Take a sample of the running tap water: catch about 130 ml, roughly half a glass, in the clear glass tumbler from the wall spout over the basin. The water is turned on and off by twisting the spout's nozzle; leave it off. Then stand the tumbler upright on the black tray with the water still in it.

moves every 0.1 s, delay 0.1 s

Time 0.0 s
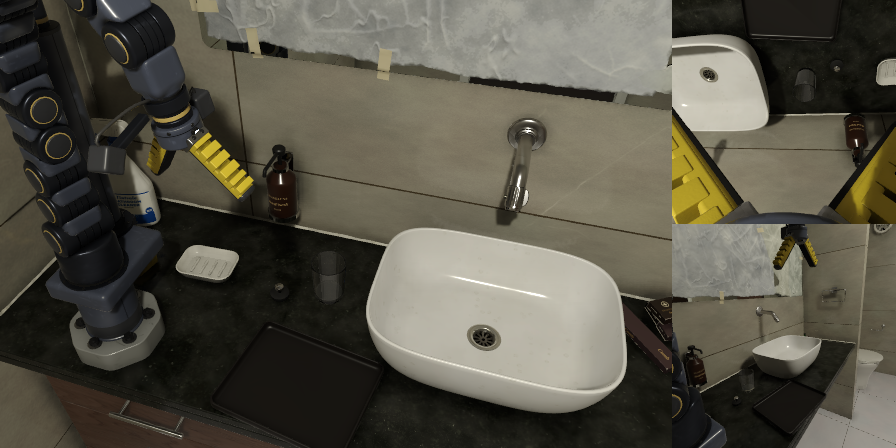C540 R462594377518598504417513554088e416546404

hold
R501503503
R504507507
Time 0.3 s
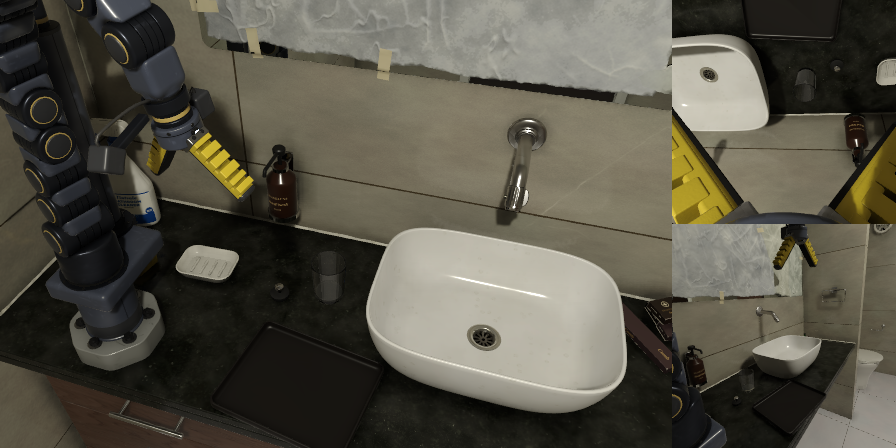C540 R462594377518598504417513554088e416546404

R508515513499498500500
R512523520497495499500
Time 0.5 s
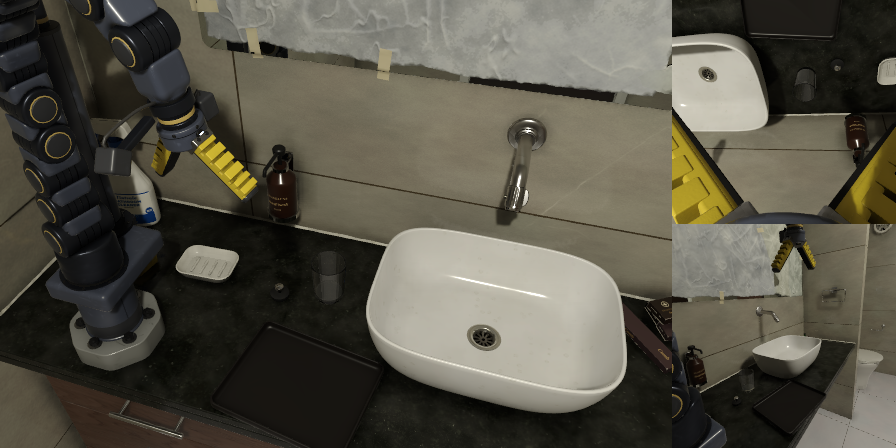C540 R464596379517598503417513554088e416546404

R515531526495490498500
R518537530493486497500
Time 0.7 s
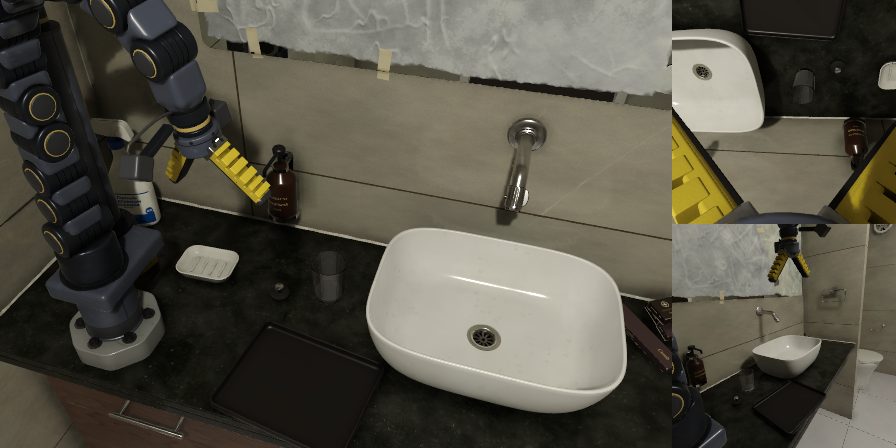C540 R466602384518598501414515549088e417547407

R519541531491483497500
R519543531489480497500
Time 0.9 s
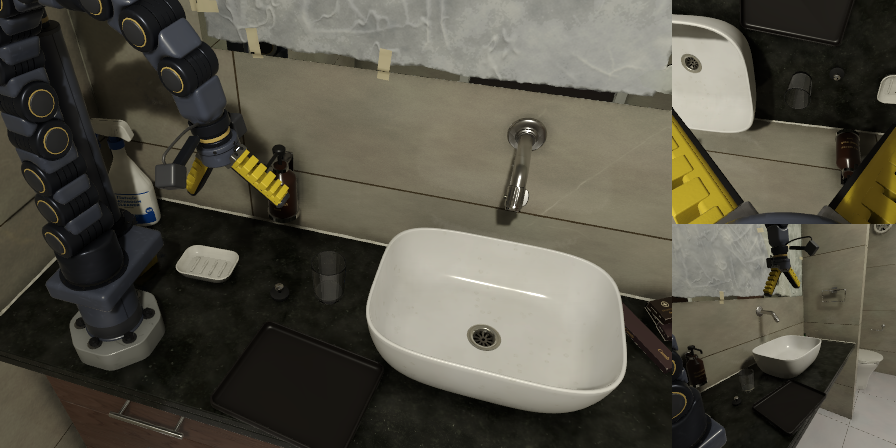C540 R470610391520598498410519538088e419549412

R518544531488479498500
R516544532487479499500
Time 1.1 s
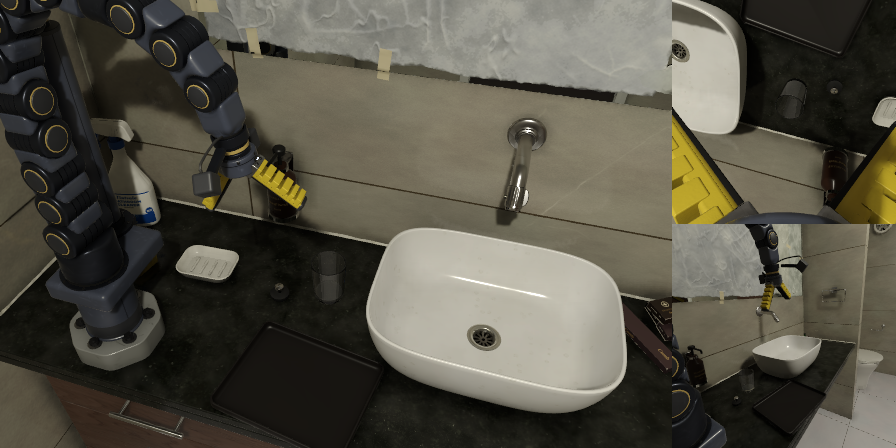C540 R474620397522597493405523522088e422552417

R516544532487479499500
R516543533488479499500
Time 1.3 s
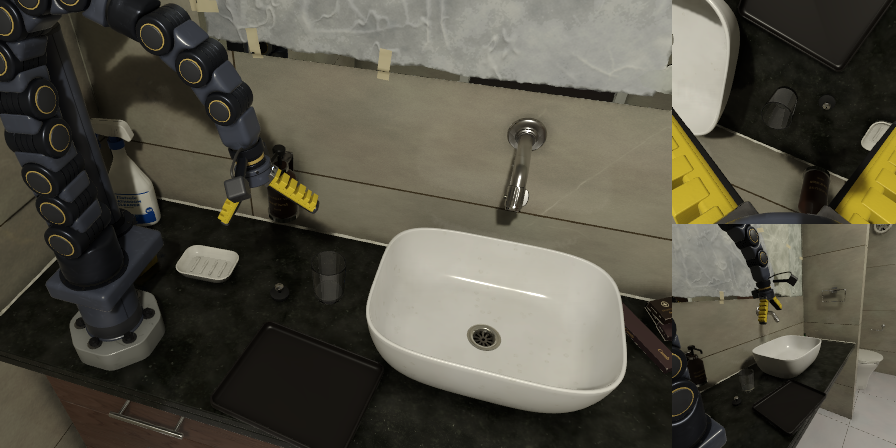C540 R478629404525596487403525505088e425556423

R515544534488479500500
R515542533487480500500
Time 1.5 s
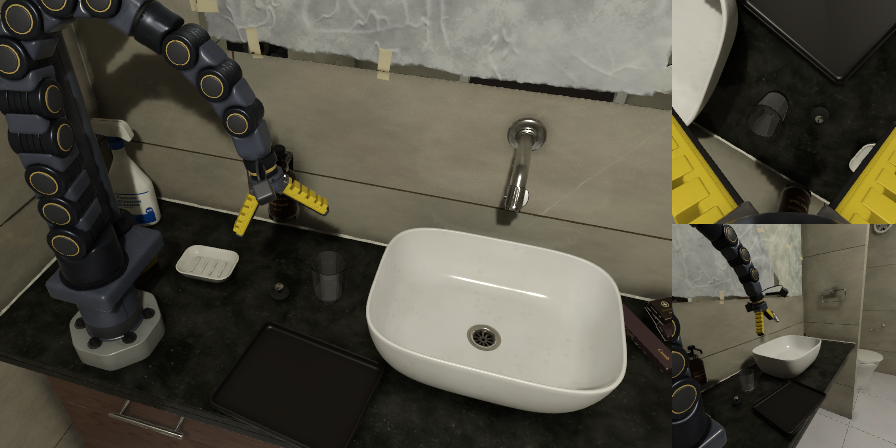C540 R482639411527595482404525487088e430561429

R514543533486480501500
R514543534486480501500
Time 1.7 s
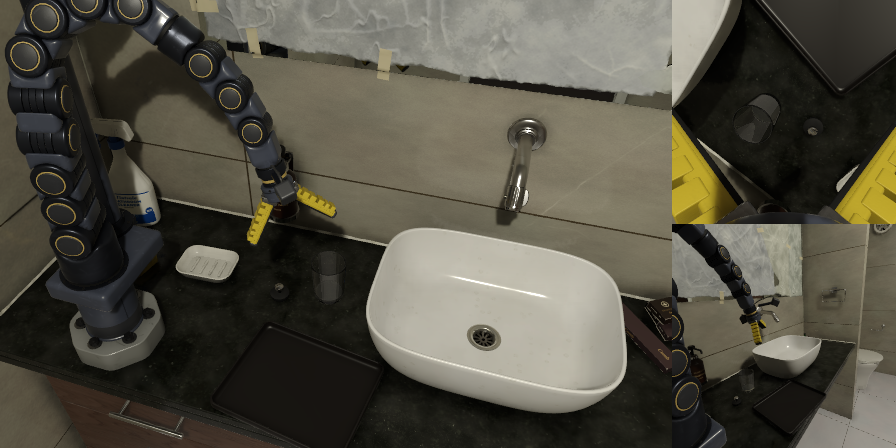C540 R485648418530593477407522471088e435566437

R514543535486480502500
R514543534486481503500
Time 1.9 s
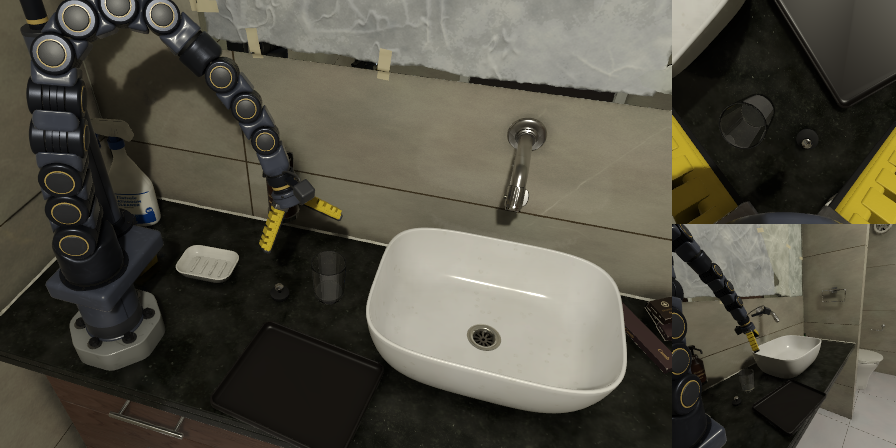C540 R488657426532590472412517455088e440574447

R514543533488483503500
R513543533489485503500
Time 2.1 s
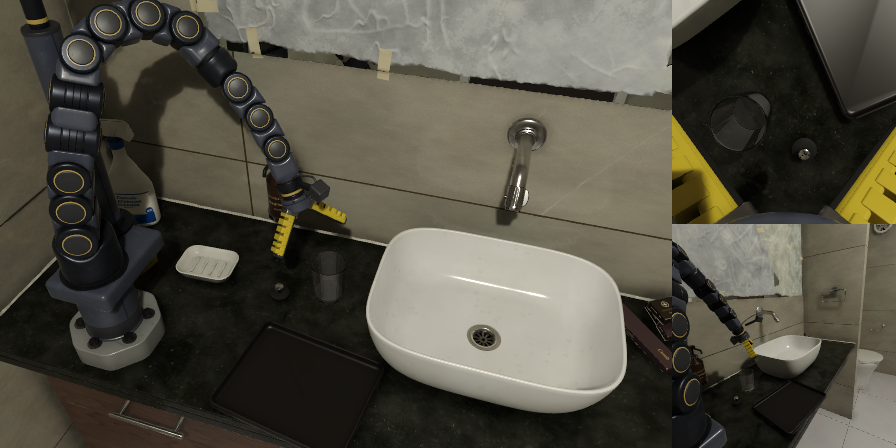C540 R491667433535588467419510442088e444583457

R511540531492489502500
R509536527495492502500
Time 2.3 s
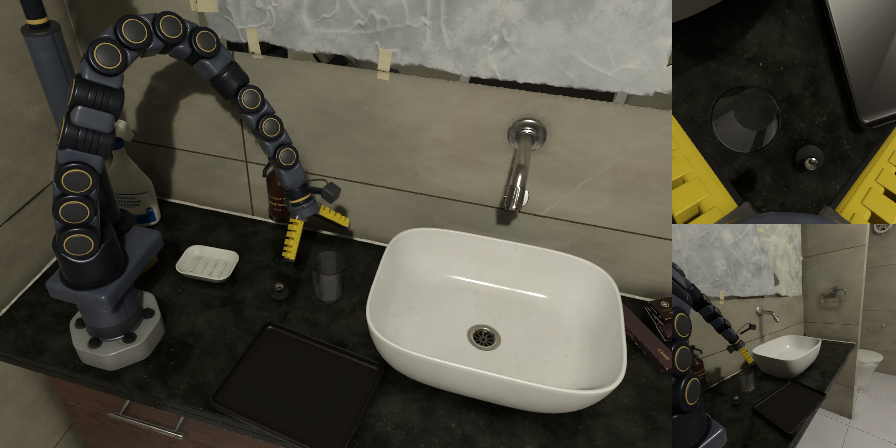C540 R494676440536586464425503433088e446593466

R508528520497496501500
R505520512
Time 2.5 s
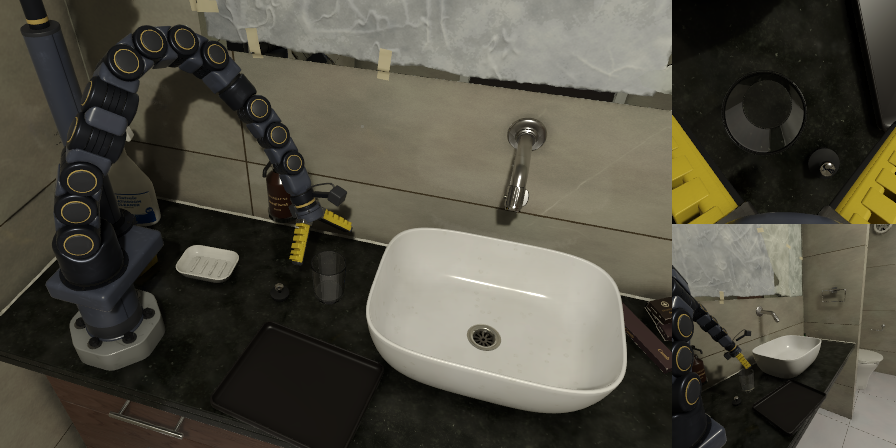C540 R496683446537585463429500430088e448601472

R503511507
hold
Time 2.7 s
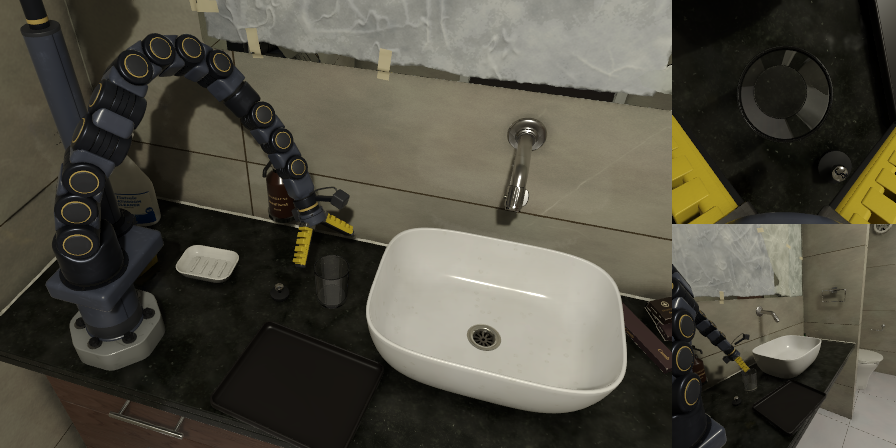C540 R497686448537585462429500430088e448606474

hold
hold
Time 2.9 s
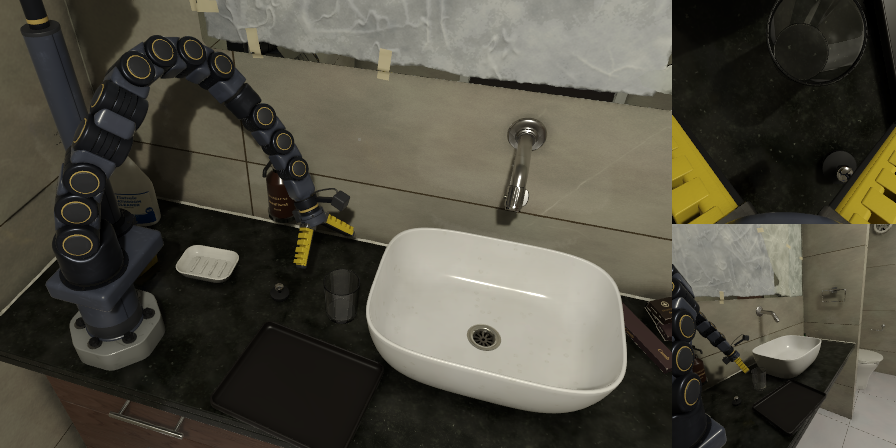C540 R497687448537585462429500430088e449607475

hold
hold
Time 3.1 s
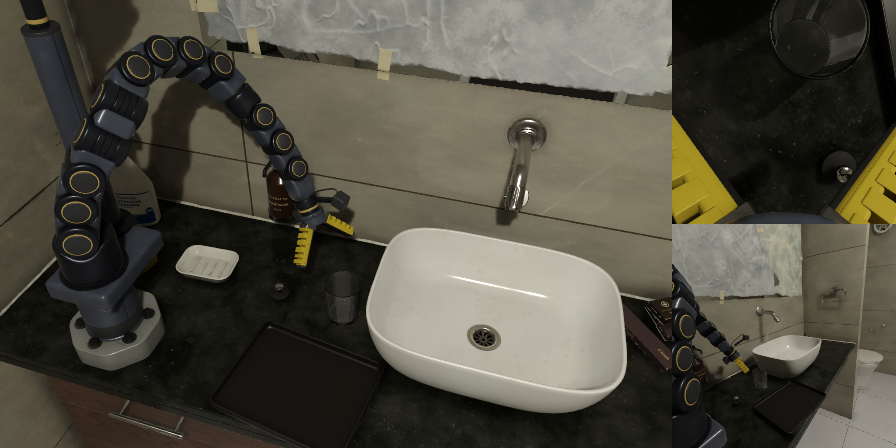C540 R497687448537585462429500430088e449607475

R501497496500497499500
R502493491499493499500
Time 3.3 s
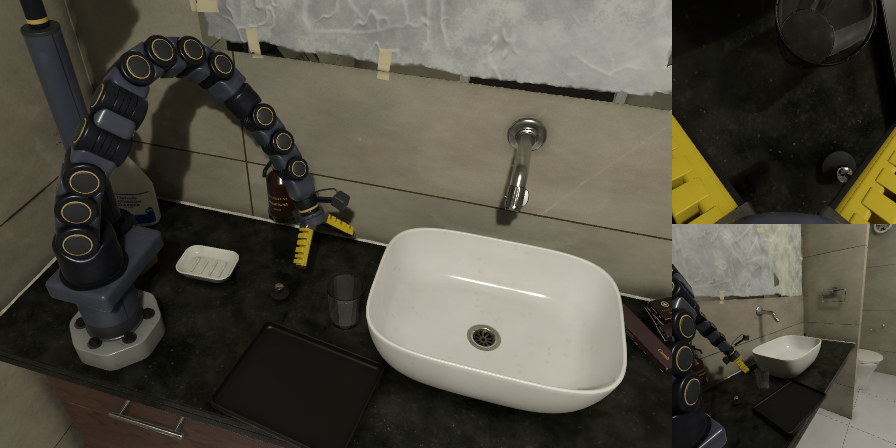C540 R497687448538585462429500430088e449607475

R503491483498489498500
R504491476498485497500
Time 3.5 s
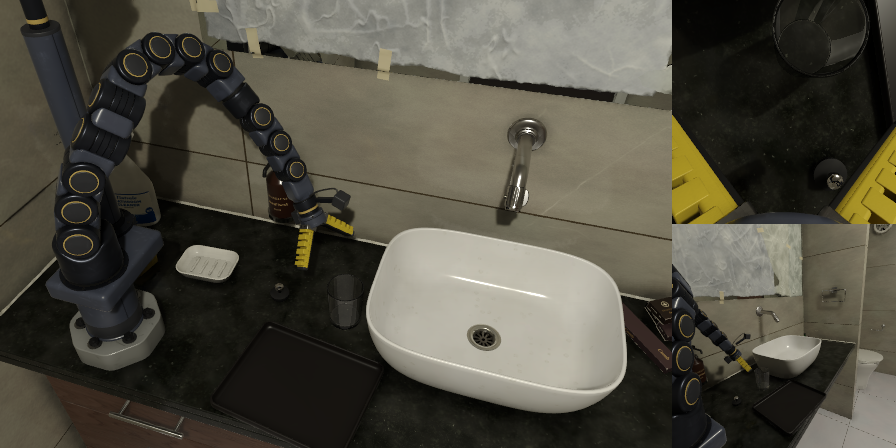C540 R497685445541584464434500425088e449606474

R504494472497484496500
R505498474497484496500
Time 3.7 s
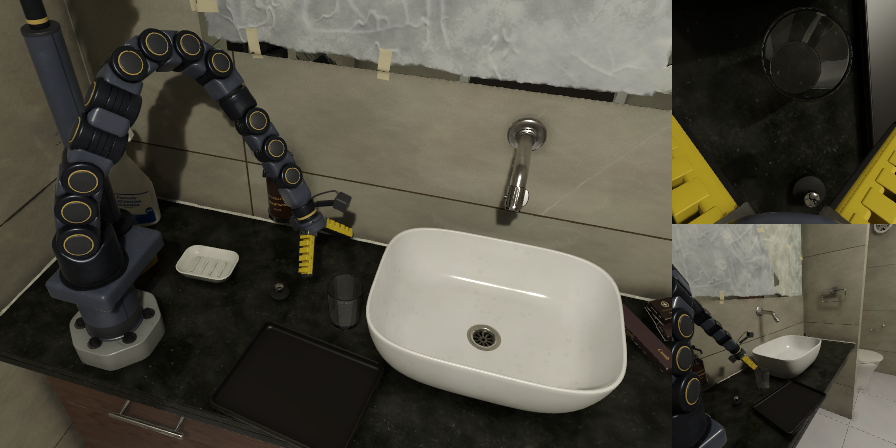C540 R498683440547582468443500418088e449604470

R504502481498488498500
R503504488499493499500
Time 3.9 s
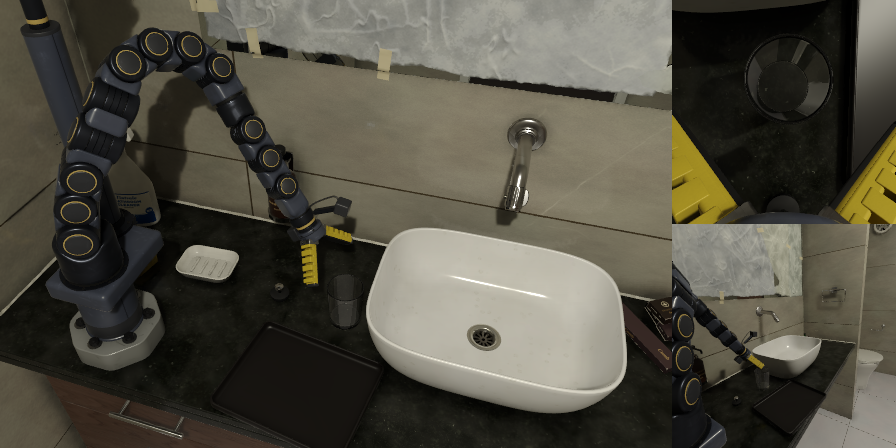C540 R499683435552580472453500412088e450604467

R502503494
hold
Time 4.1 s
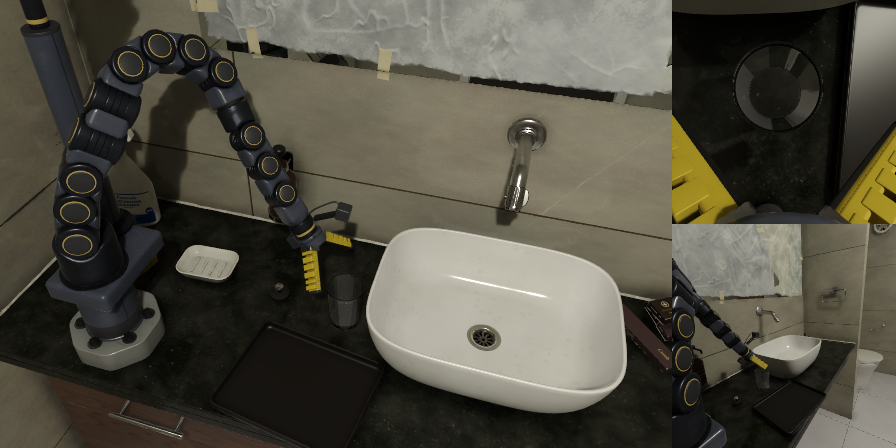C540 R500684432554580473456499410088e452604464

hold
R502505500
R504511500
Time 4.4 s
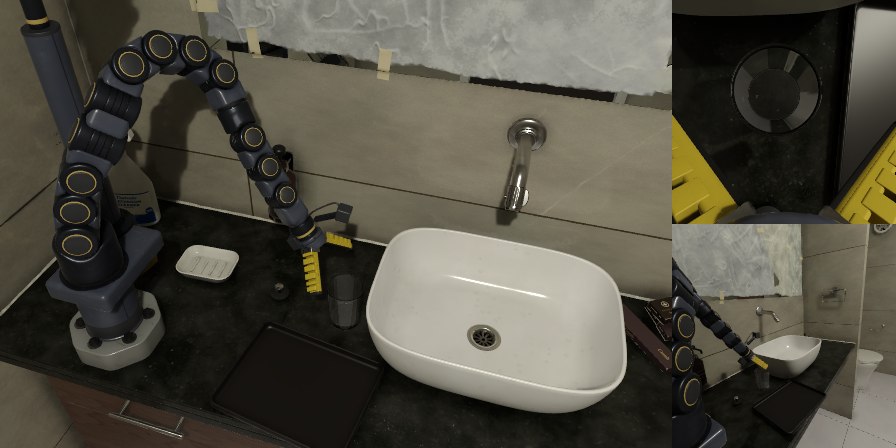C540 R500684432554580473456500410088e452605464

R506517499
R507520498
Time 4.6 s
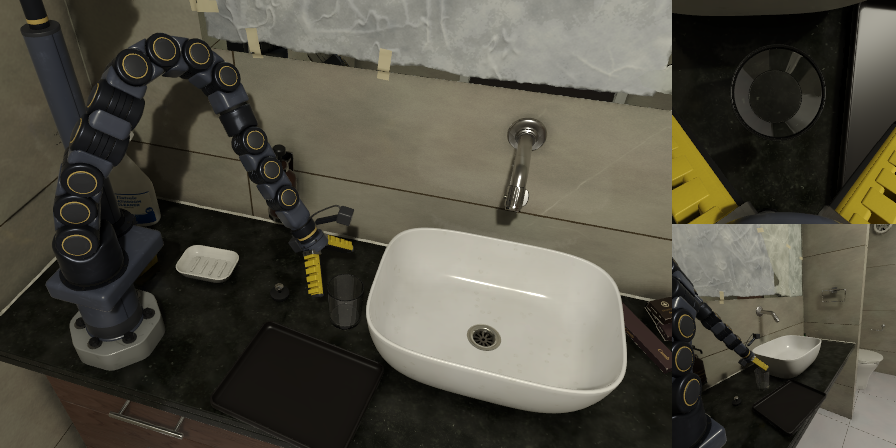C540 R501687432554580473456500410088e453607464

R507521497
R507519497
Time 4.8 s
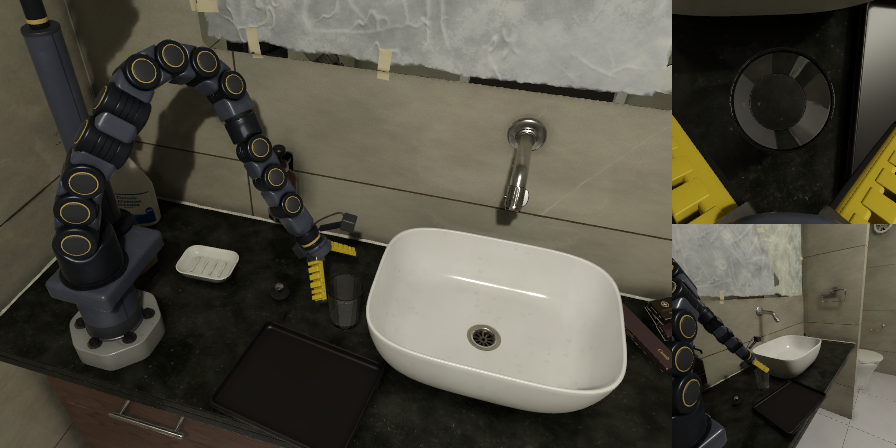C540 R503691432554580473456500410088e455611465

R506513498
R503508499
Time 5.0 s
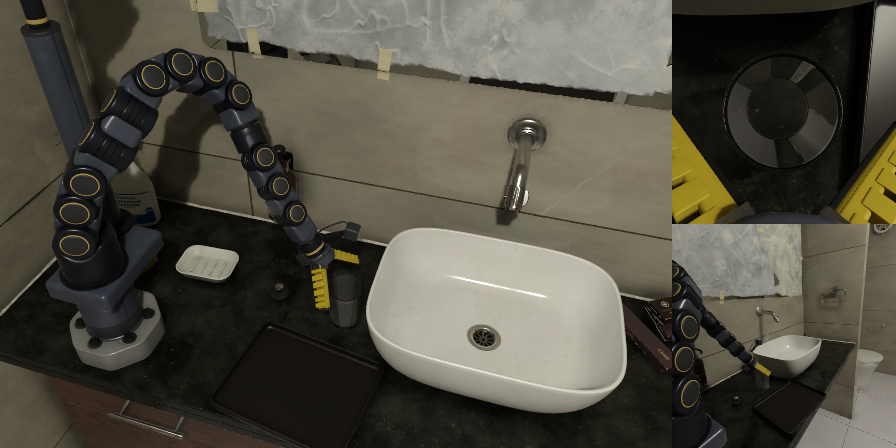C540 R504695431554580473456500410088e457615464

R501504499
hold
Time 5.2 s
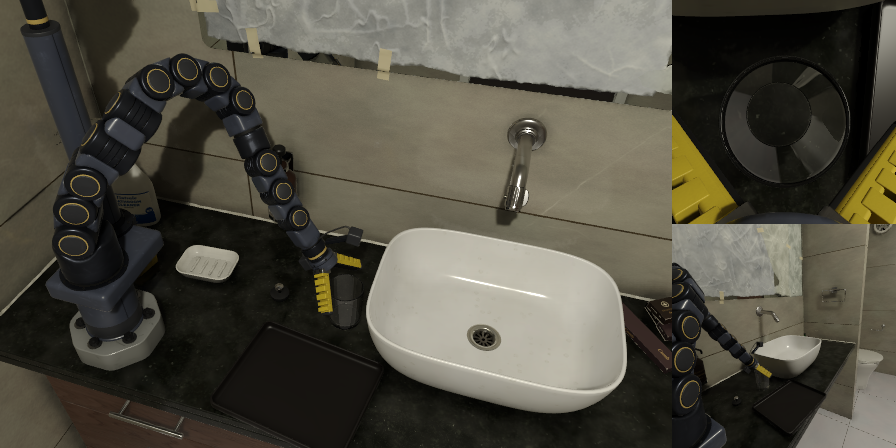C540 R505697431554580473456500410088e458617464

hold
hold
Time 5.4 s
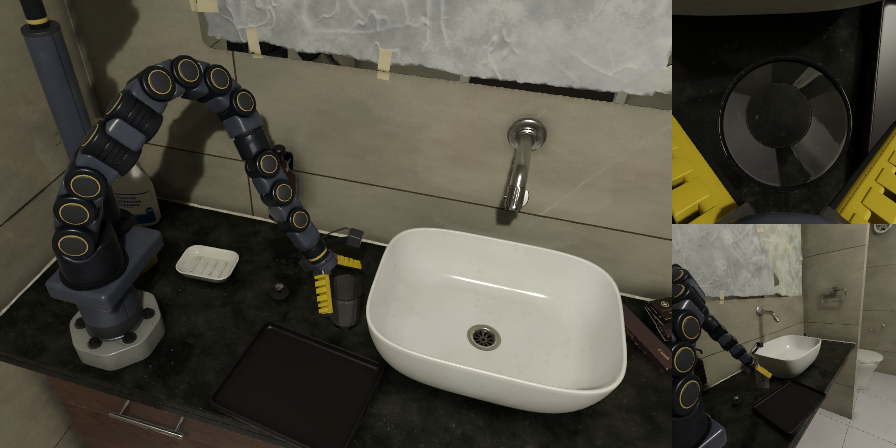C540 R505697431554580473456500410088e458618464

R500499500500500500466
hold
R500500501
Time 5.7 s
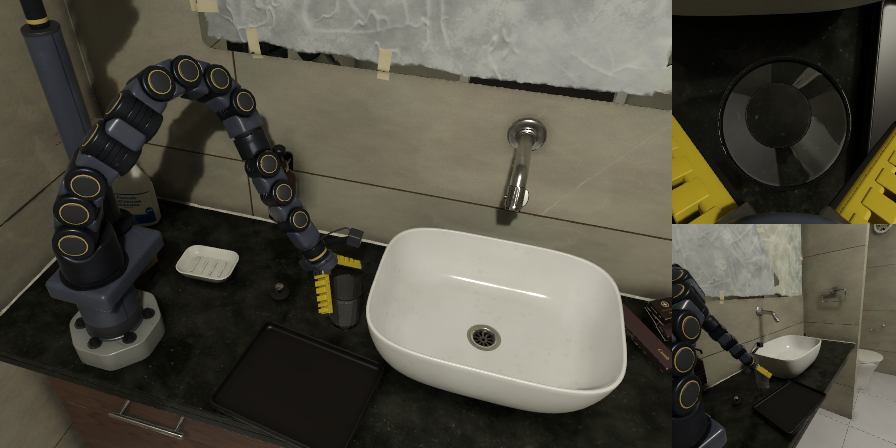C540 R505697431554580473456500410087e458618464

hold
R500500500
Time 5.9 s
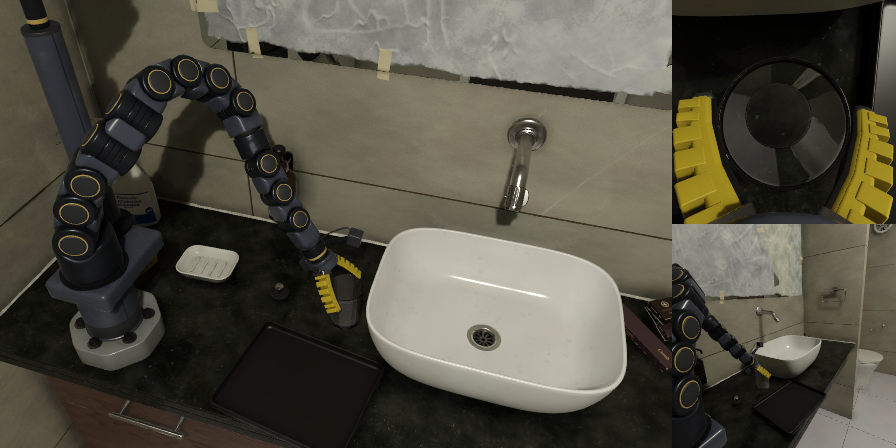C540 R505697431554580473456500410065e458618464

hold
hold
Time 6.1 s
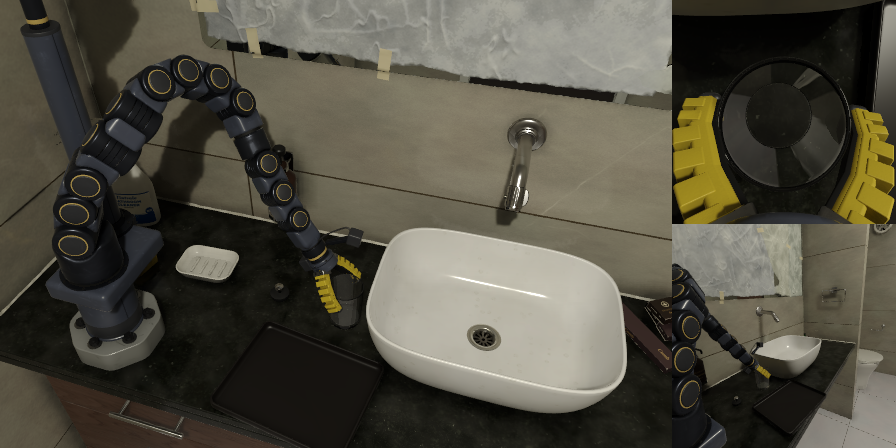C540 R505697431554580473456500410064e458618464

hold
R500495500
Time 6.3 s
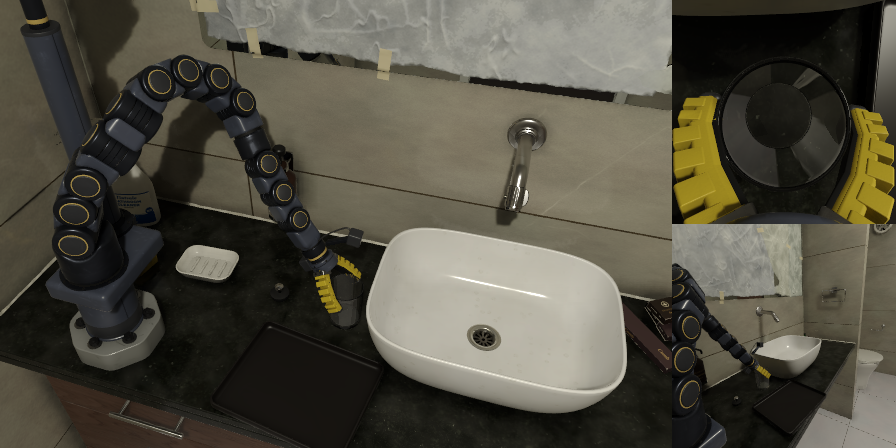C540 R505697431554580473456500410064e458618464

R501488500
R502476500
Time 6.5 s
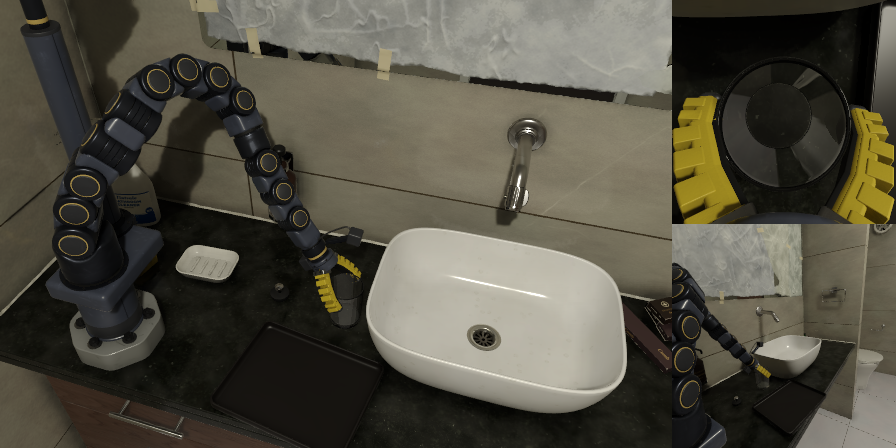C540 R505696431554580473456500410064e458617464

R501465499
R503453498
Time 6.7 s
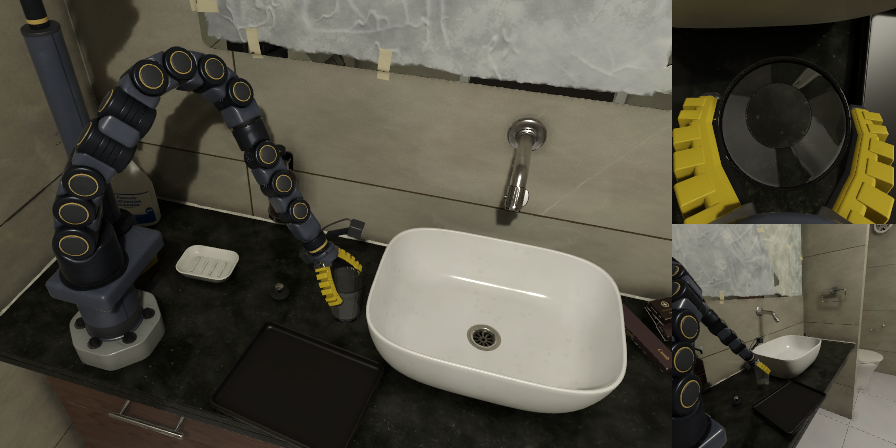C540 R505690431554580473456499410064e458612463

R505446498
R507442497
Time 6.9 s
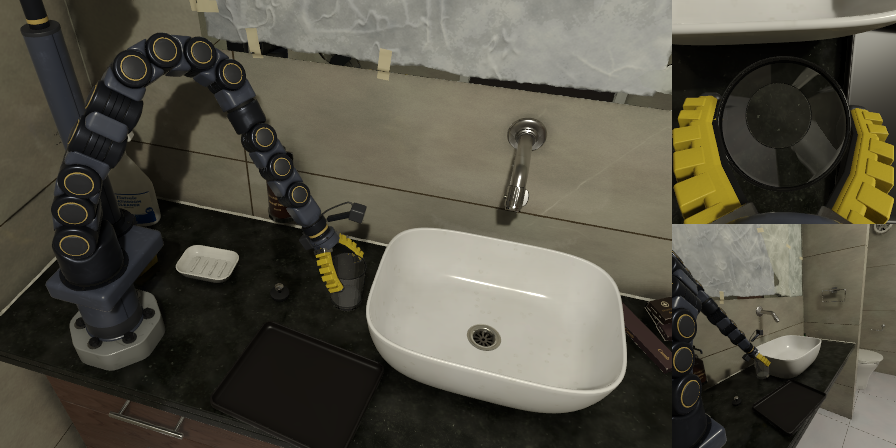C540 R506680430554580473456500410064e456603460

R510443496500499499500
R512444494500498499500
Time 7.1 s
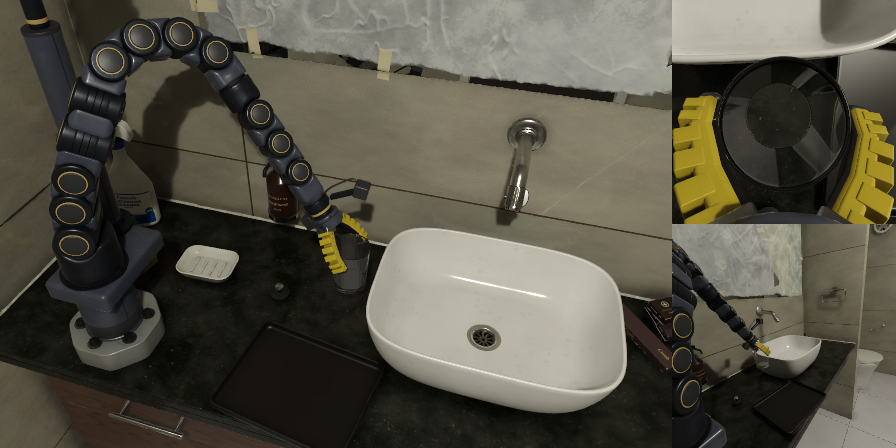C540 R507667430554580473456500410064e453592456

R515445492500497500500
R520447492501495500500e498464464
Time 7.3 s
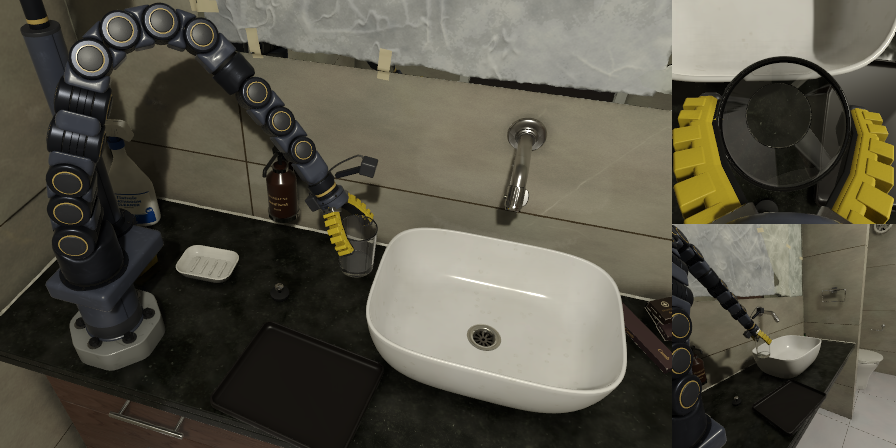C540 R510655428555580475458500409064e451582451

R525450490501493499500e502469461
R532457489500491499500
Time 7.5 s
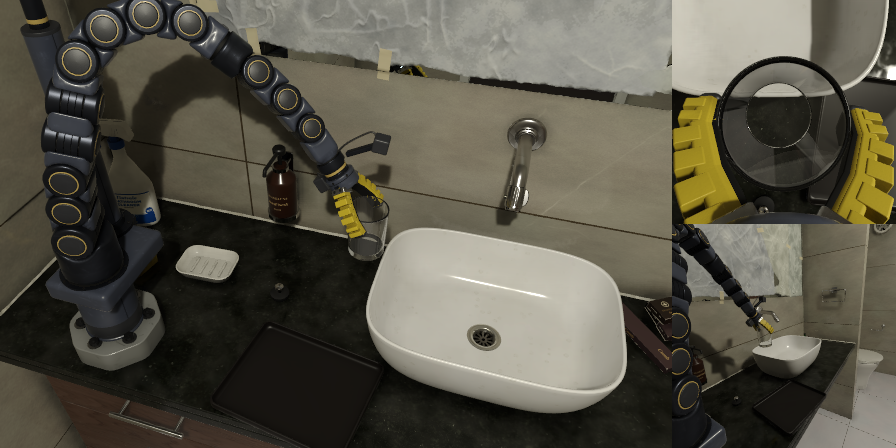C540 R514644426555580478462501408064e450574443

R539466489500489499500
R545480490501488499500
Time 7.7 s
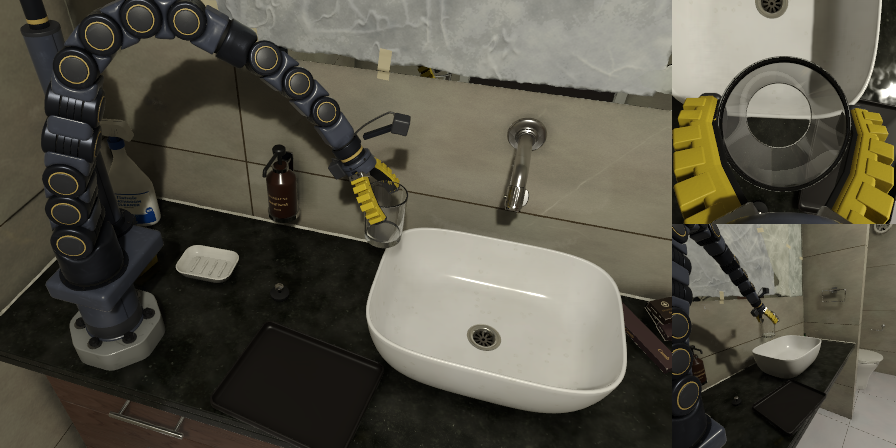C540 R522635424557580482469501405064e452569435

R549493491501488498500
R549510493500488499500
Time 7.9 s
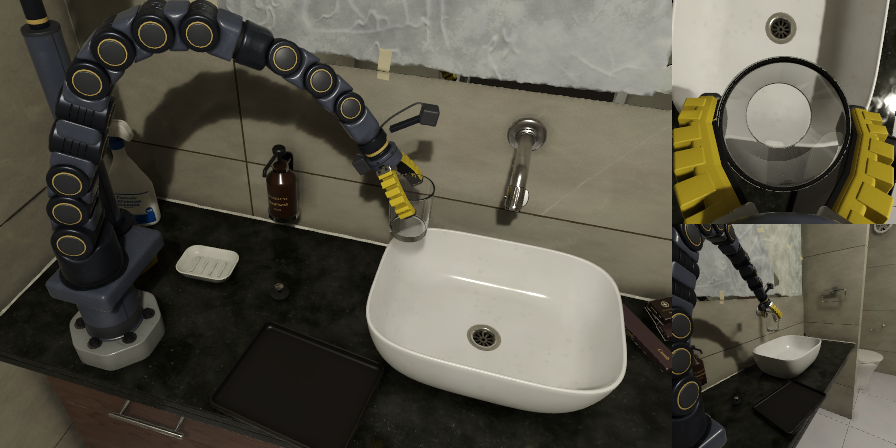C540 R532632422559580488477502403064e458569427

R548521497500488499500
R544533501501488499500
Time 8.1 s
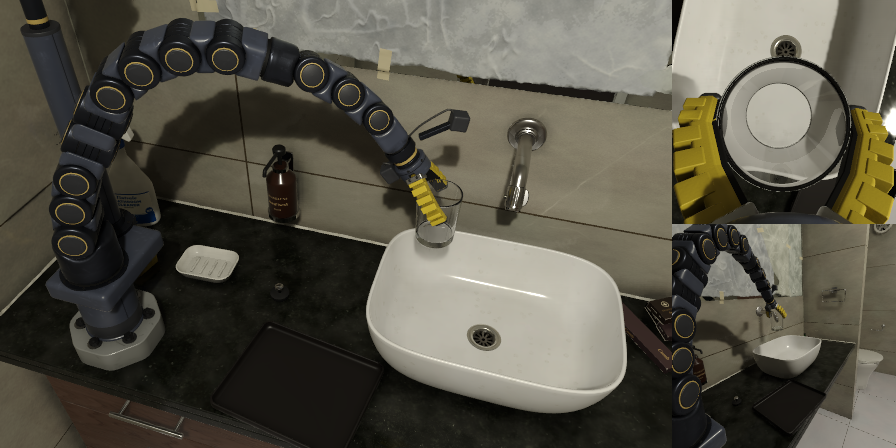C540 R542635420560580493486502401064e466574422

R540540503501488499500
R536545505501487499500
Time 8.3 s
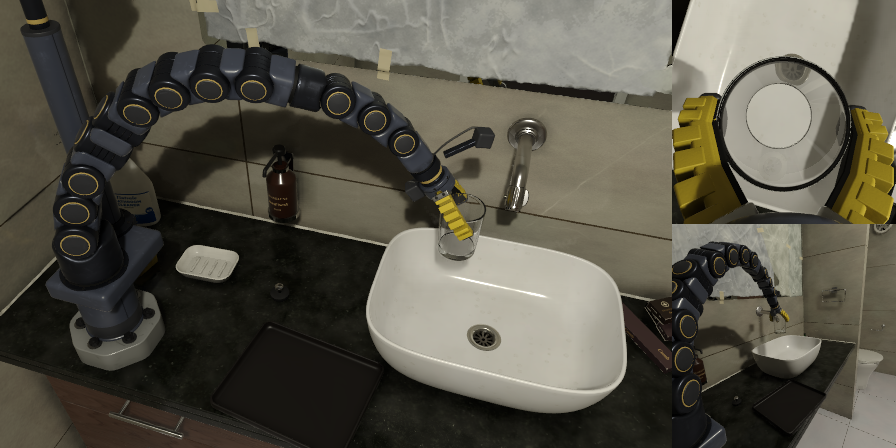C540 R552643420561579499494503400064e475582420

R532547506501487499500
R528550507501488499500
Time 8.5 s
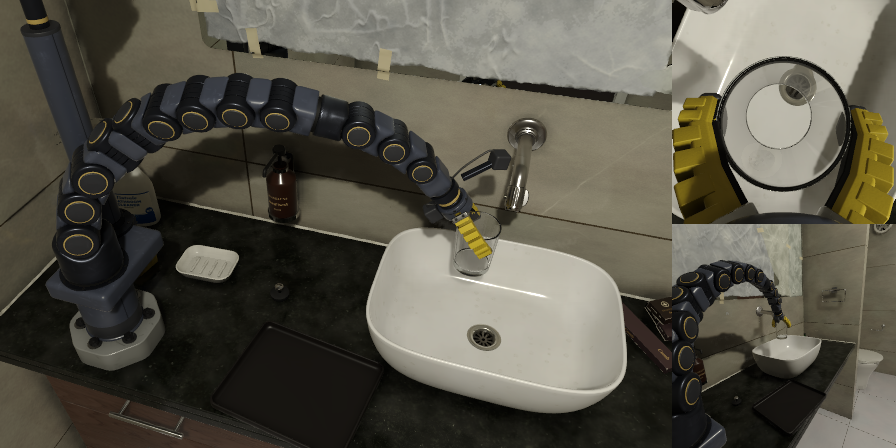C540 R559652420561579505504503400064e482593419

R525551509501488499500
R521550509501488499500
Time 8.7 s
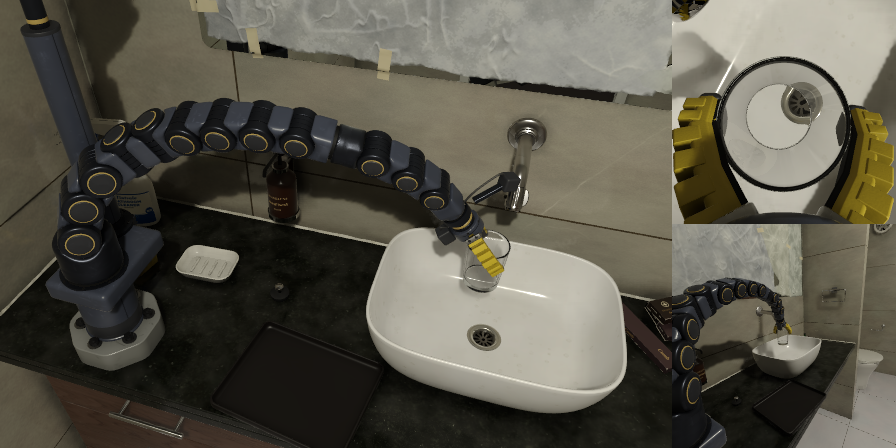C540 R565663421561579510512503401064e488604420

R516548508501490499500
R510542507502492500500
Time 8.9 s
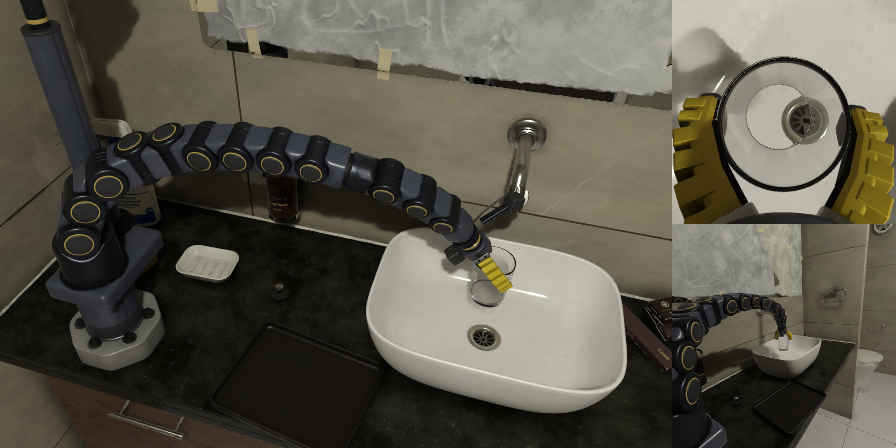C540 R569674422560579515520503402064e493616421

R506533506502494500500
R503521504
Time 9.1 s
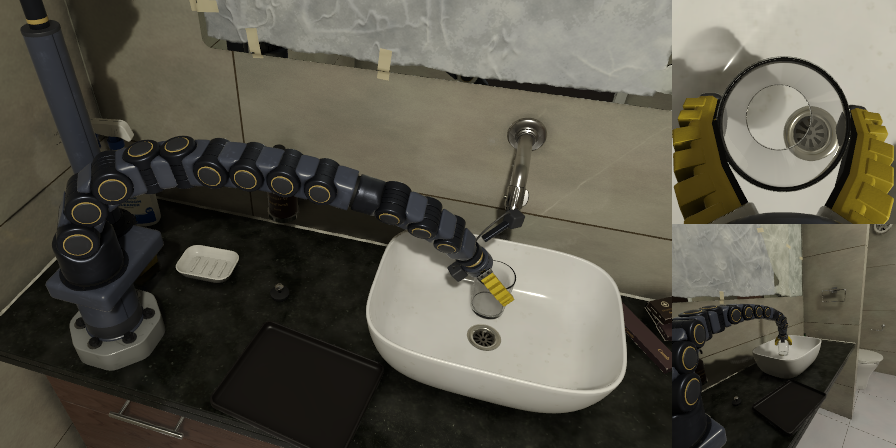C540 R571682423559578519526504403064e496625421

R501512503
R500504502
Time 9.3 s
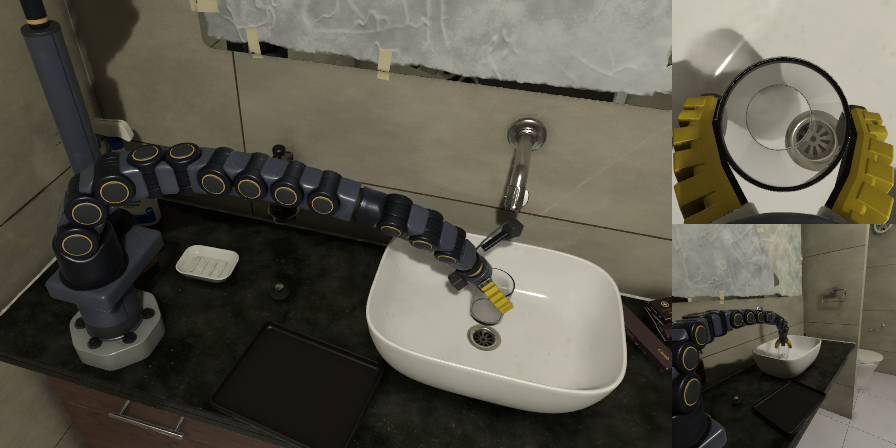C540 R572686424559578520527505404064e497631420

R500501501500500500500
hold
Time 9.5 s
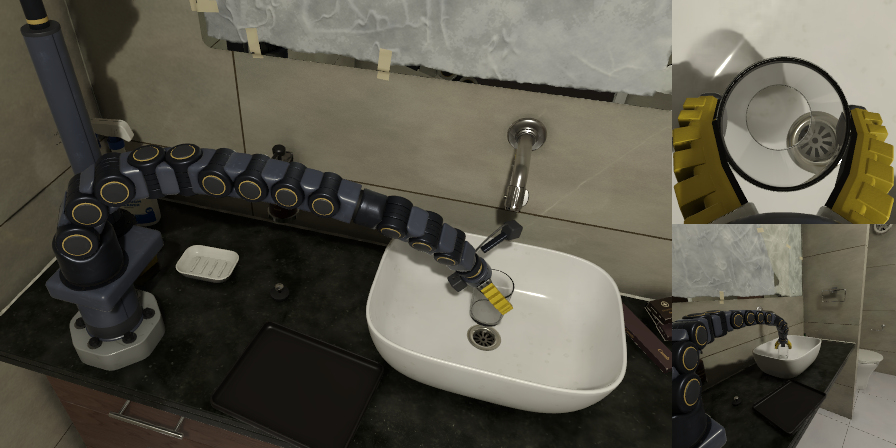C540 R572687424559578520527505404064e497632420

hold
hold
R499501500
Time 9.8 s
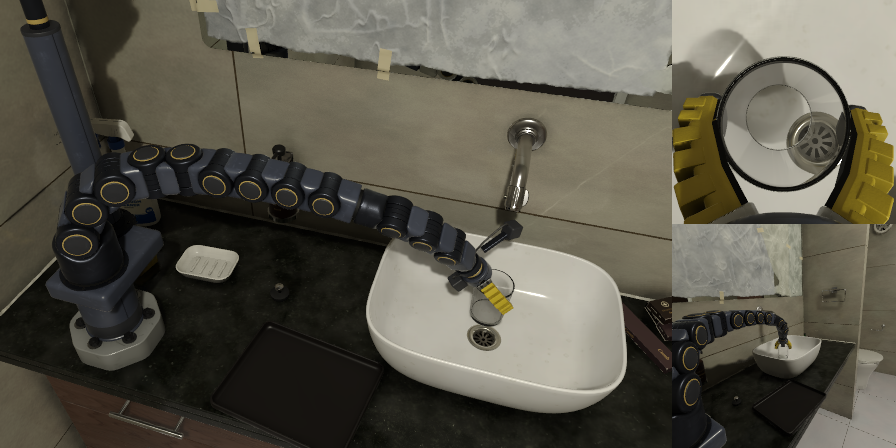C540 R572687424559578520527504404064e497632420

R500503500
R500505500
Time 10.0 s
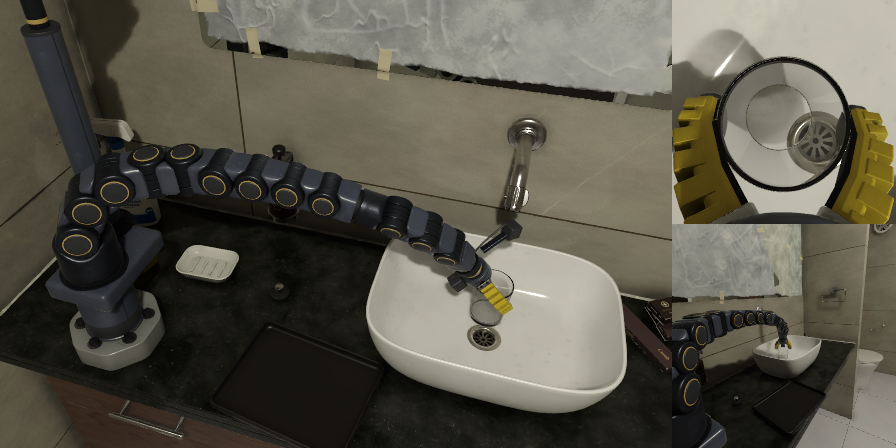C540 R572688424559578520527505404064e497632420

R500505500
R499506500
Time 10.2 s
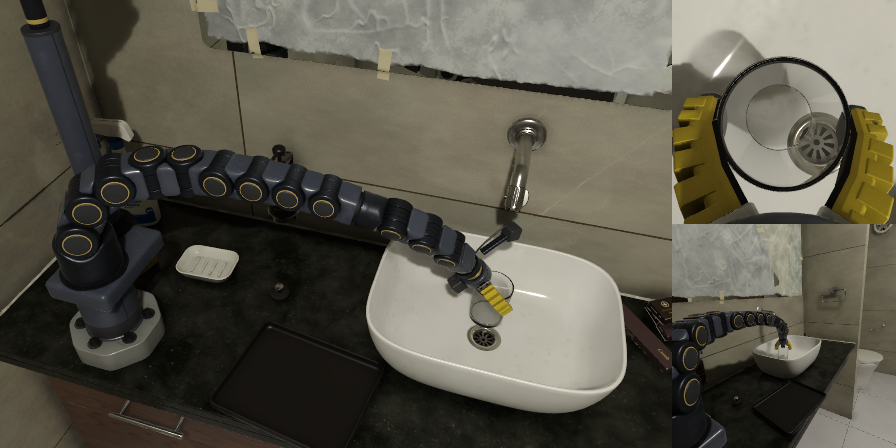C540 R572689424559578520527505404064e497633420

R499505500
R499507500
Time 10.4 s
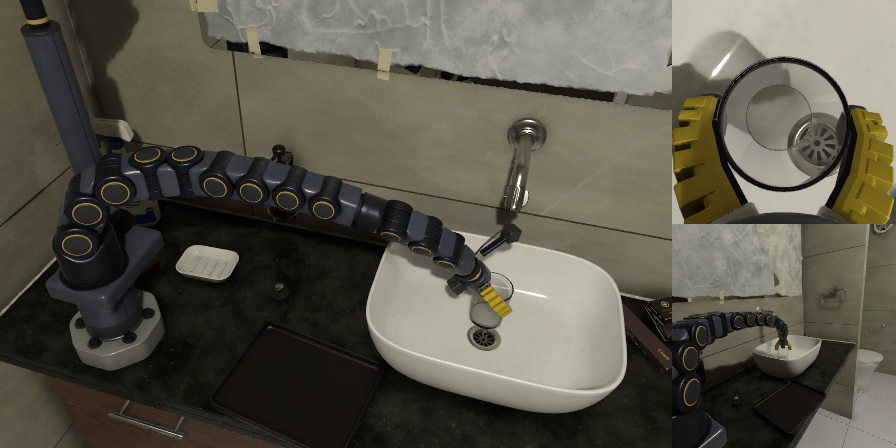C540 R572689424559578520527505404064e497633420

R500499500
hold
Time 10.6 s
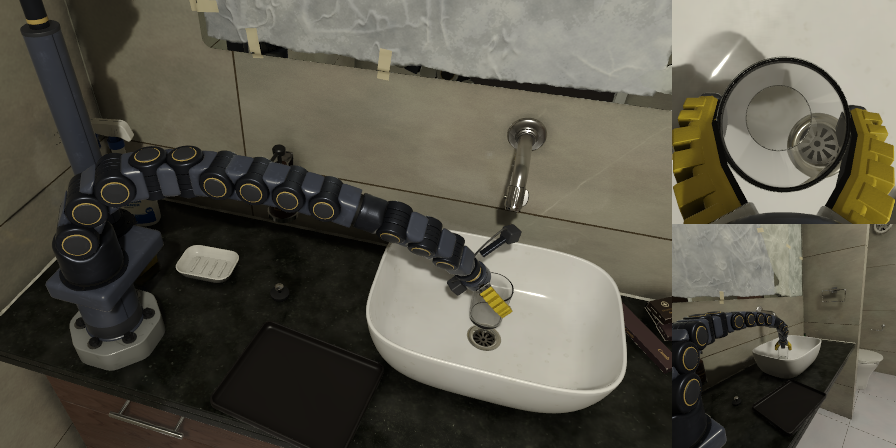C540 R572689424559578521527505404064e497633420

hold
hold
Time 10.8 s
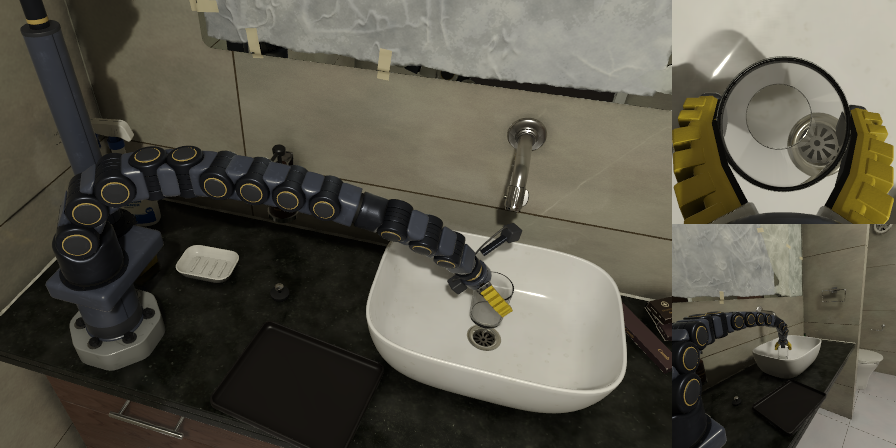C540 R572689424559578520527505404064e497633420

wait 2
R499500500
R499501500500500500519
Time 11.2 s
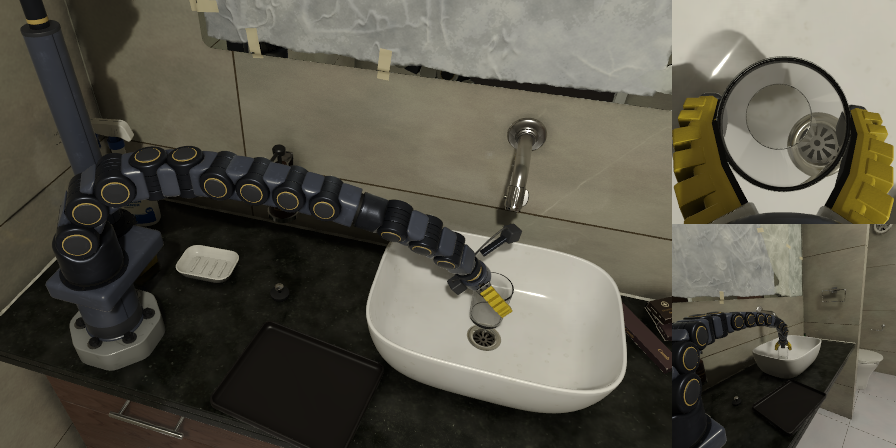C540 R572689424559578520527505404064e497633420

hold
R500501500
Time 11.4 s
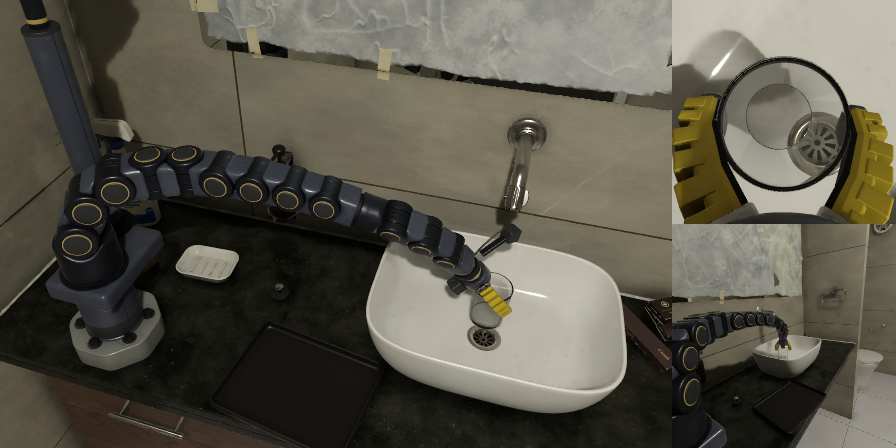C540 R572689424559578520527505404066e497633420

hold
hold
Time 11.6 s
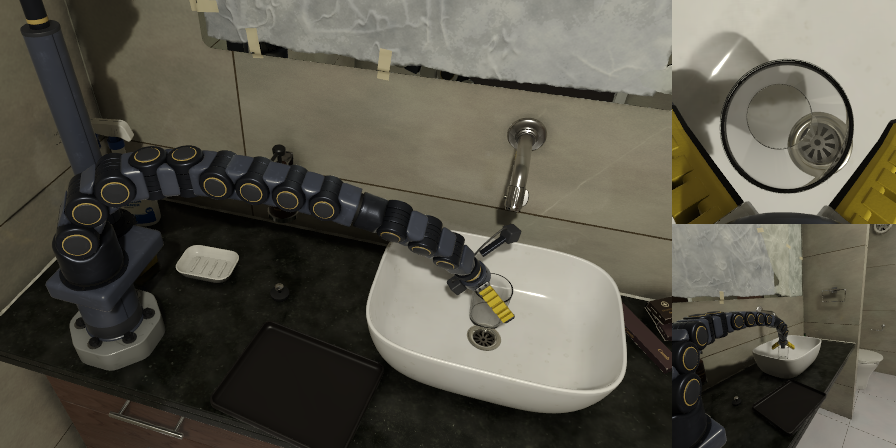C540 R572689424559578520527505404088e497633420

R498497499
R495491499500500499500
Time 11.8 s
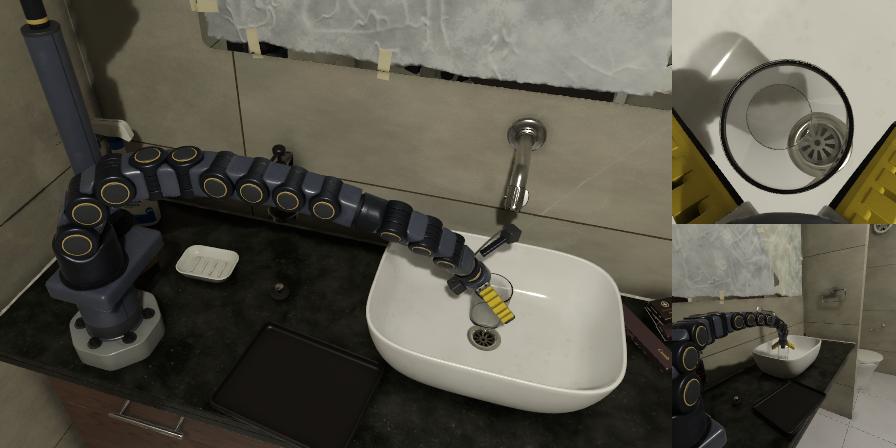C540 R572689424559578520527504404088e497633420

R492483500498501497500
R489475501496502495500
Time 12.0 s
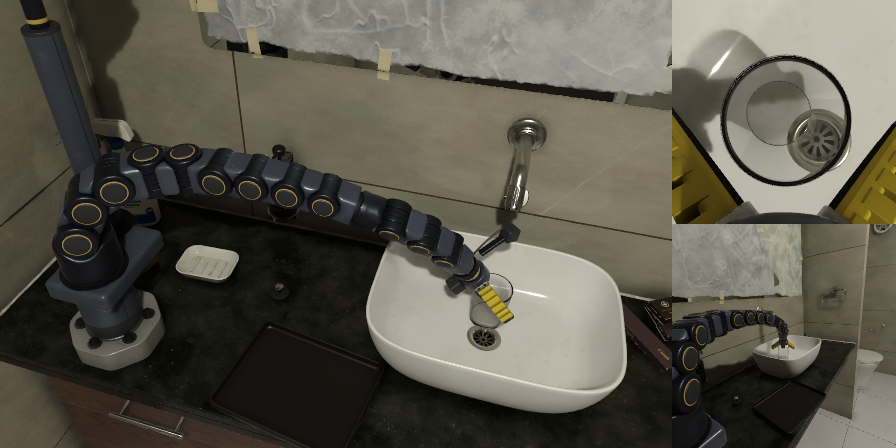C540 R571688424559578520527504404088e497631420

R485471504493504493500
R483468507491506491500
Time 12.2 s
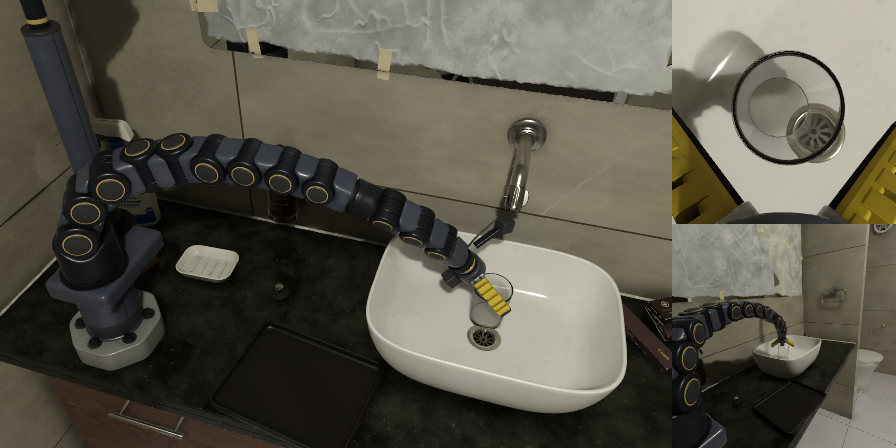C540 R568683424562576517526501403088e494623420

R487471509492505491500
R493481507495503494500
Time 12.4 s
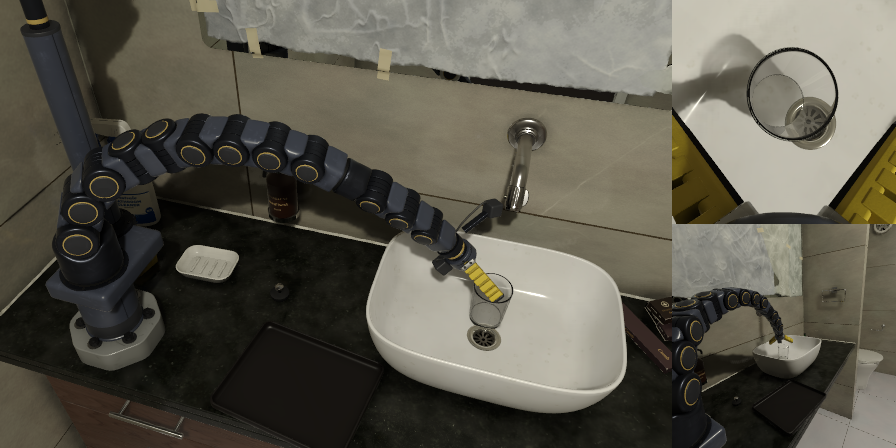C540 R565676425568573509521493403088e490613422

R496490504496502497500
R498491504497501497500
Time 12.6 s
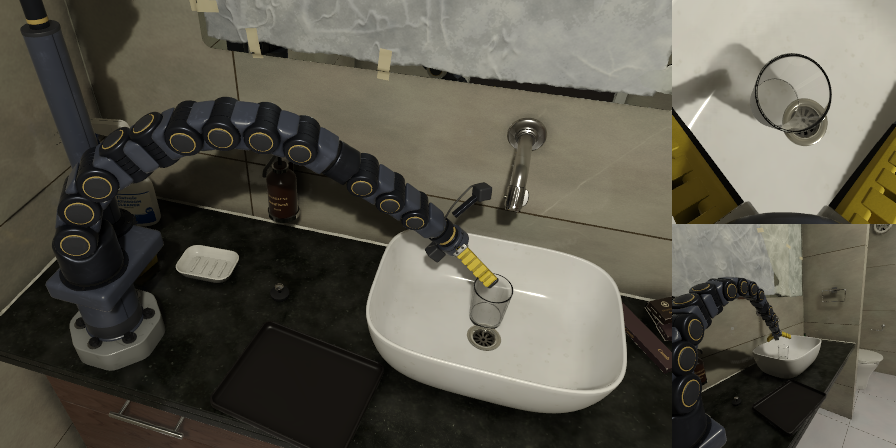C540 R563672427572569505519488403088e488608423

R499489505498501497500
R498490504498502497500
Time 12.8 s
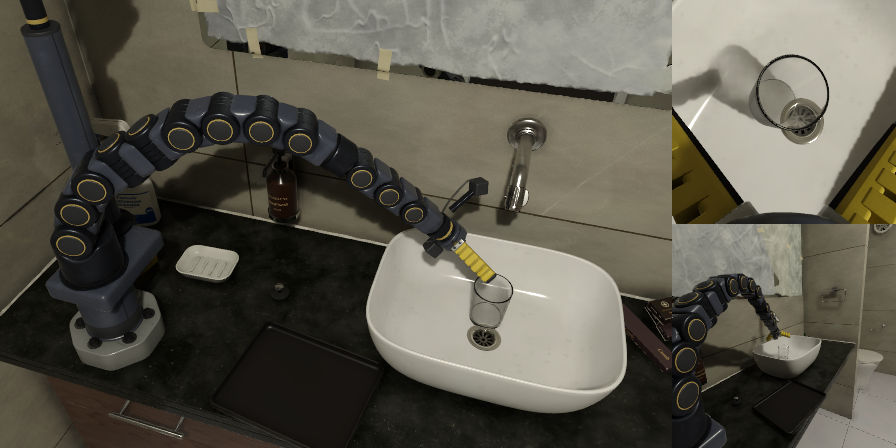C540 R562670428573568502518485403088e488606425

R496493502497502498500
R496493502497502498500
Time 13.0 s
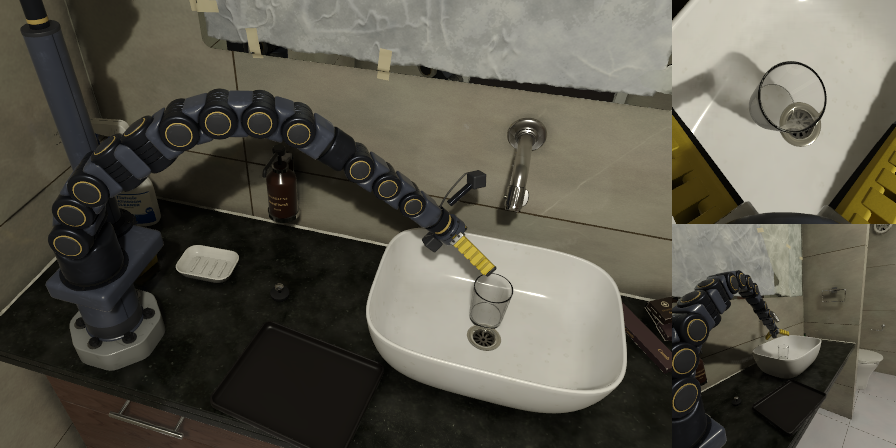C540 R562667428575566500516482403088e486605428

R496493504497502498500
R496495504497502498500e491501511
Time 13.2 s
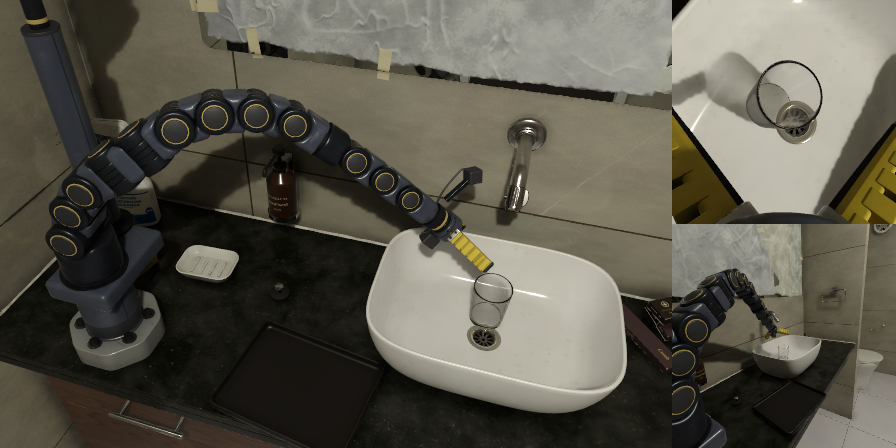C540 R561666429576565497514480403088e484605430

R496494503497502498500
R497492503497502497500
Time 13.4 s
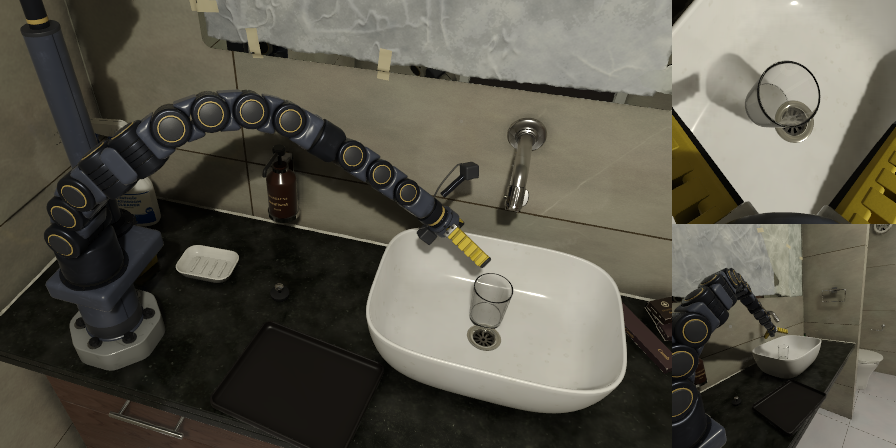C540 R560665430577564495512477404088e482605433

R497490504496502497500
R497487506493503497500
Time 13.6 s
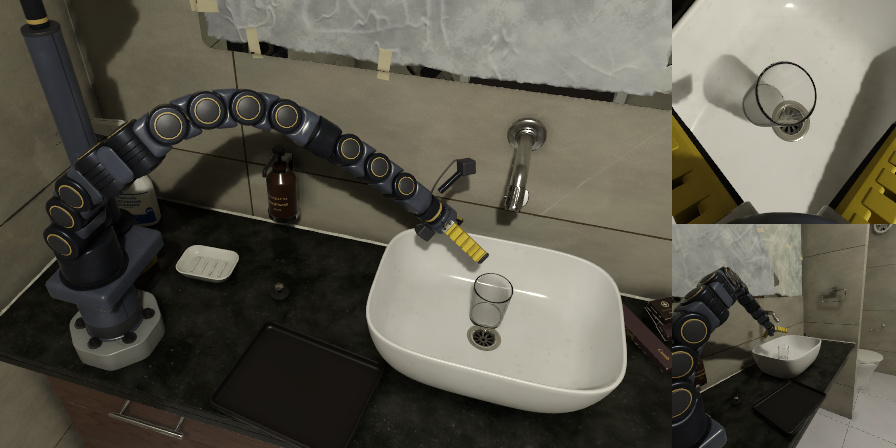C540 R559663430578562492510474404088e480605435

R497484508491505496500
R497483509490505496500
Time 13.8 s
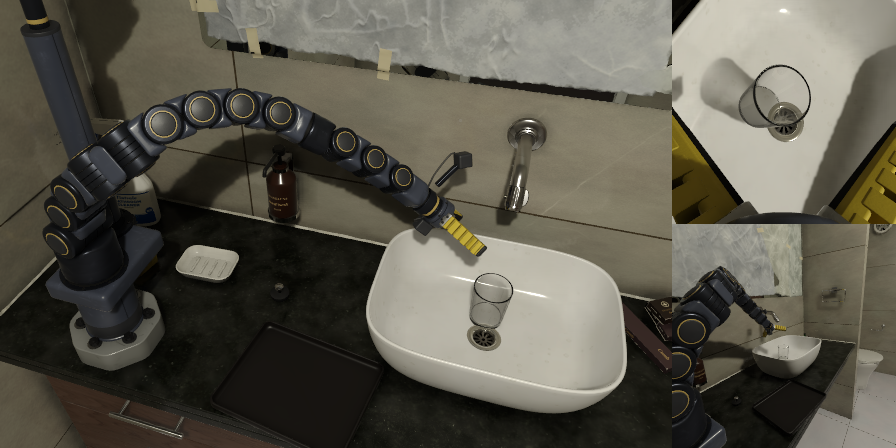C540 R559660431579560487508469405088e477606437

R498481509490505496500e492500514
R501479509488507496500e498500515
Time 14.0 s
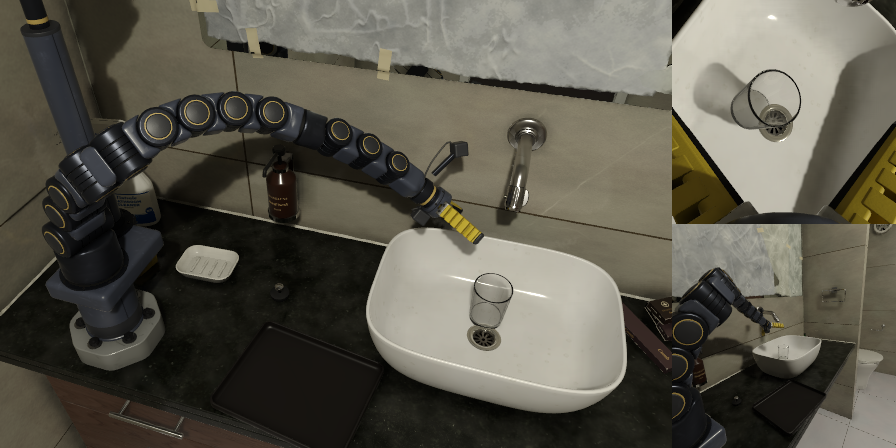C540 R558657433580556480503462407088e474608439

R506475510484509495500e505503514
R509477509485508496500e510506510
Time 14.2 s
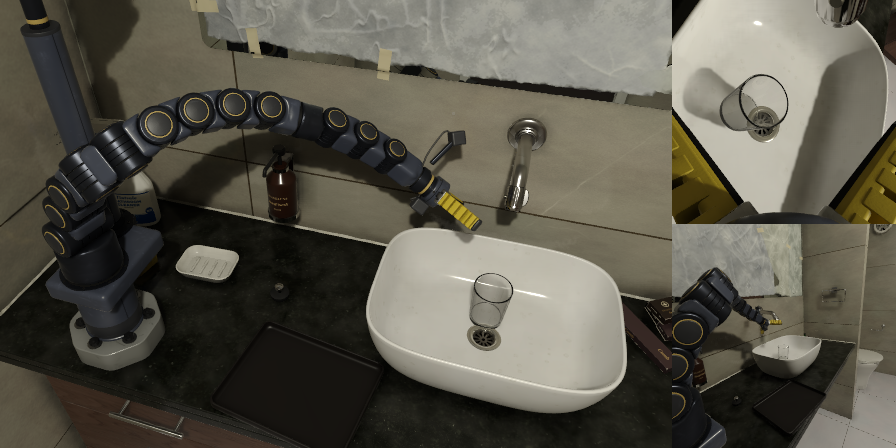C540 R558653435581552471497455411088e474607442

R510484505489506498500e512508505
R507492500493504499500e509507501
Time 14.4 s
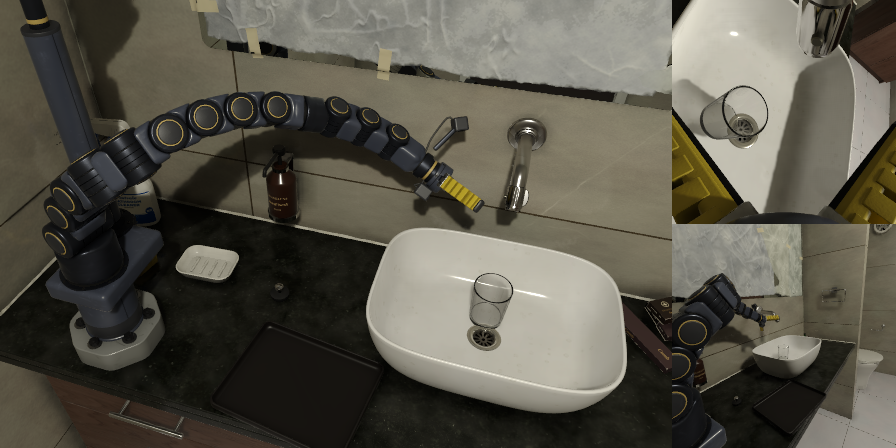C540 R560647437580545461490445417088e476609444

hold
hold
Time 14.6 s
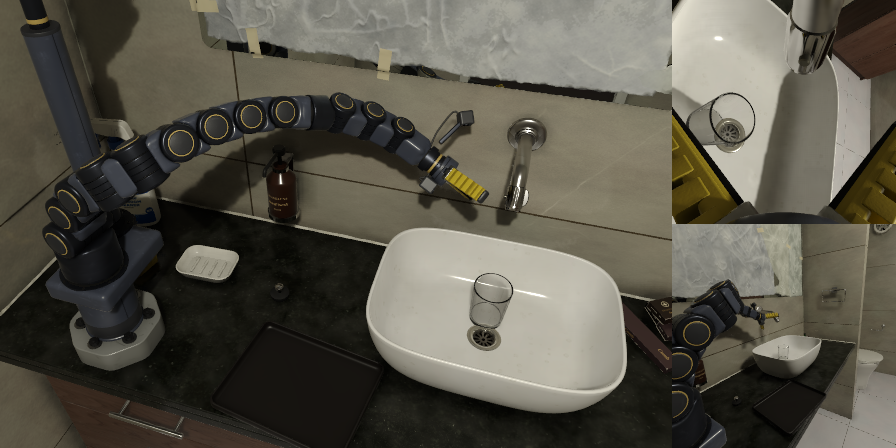C540 R561645437579542456487441421088e478610445

R500501500
R500501500500500500494
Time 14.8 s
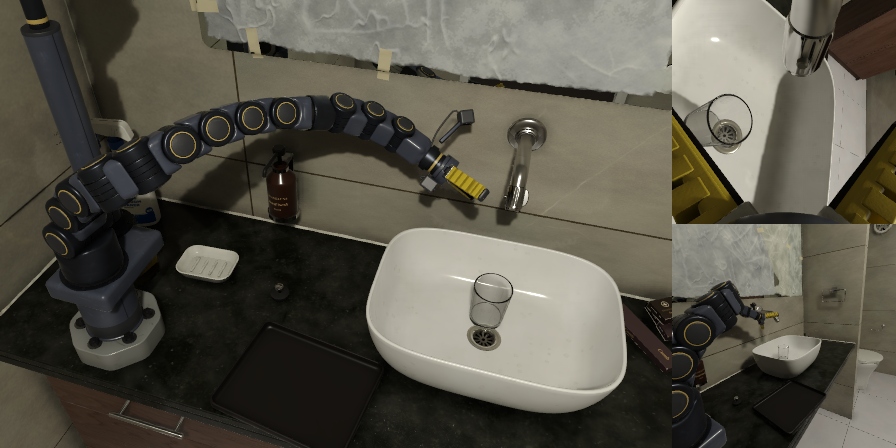C540 R562645437579542455487440421088e478610445

R503500499
R507499498500500500483e507500499
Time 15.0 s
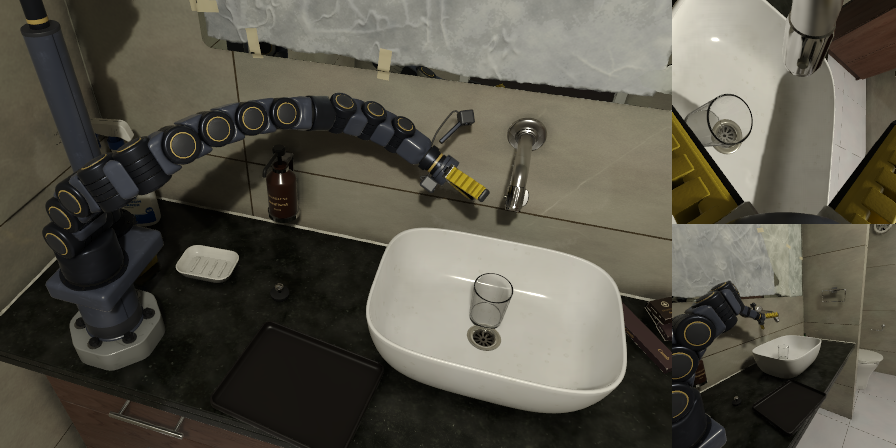C540 R562645437579542455487440421084e478610445

R514498497
R520496495500500500481
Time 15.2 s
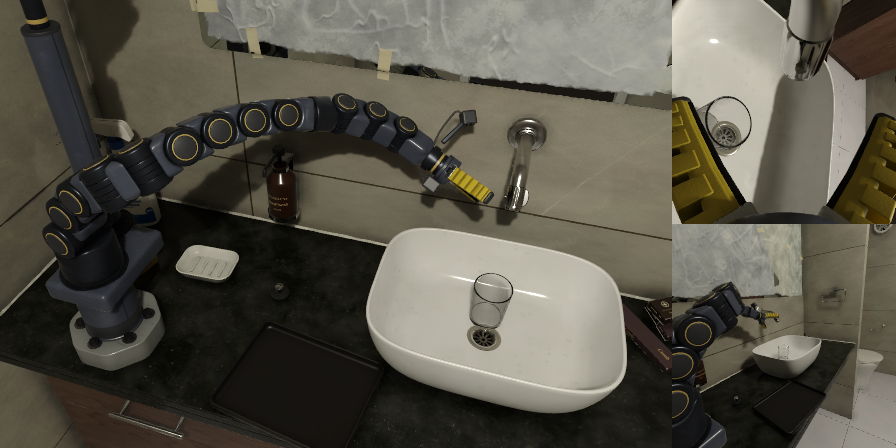C540 R563645437579542455487440421071e479611444

R522495493
R520496494500500500491
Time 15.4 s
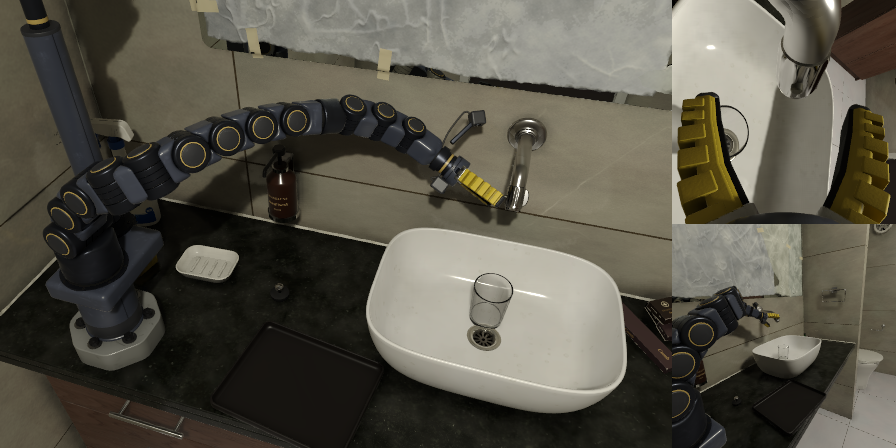C540 R567644436579542455487440421056e483612443

R516496495
R510499496
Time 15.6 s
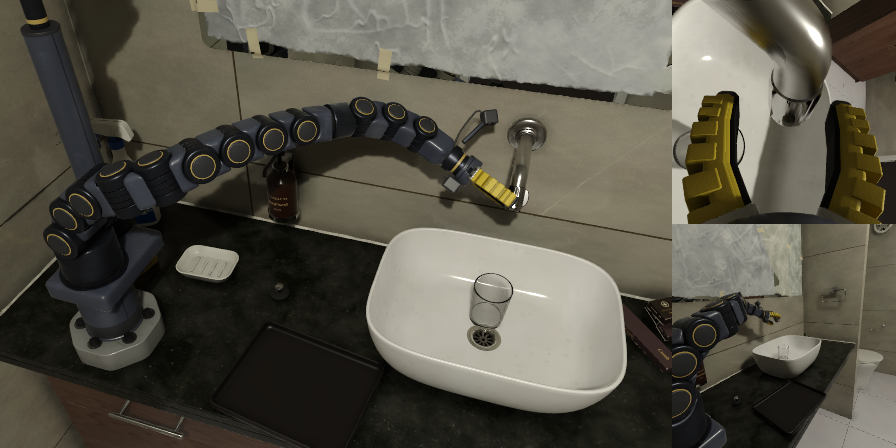C540 R572643435579542455487440421048e487615441

R505499498
R502499499
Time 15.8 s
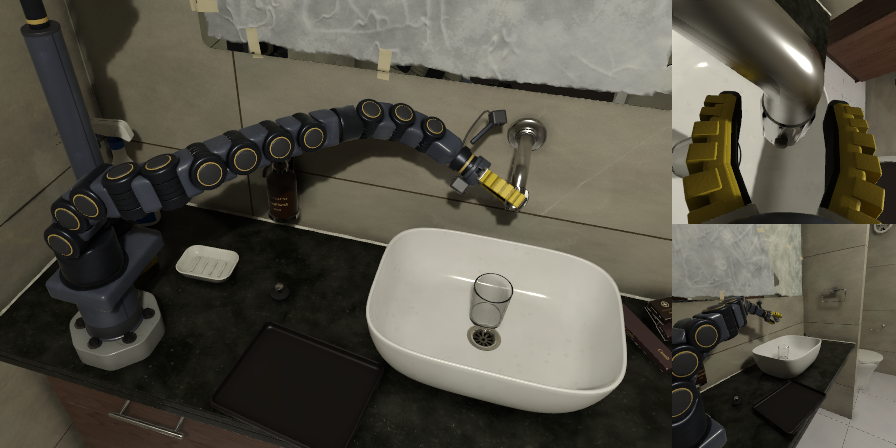C540 R574643434579542455487440421048e489617441

hold
R500500500500500500460
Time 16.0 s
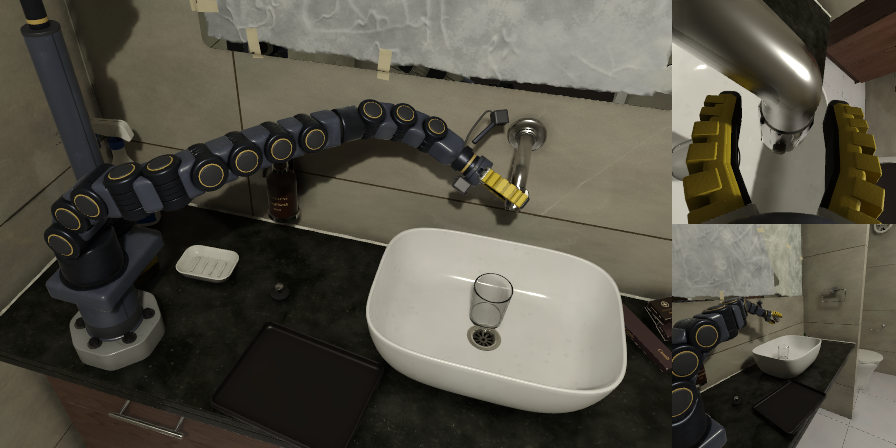C540 R574643433579542455487440421048e489617441

R500500500500500500460
R500500500500500500460
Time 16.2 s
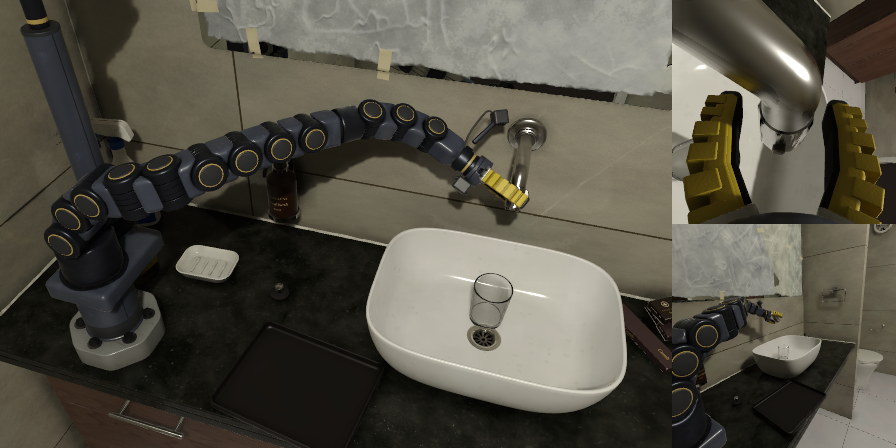C540 R574643433579542455487440421041e489617441

hold
hold
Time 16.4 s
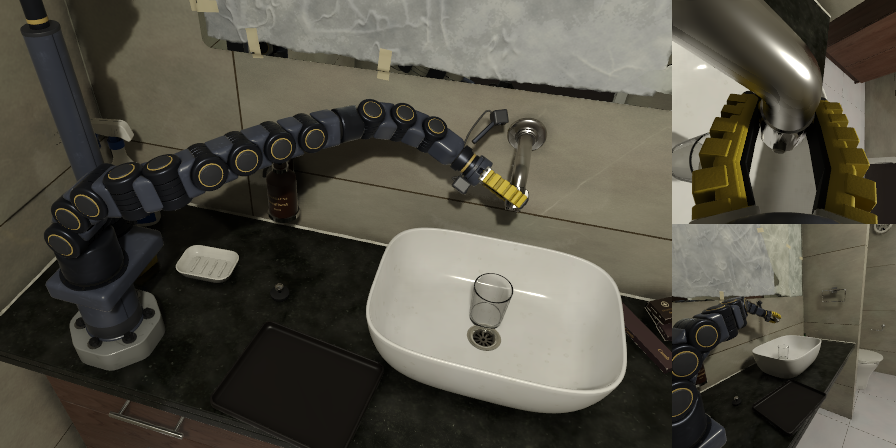C540 R574643434579542455487440421025e489617441

hold
hold
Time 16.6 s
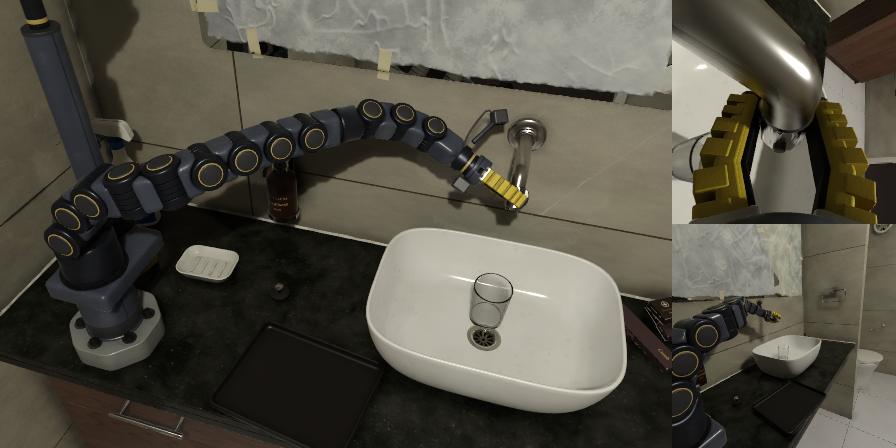C540 R574643434579542455487440421025e489617441

R501500499501495503500
R501500499502490507500
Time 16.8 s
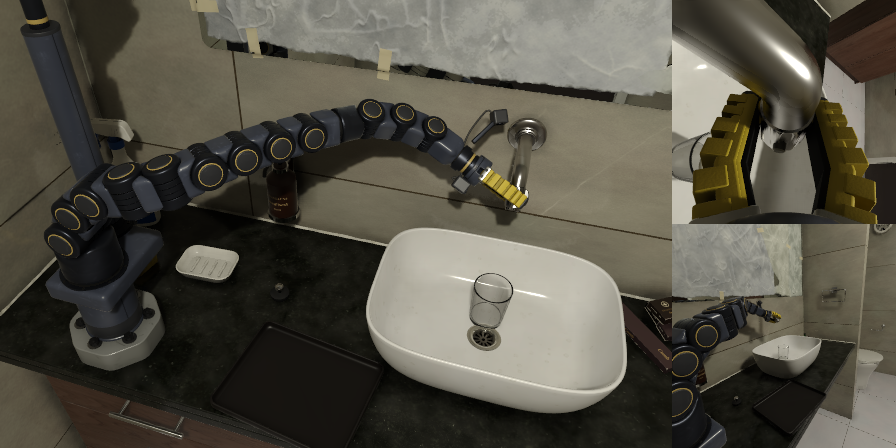C540 R574643434579542455487440421025e489617441

R501500499503487510500
R500500500503486511500
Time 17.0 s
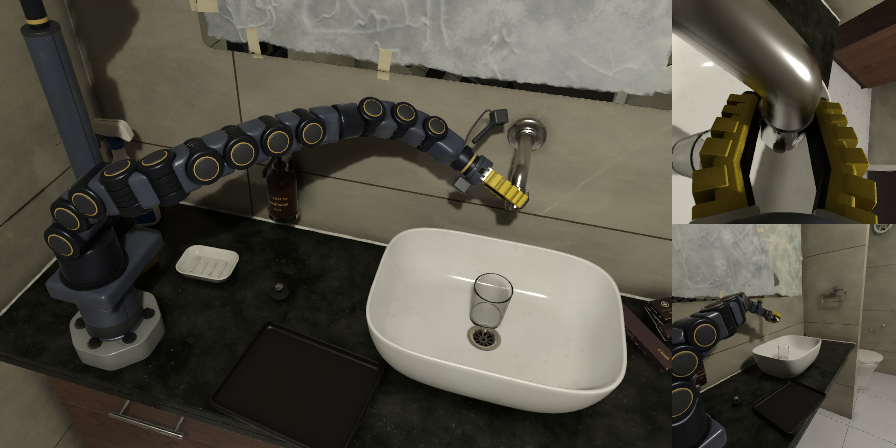C540 R574643434580546461495441420025e488612439

R500500500504485511500
R500500500504484511500
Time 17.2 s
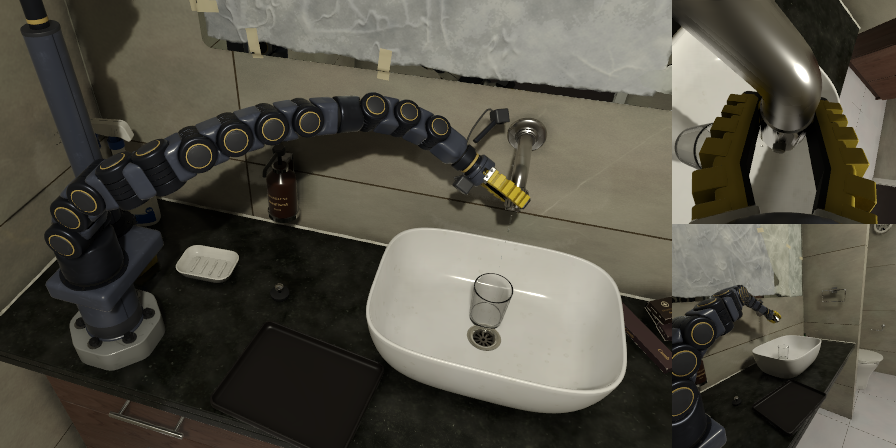C540 R574643433579553470508443418025e488607438

R500500500503485511500
R500501500503485510500
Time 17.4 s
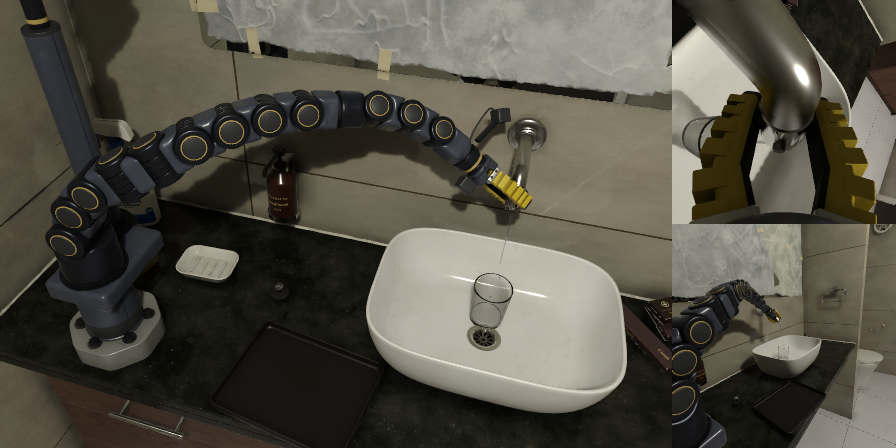C540 R574643433577561481522446419025e489603435

R500501500503486509500
R500501500503488508500
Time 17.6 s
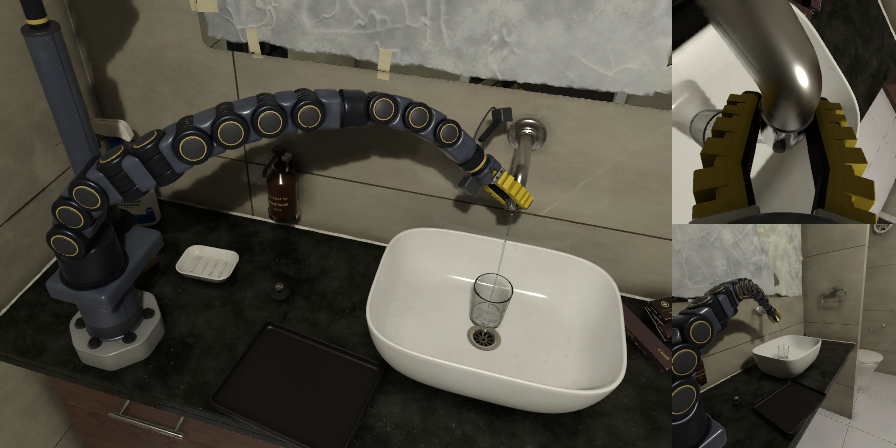C540 R574642433574567491535450420025e490602431

hold
R500501501
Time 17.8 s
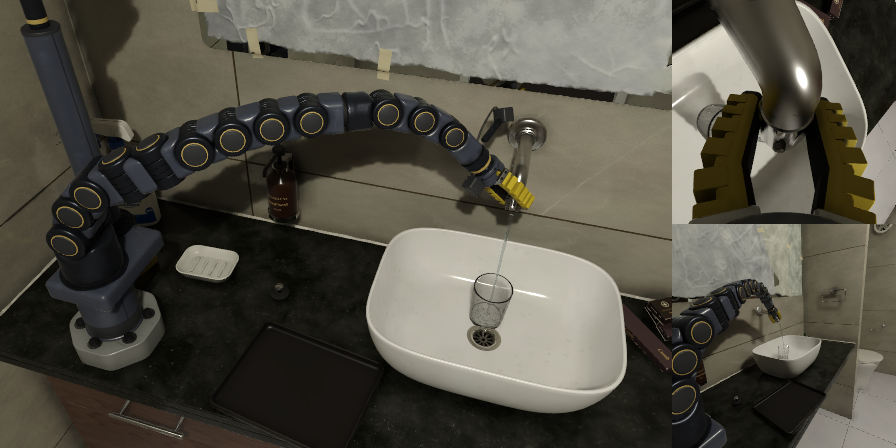C540 R574642433570571499544454423025e491602428

hold
hold
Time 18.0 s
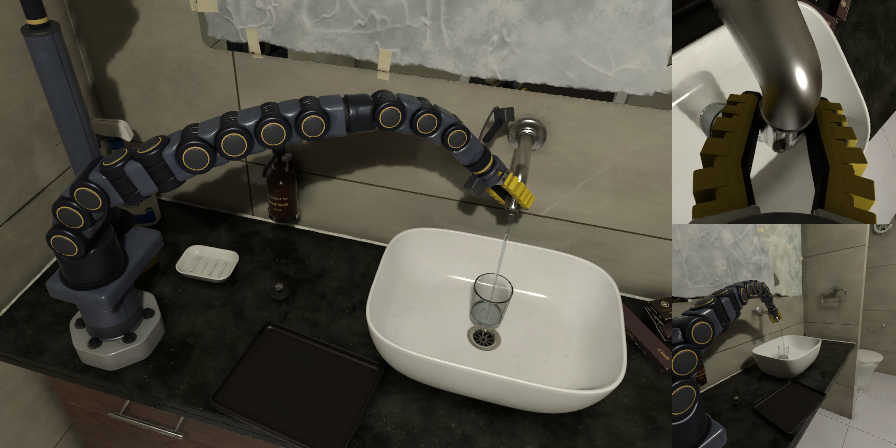C540 R574642433570572500546455423025e492603427

hold
hold
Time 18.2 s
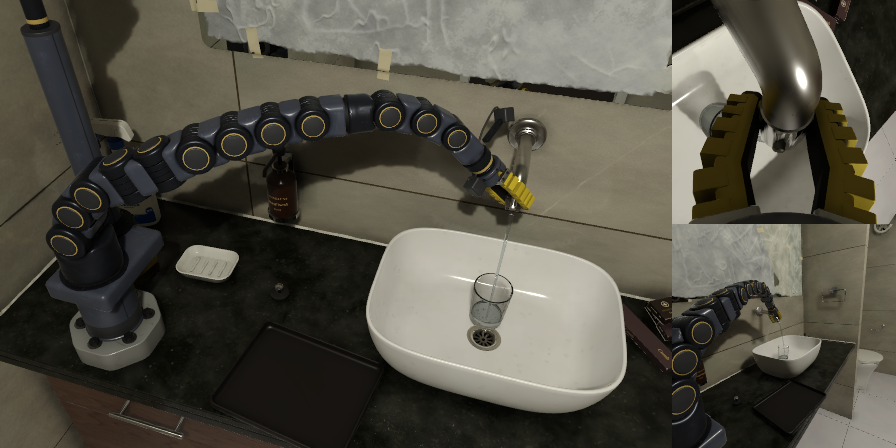C540 R574642433570572500546455423025e491602427

hold
hold
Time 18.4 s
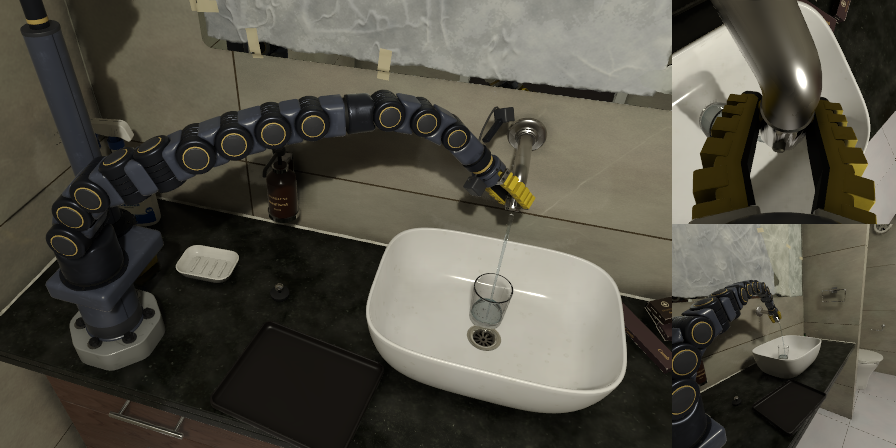C540 R574642433570572500546455423025e491602427

hold
hold
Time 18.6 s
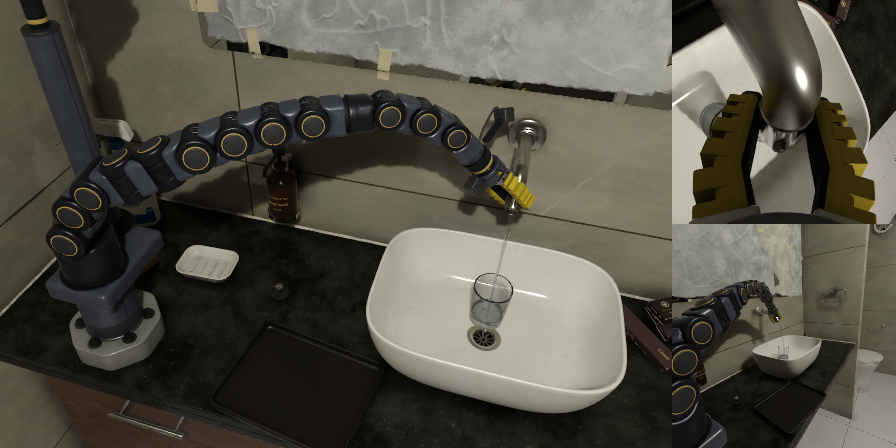C540 R574642433570572500546455423025e491602427

hold
hold
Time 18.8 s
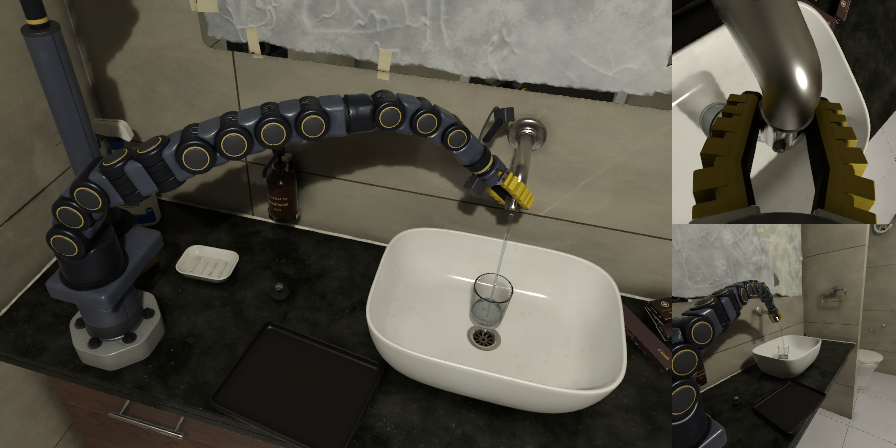C540 R574642433570572500546455423025e491602427

hold
hold
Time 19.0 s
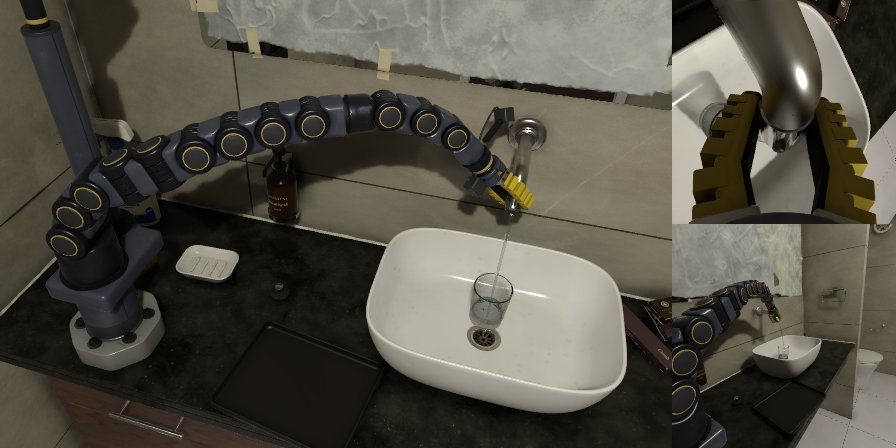C540 R574642433570572500546455423025e491602427

hold
hold
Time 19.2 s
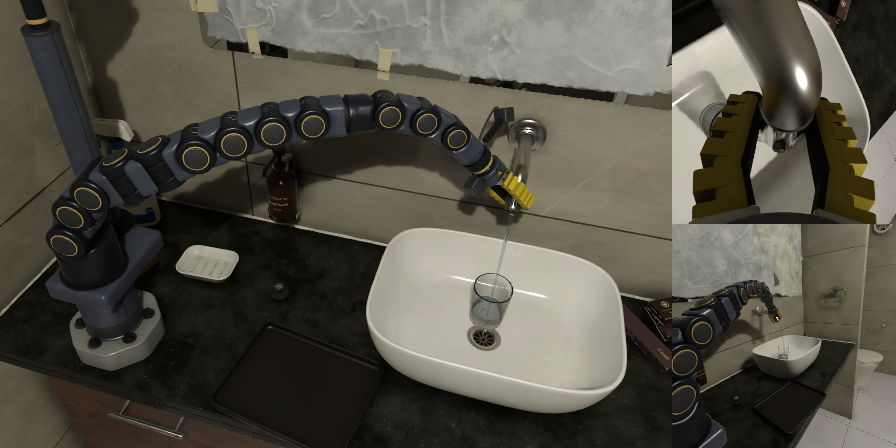C540 R574642433570572500546455423025e491602427

hold
hold
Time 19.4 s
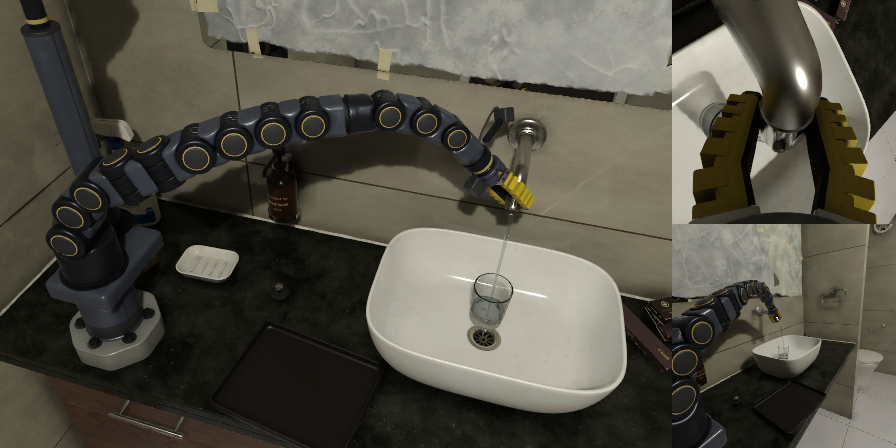C540 R574642433570572500546455423025e491602427

hold
hold
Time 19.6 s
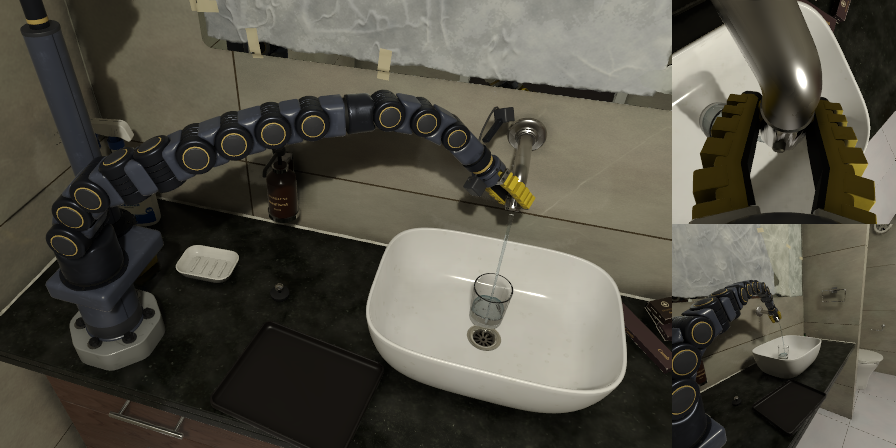C540 R574642433570572500546455423025e491602427

hold
hold
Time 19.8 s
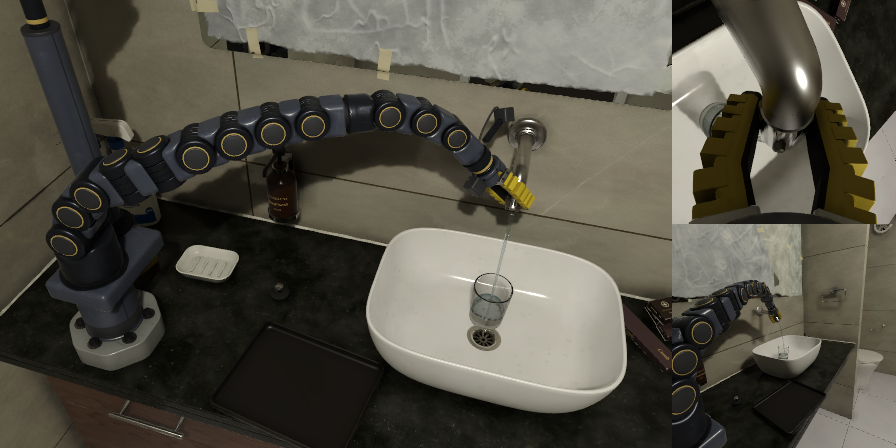C540 R574642433570572500546455423025e491602427

hold
hold
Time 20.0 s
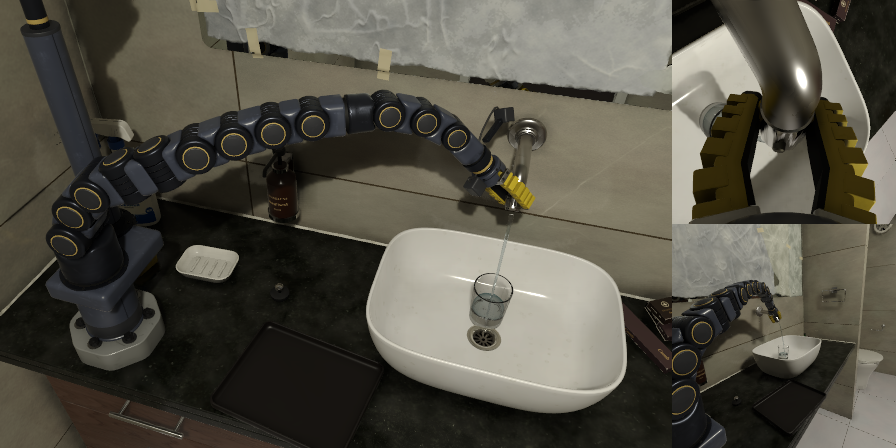C540 R574642433570572500546455423025e491602427

hold
hold
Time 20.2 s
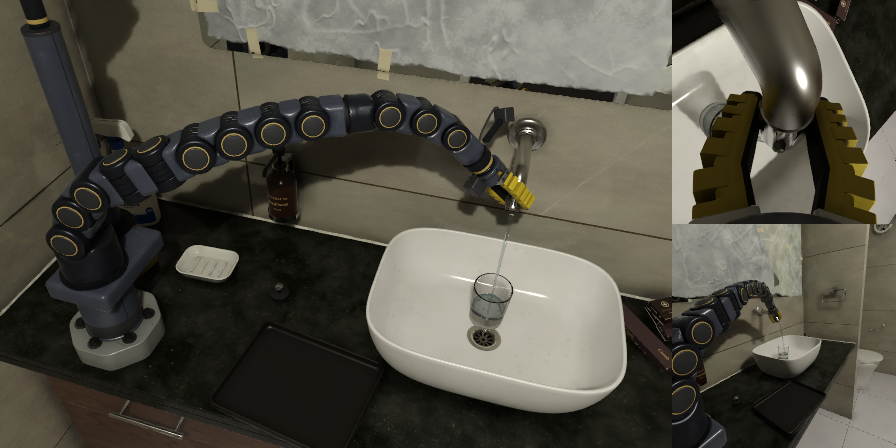C540 R574642433570572500546455423025e491602427

hold
hold
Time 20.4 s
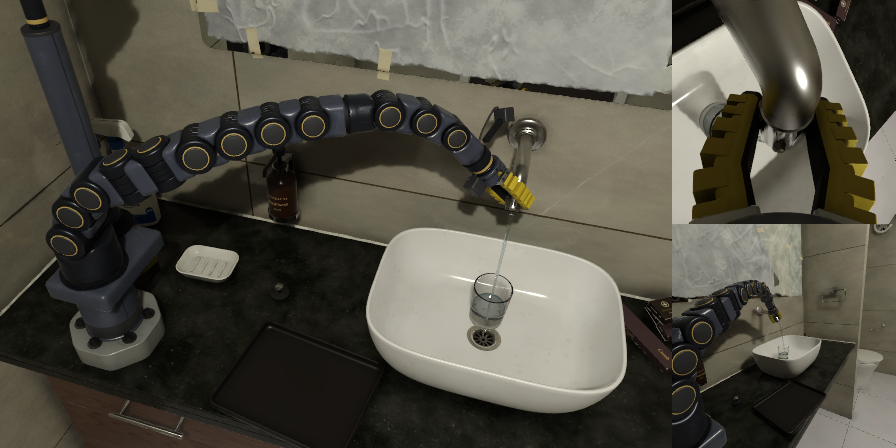C540 R574642433570572500546455423025e491602427

hold
hold
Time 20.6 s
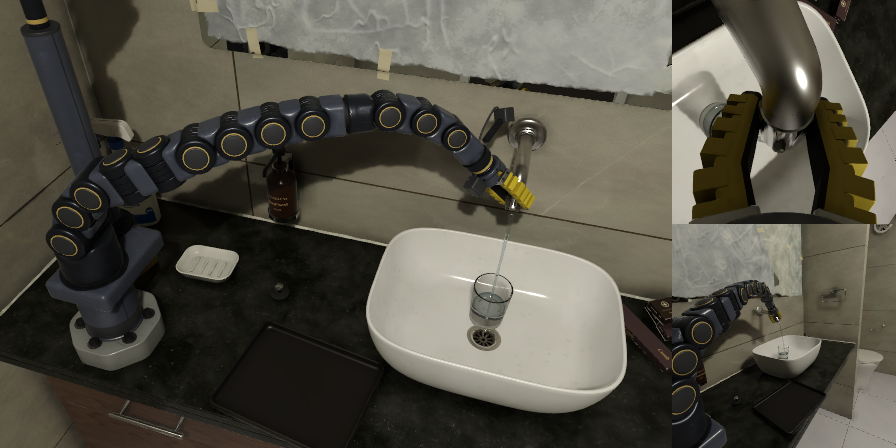C540 R574642433570572500546455423025e491602427

hold
hold
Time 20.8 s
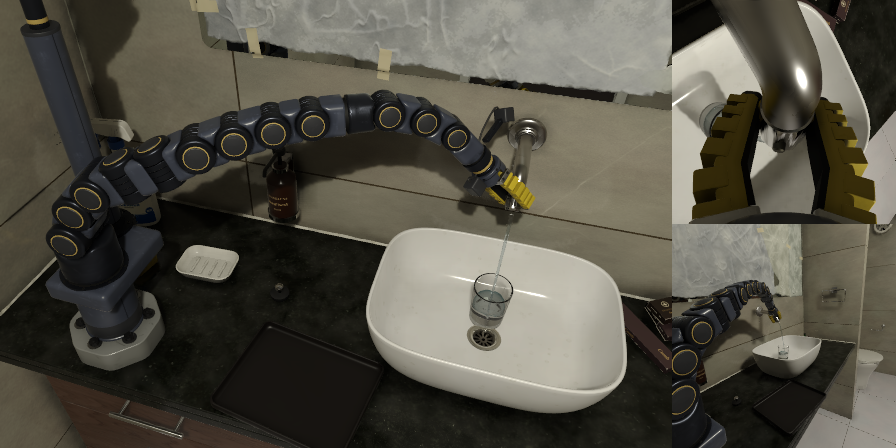C540 R574642433570572500546455423025e491602427

hold
hold
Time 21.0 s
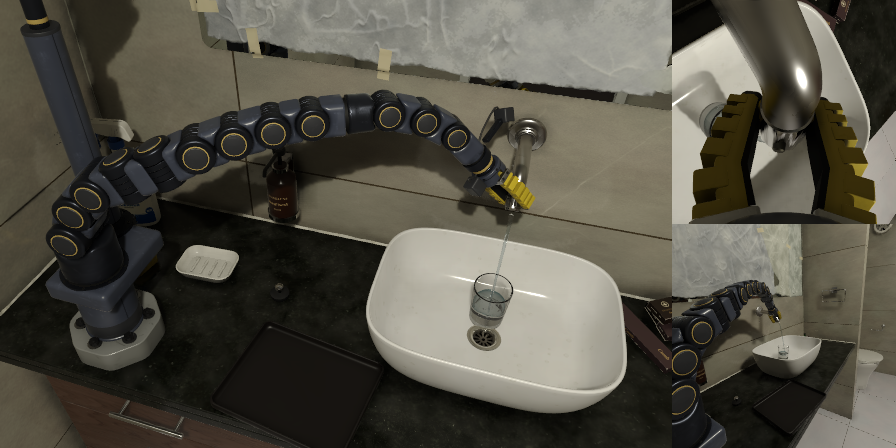C540 R574642433570572500546455423025e491602427

hold
hold
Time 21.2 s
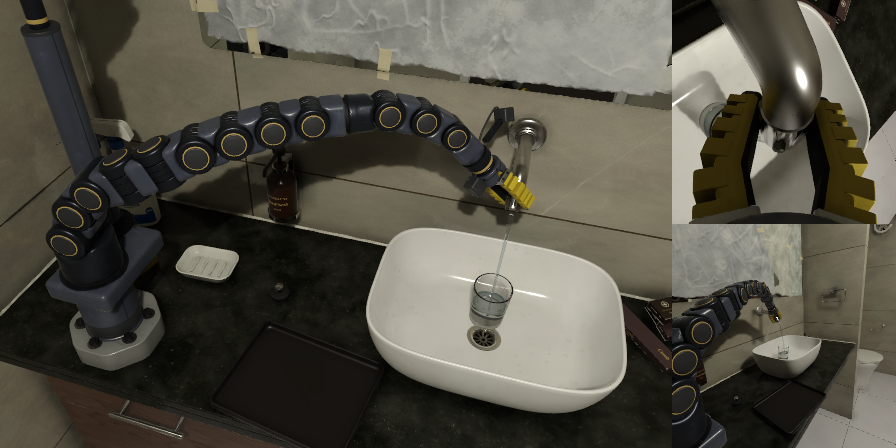C540 R574642433570572500546455423025e491602427

R500501501499504497500
R500501501498509494500
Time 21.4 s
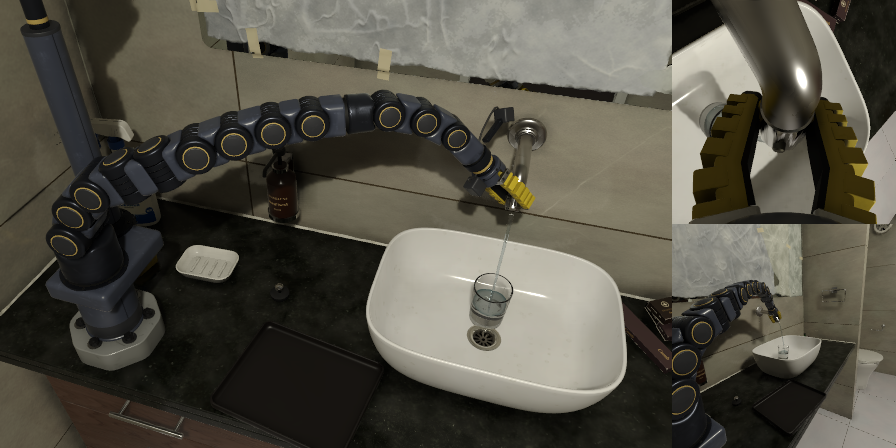C540 R574642433570572500546455423025e491602427

R500501501497512492500
R499502501497514491500
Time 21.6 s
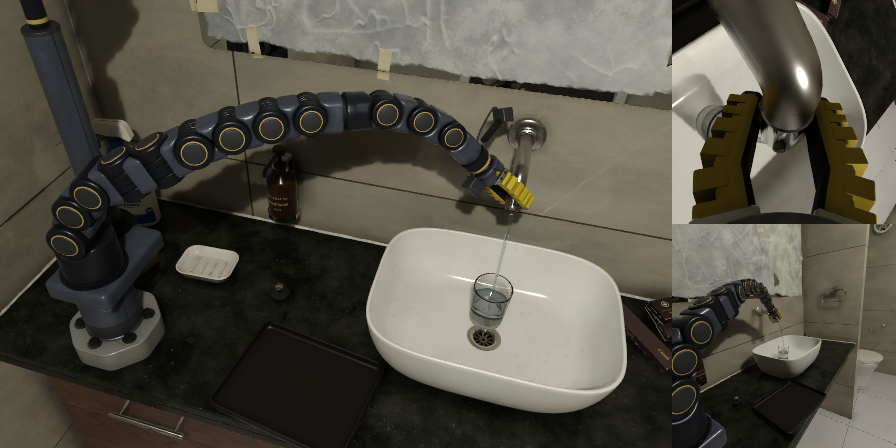C540 R574642433573569495539452422025e490602430

R499502501497514490500
R500502501497514490500
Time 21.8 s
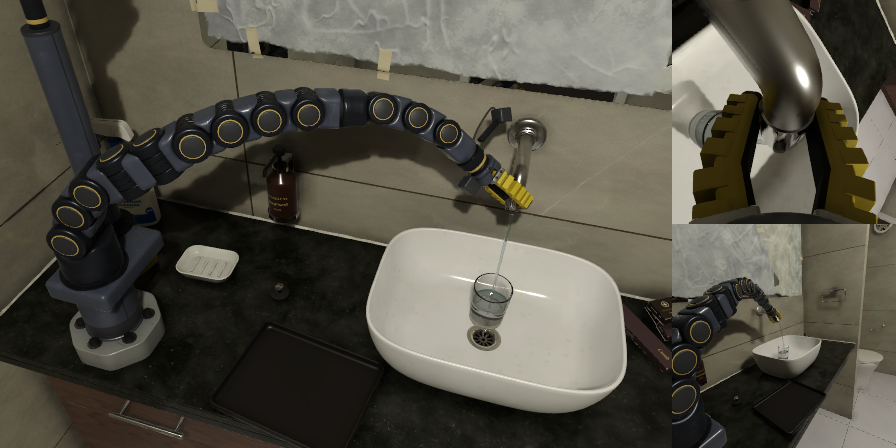C540 R574642433576563486528448419025e489602434

R500502500497515490500
R500502500497515490500
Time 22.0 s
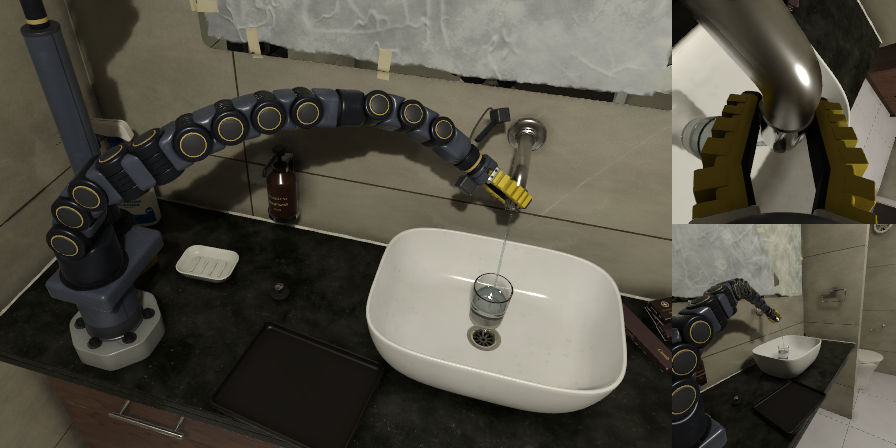C540 R574642434579557476516444419025e488604437

R500502501497514490500
R500502501497514489500
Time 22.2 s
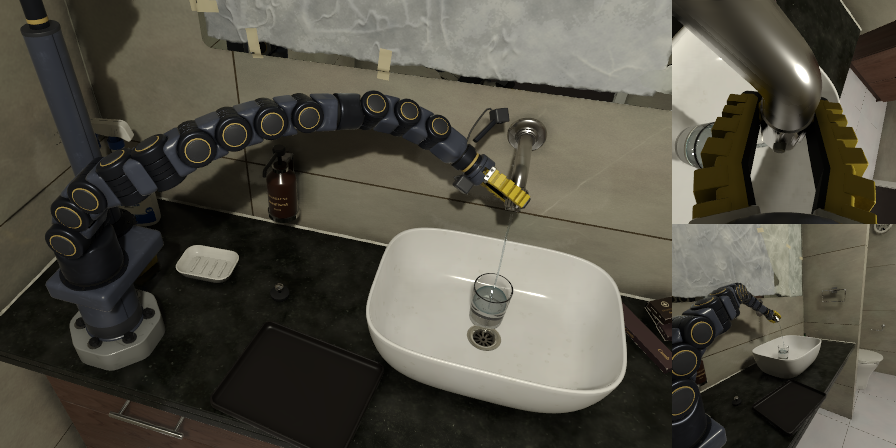C540 R574643434580550466503442419025e488608439

R500502500497513490500
R500502500497511492500
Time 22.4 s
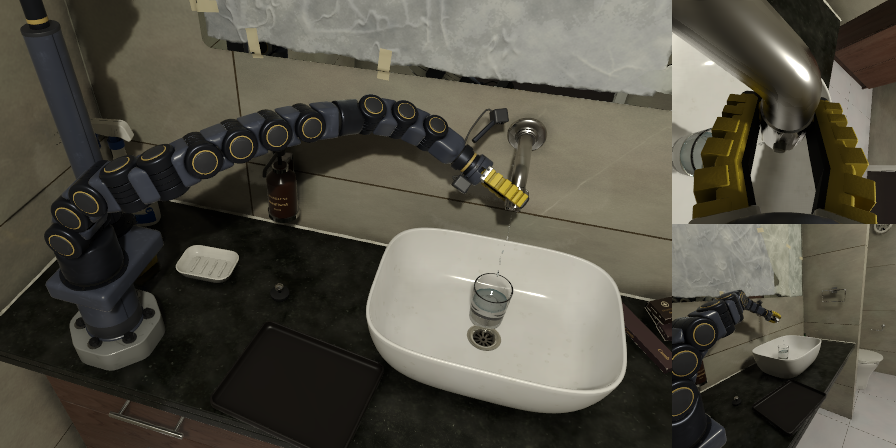C540 R574643434579544457490440421025e489614441

R500502500498507495500
R499501500
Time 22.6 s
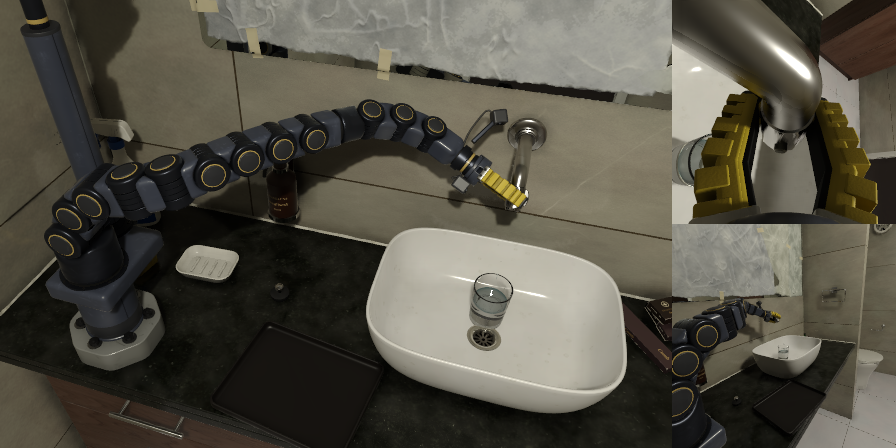C540 R574643434578538450481439423026e490619443

hold
hold
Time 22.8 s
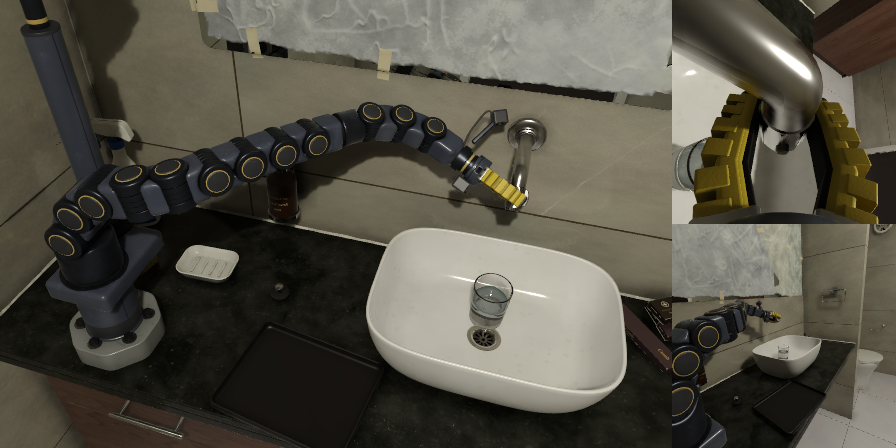C540 R574643434578536448478439424026e490621444

R500500500500500500500
hold
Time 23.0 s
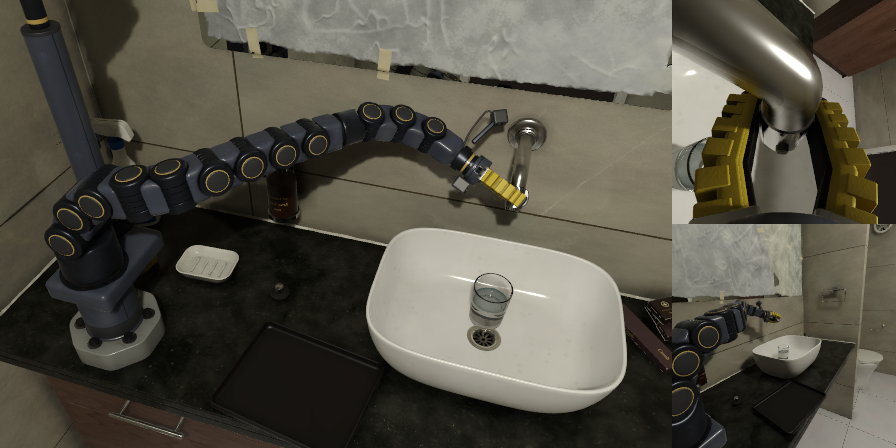C540 R574643434578536449478439424025e490621444

hold
hold
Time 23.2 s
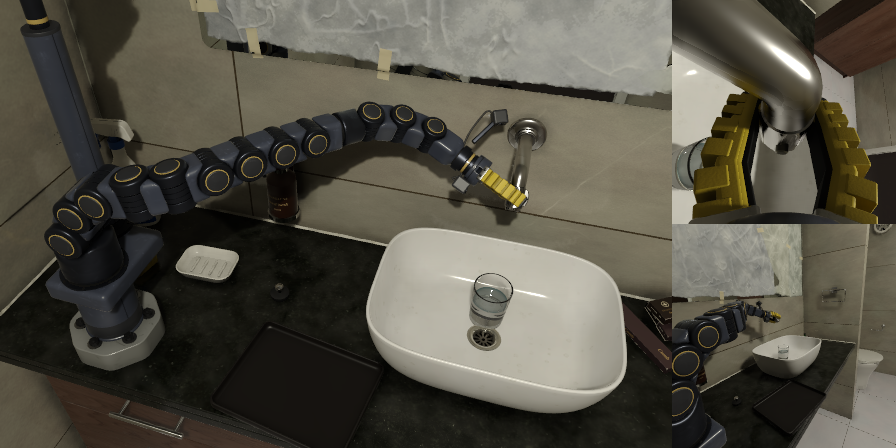C540 R574643434578537449479439424025e490621443

R500500500500500500500
hold
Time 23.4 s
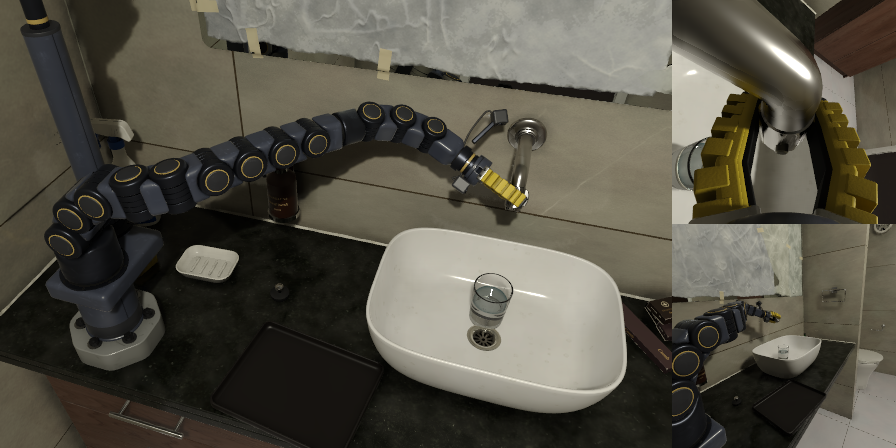C540 R574643434578537449479439424025e490621443

hold
hold
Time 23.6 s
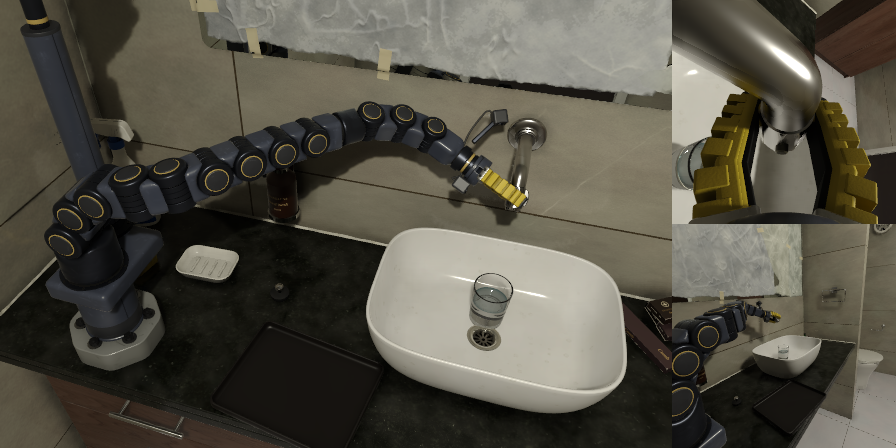C540 R574643434578537449479439423025e490620443

R500500500500500500534
hold
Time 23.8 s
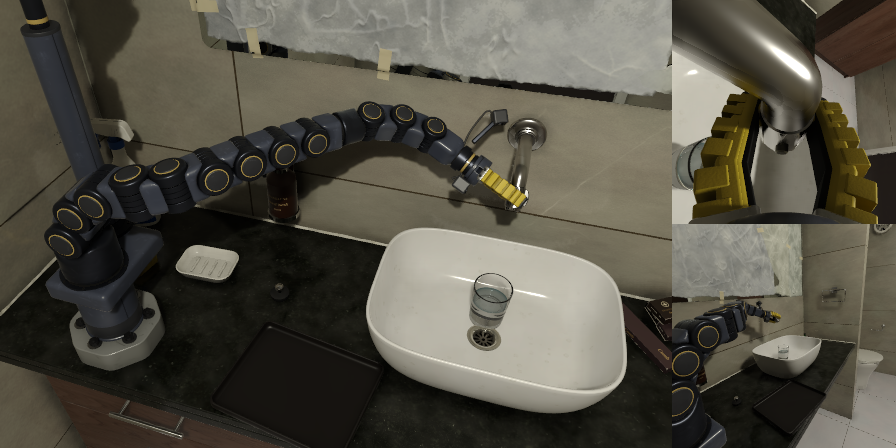C540 R574643434578537449479439423025e490620443

hold
hold
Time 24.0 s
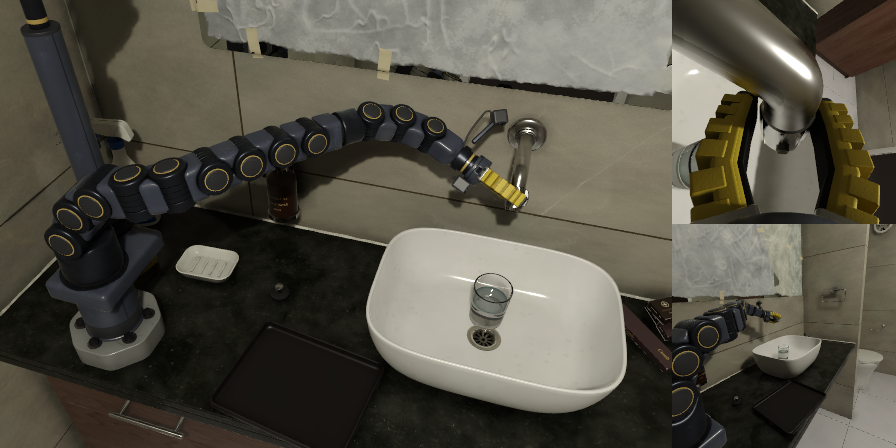C540 R574643434578537450479440423042e490620443

R499500500500501500507
R495501500500501499500
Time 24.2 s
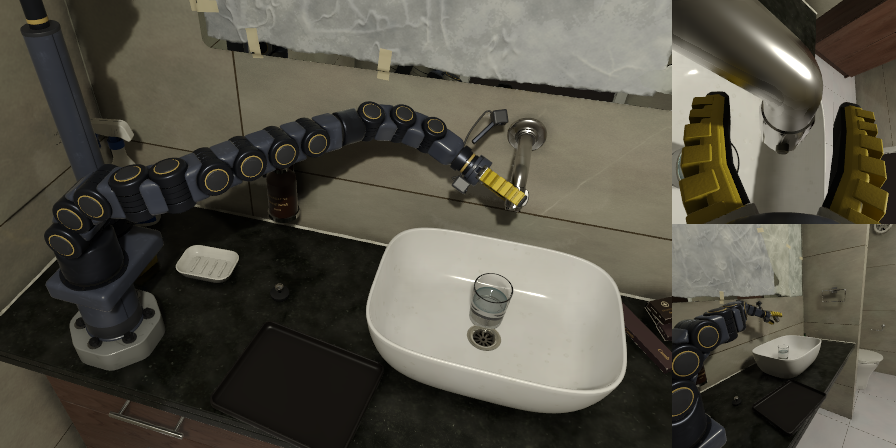C540 R574643434578537449479439423058e490620443

R491503500501501499508
R485507498504499500500
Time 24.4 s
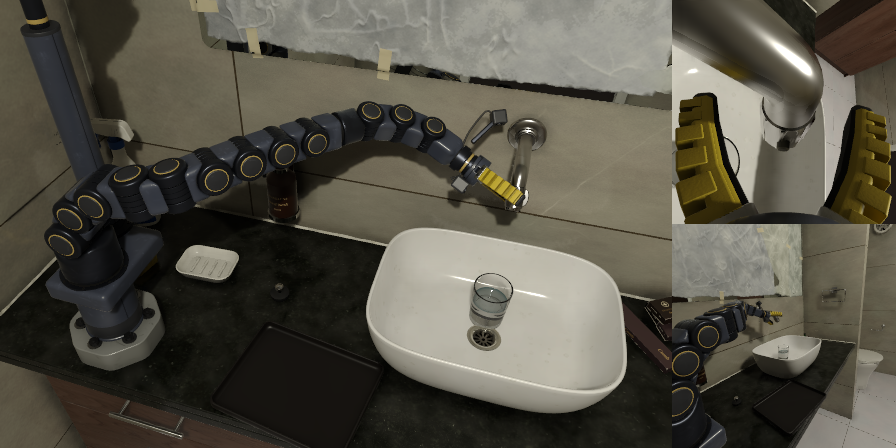C540 R574643434578537449478440423066e489620443

R481512497508497502514
R480519494513495504500
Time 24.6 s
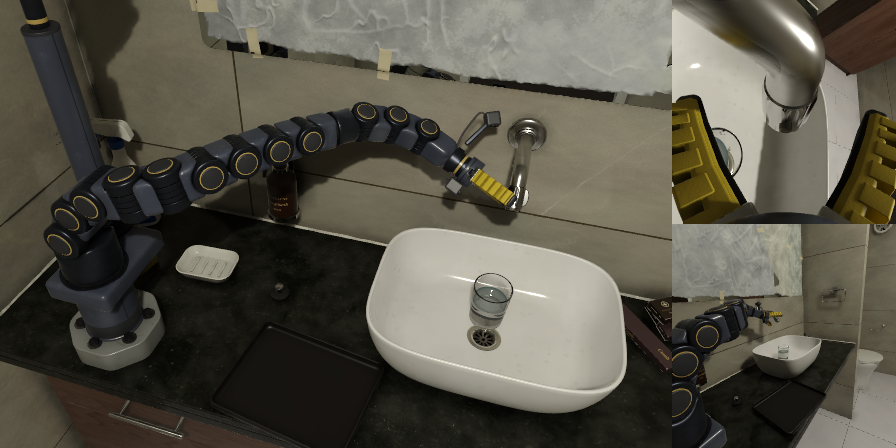C540 R571644434578538450478442422074e487618442

R481526491519494506500
R486531486523494509500
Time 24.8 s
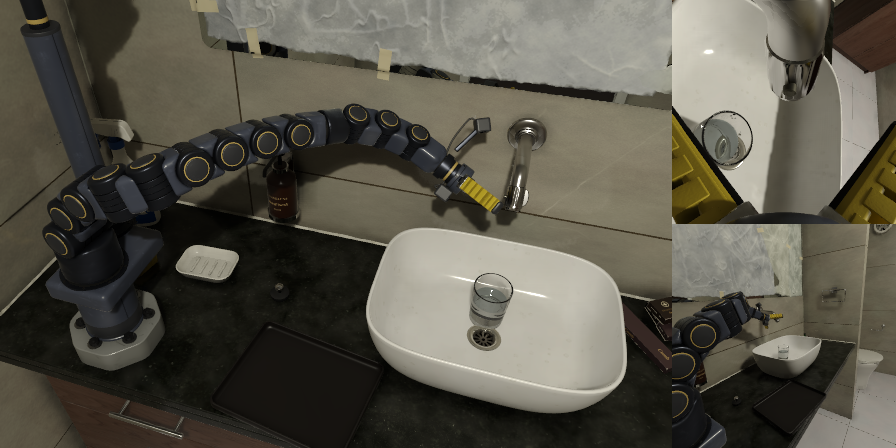C540 R566648433578544456483448416088e482615439

R493534484525494511500
R499536485526495514500
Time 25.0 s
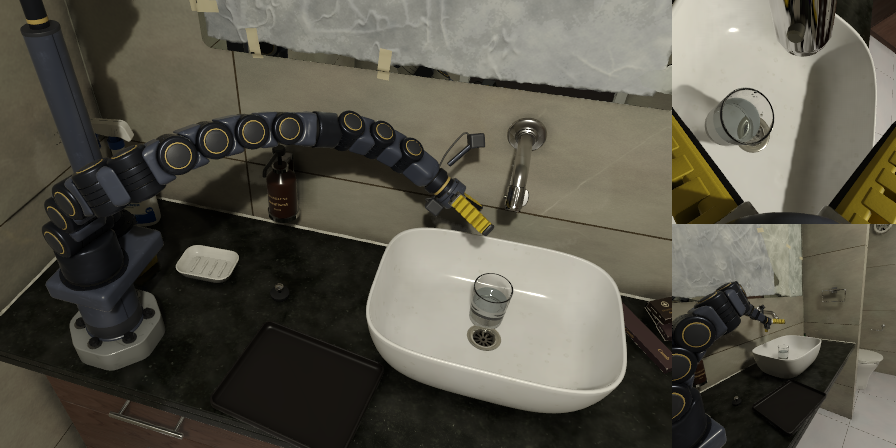C540 R563655430577555468489461408088e480611435

R503536487524496516500
R507535492520497517500
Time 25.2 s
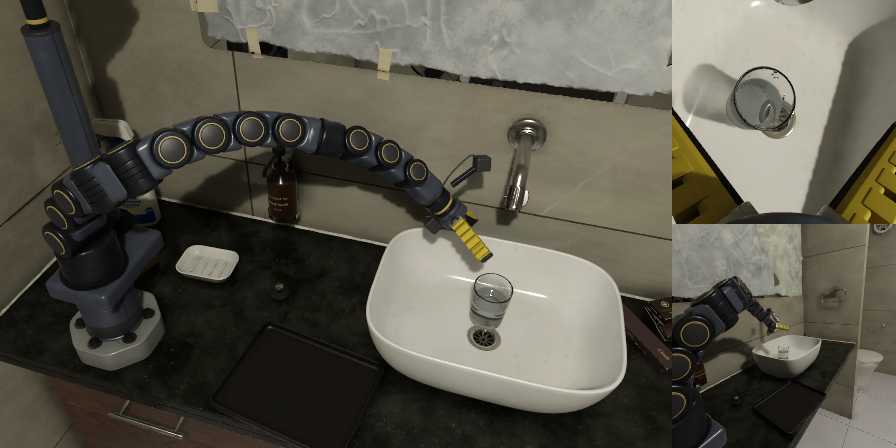C540 R563663426572567482496479402088e483609429

R508531495516497516500
R506523497511498512500e517528476
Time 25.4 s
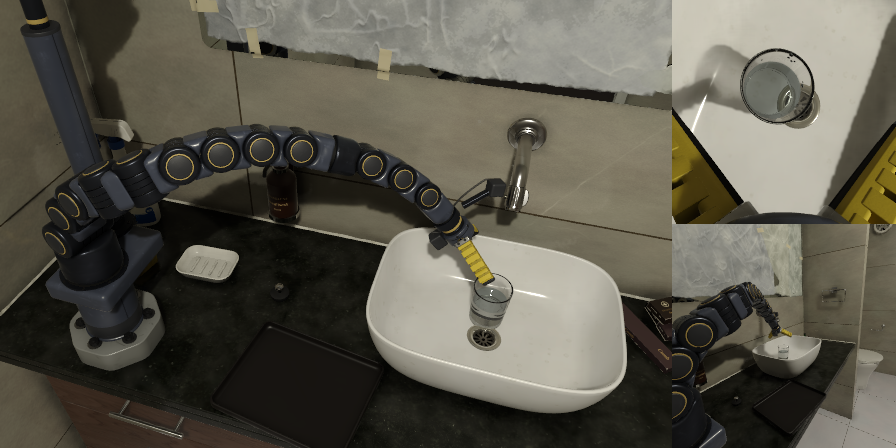C540 R564670424563577495500494400088e488613421

R504514497506499507500
R502507500
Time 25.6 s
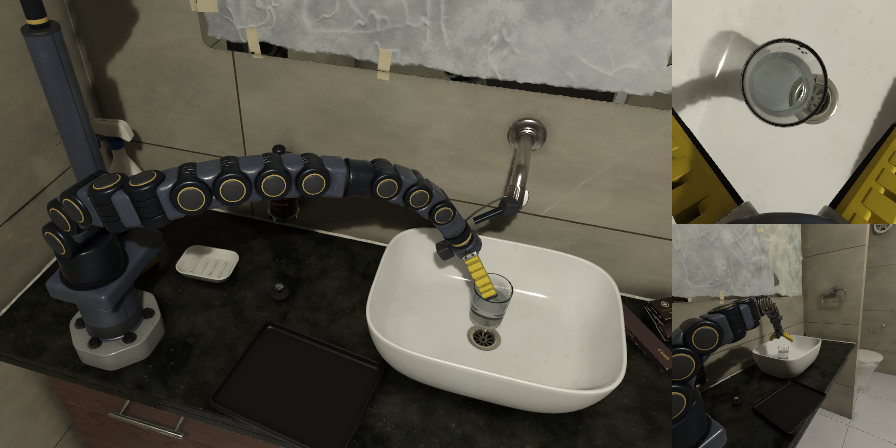C540 R565675423555583503501502400088e492620415

R500503500501500501500
hold
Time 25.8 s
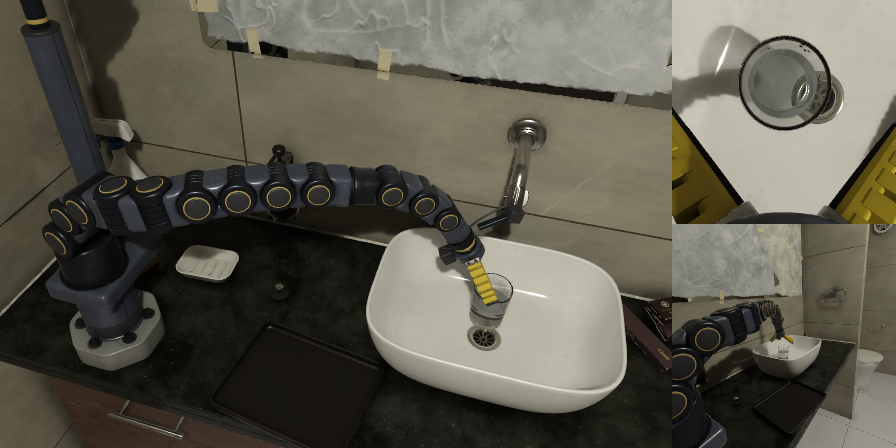C540 R566677423553585505502505400088e493622414

hold
R502504500
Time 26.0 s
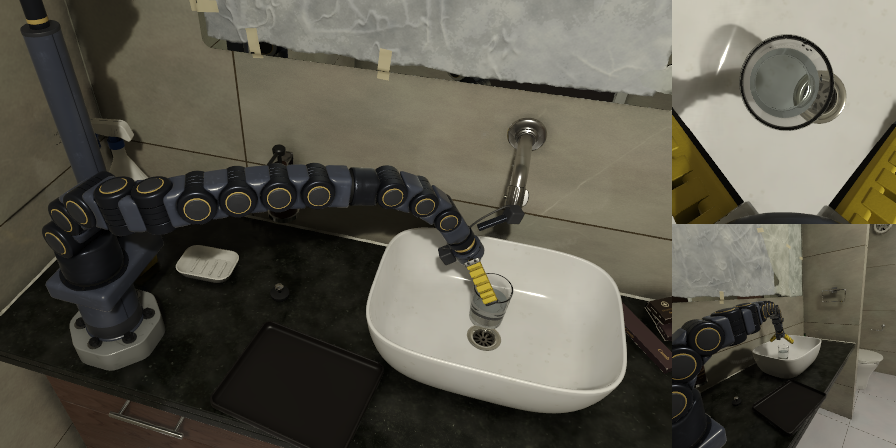C540 R566677423553585505502505400088e493622414

R505509500
R508516500
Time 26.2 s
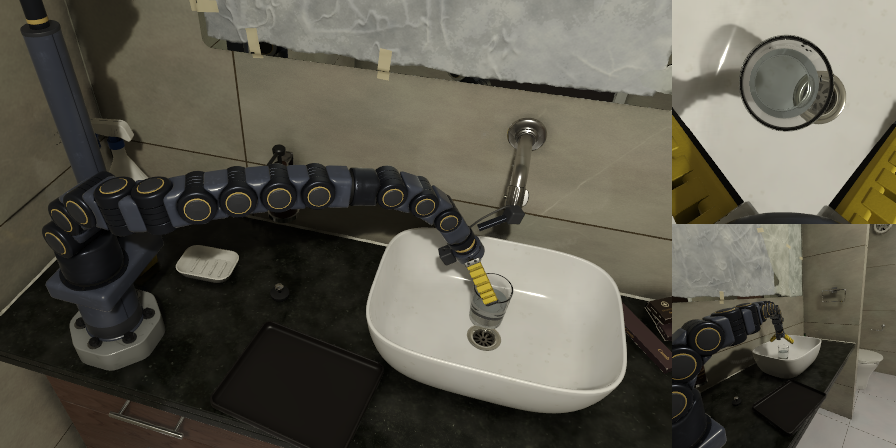C540 R566678423553585505502505400088e493623414

R510521500
R509521500
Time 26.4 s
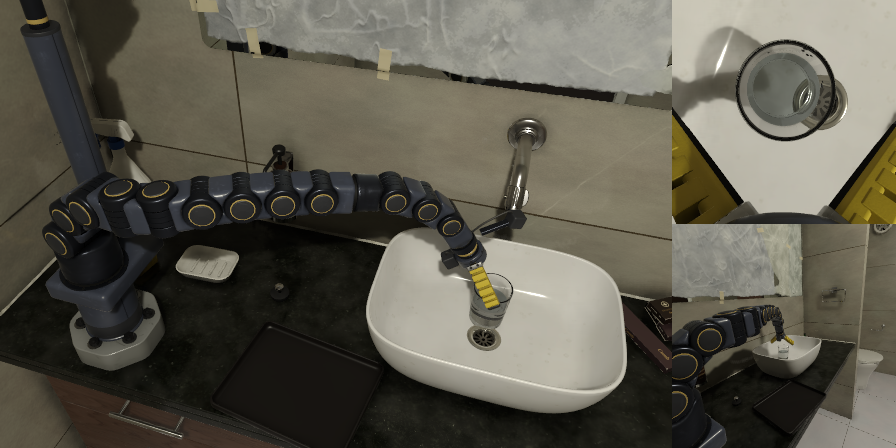C540 R568681423553585505502505400088e495627414

R508519500
R506513500
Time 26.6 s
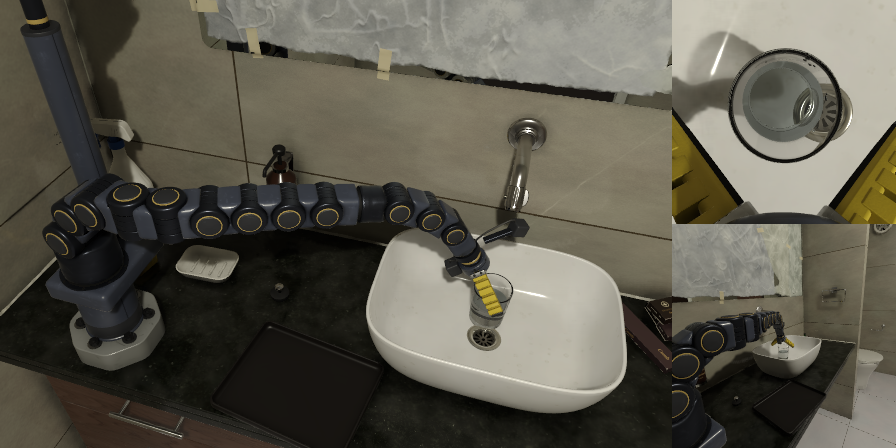C540 R570686423553585505502505400088e497633414

R503509499e503510503
R502503500e502502503
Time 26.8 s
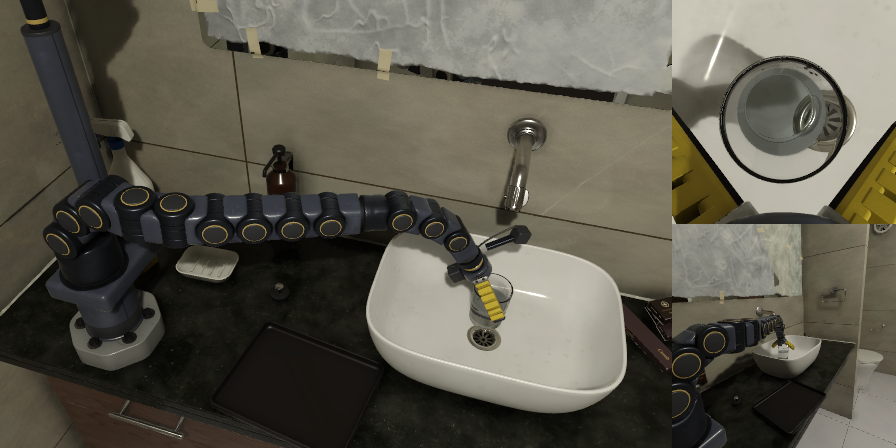C540 R571689423553585505502505400088e498638415

R501500501e501499502
R501499500500500500500
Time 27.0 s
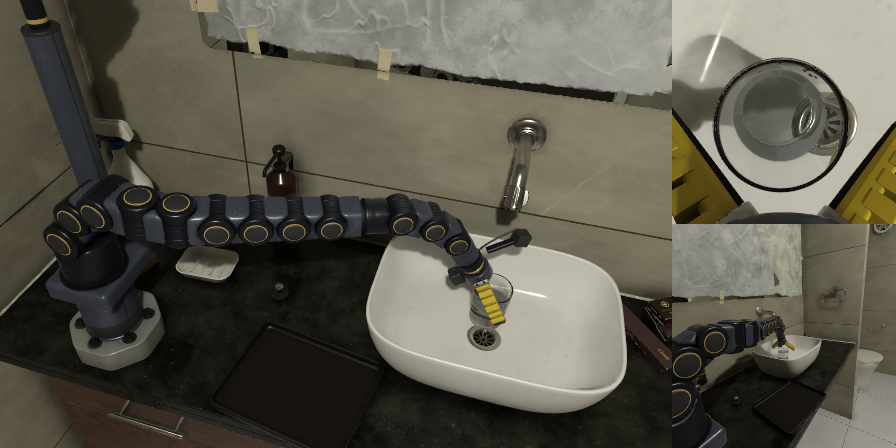C540 R572690423553585505502505400088e498638415

hold
hold
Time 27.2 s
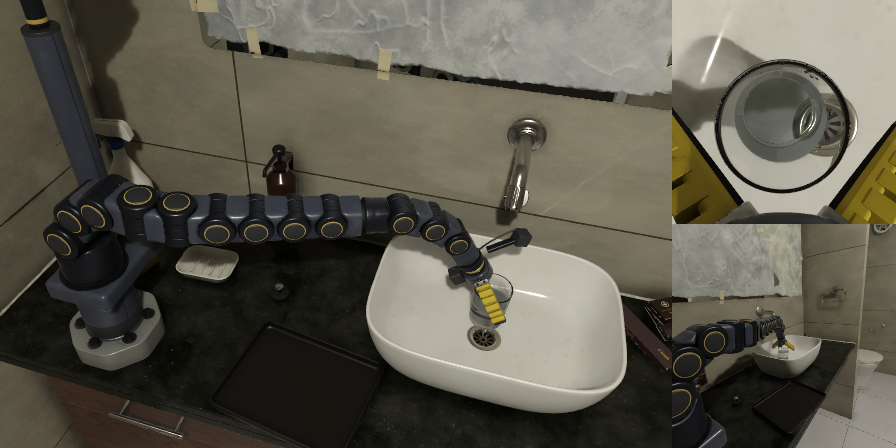C540 R572690423553585505502505400088e498638415

R500500500500500500466
hold
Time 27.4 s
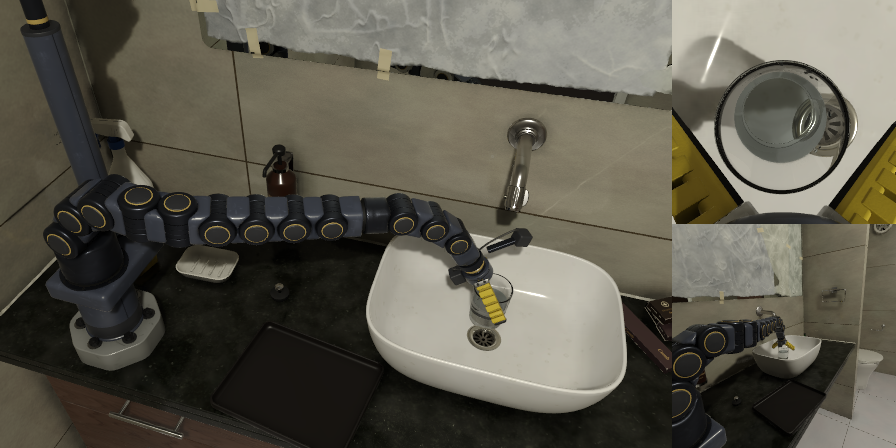C540 R572690423553585505502505400088e498639415

hold
hold
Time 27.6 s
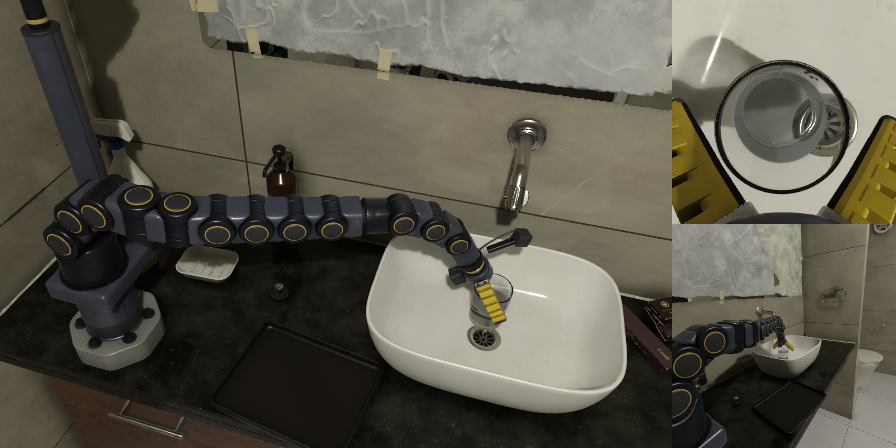C540 R572690423553585505502505400073e498639415

hold
hold
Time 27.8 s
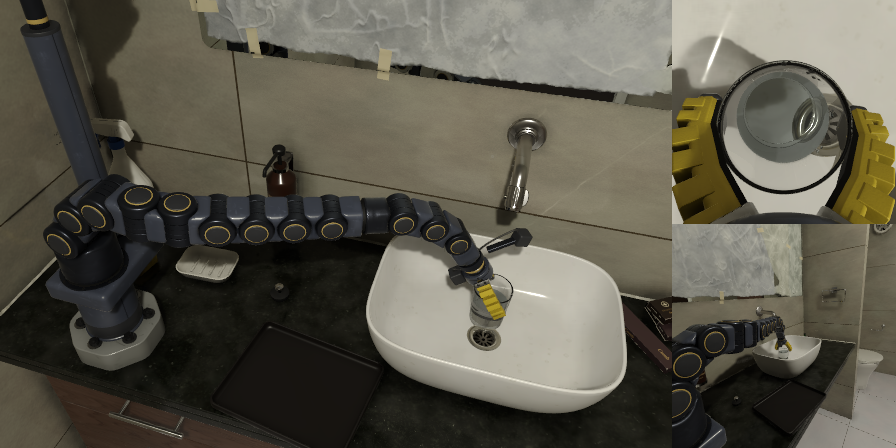C540 R572690423553585505502505400064e498639415

R499495499
R497488498499501500500
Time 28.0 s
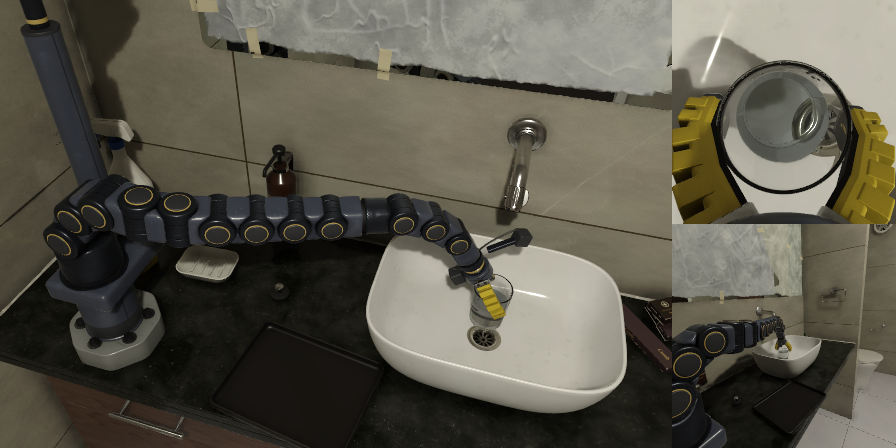C540 R572690423553585505502505400063e498639415

R494477496499503500500
R488469493500505500500
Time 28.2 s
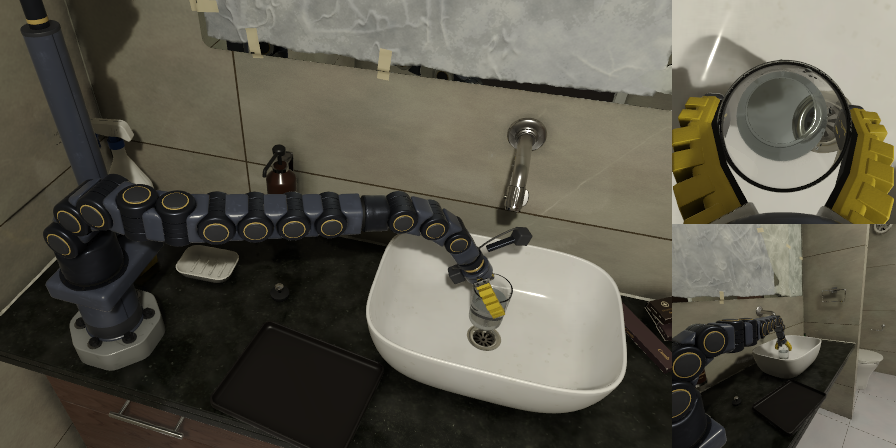C540 R571688423553585504501505400063e498636415

R480462488500506501500e484451496
R473460484499507501500
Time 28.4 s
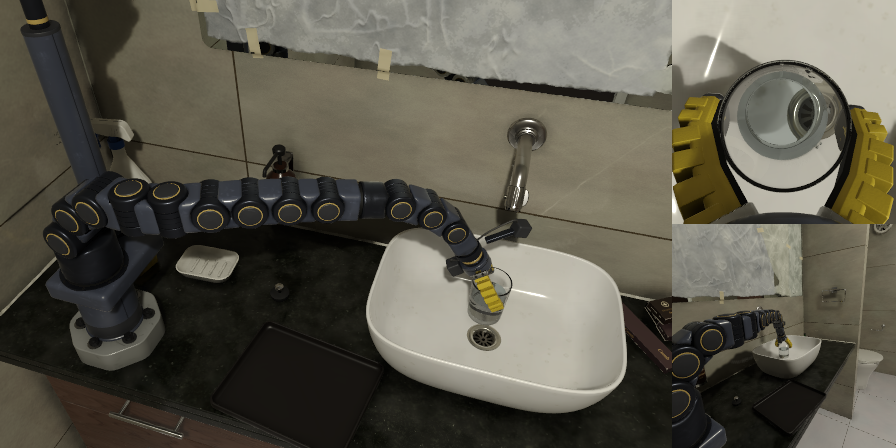C540 R569682422553585503498504400063e496627415

R468463481499508501500
R463466478498509502500
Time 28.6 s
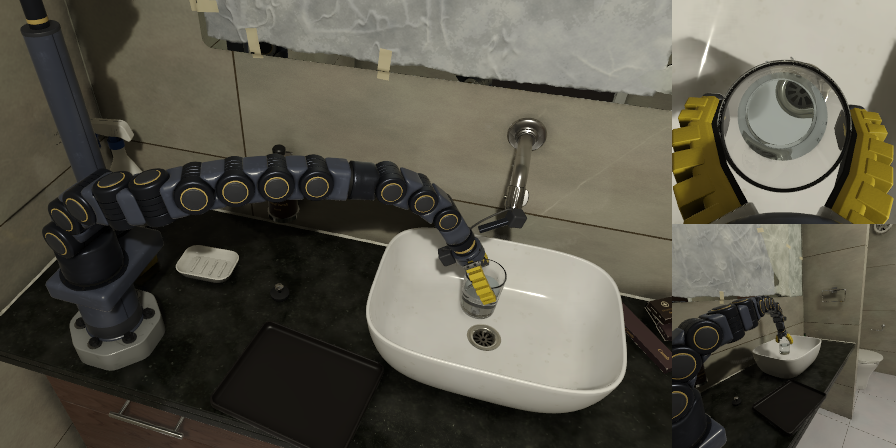C540 R564673418553585499493504400063e491616414

R459469477498509502500
R456472476499510501500
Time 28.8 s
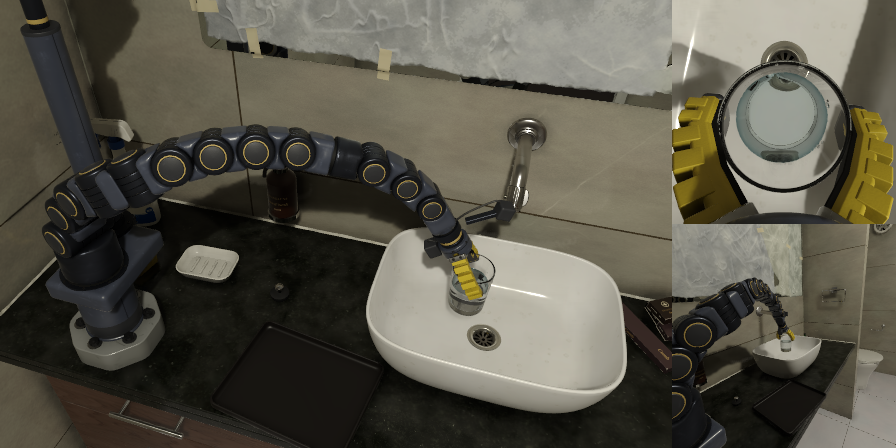C540 R556666413552586495486502401063e485605416

R454475475499509501500
R453478476499508501500
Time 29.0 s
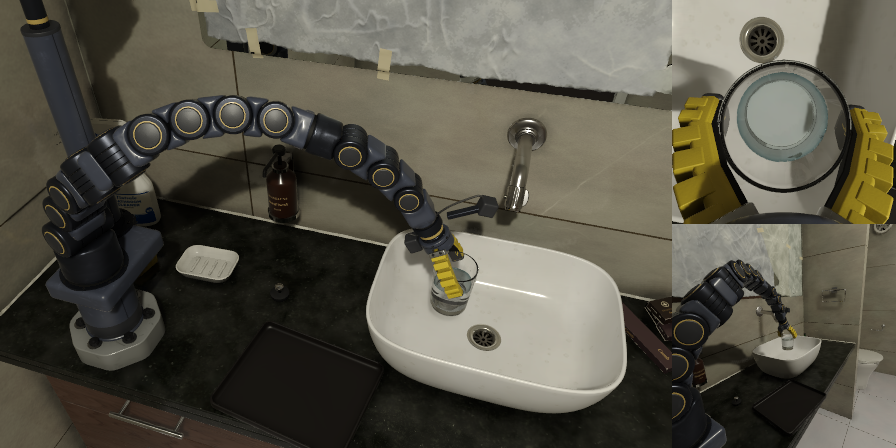C540 R546660408550586490479501402063e478596419

R451483477499507501500
R449488477499505501500
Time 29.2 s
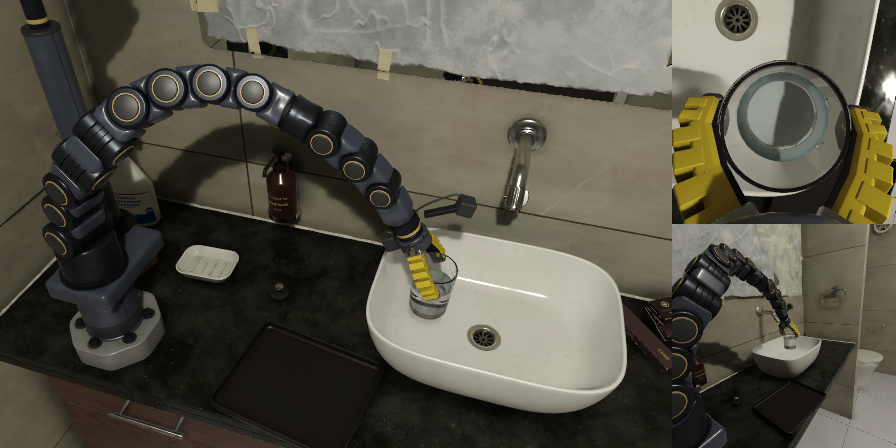C540 R536656402549586486472500404063e472588422

R448497478500503501500
R450505480500502501500
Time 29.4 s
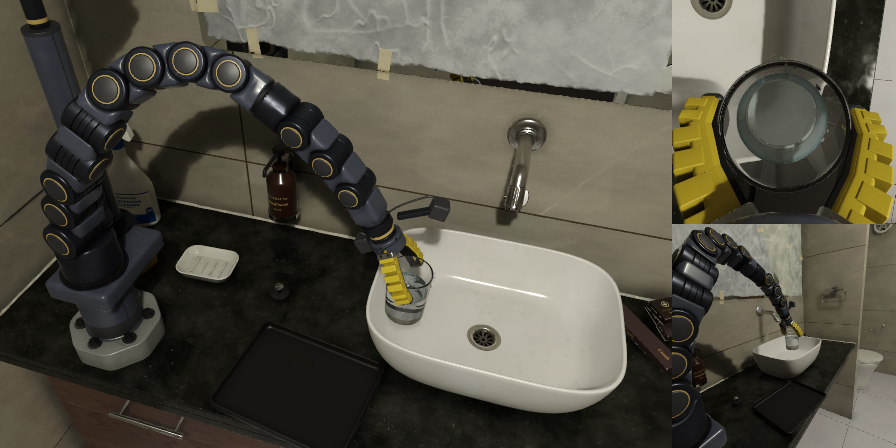C540 R525653397548586483468500405063e465582421

R454516483
R458527485
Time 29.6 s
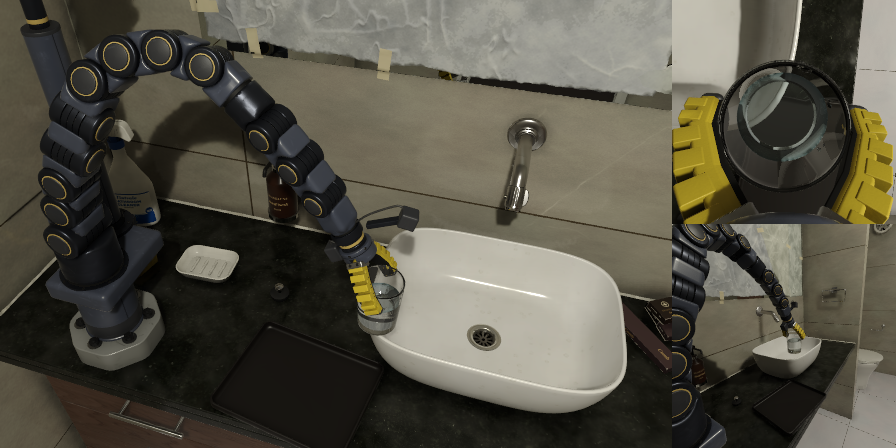C540 R514654392548586482466500406063e459578417

R465539489
R473546492
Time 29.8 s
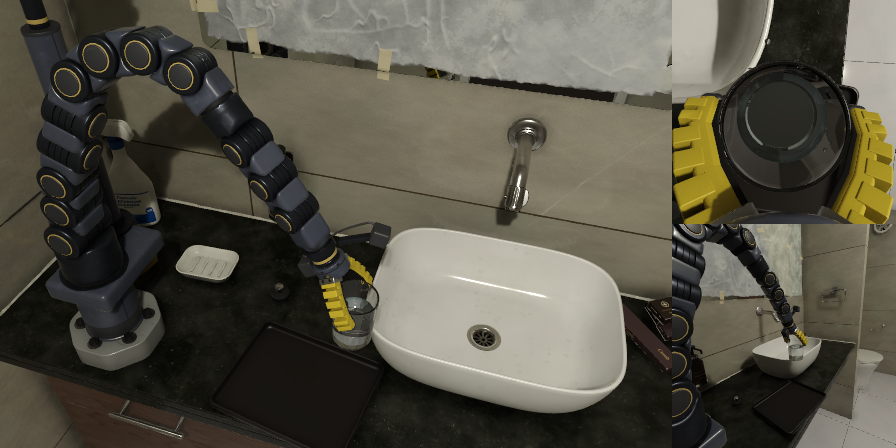C540 R505659388548586482466500406063e455578410

R481550495
R488550497
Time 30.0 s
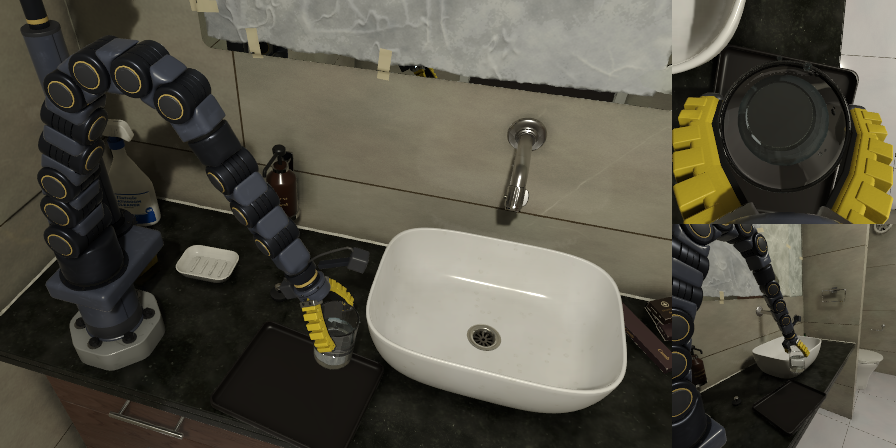C540 R499669387548586483466500406063e455583401

R493544499
R496536500
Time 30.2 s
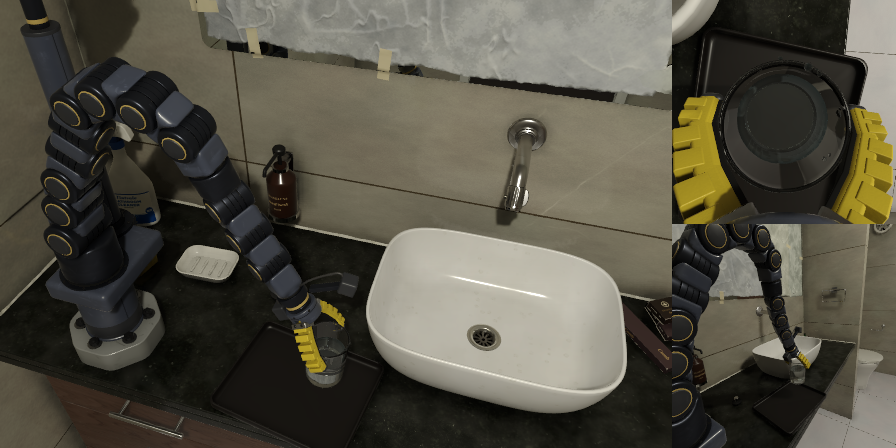C540 R497680386548586483467500406063e457591393

R498523499
R499513500
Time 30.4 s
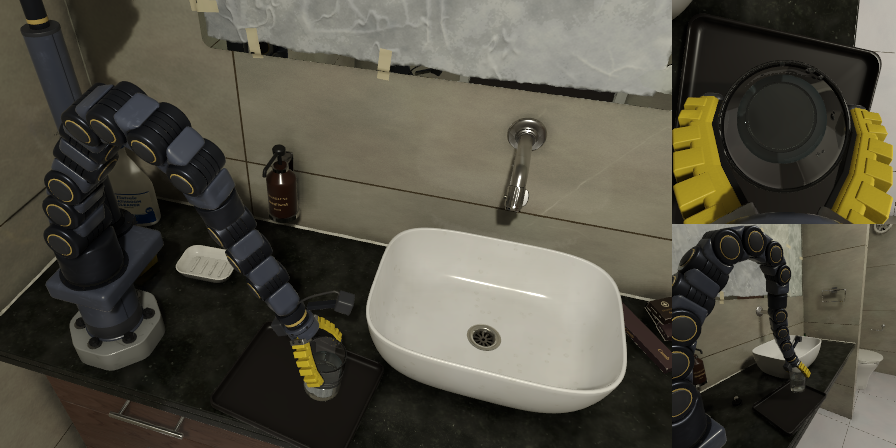C540 R496688386548586483467500406063e459599389

R500505500
hold
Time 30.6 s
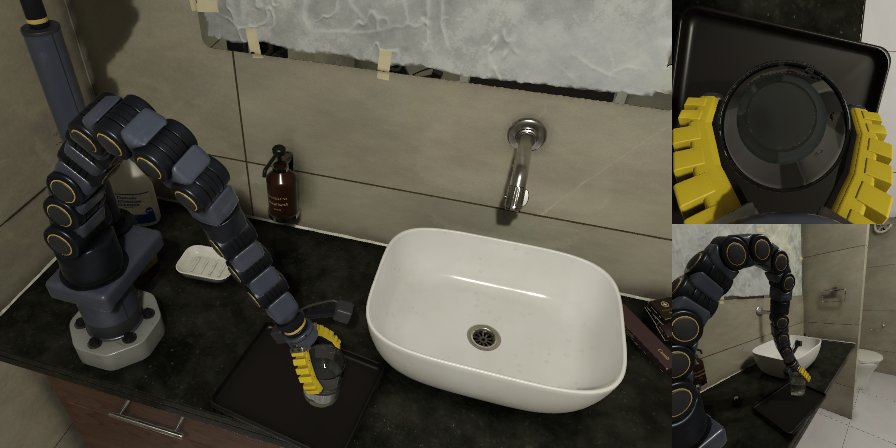C540 R496692386548586483466500406063e460602387

hold
R500499500
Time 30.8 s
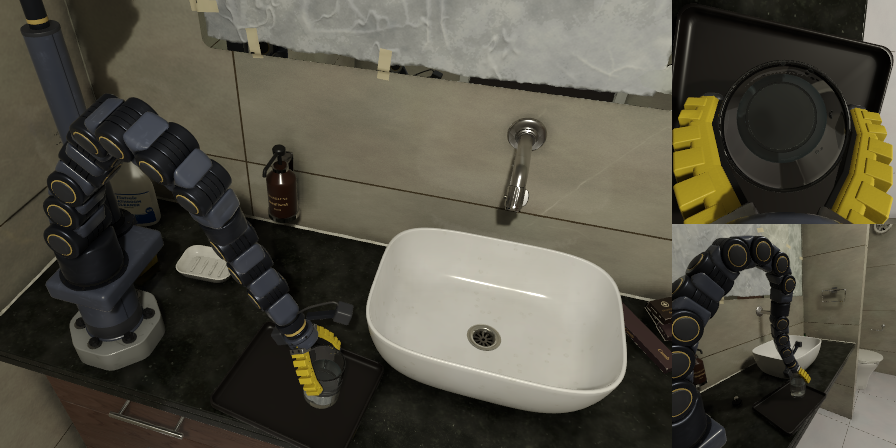C540 R496692386548586483467500406063e460603387

hold
R498501500500500499500
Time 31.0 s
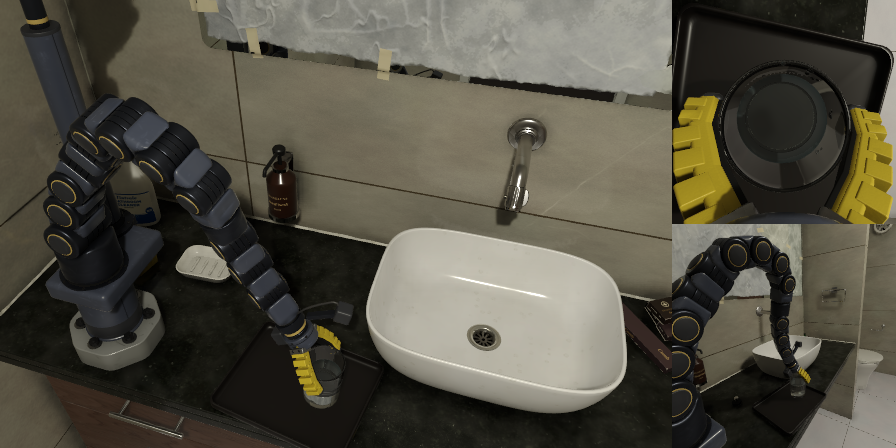C540 R496692386548586483467500406063e460603387

R497502501499500497500
R497504501498500496500
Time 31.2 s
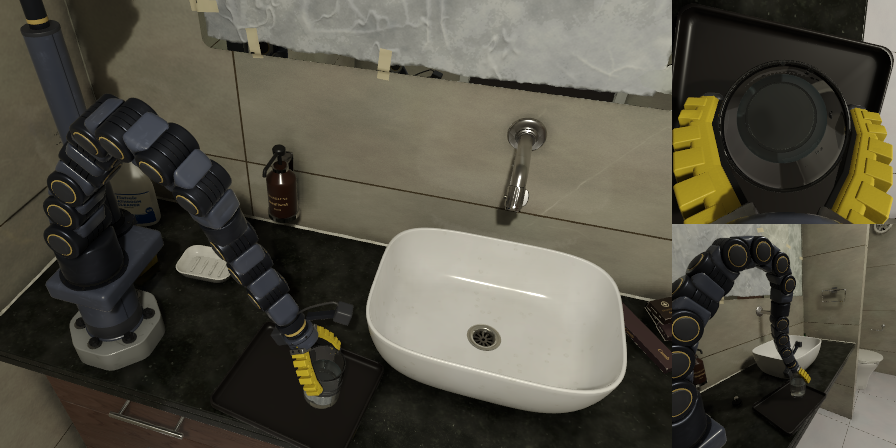C540 R495693386548586483467500406063e460603387

R497504501498500496500
R497504502499500497500
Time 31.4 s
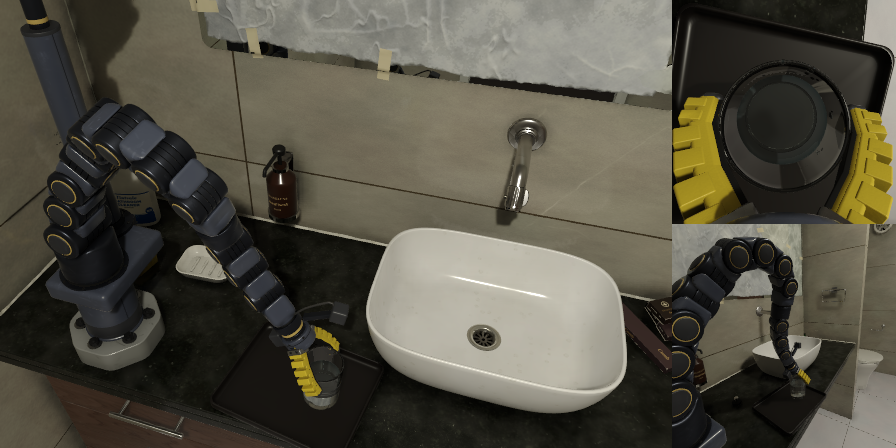C540 R495693386551584481467499406063e459606385

R499504500
R499505500
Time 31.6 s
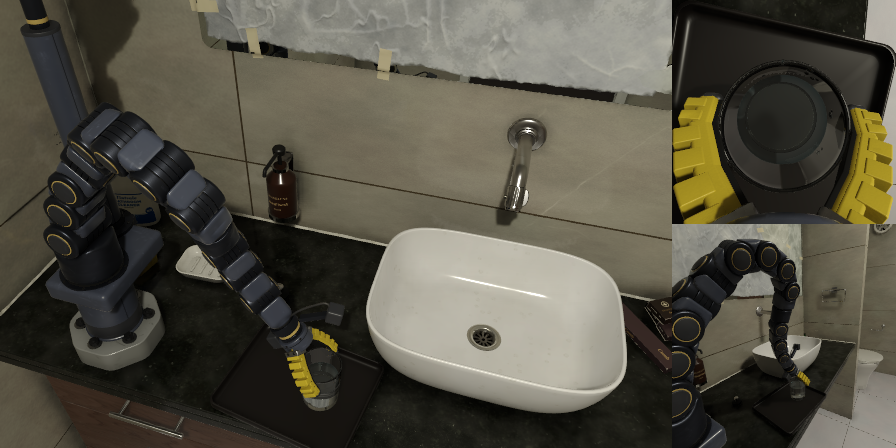C540 R494695386553583481466499406063e458608384

R500504500
R500499500
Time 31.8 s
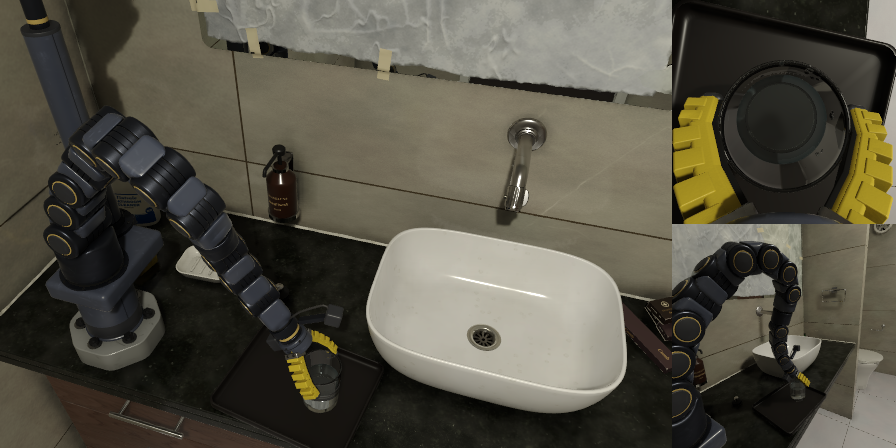C540 R494696386553582481466499406063e458609383

hold
hold
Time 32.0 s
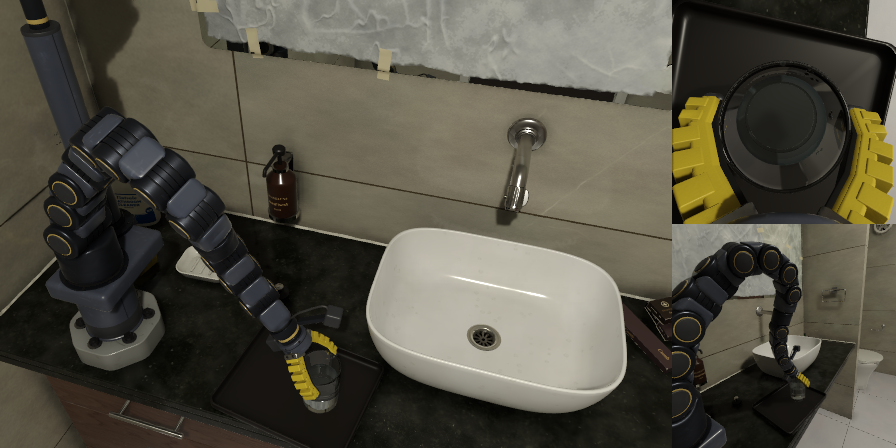C540 R494696386553582481467500406063e458609383

hold
hold
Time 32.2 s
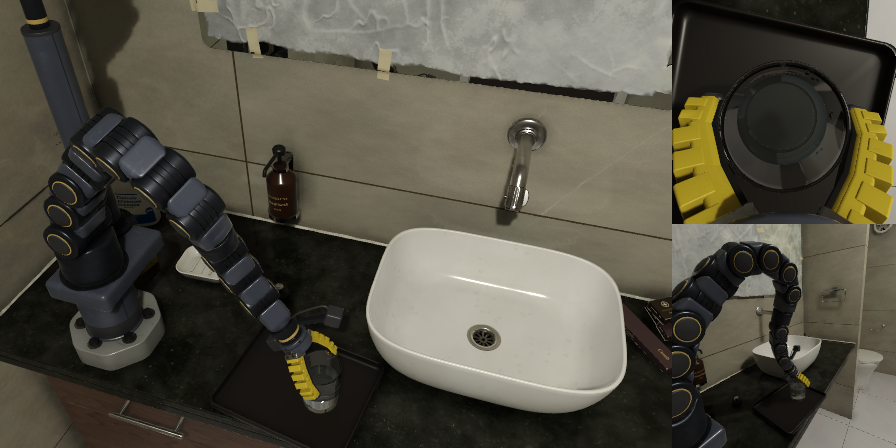C540 R494696386553582481466499406063e458609383

hold
R500500501
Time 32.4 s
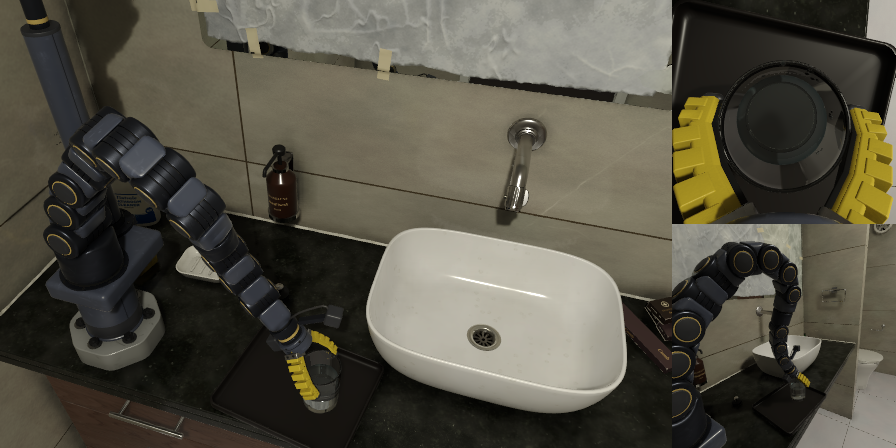C540 R494696386553582481466499406063e458609383

R500501500500500500519
hold
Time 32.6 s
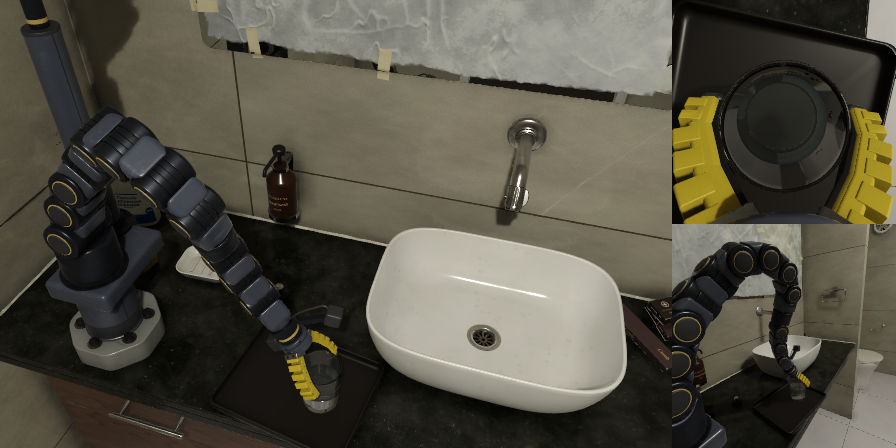C540 R494696386553582481466499406063e458609383

R500501500
hold
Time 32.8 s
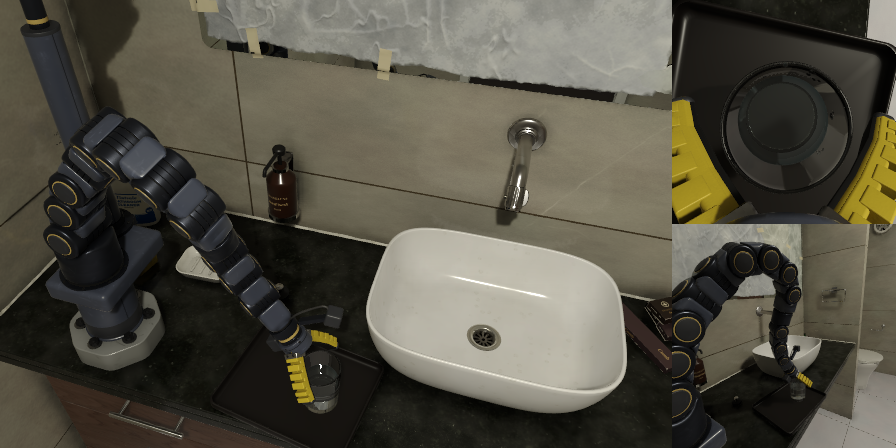C540 R494696386553582481467499406086e458609383

hold
R499496500
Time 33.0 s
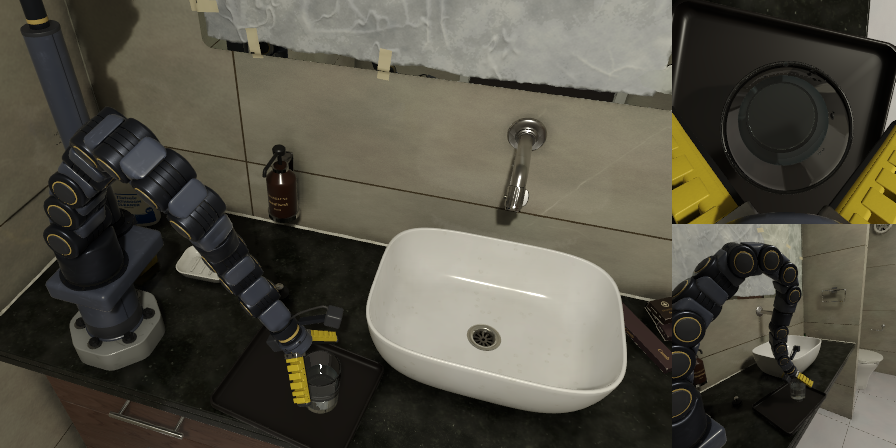C540 R494696386553582481467499406088e458609383

R498491501
R498483501
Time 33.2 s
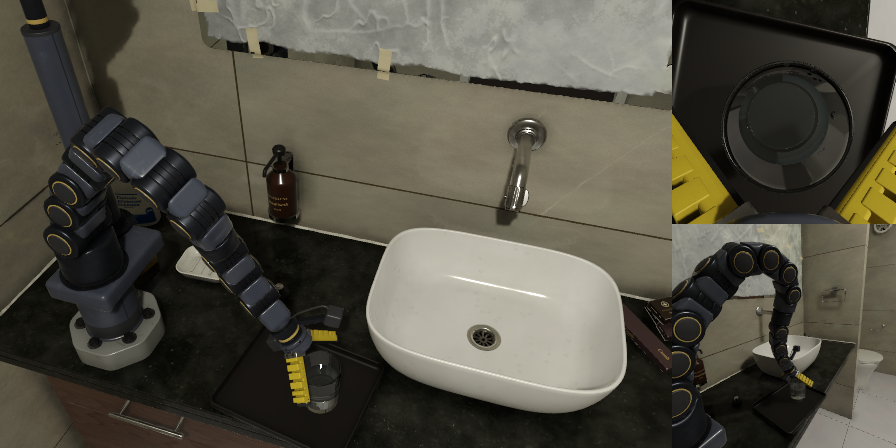C540 R494696386553582481467499406088e458609383

R497477501
R496469501501500501500
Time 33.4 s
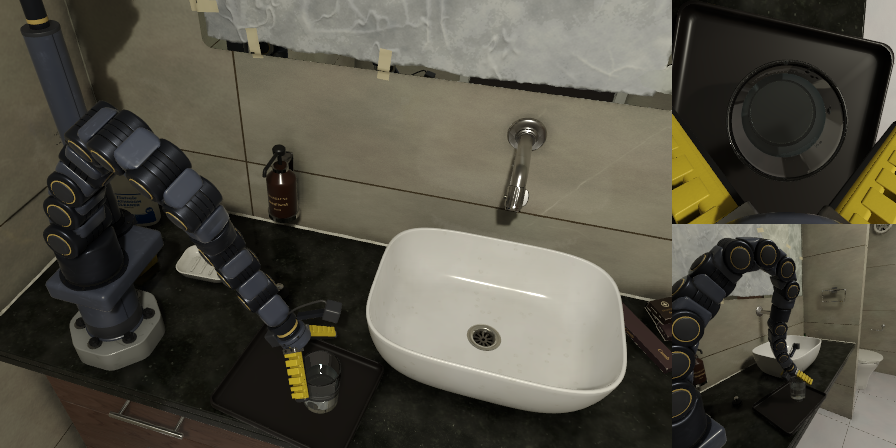C540 R494692386553582481467499406088e457605384

R496462501501500502500
R497459501502500506500
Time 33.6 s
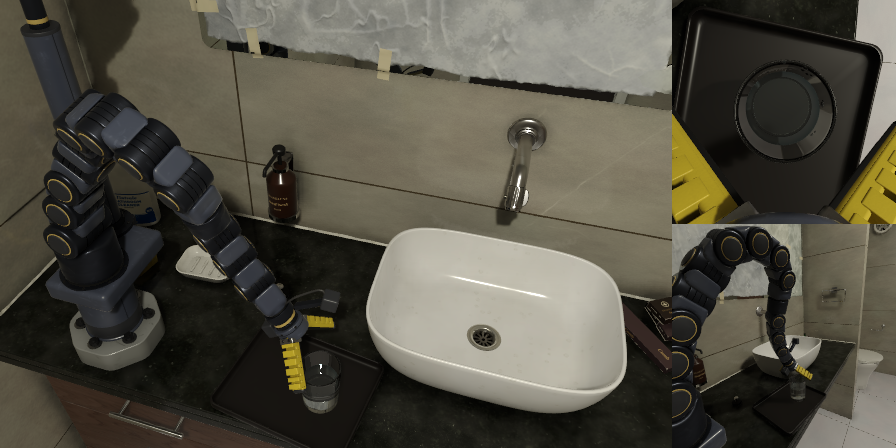C540 R493686387553583481467500406088e454599387

R498458501503500508500
R500461501504500510500
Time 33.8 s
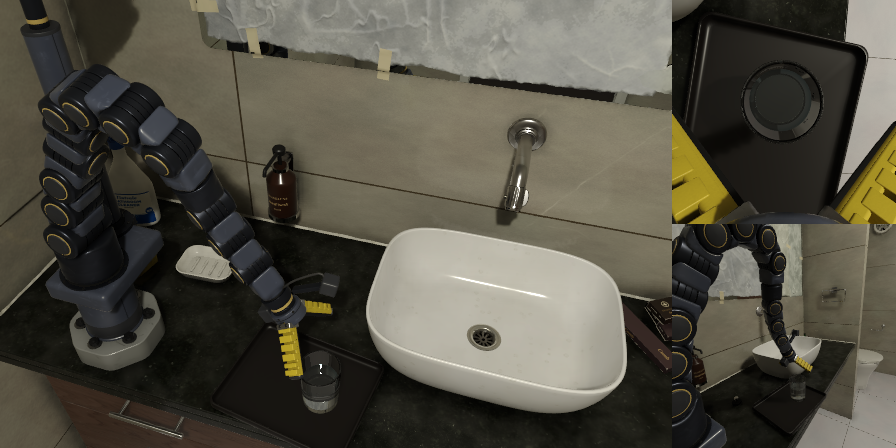C540 R492677387550585482467499406088e452589393

R500468500505500510500
R501476500504500508500
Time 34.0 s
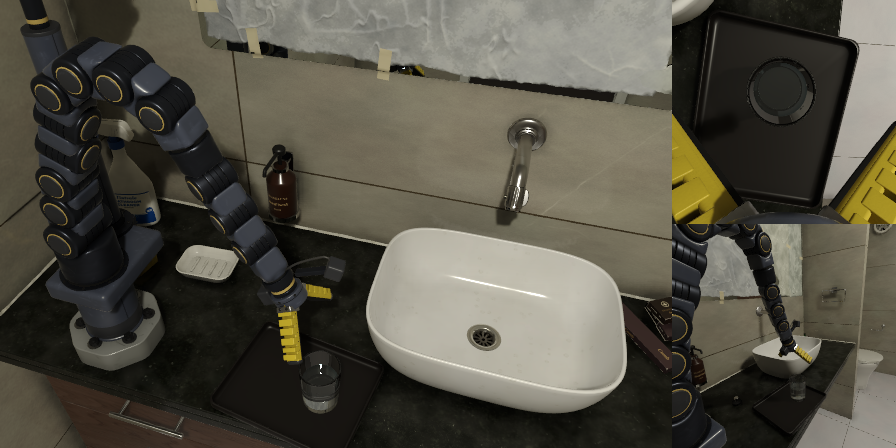C540 R491669387543589484466500406088e450580401

R500485500502500506500
R500493500501500503500
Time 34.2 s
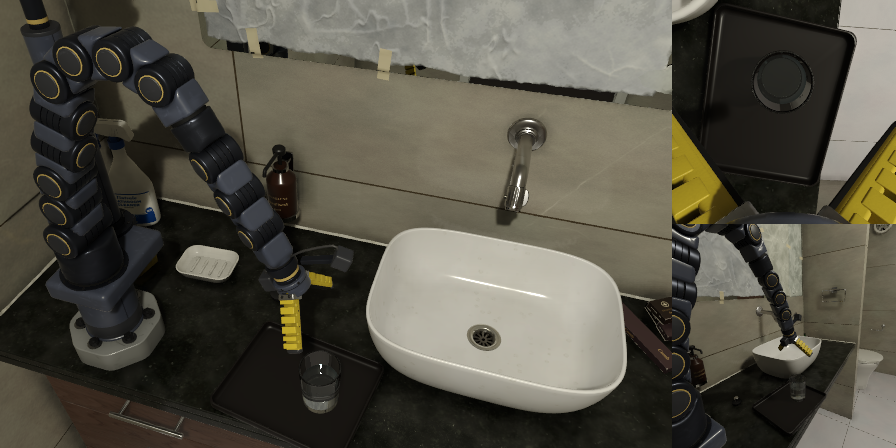C540 R492663387538592487466500406088e450576406

R500498500
hold
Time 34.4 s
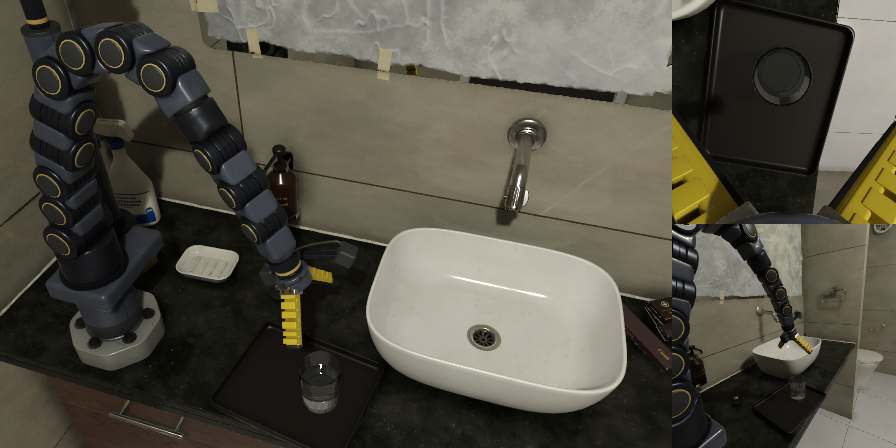C540 R492661387535593487466500406088e450575408

hold
hold
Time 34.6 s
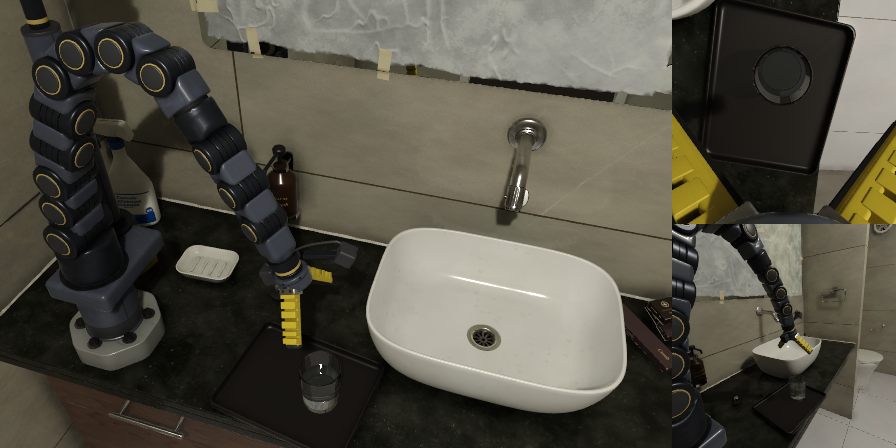C540 R491661387535593488466500406088e450575407

hold
hold
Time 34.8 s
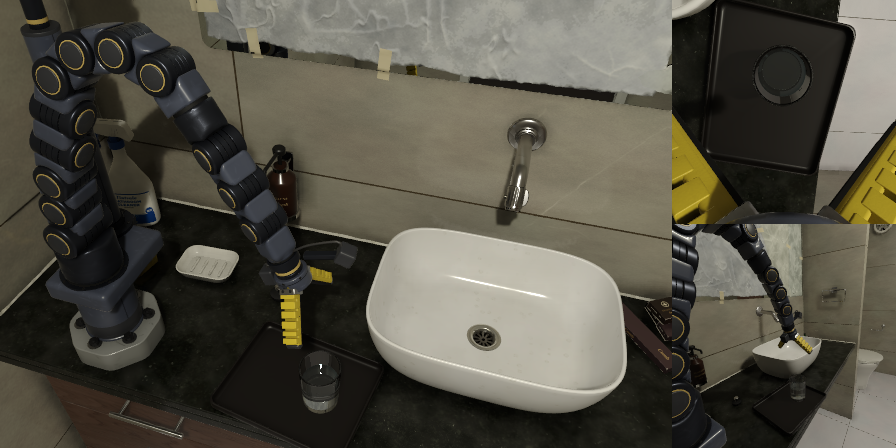C540 R492661387535593488466500406088e450575407

hold
hold
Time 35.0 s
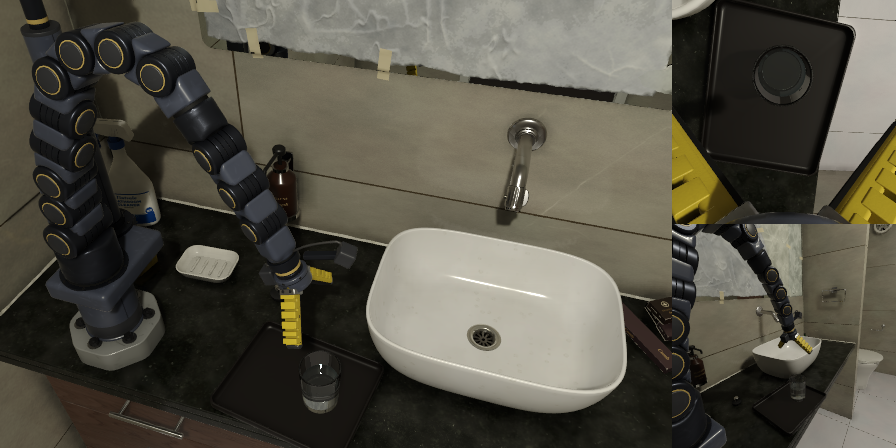C540 R492661387535593488466500406088e450575407

hold
hold
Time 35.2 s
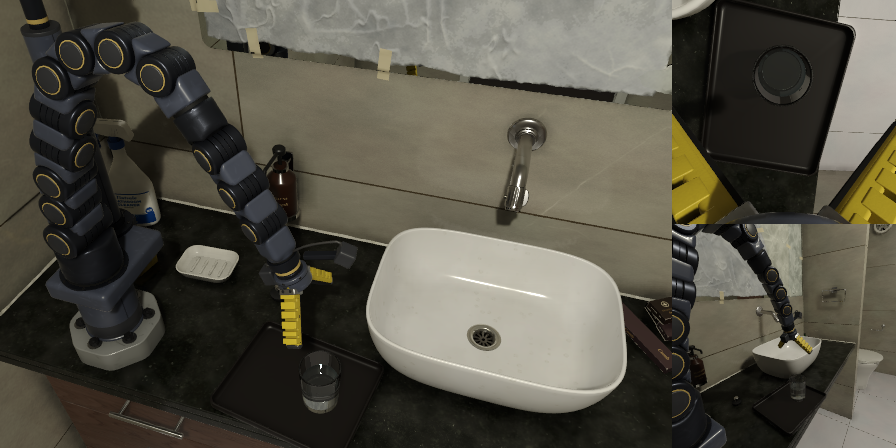C540 R492661387536593488466500406088e450575407

hold
hold
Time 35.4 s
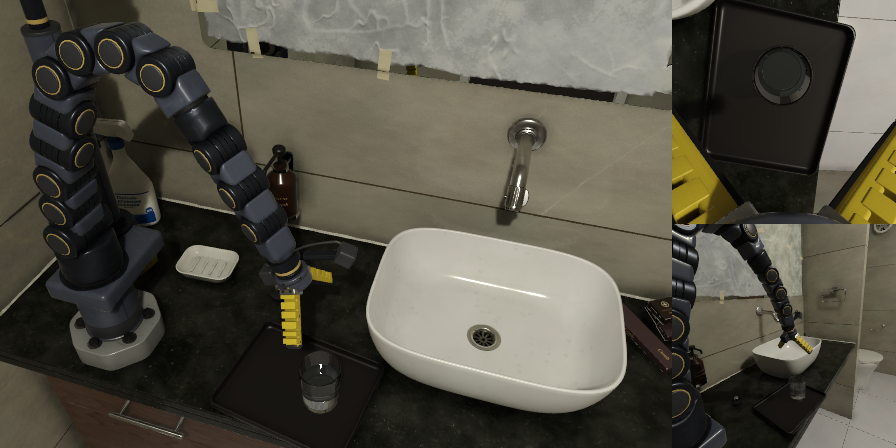C540 R492661387536593488466500406088e450575407

hold
hold
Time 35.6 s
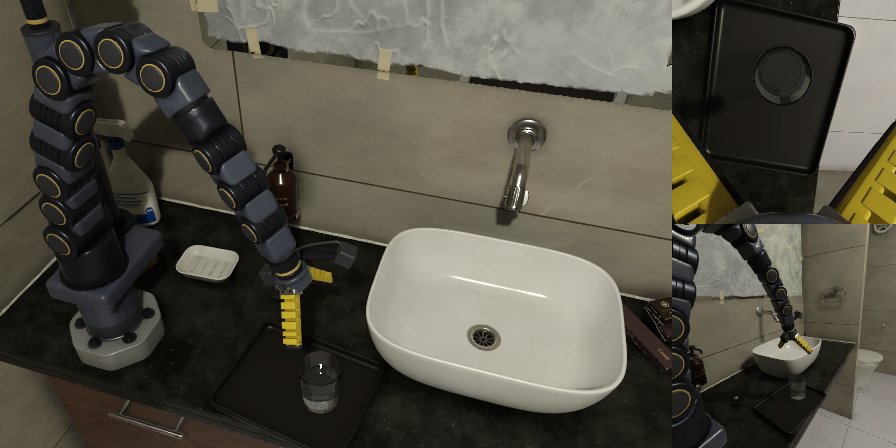C540 R492661387536593488466500406088e450575407

hold
hold
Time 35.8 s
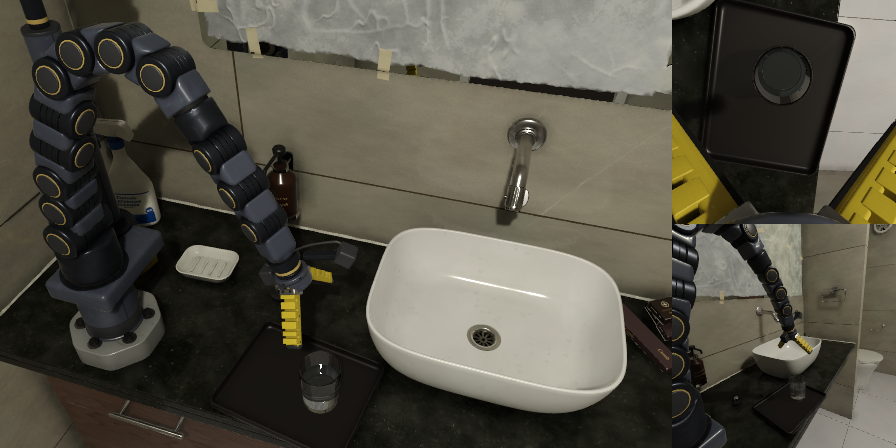C540 R492661387536593488466500406088e450575407

done
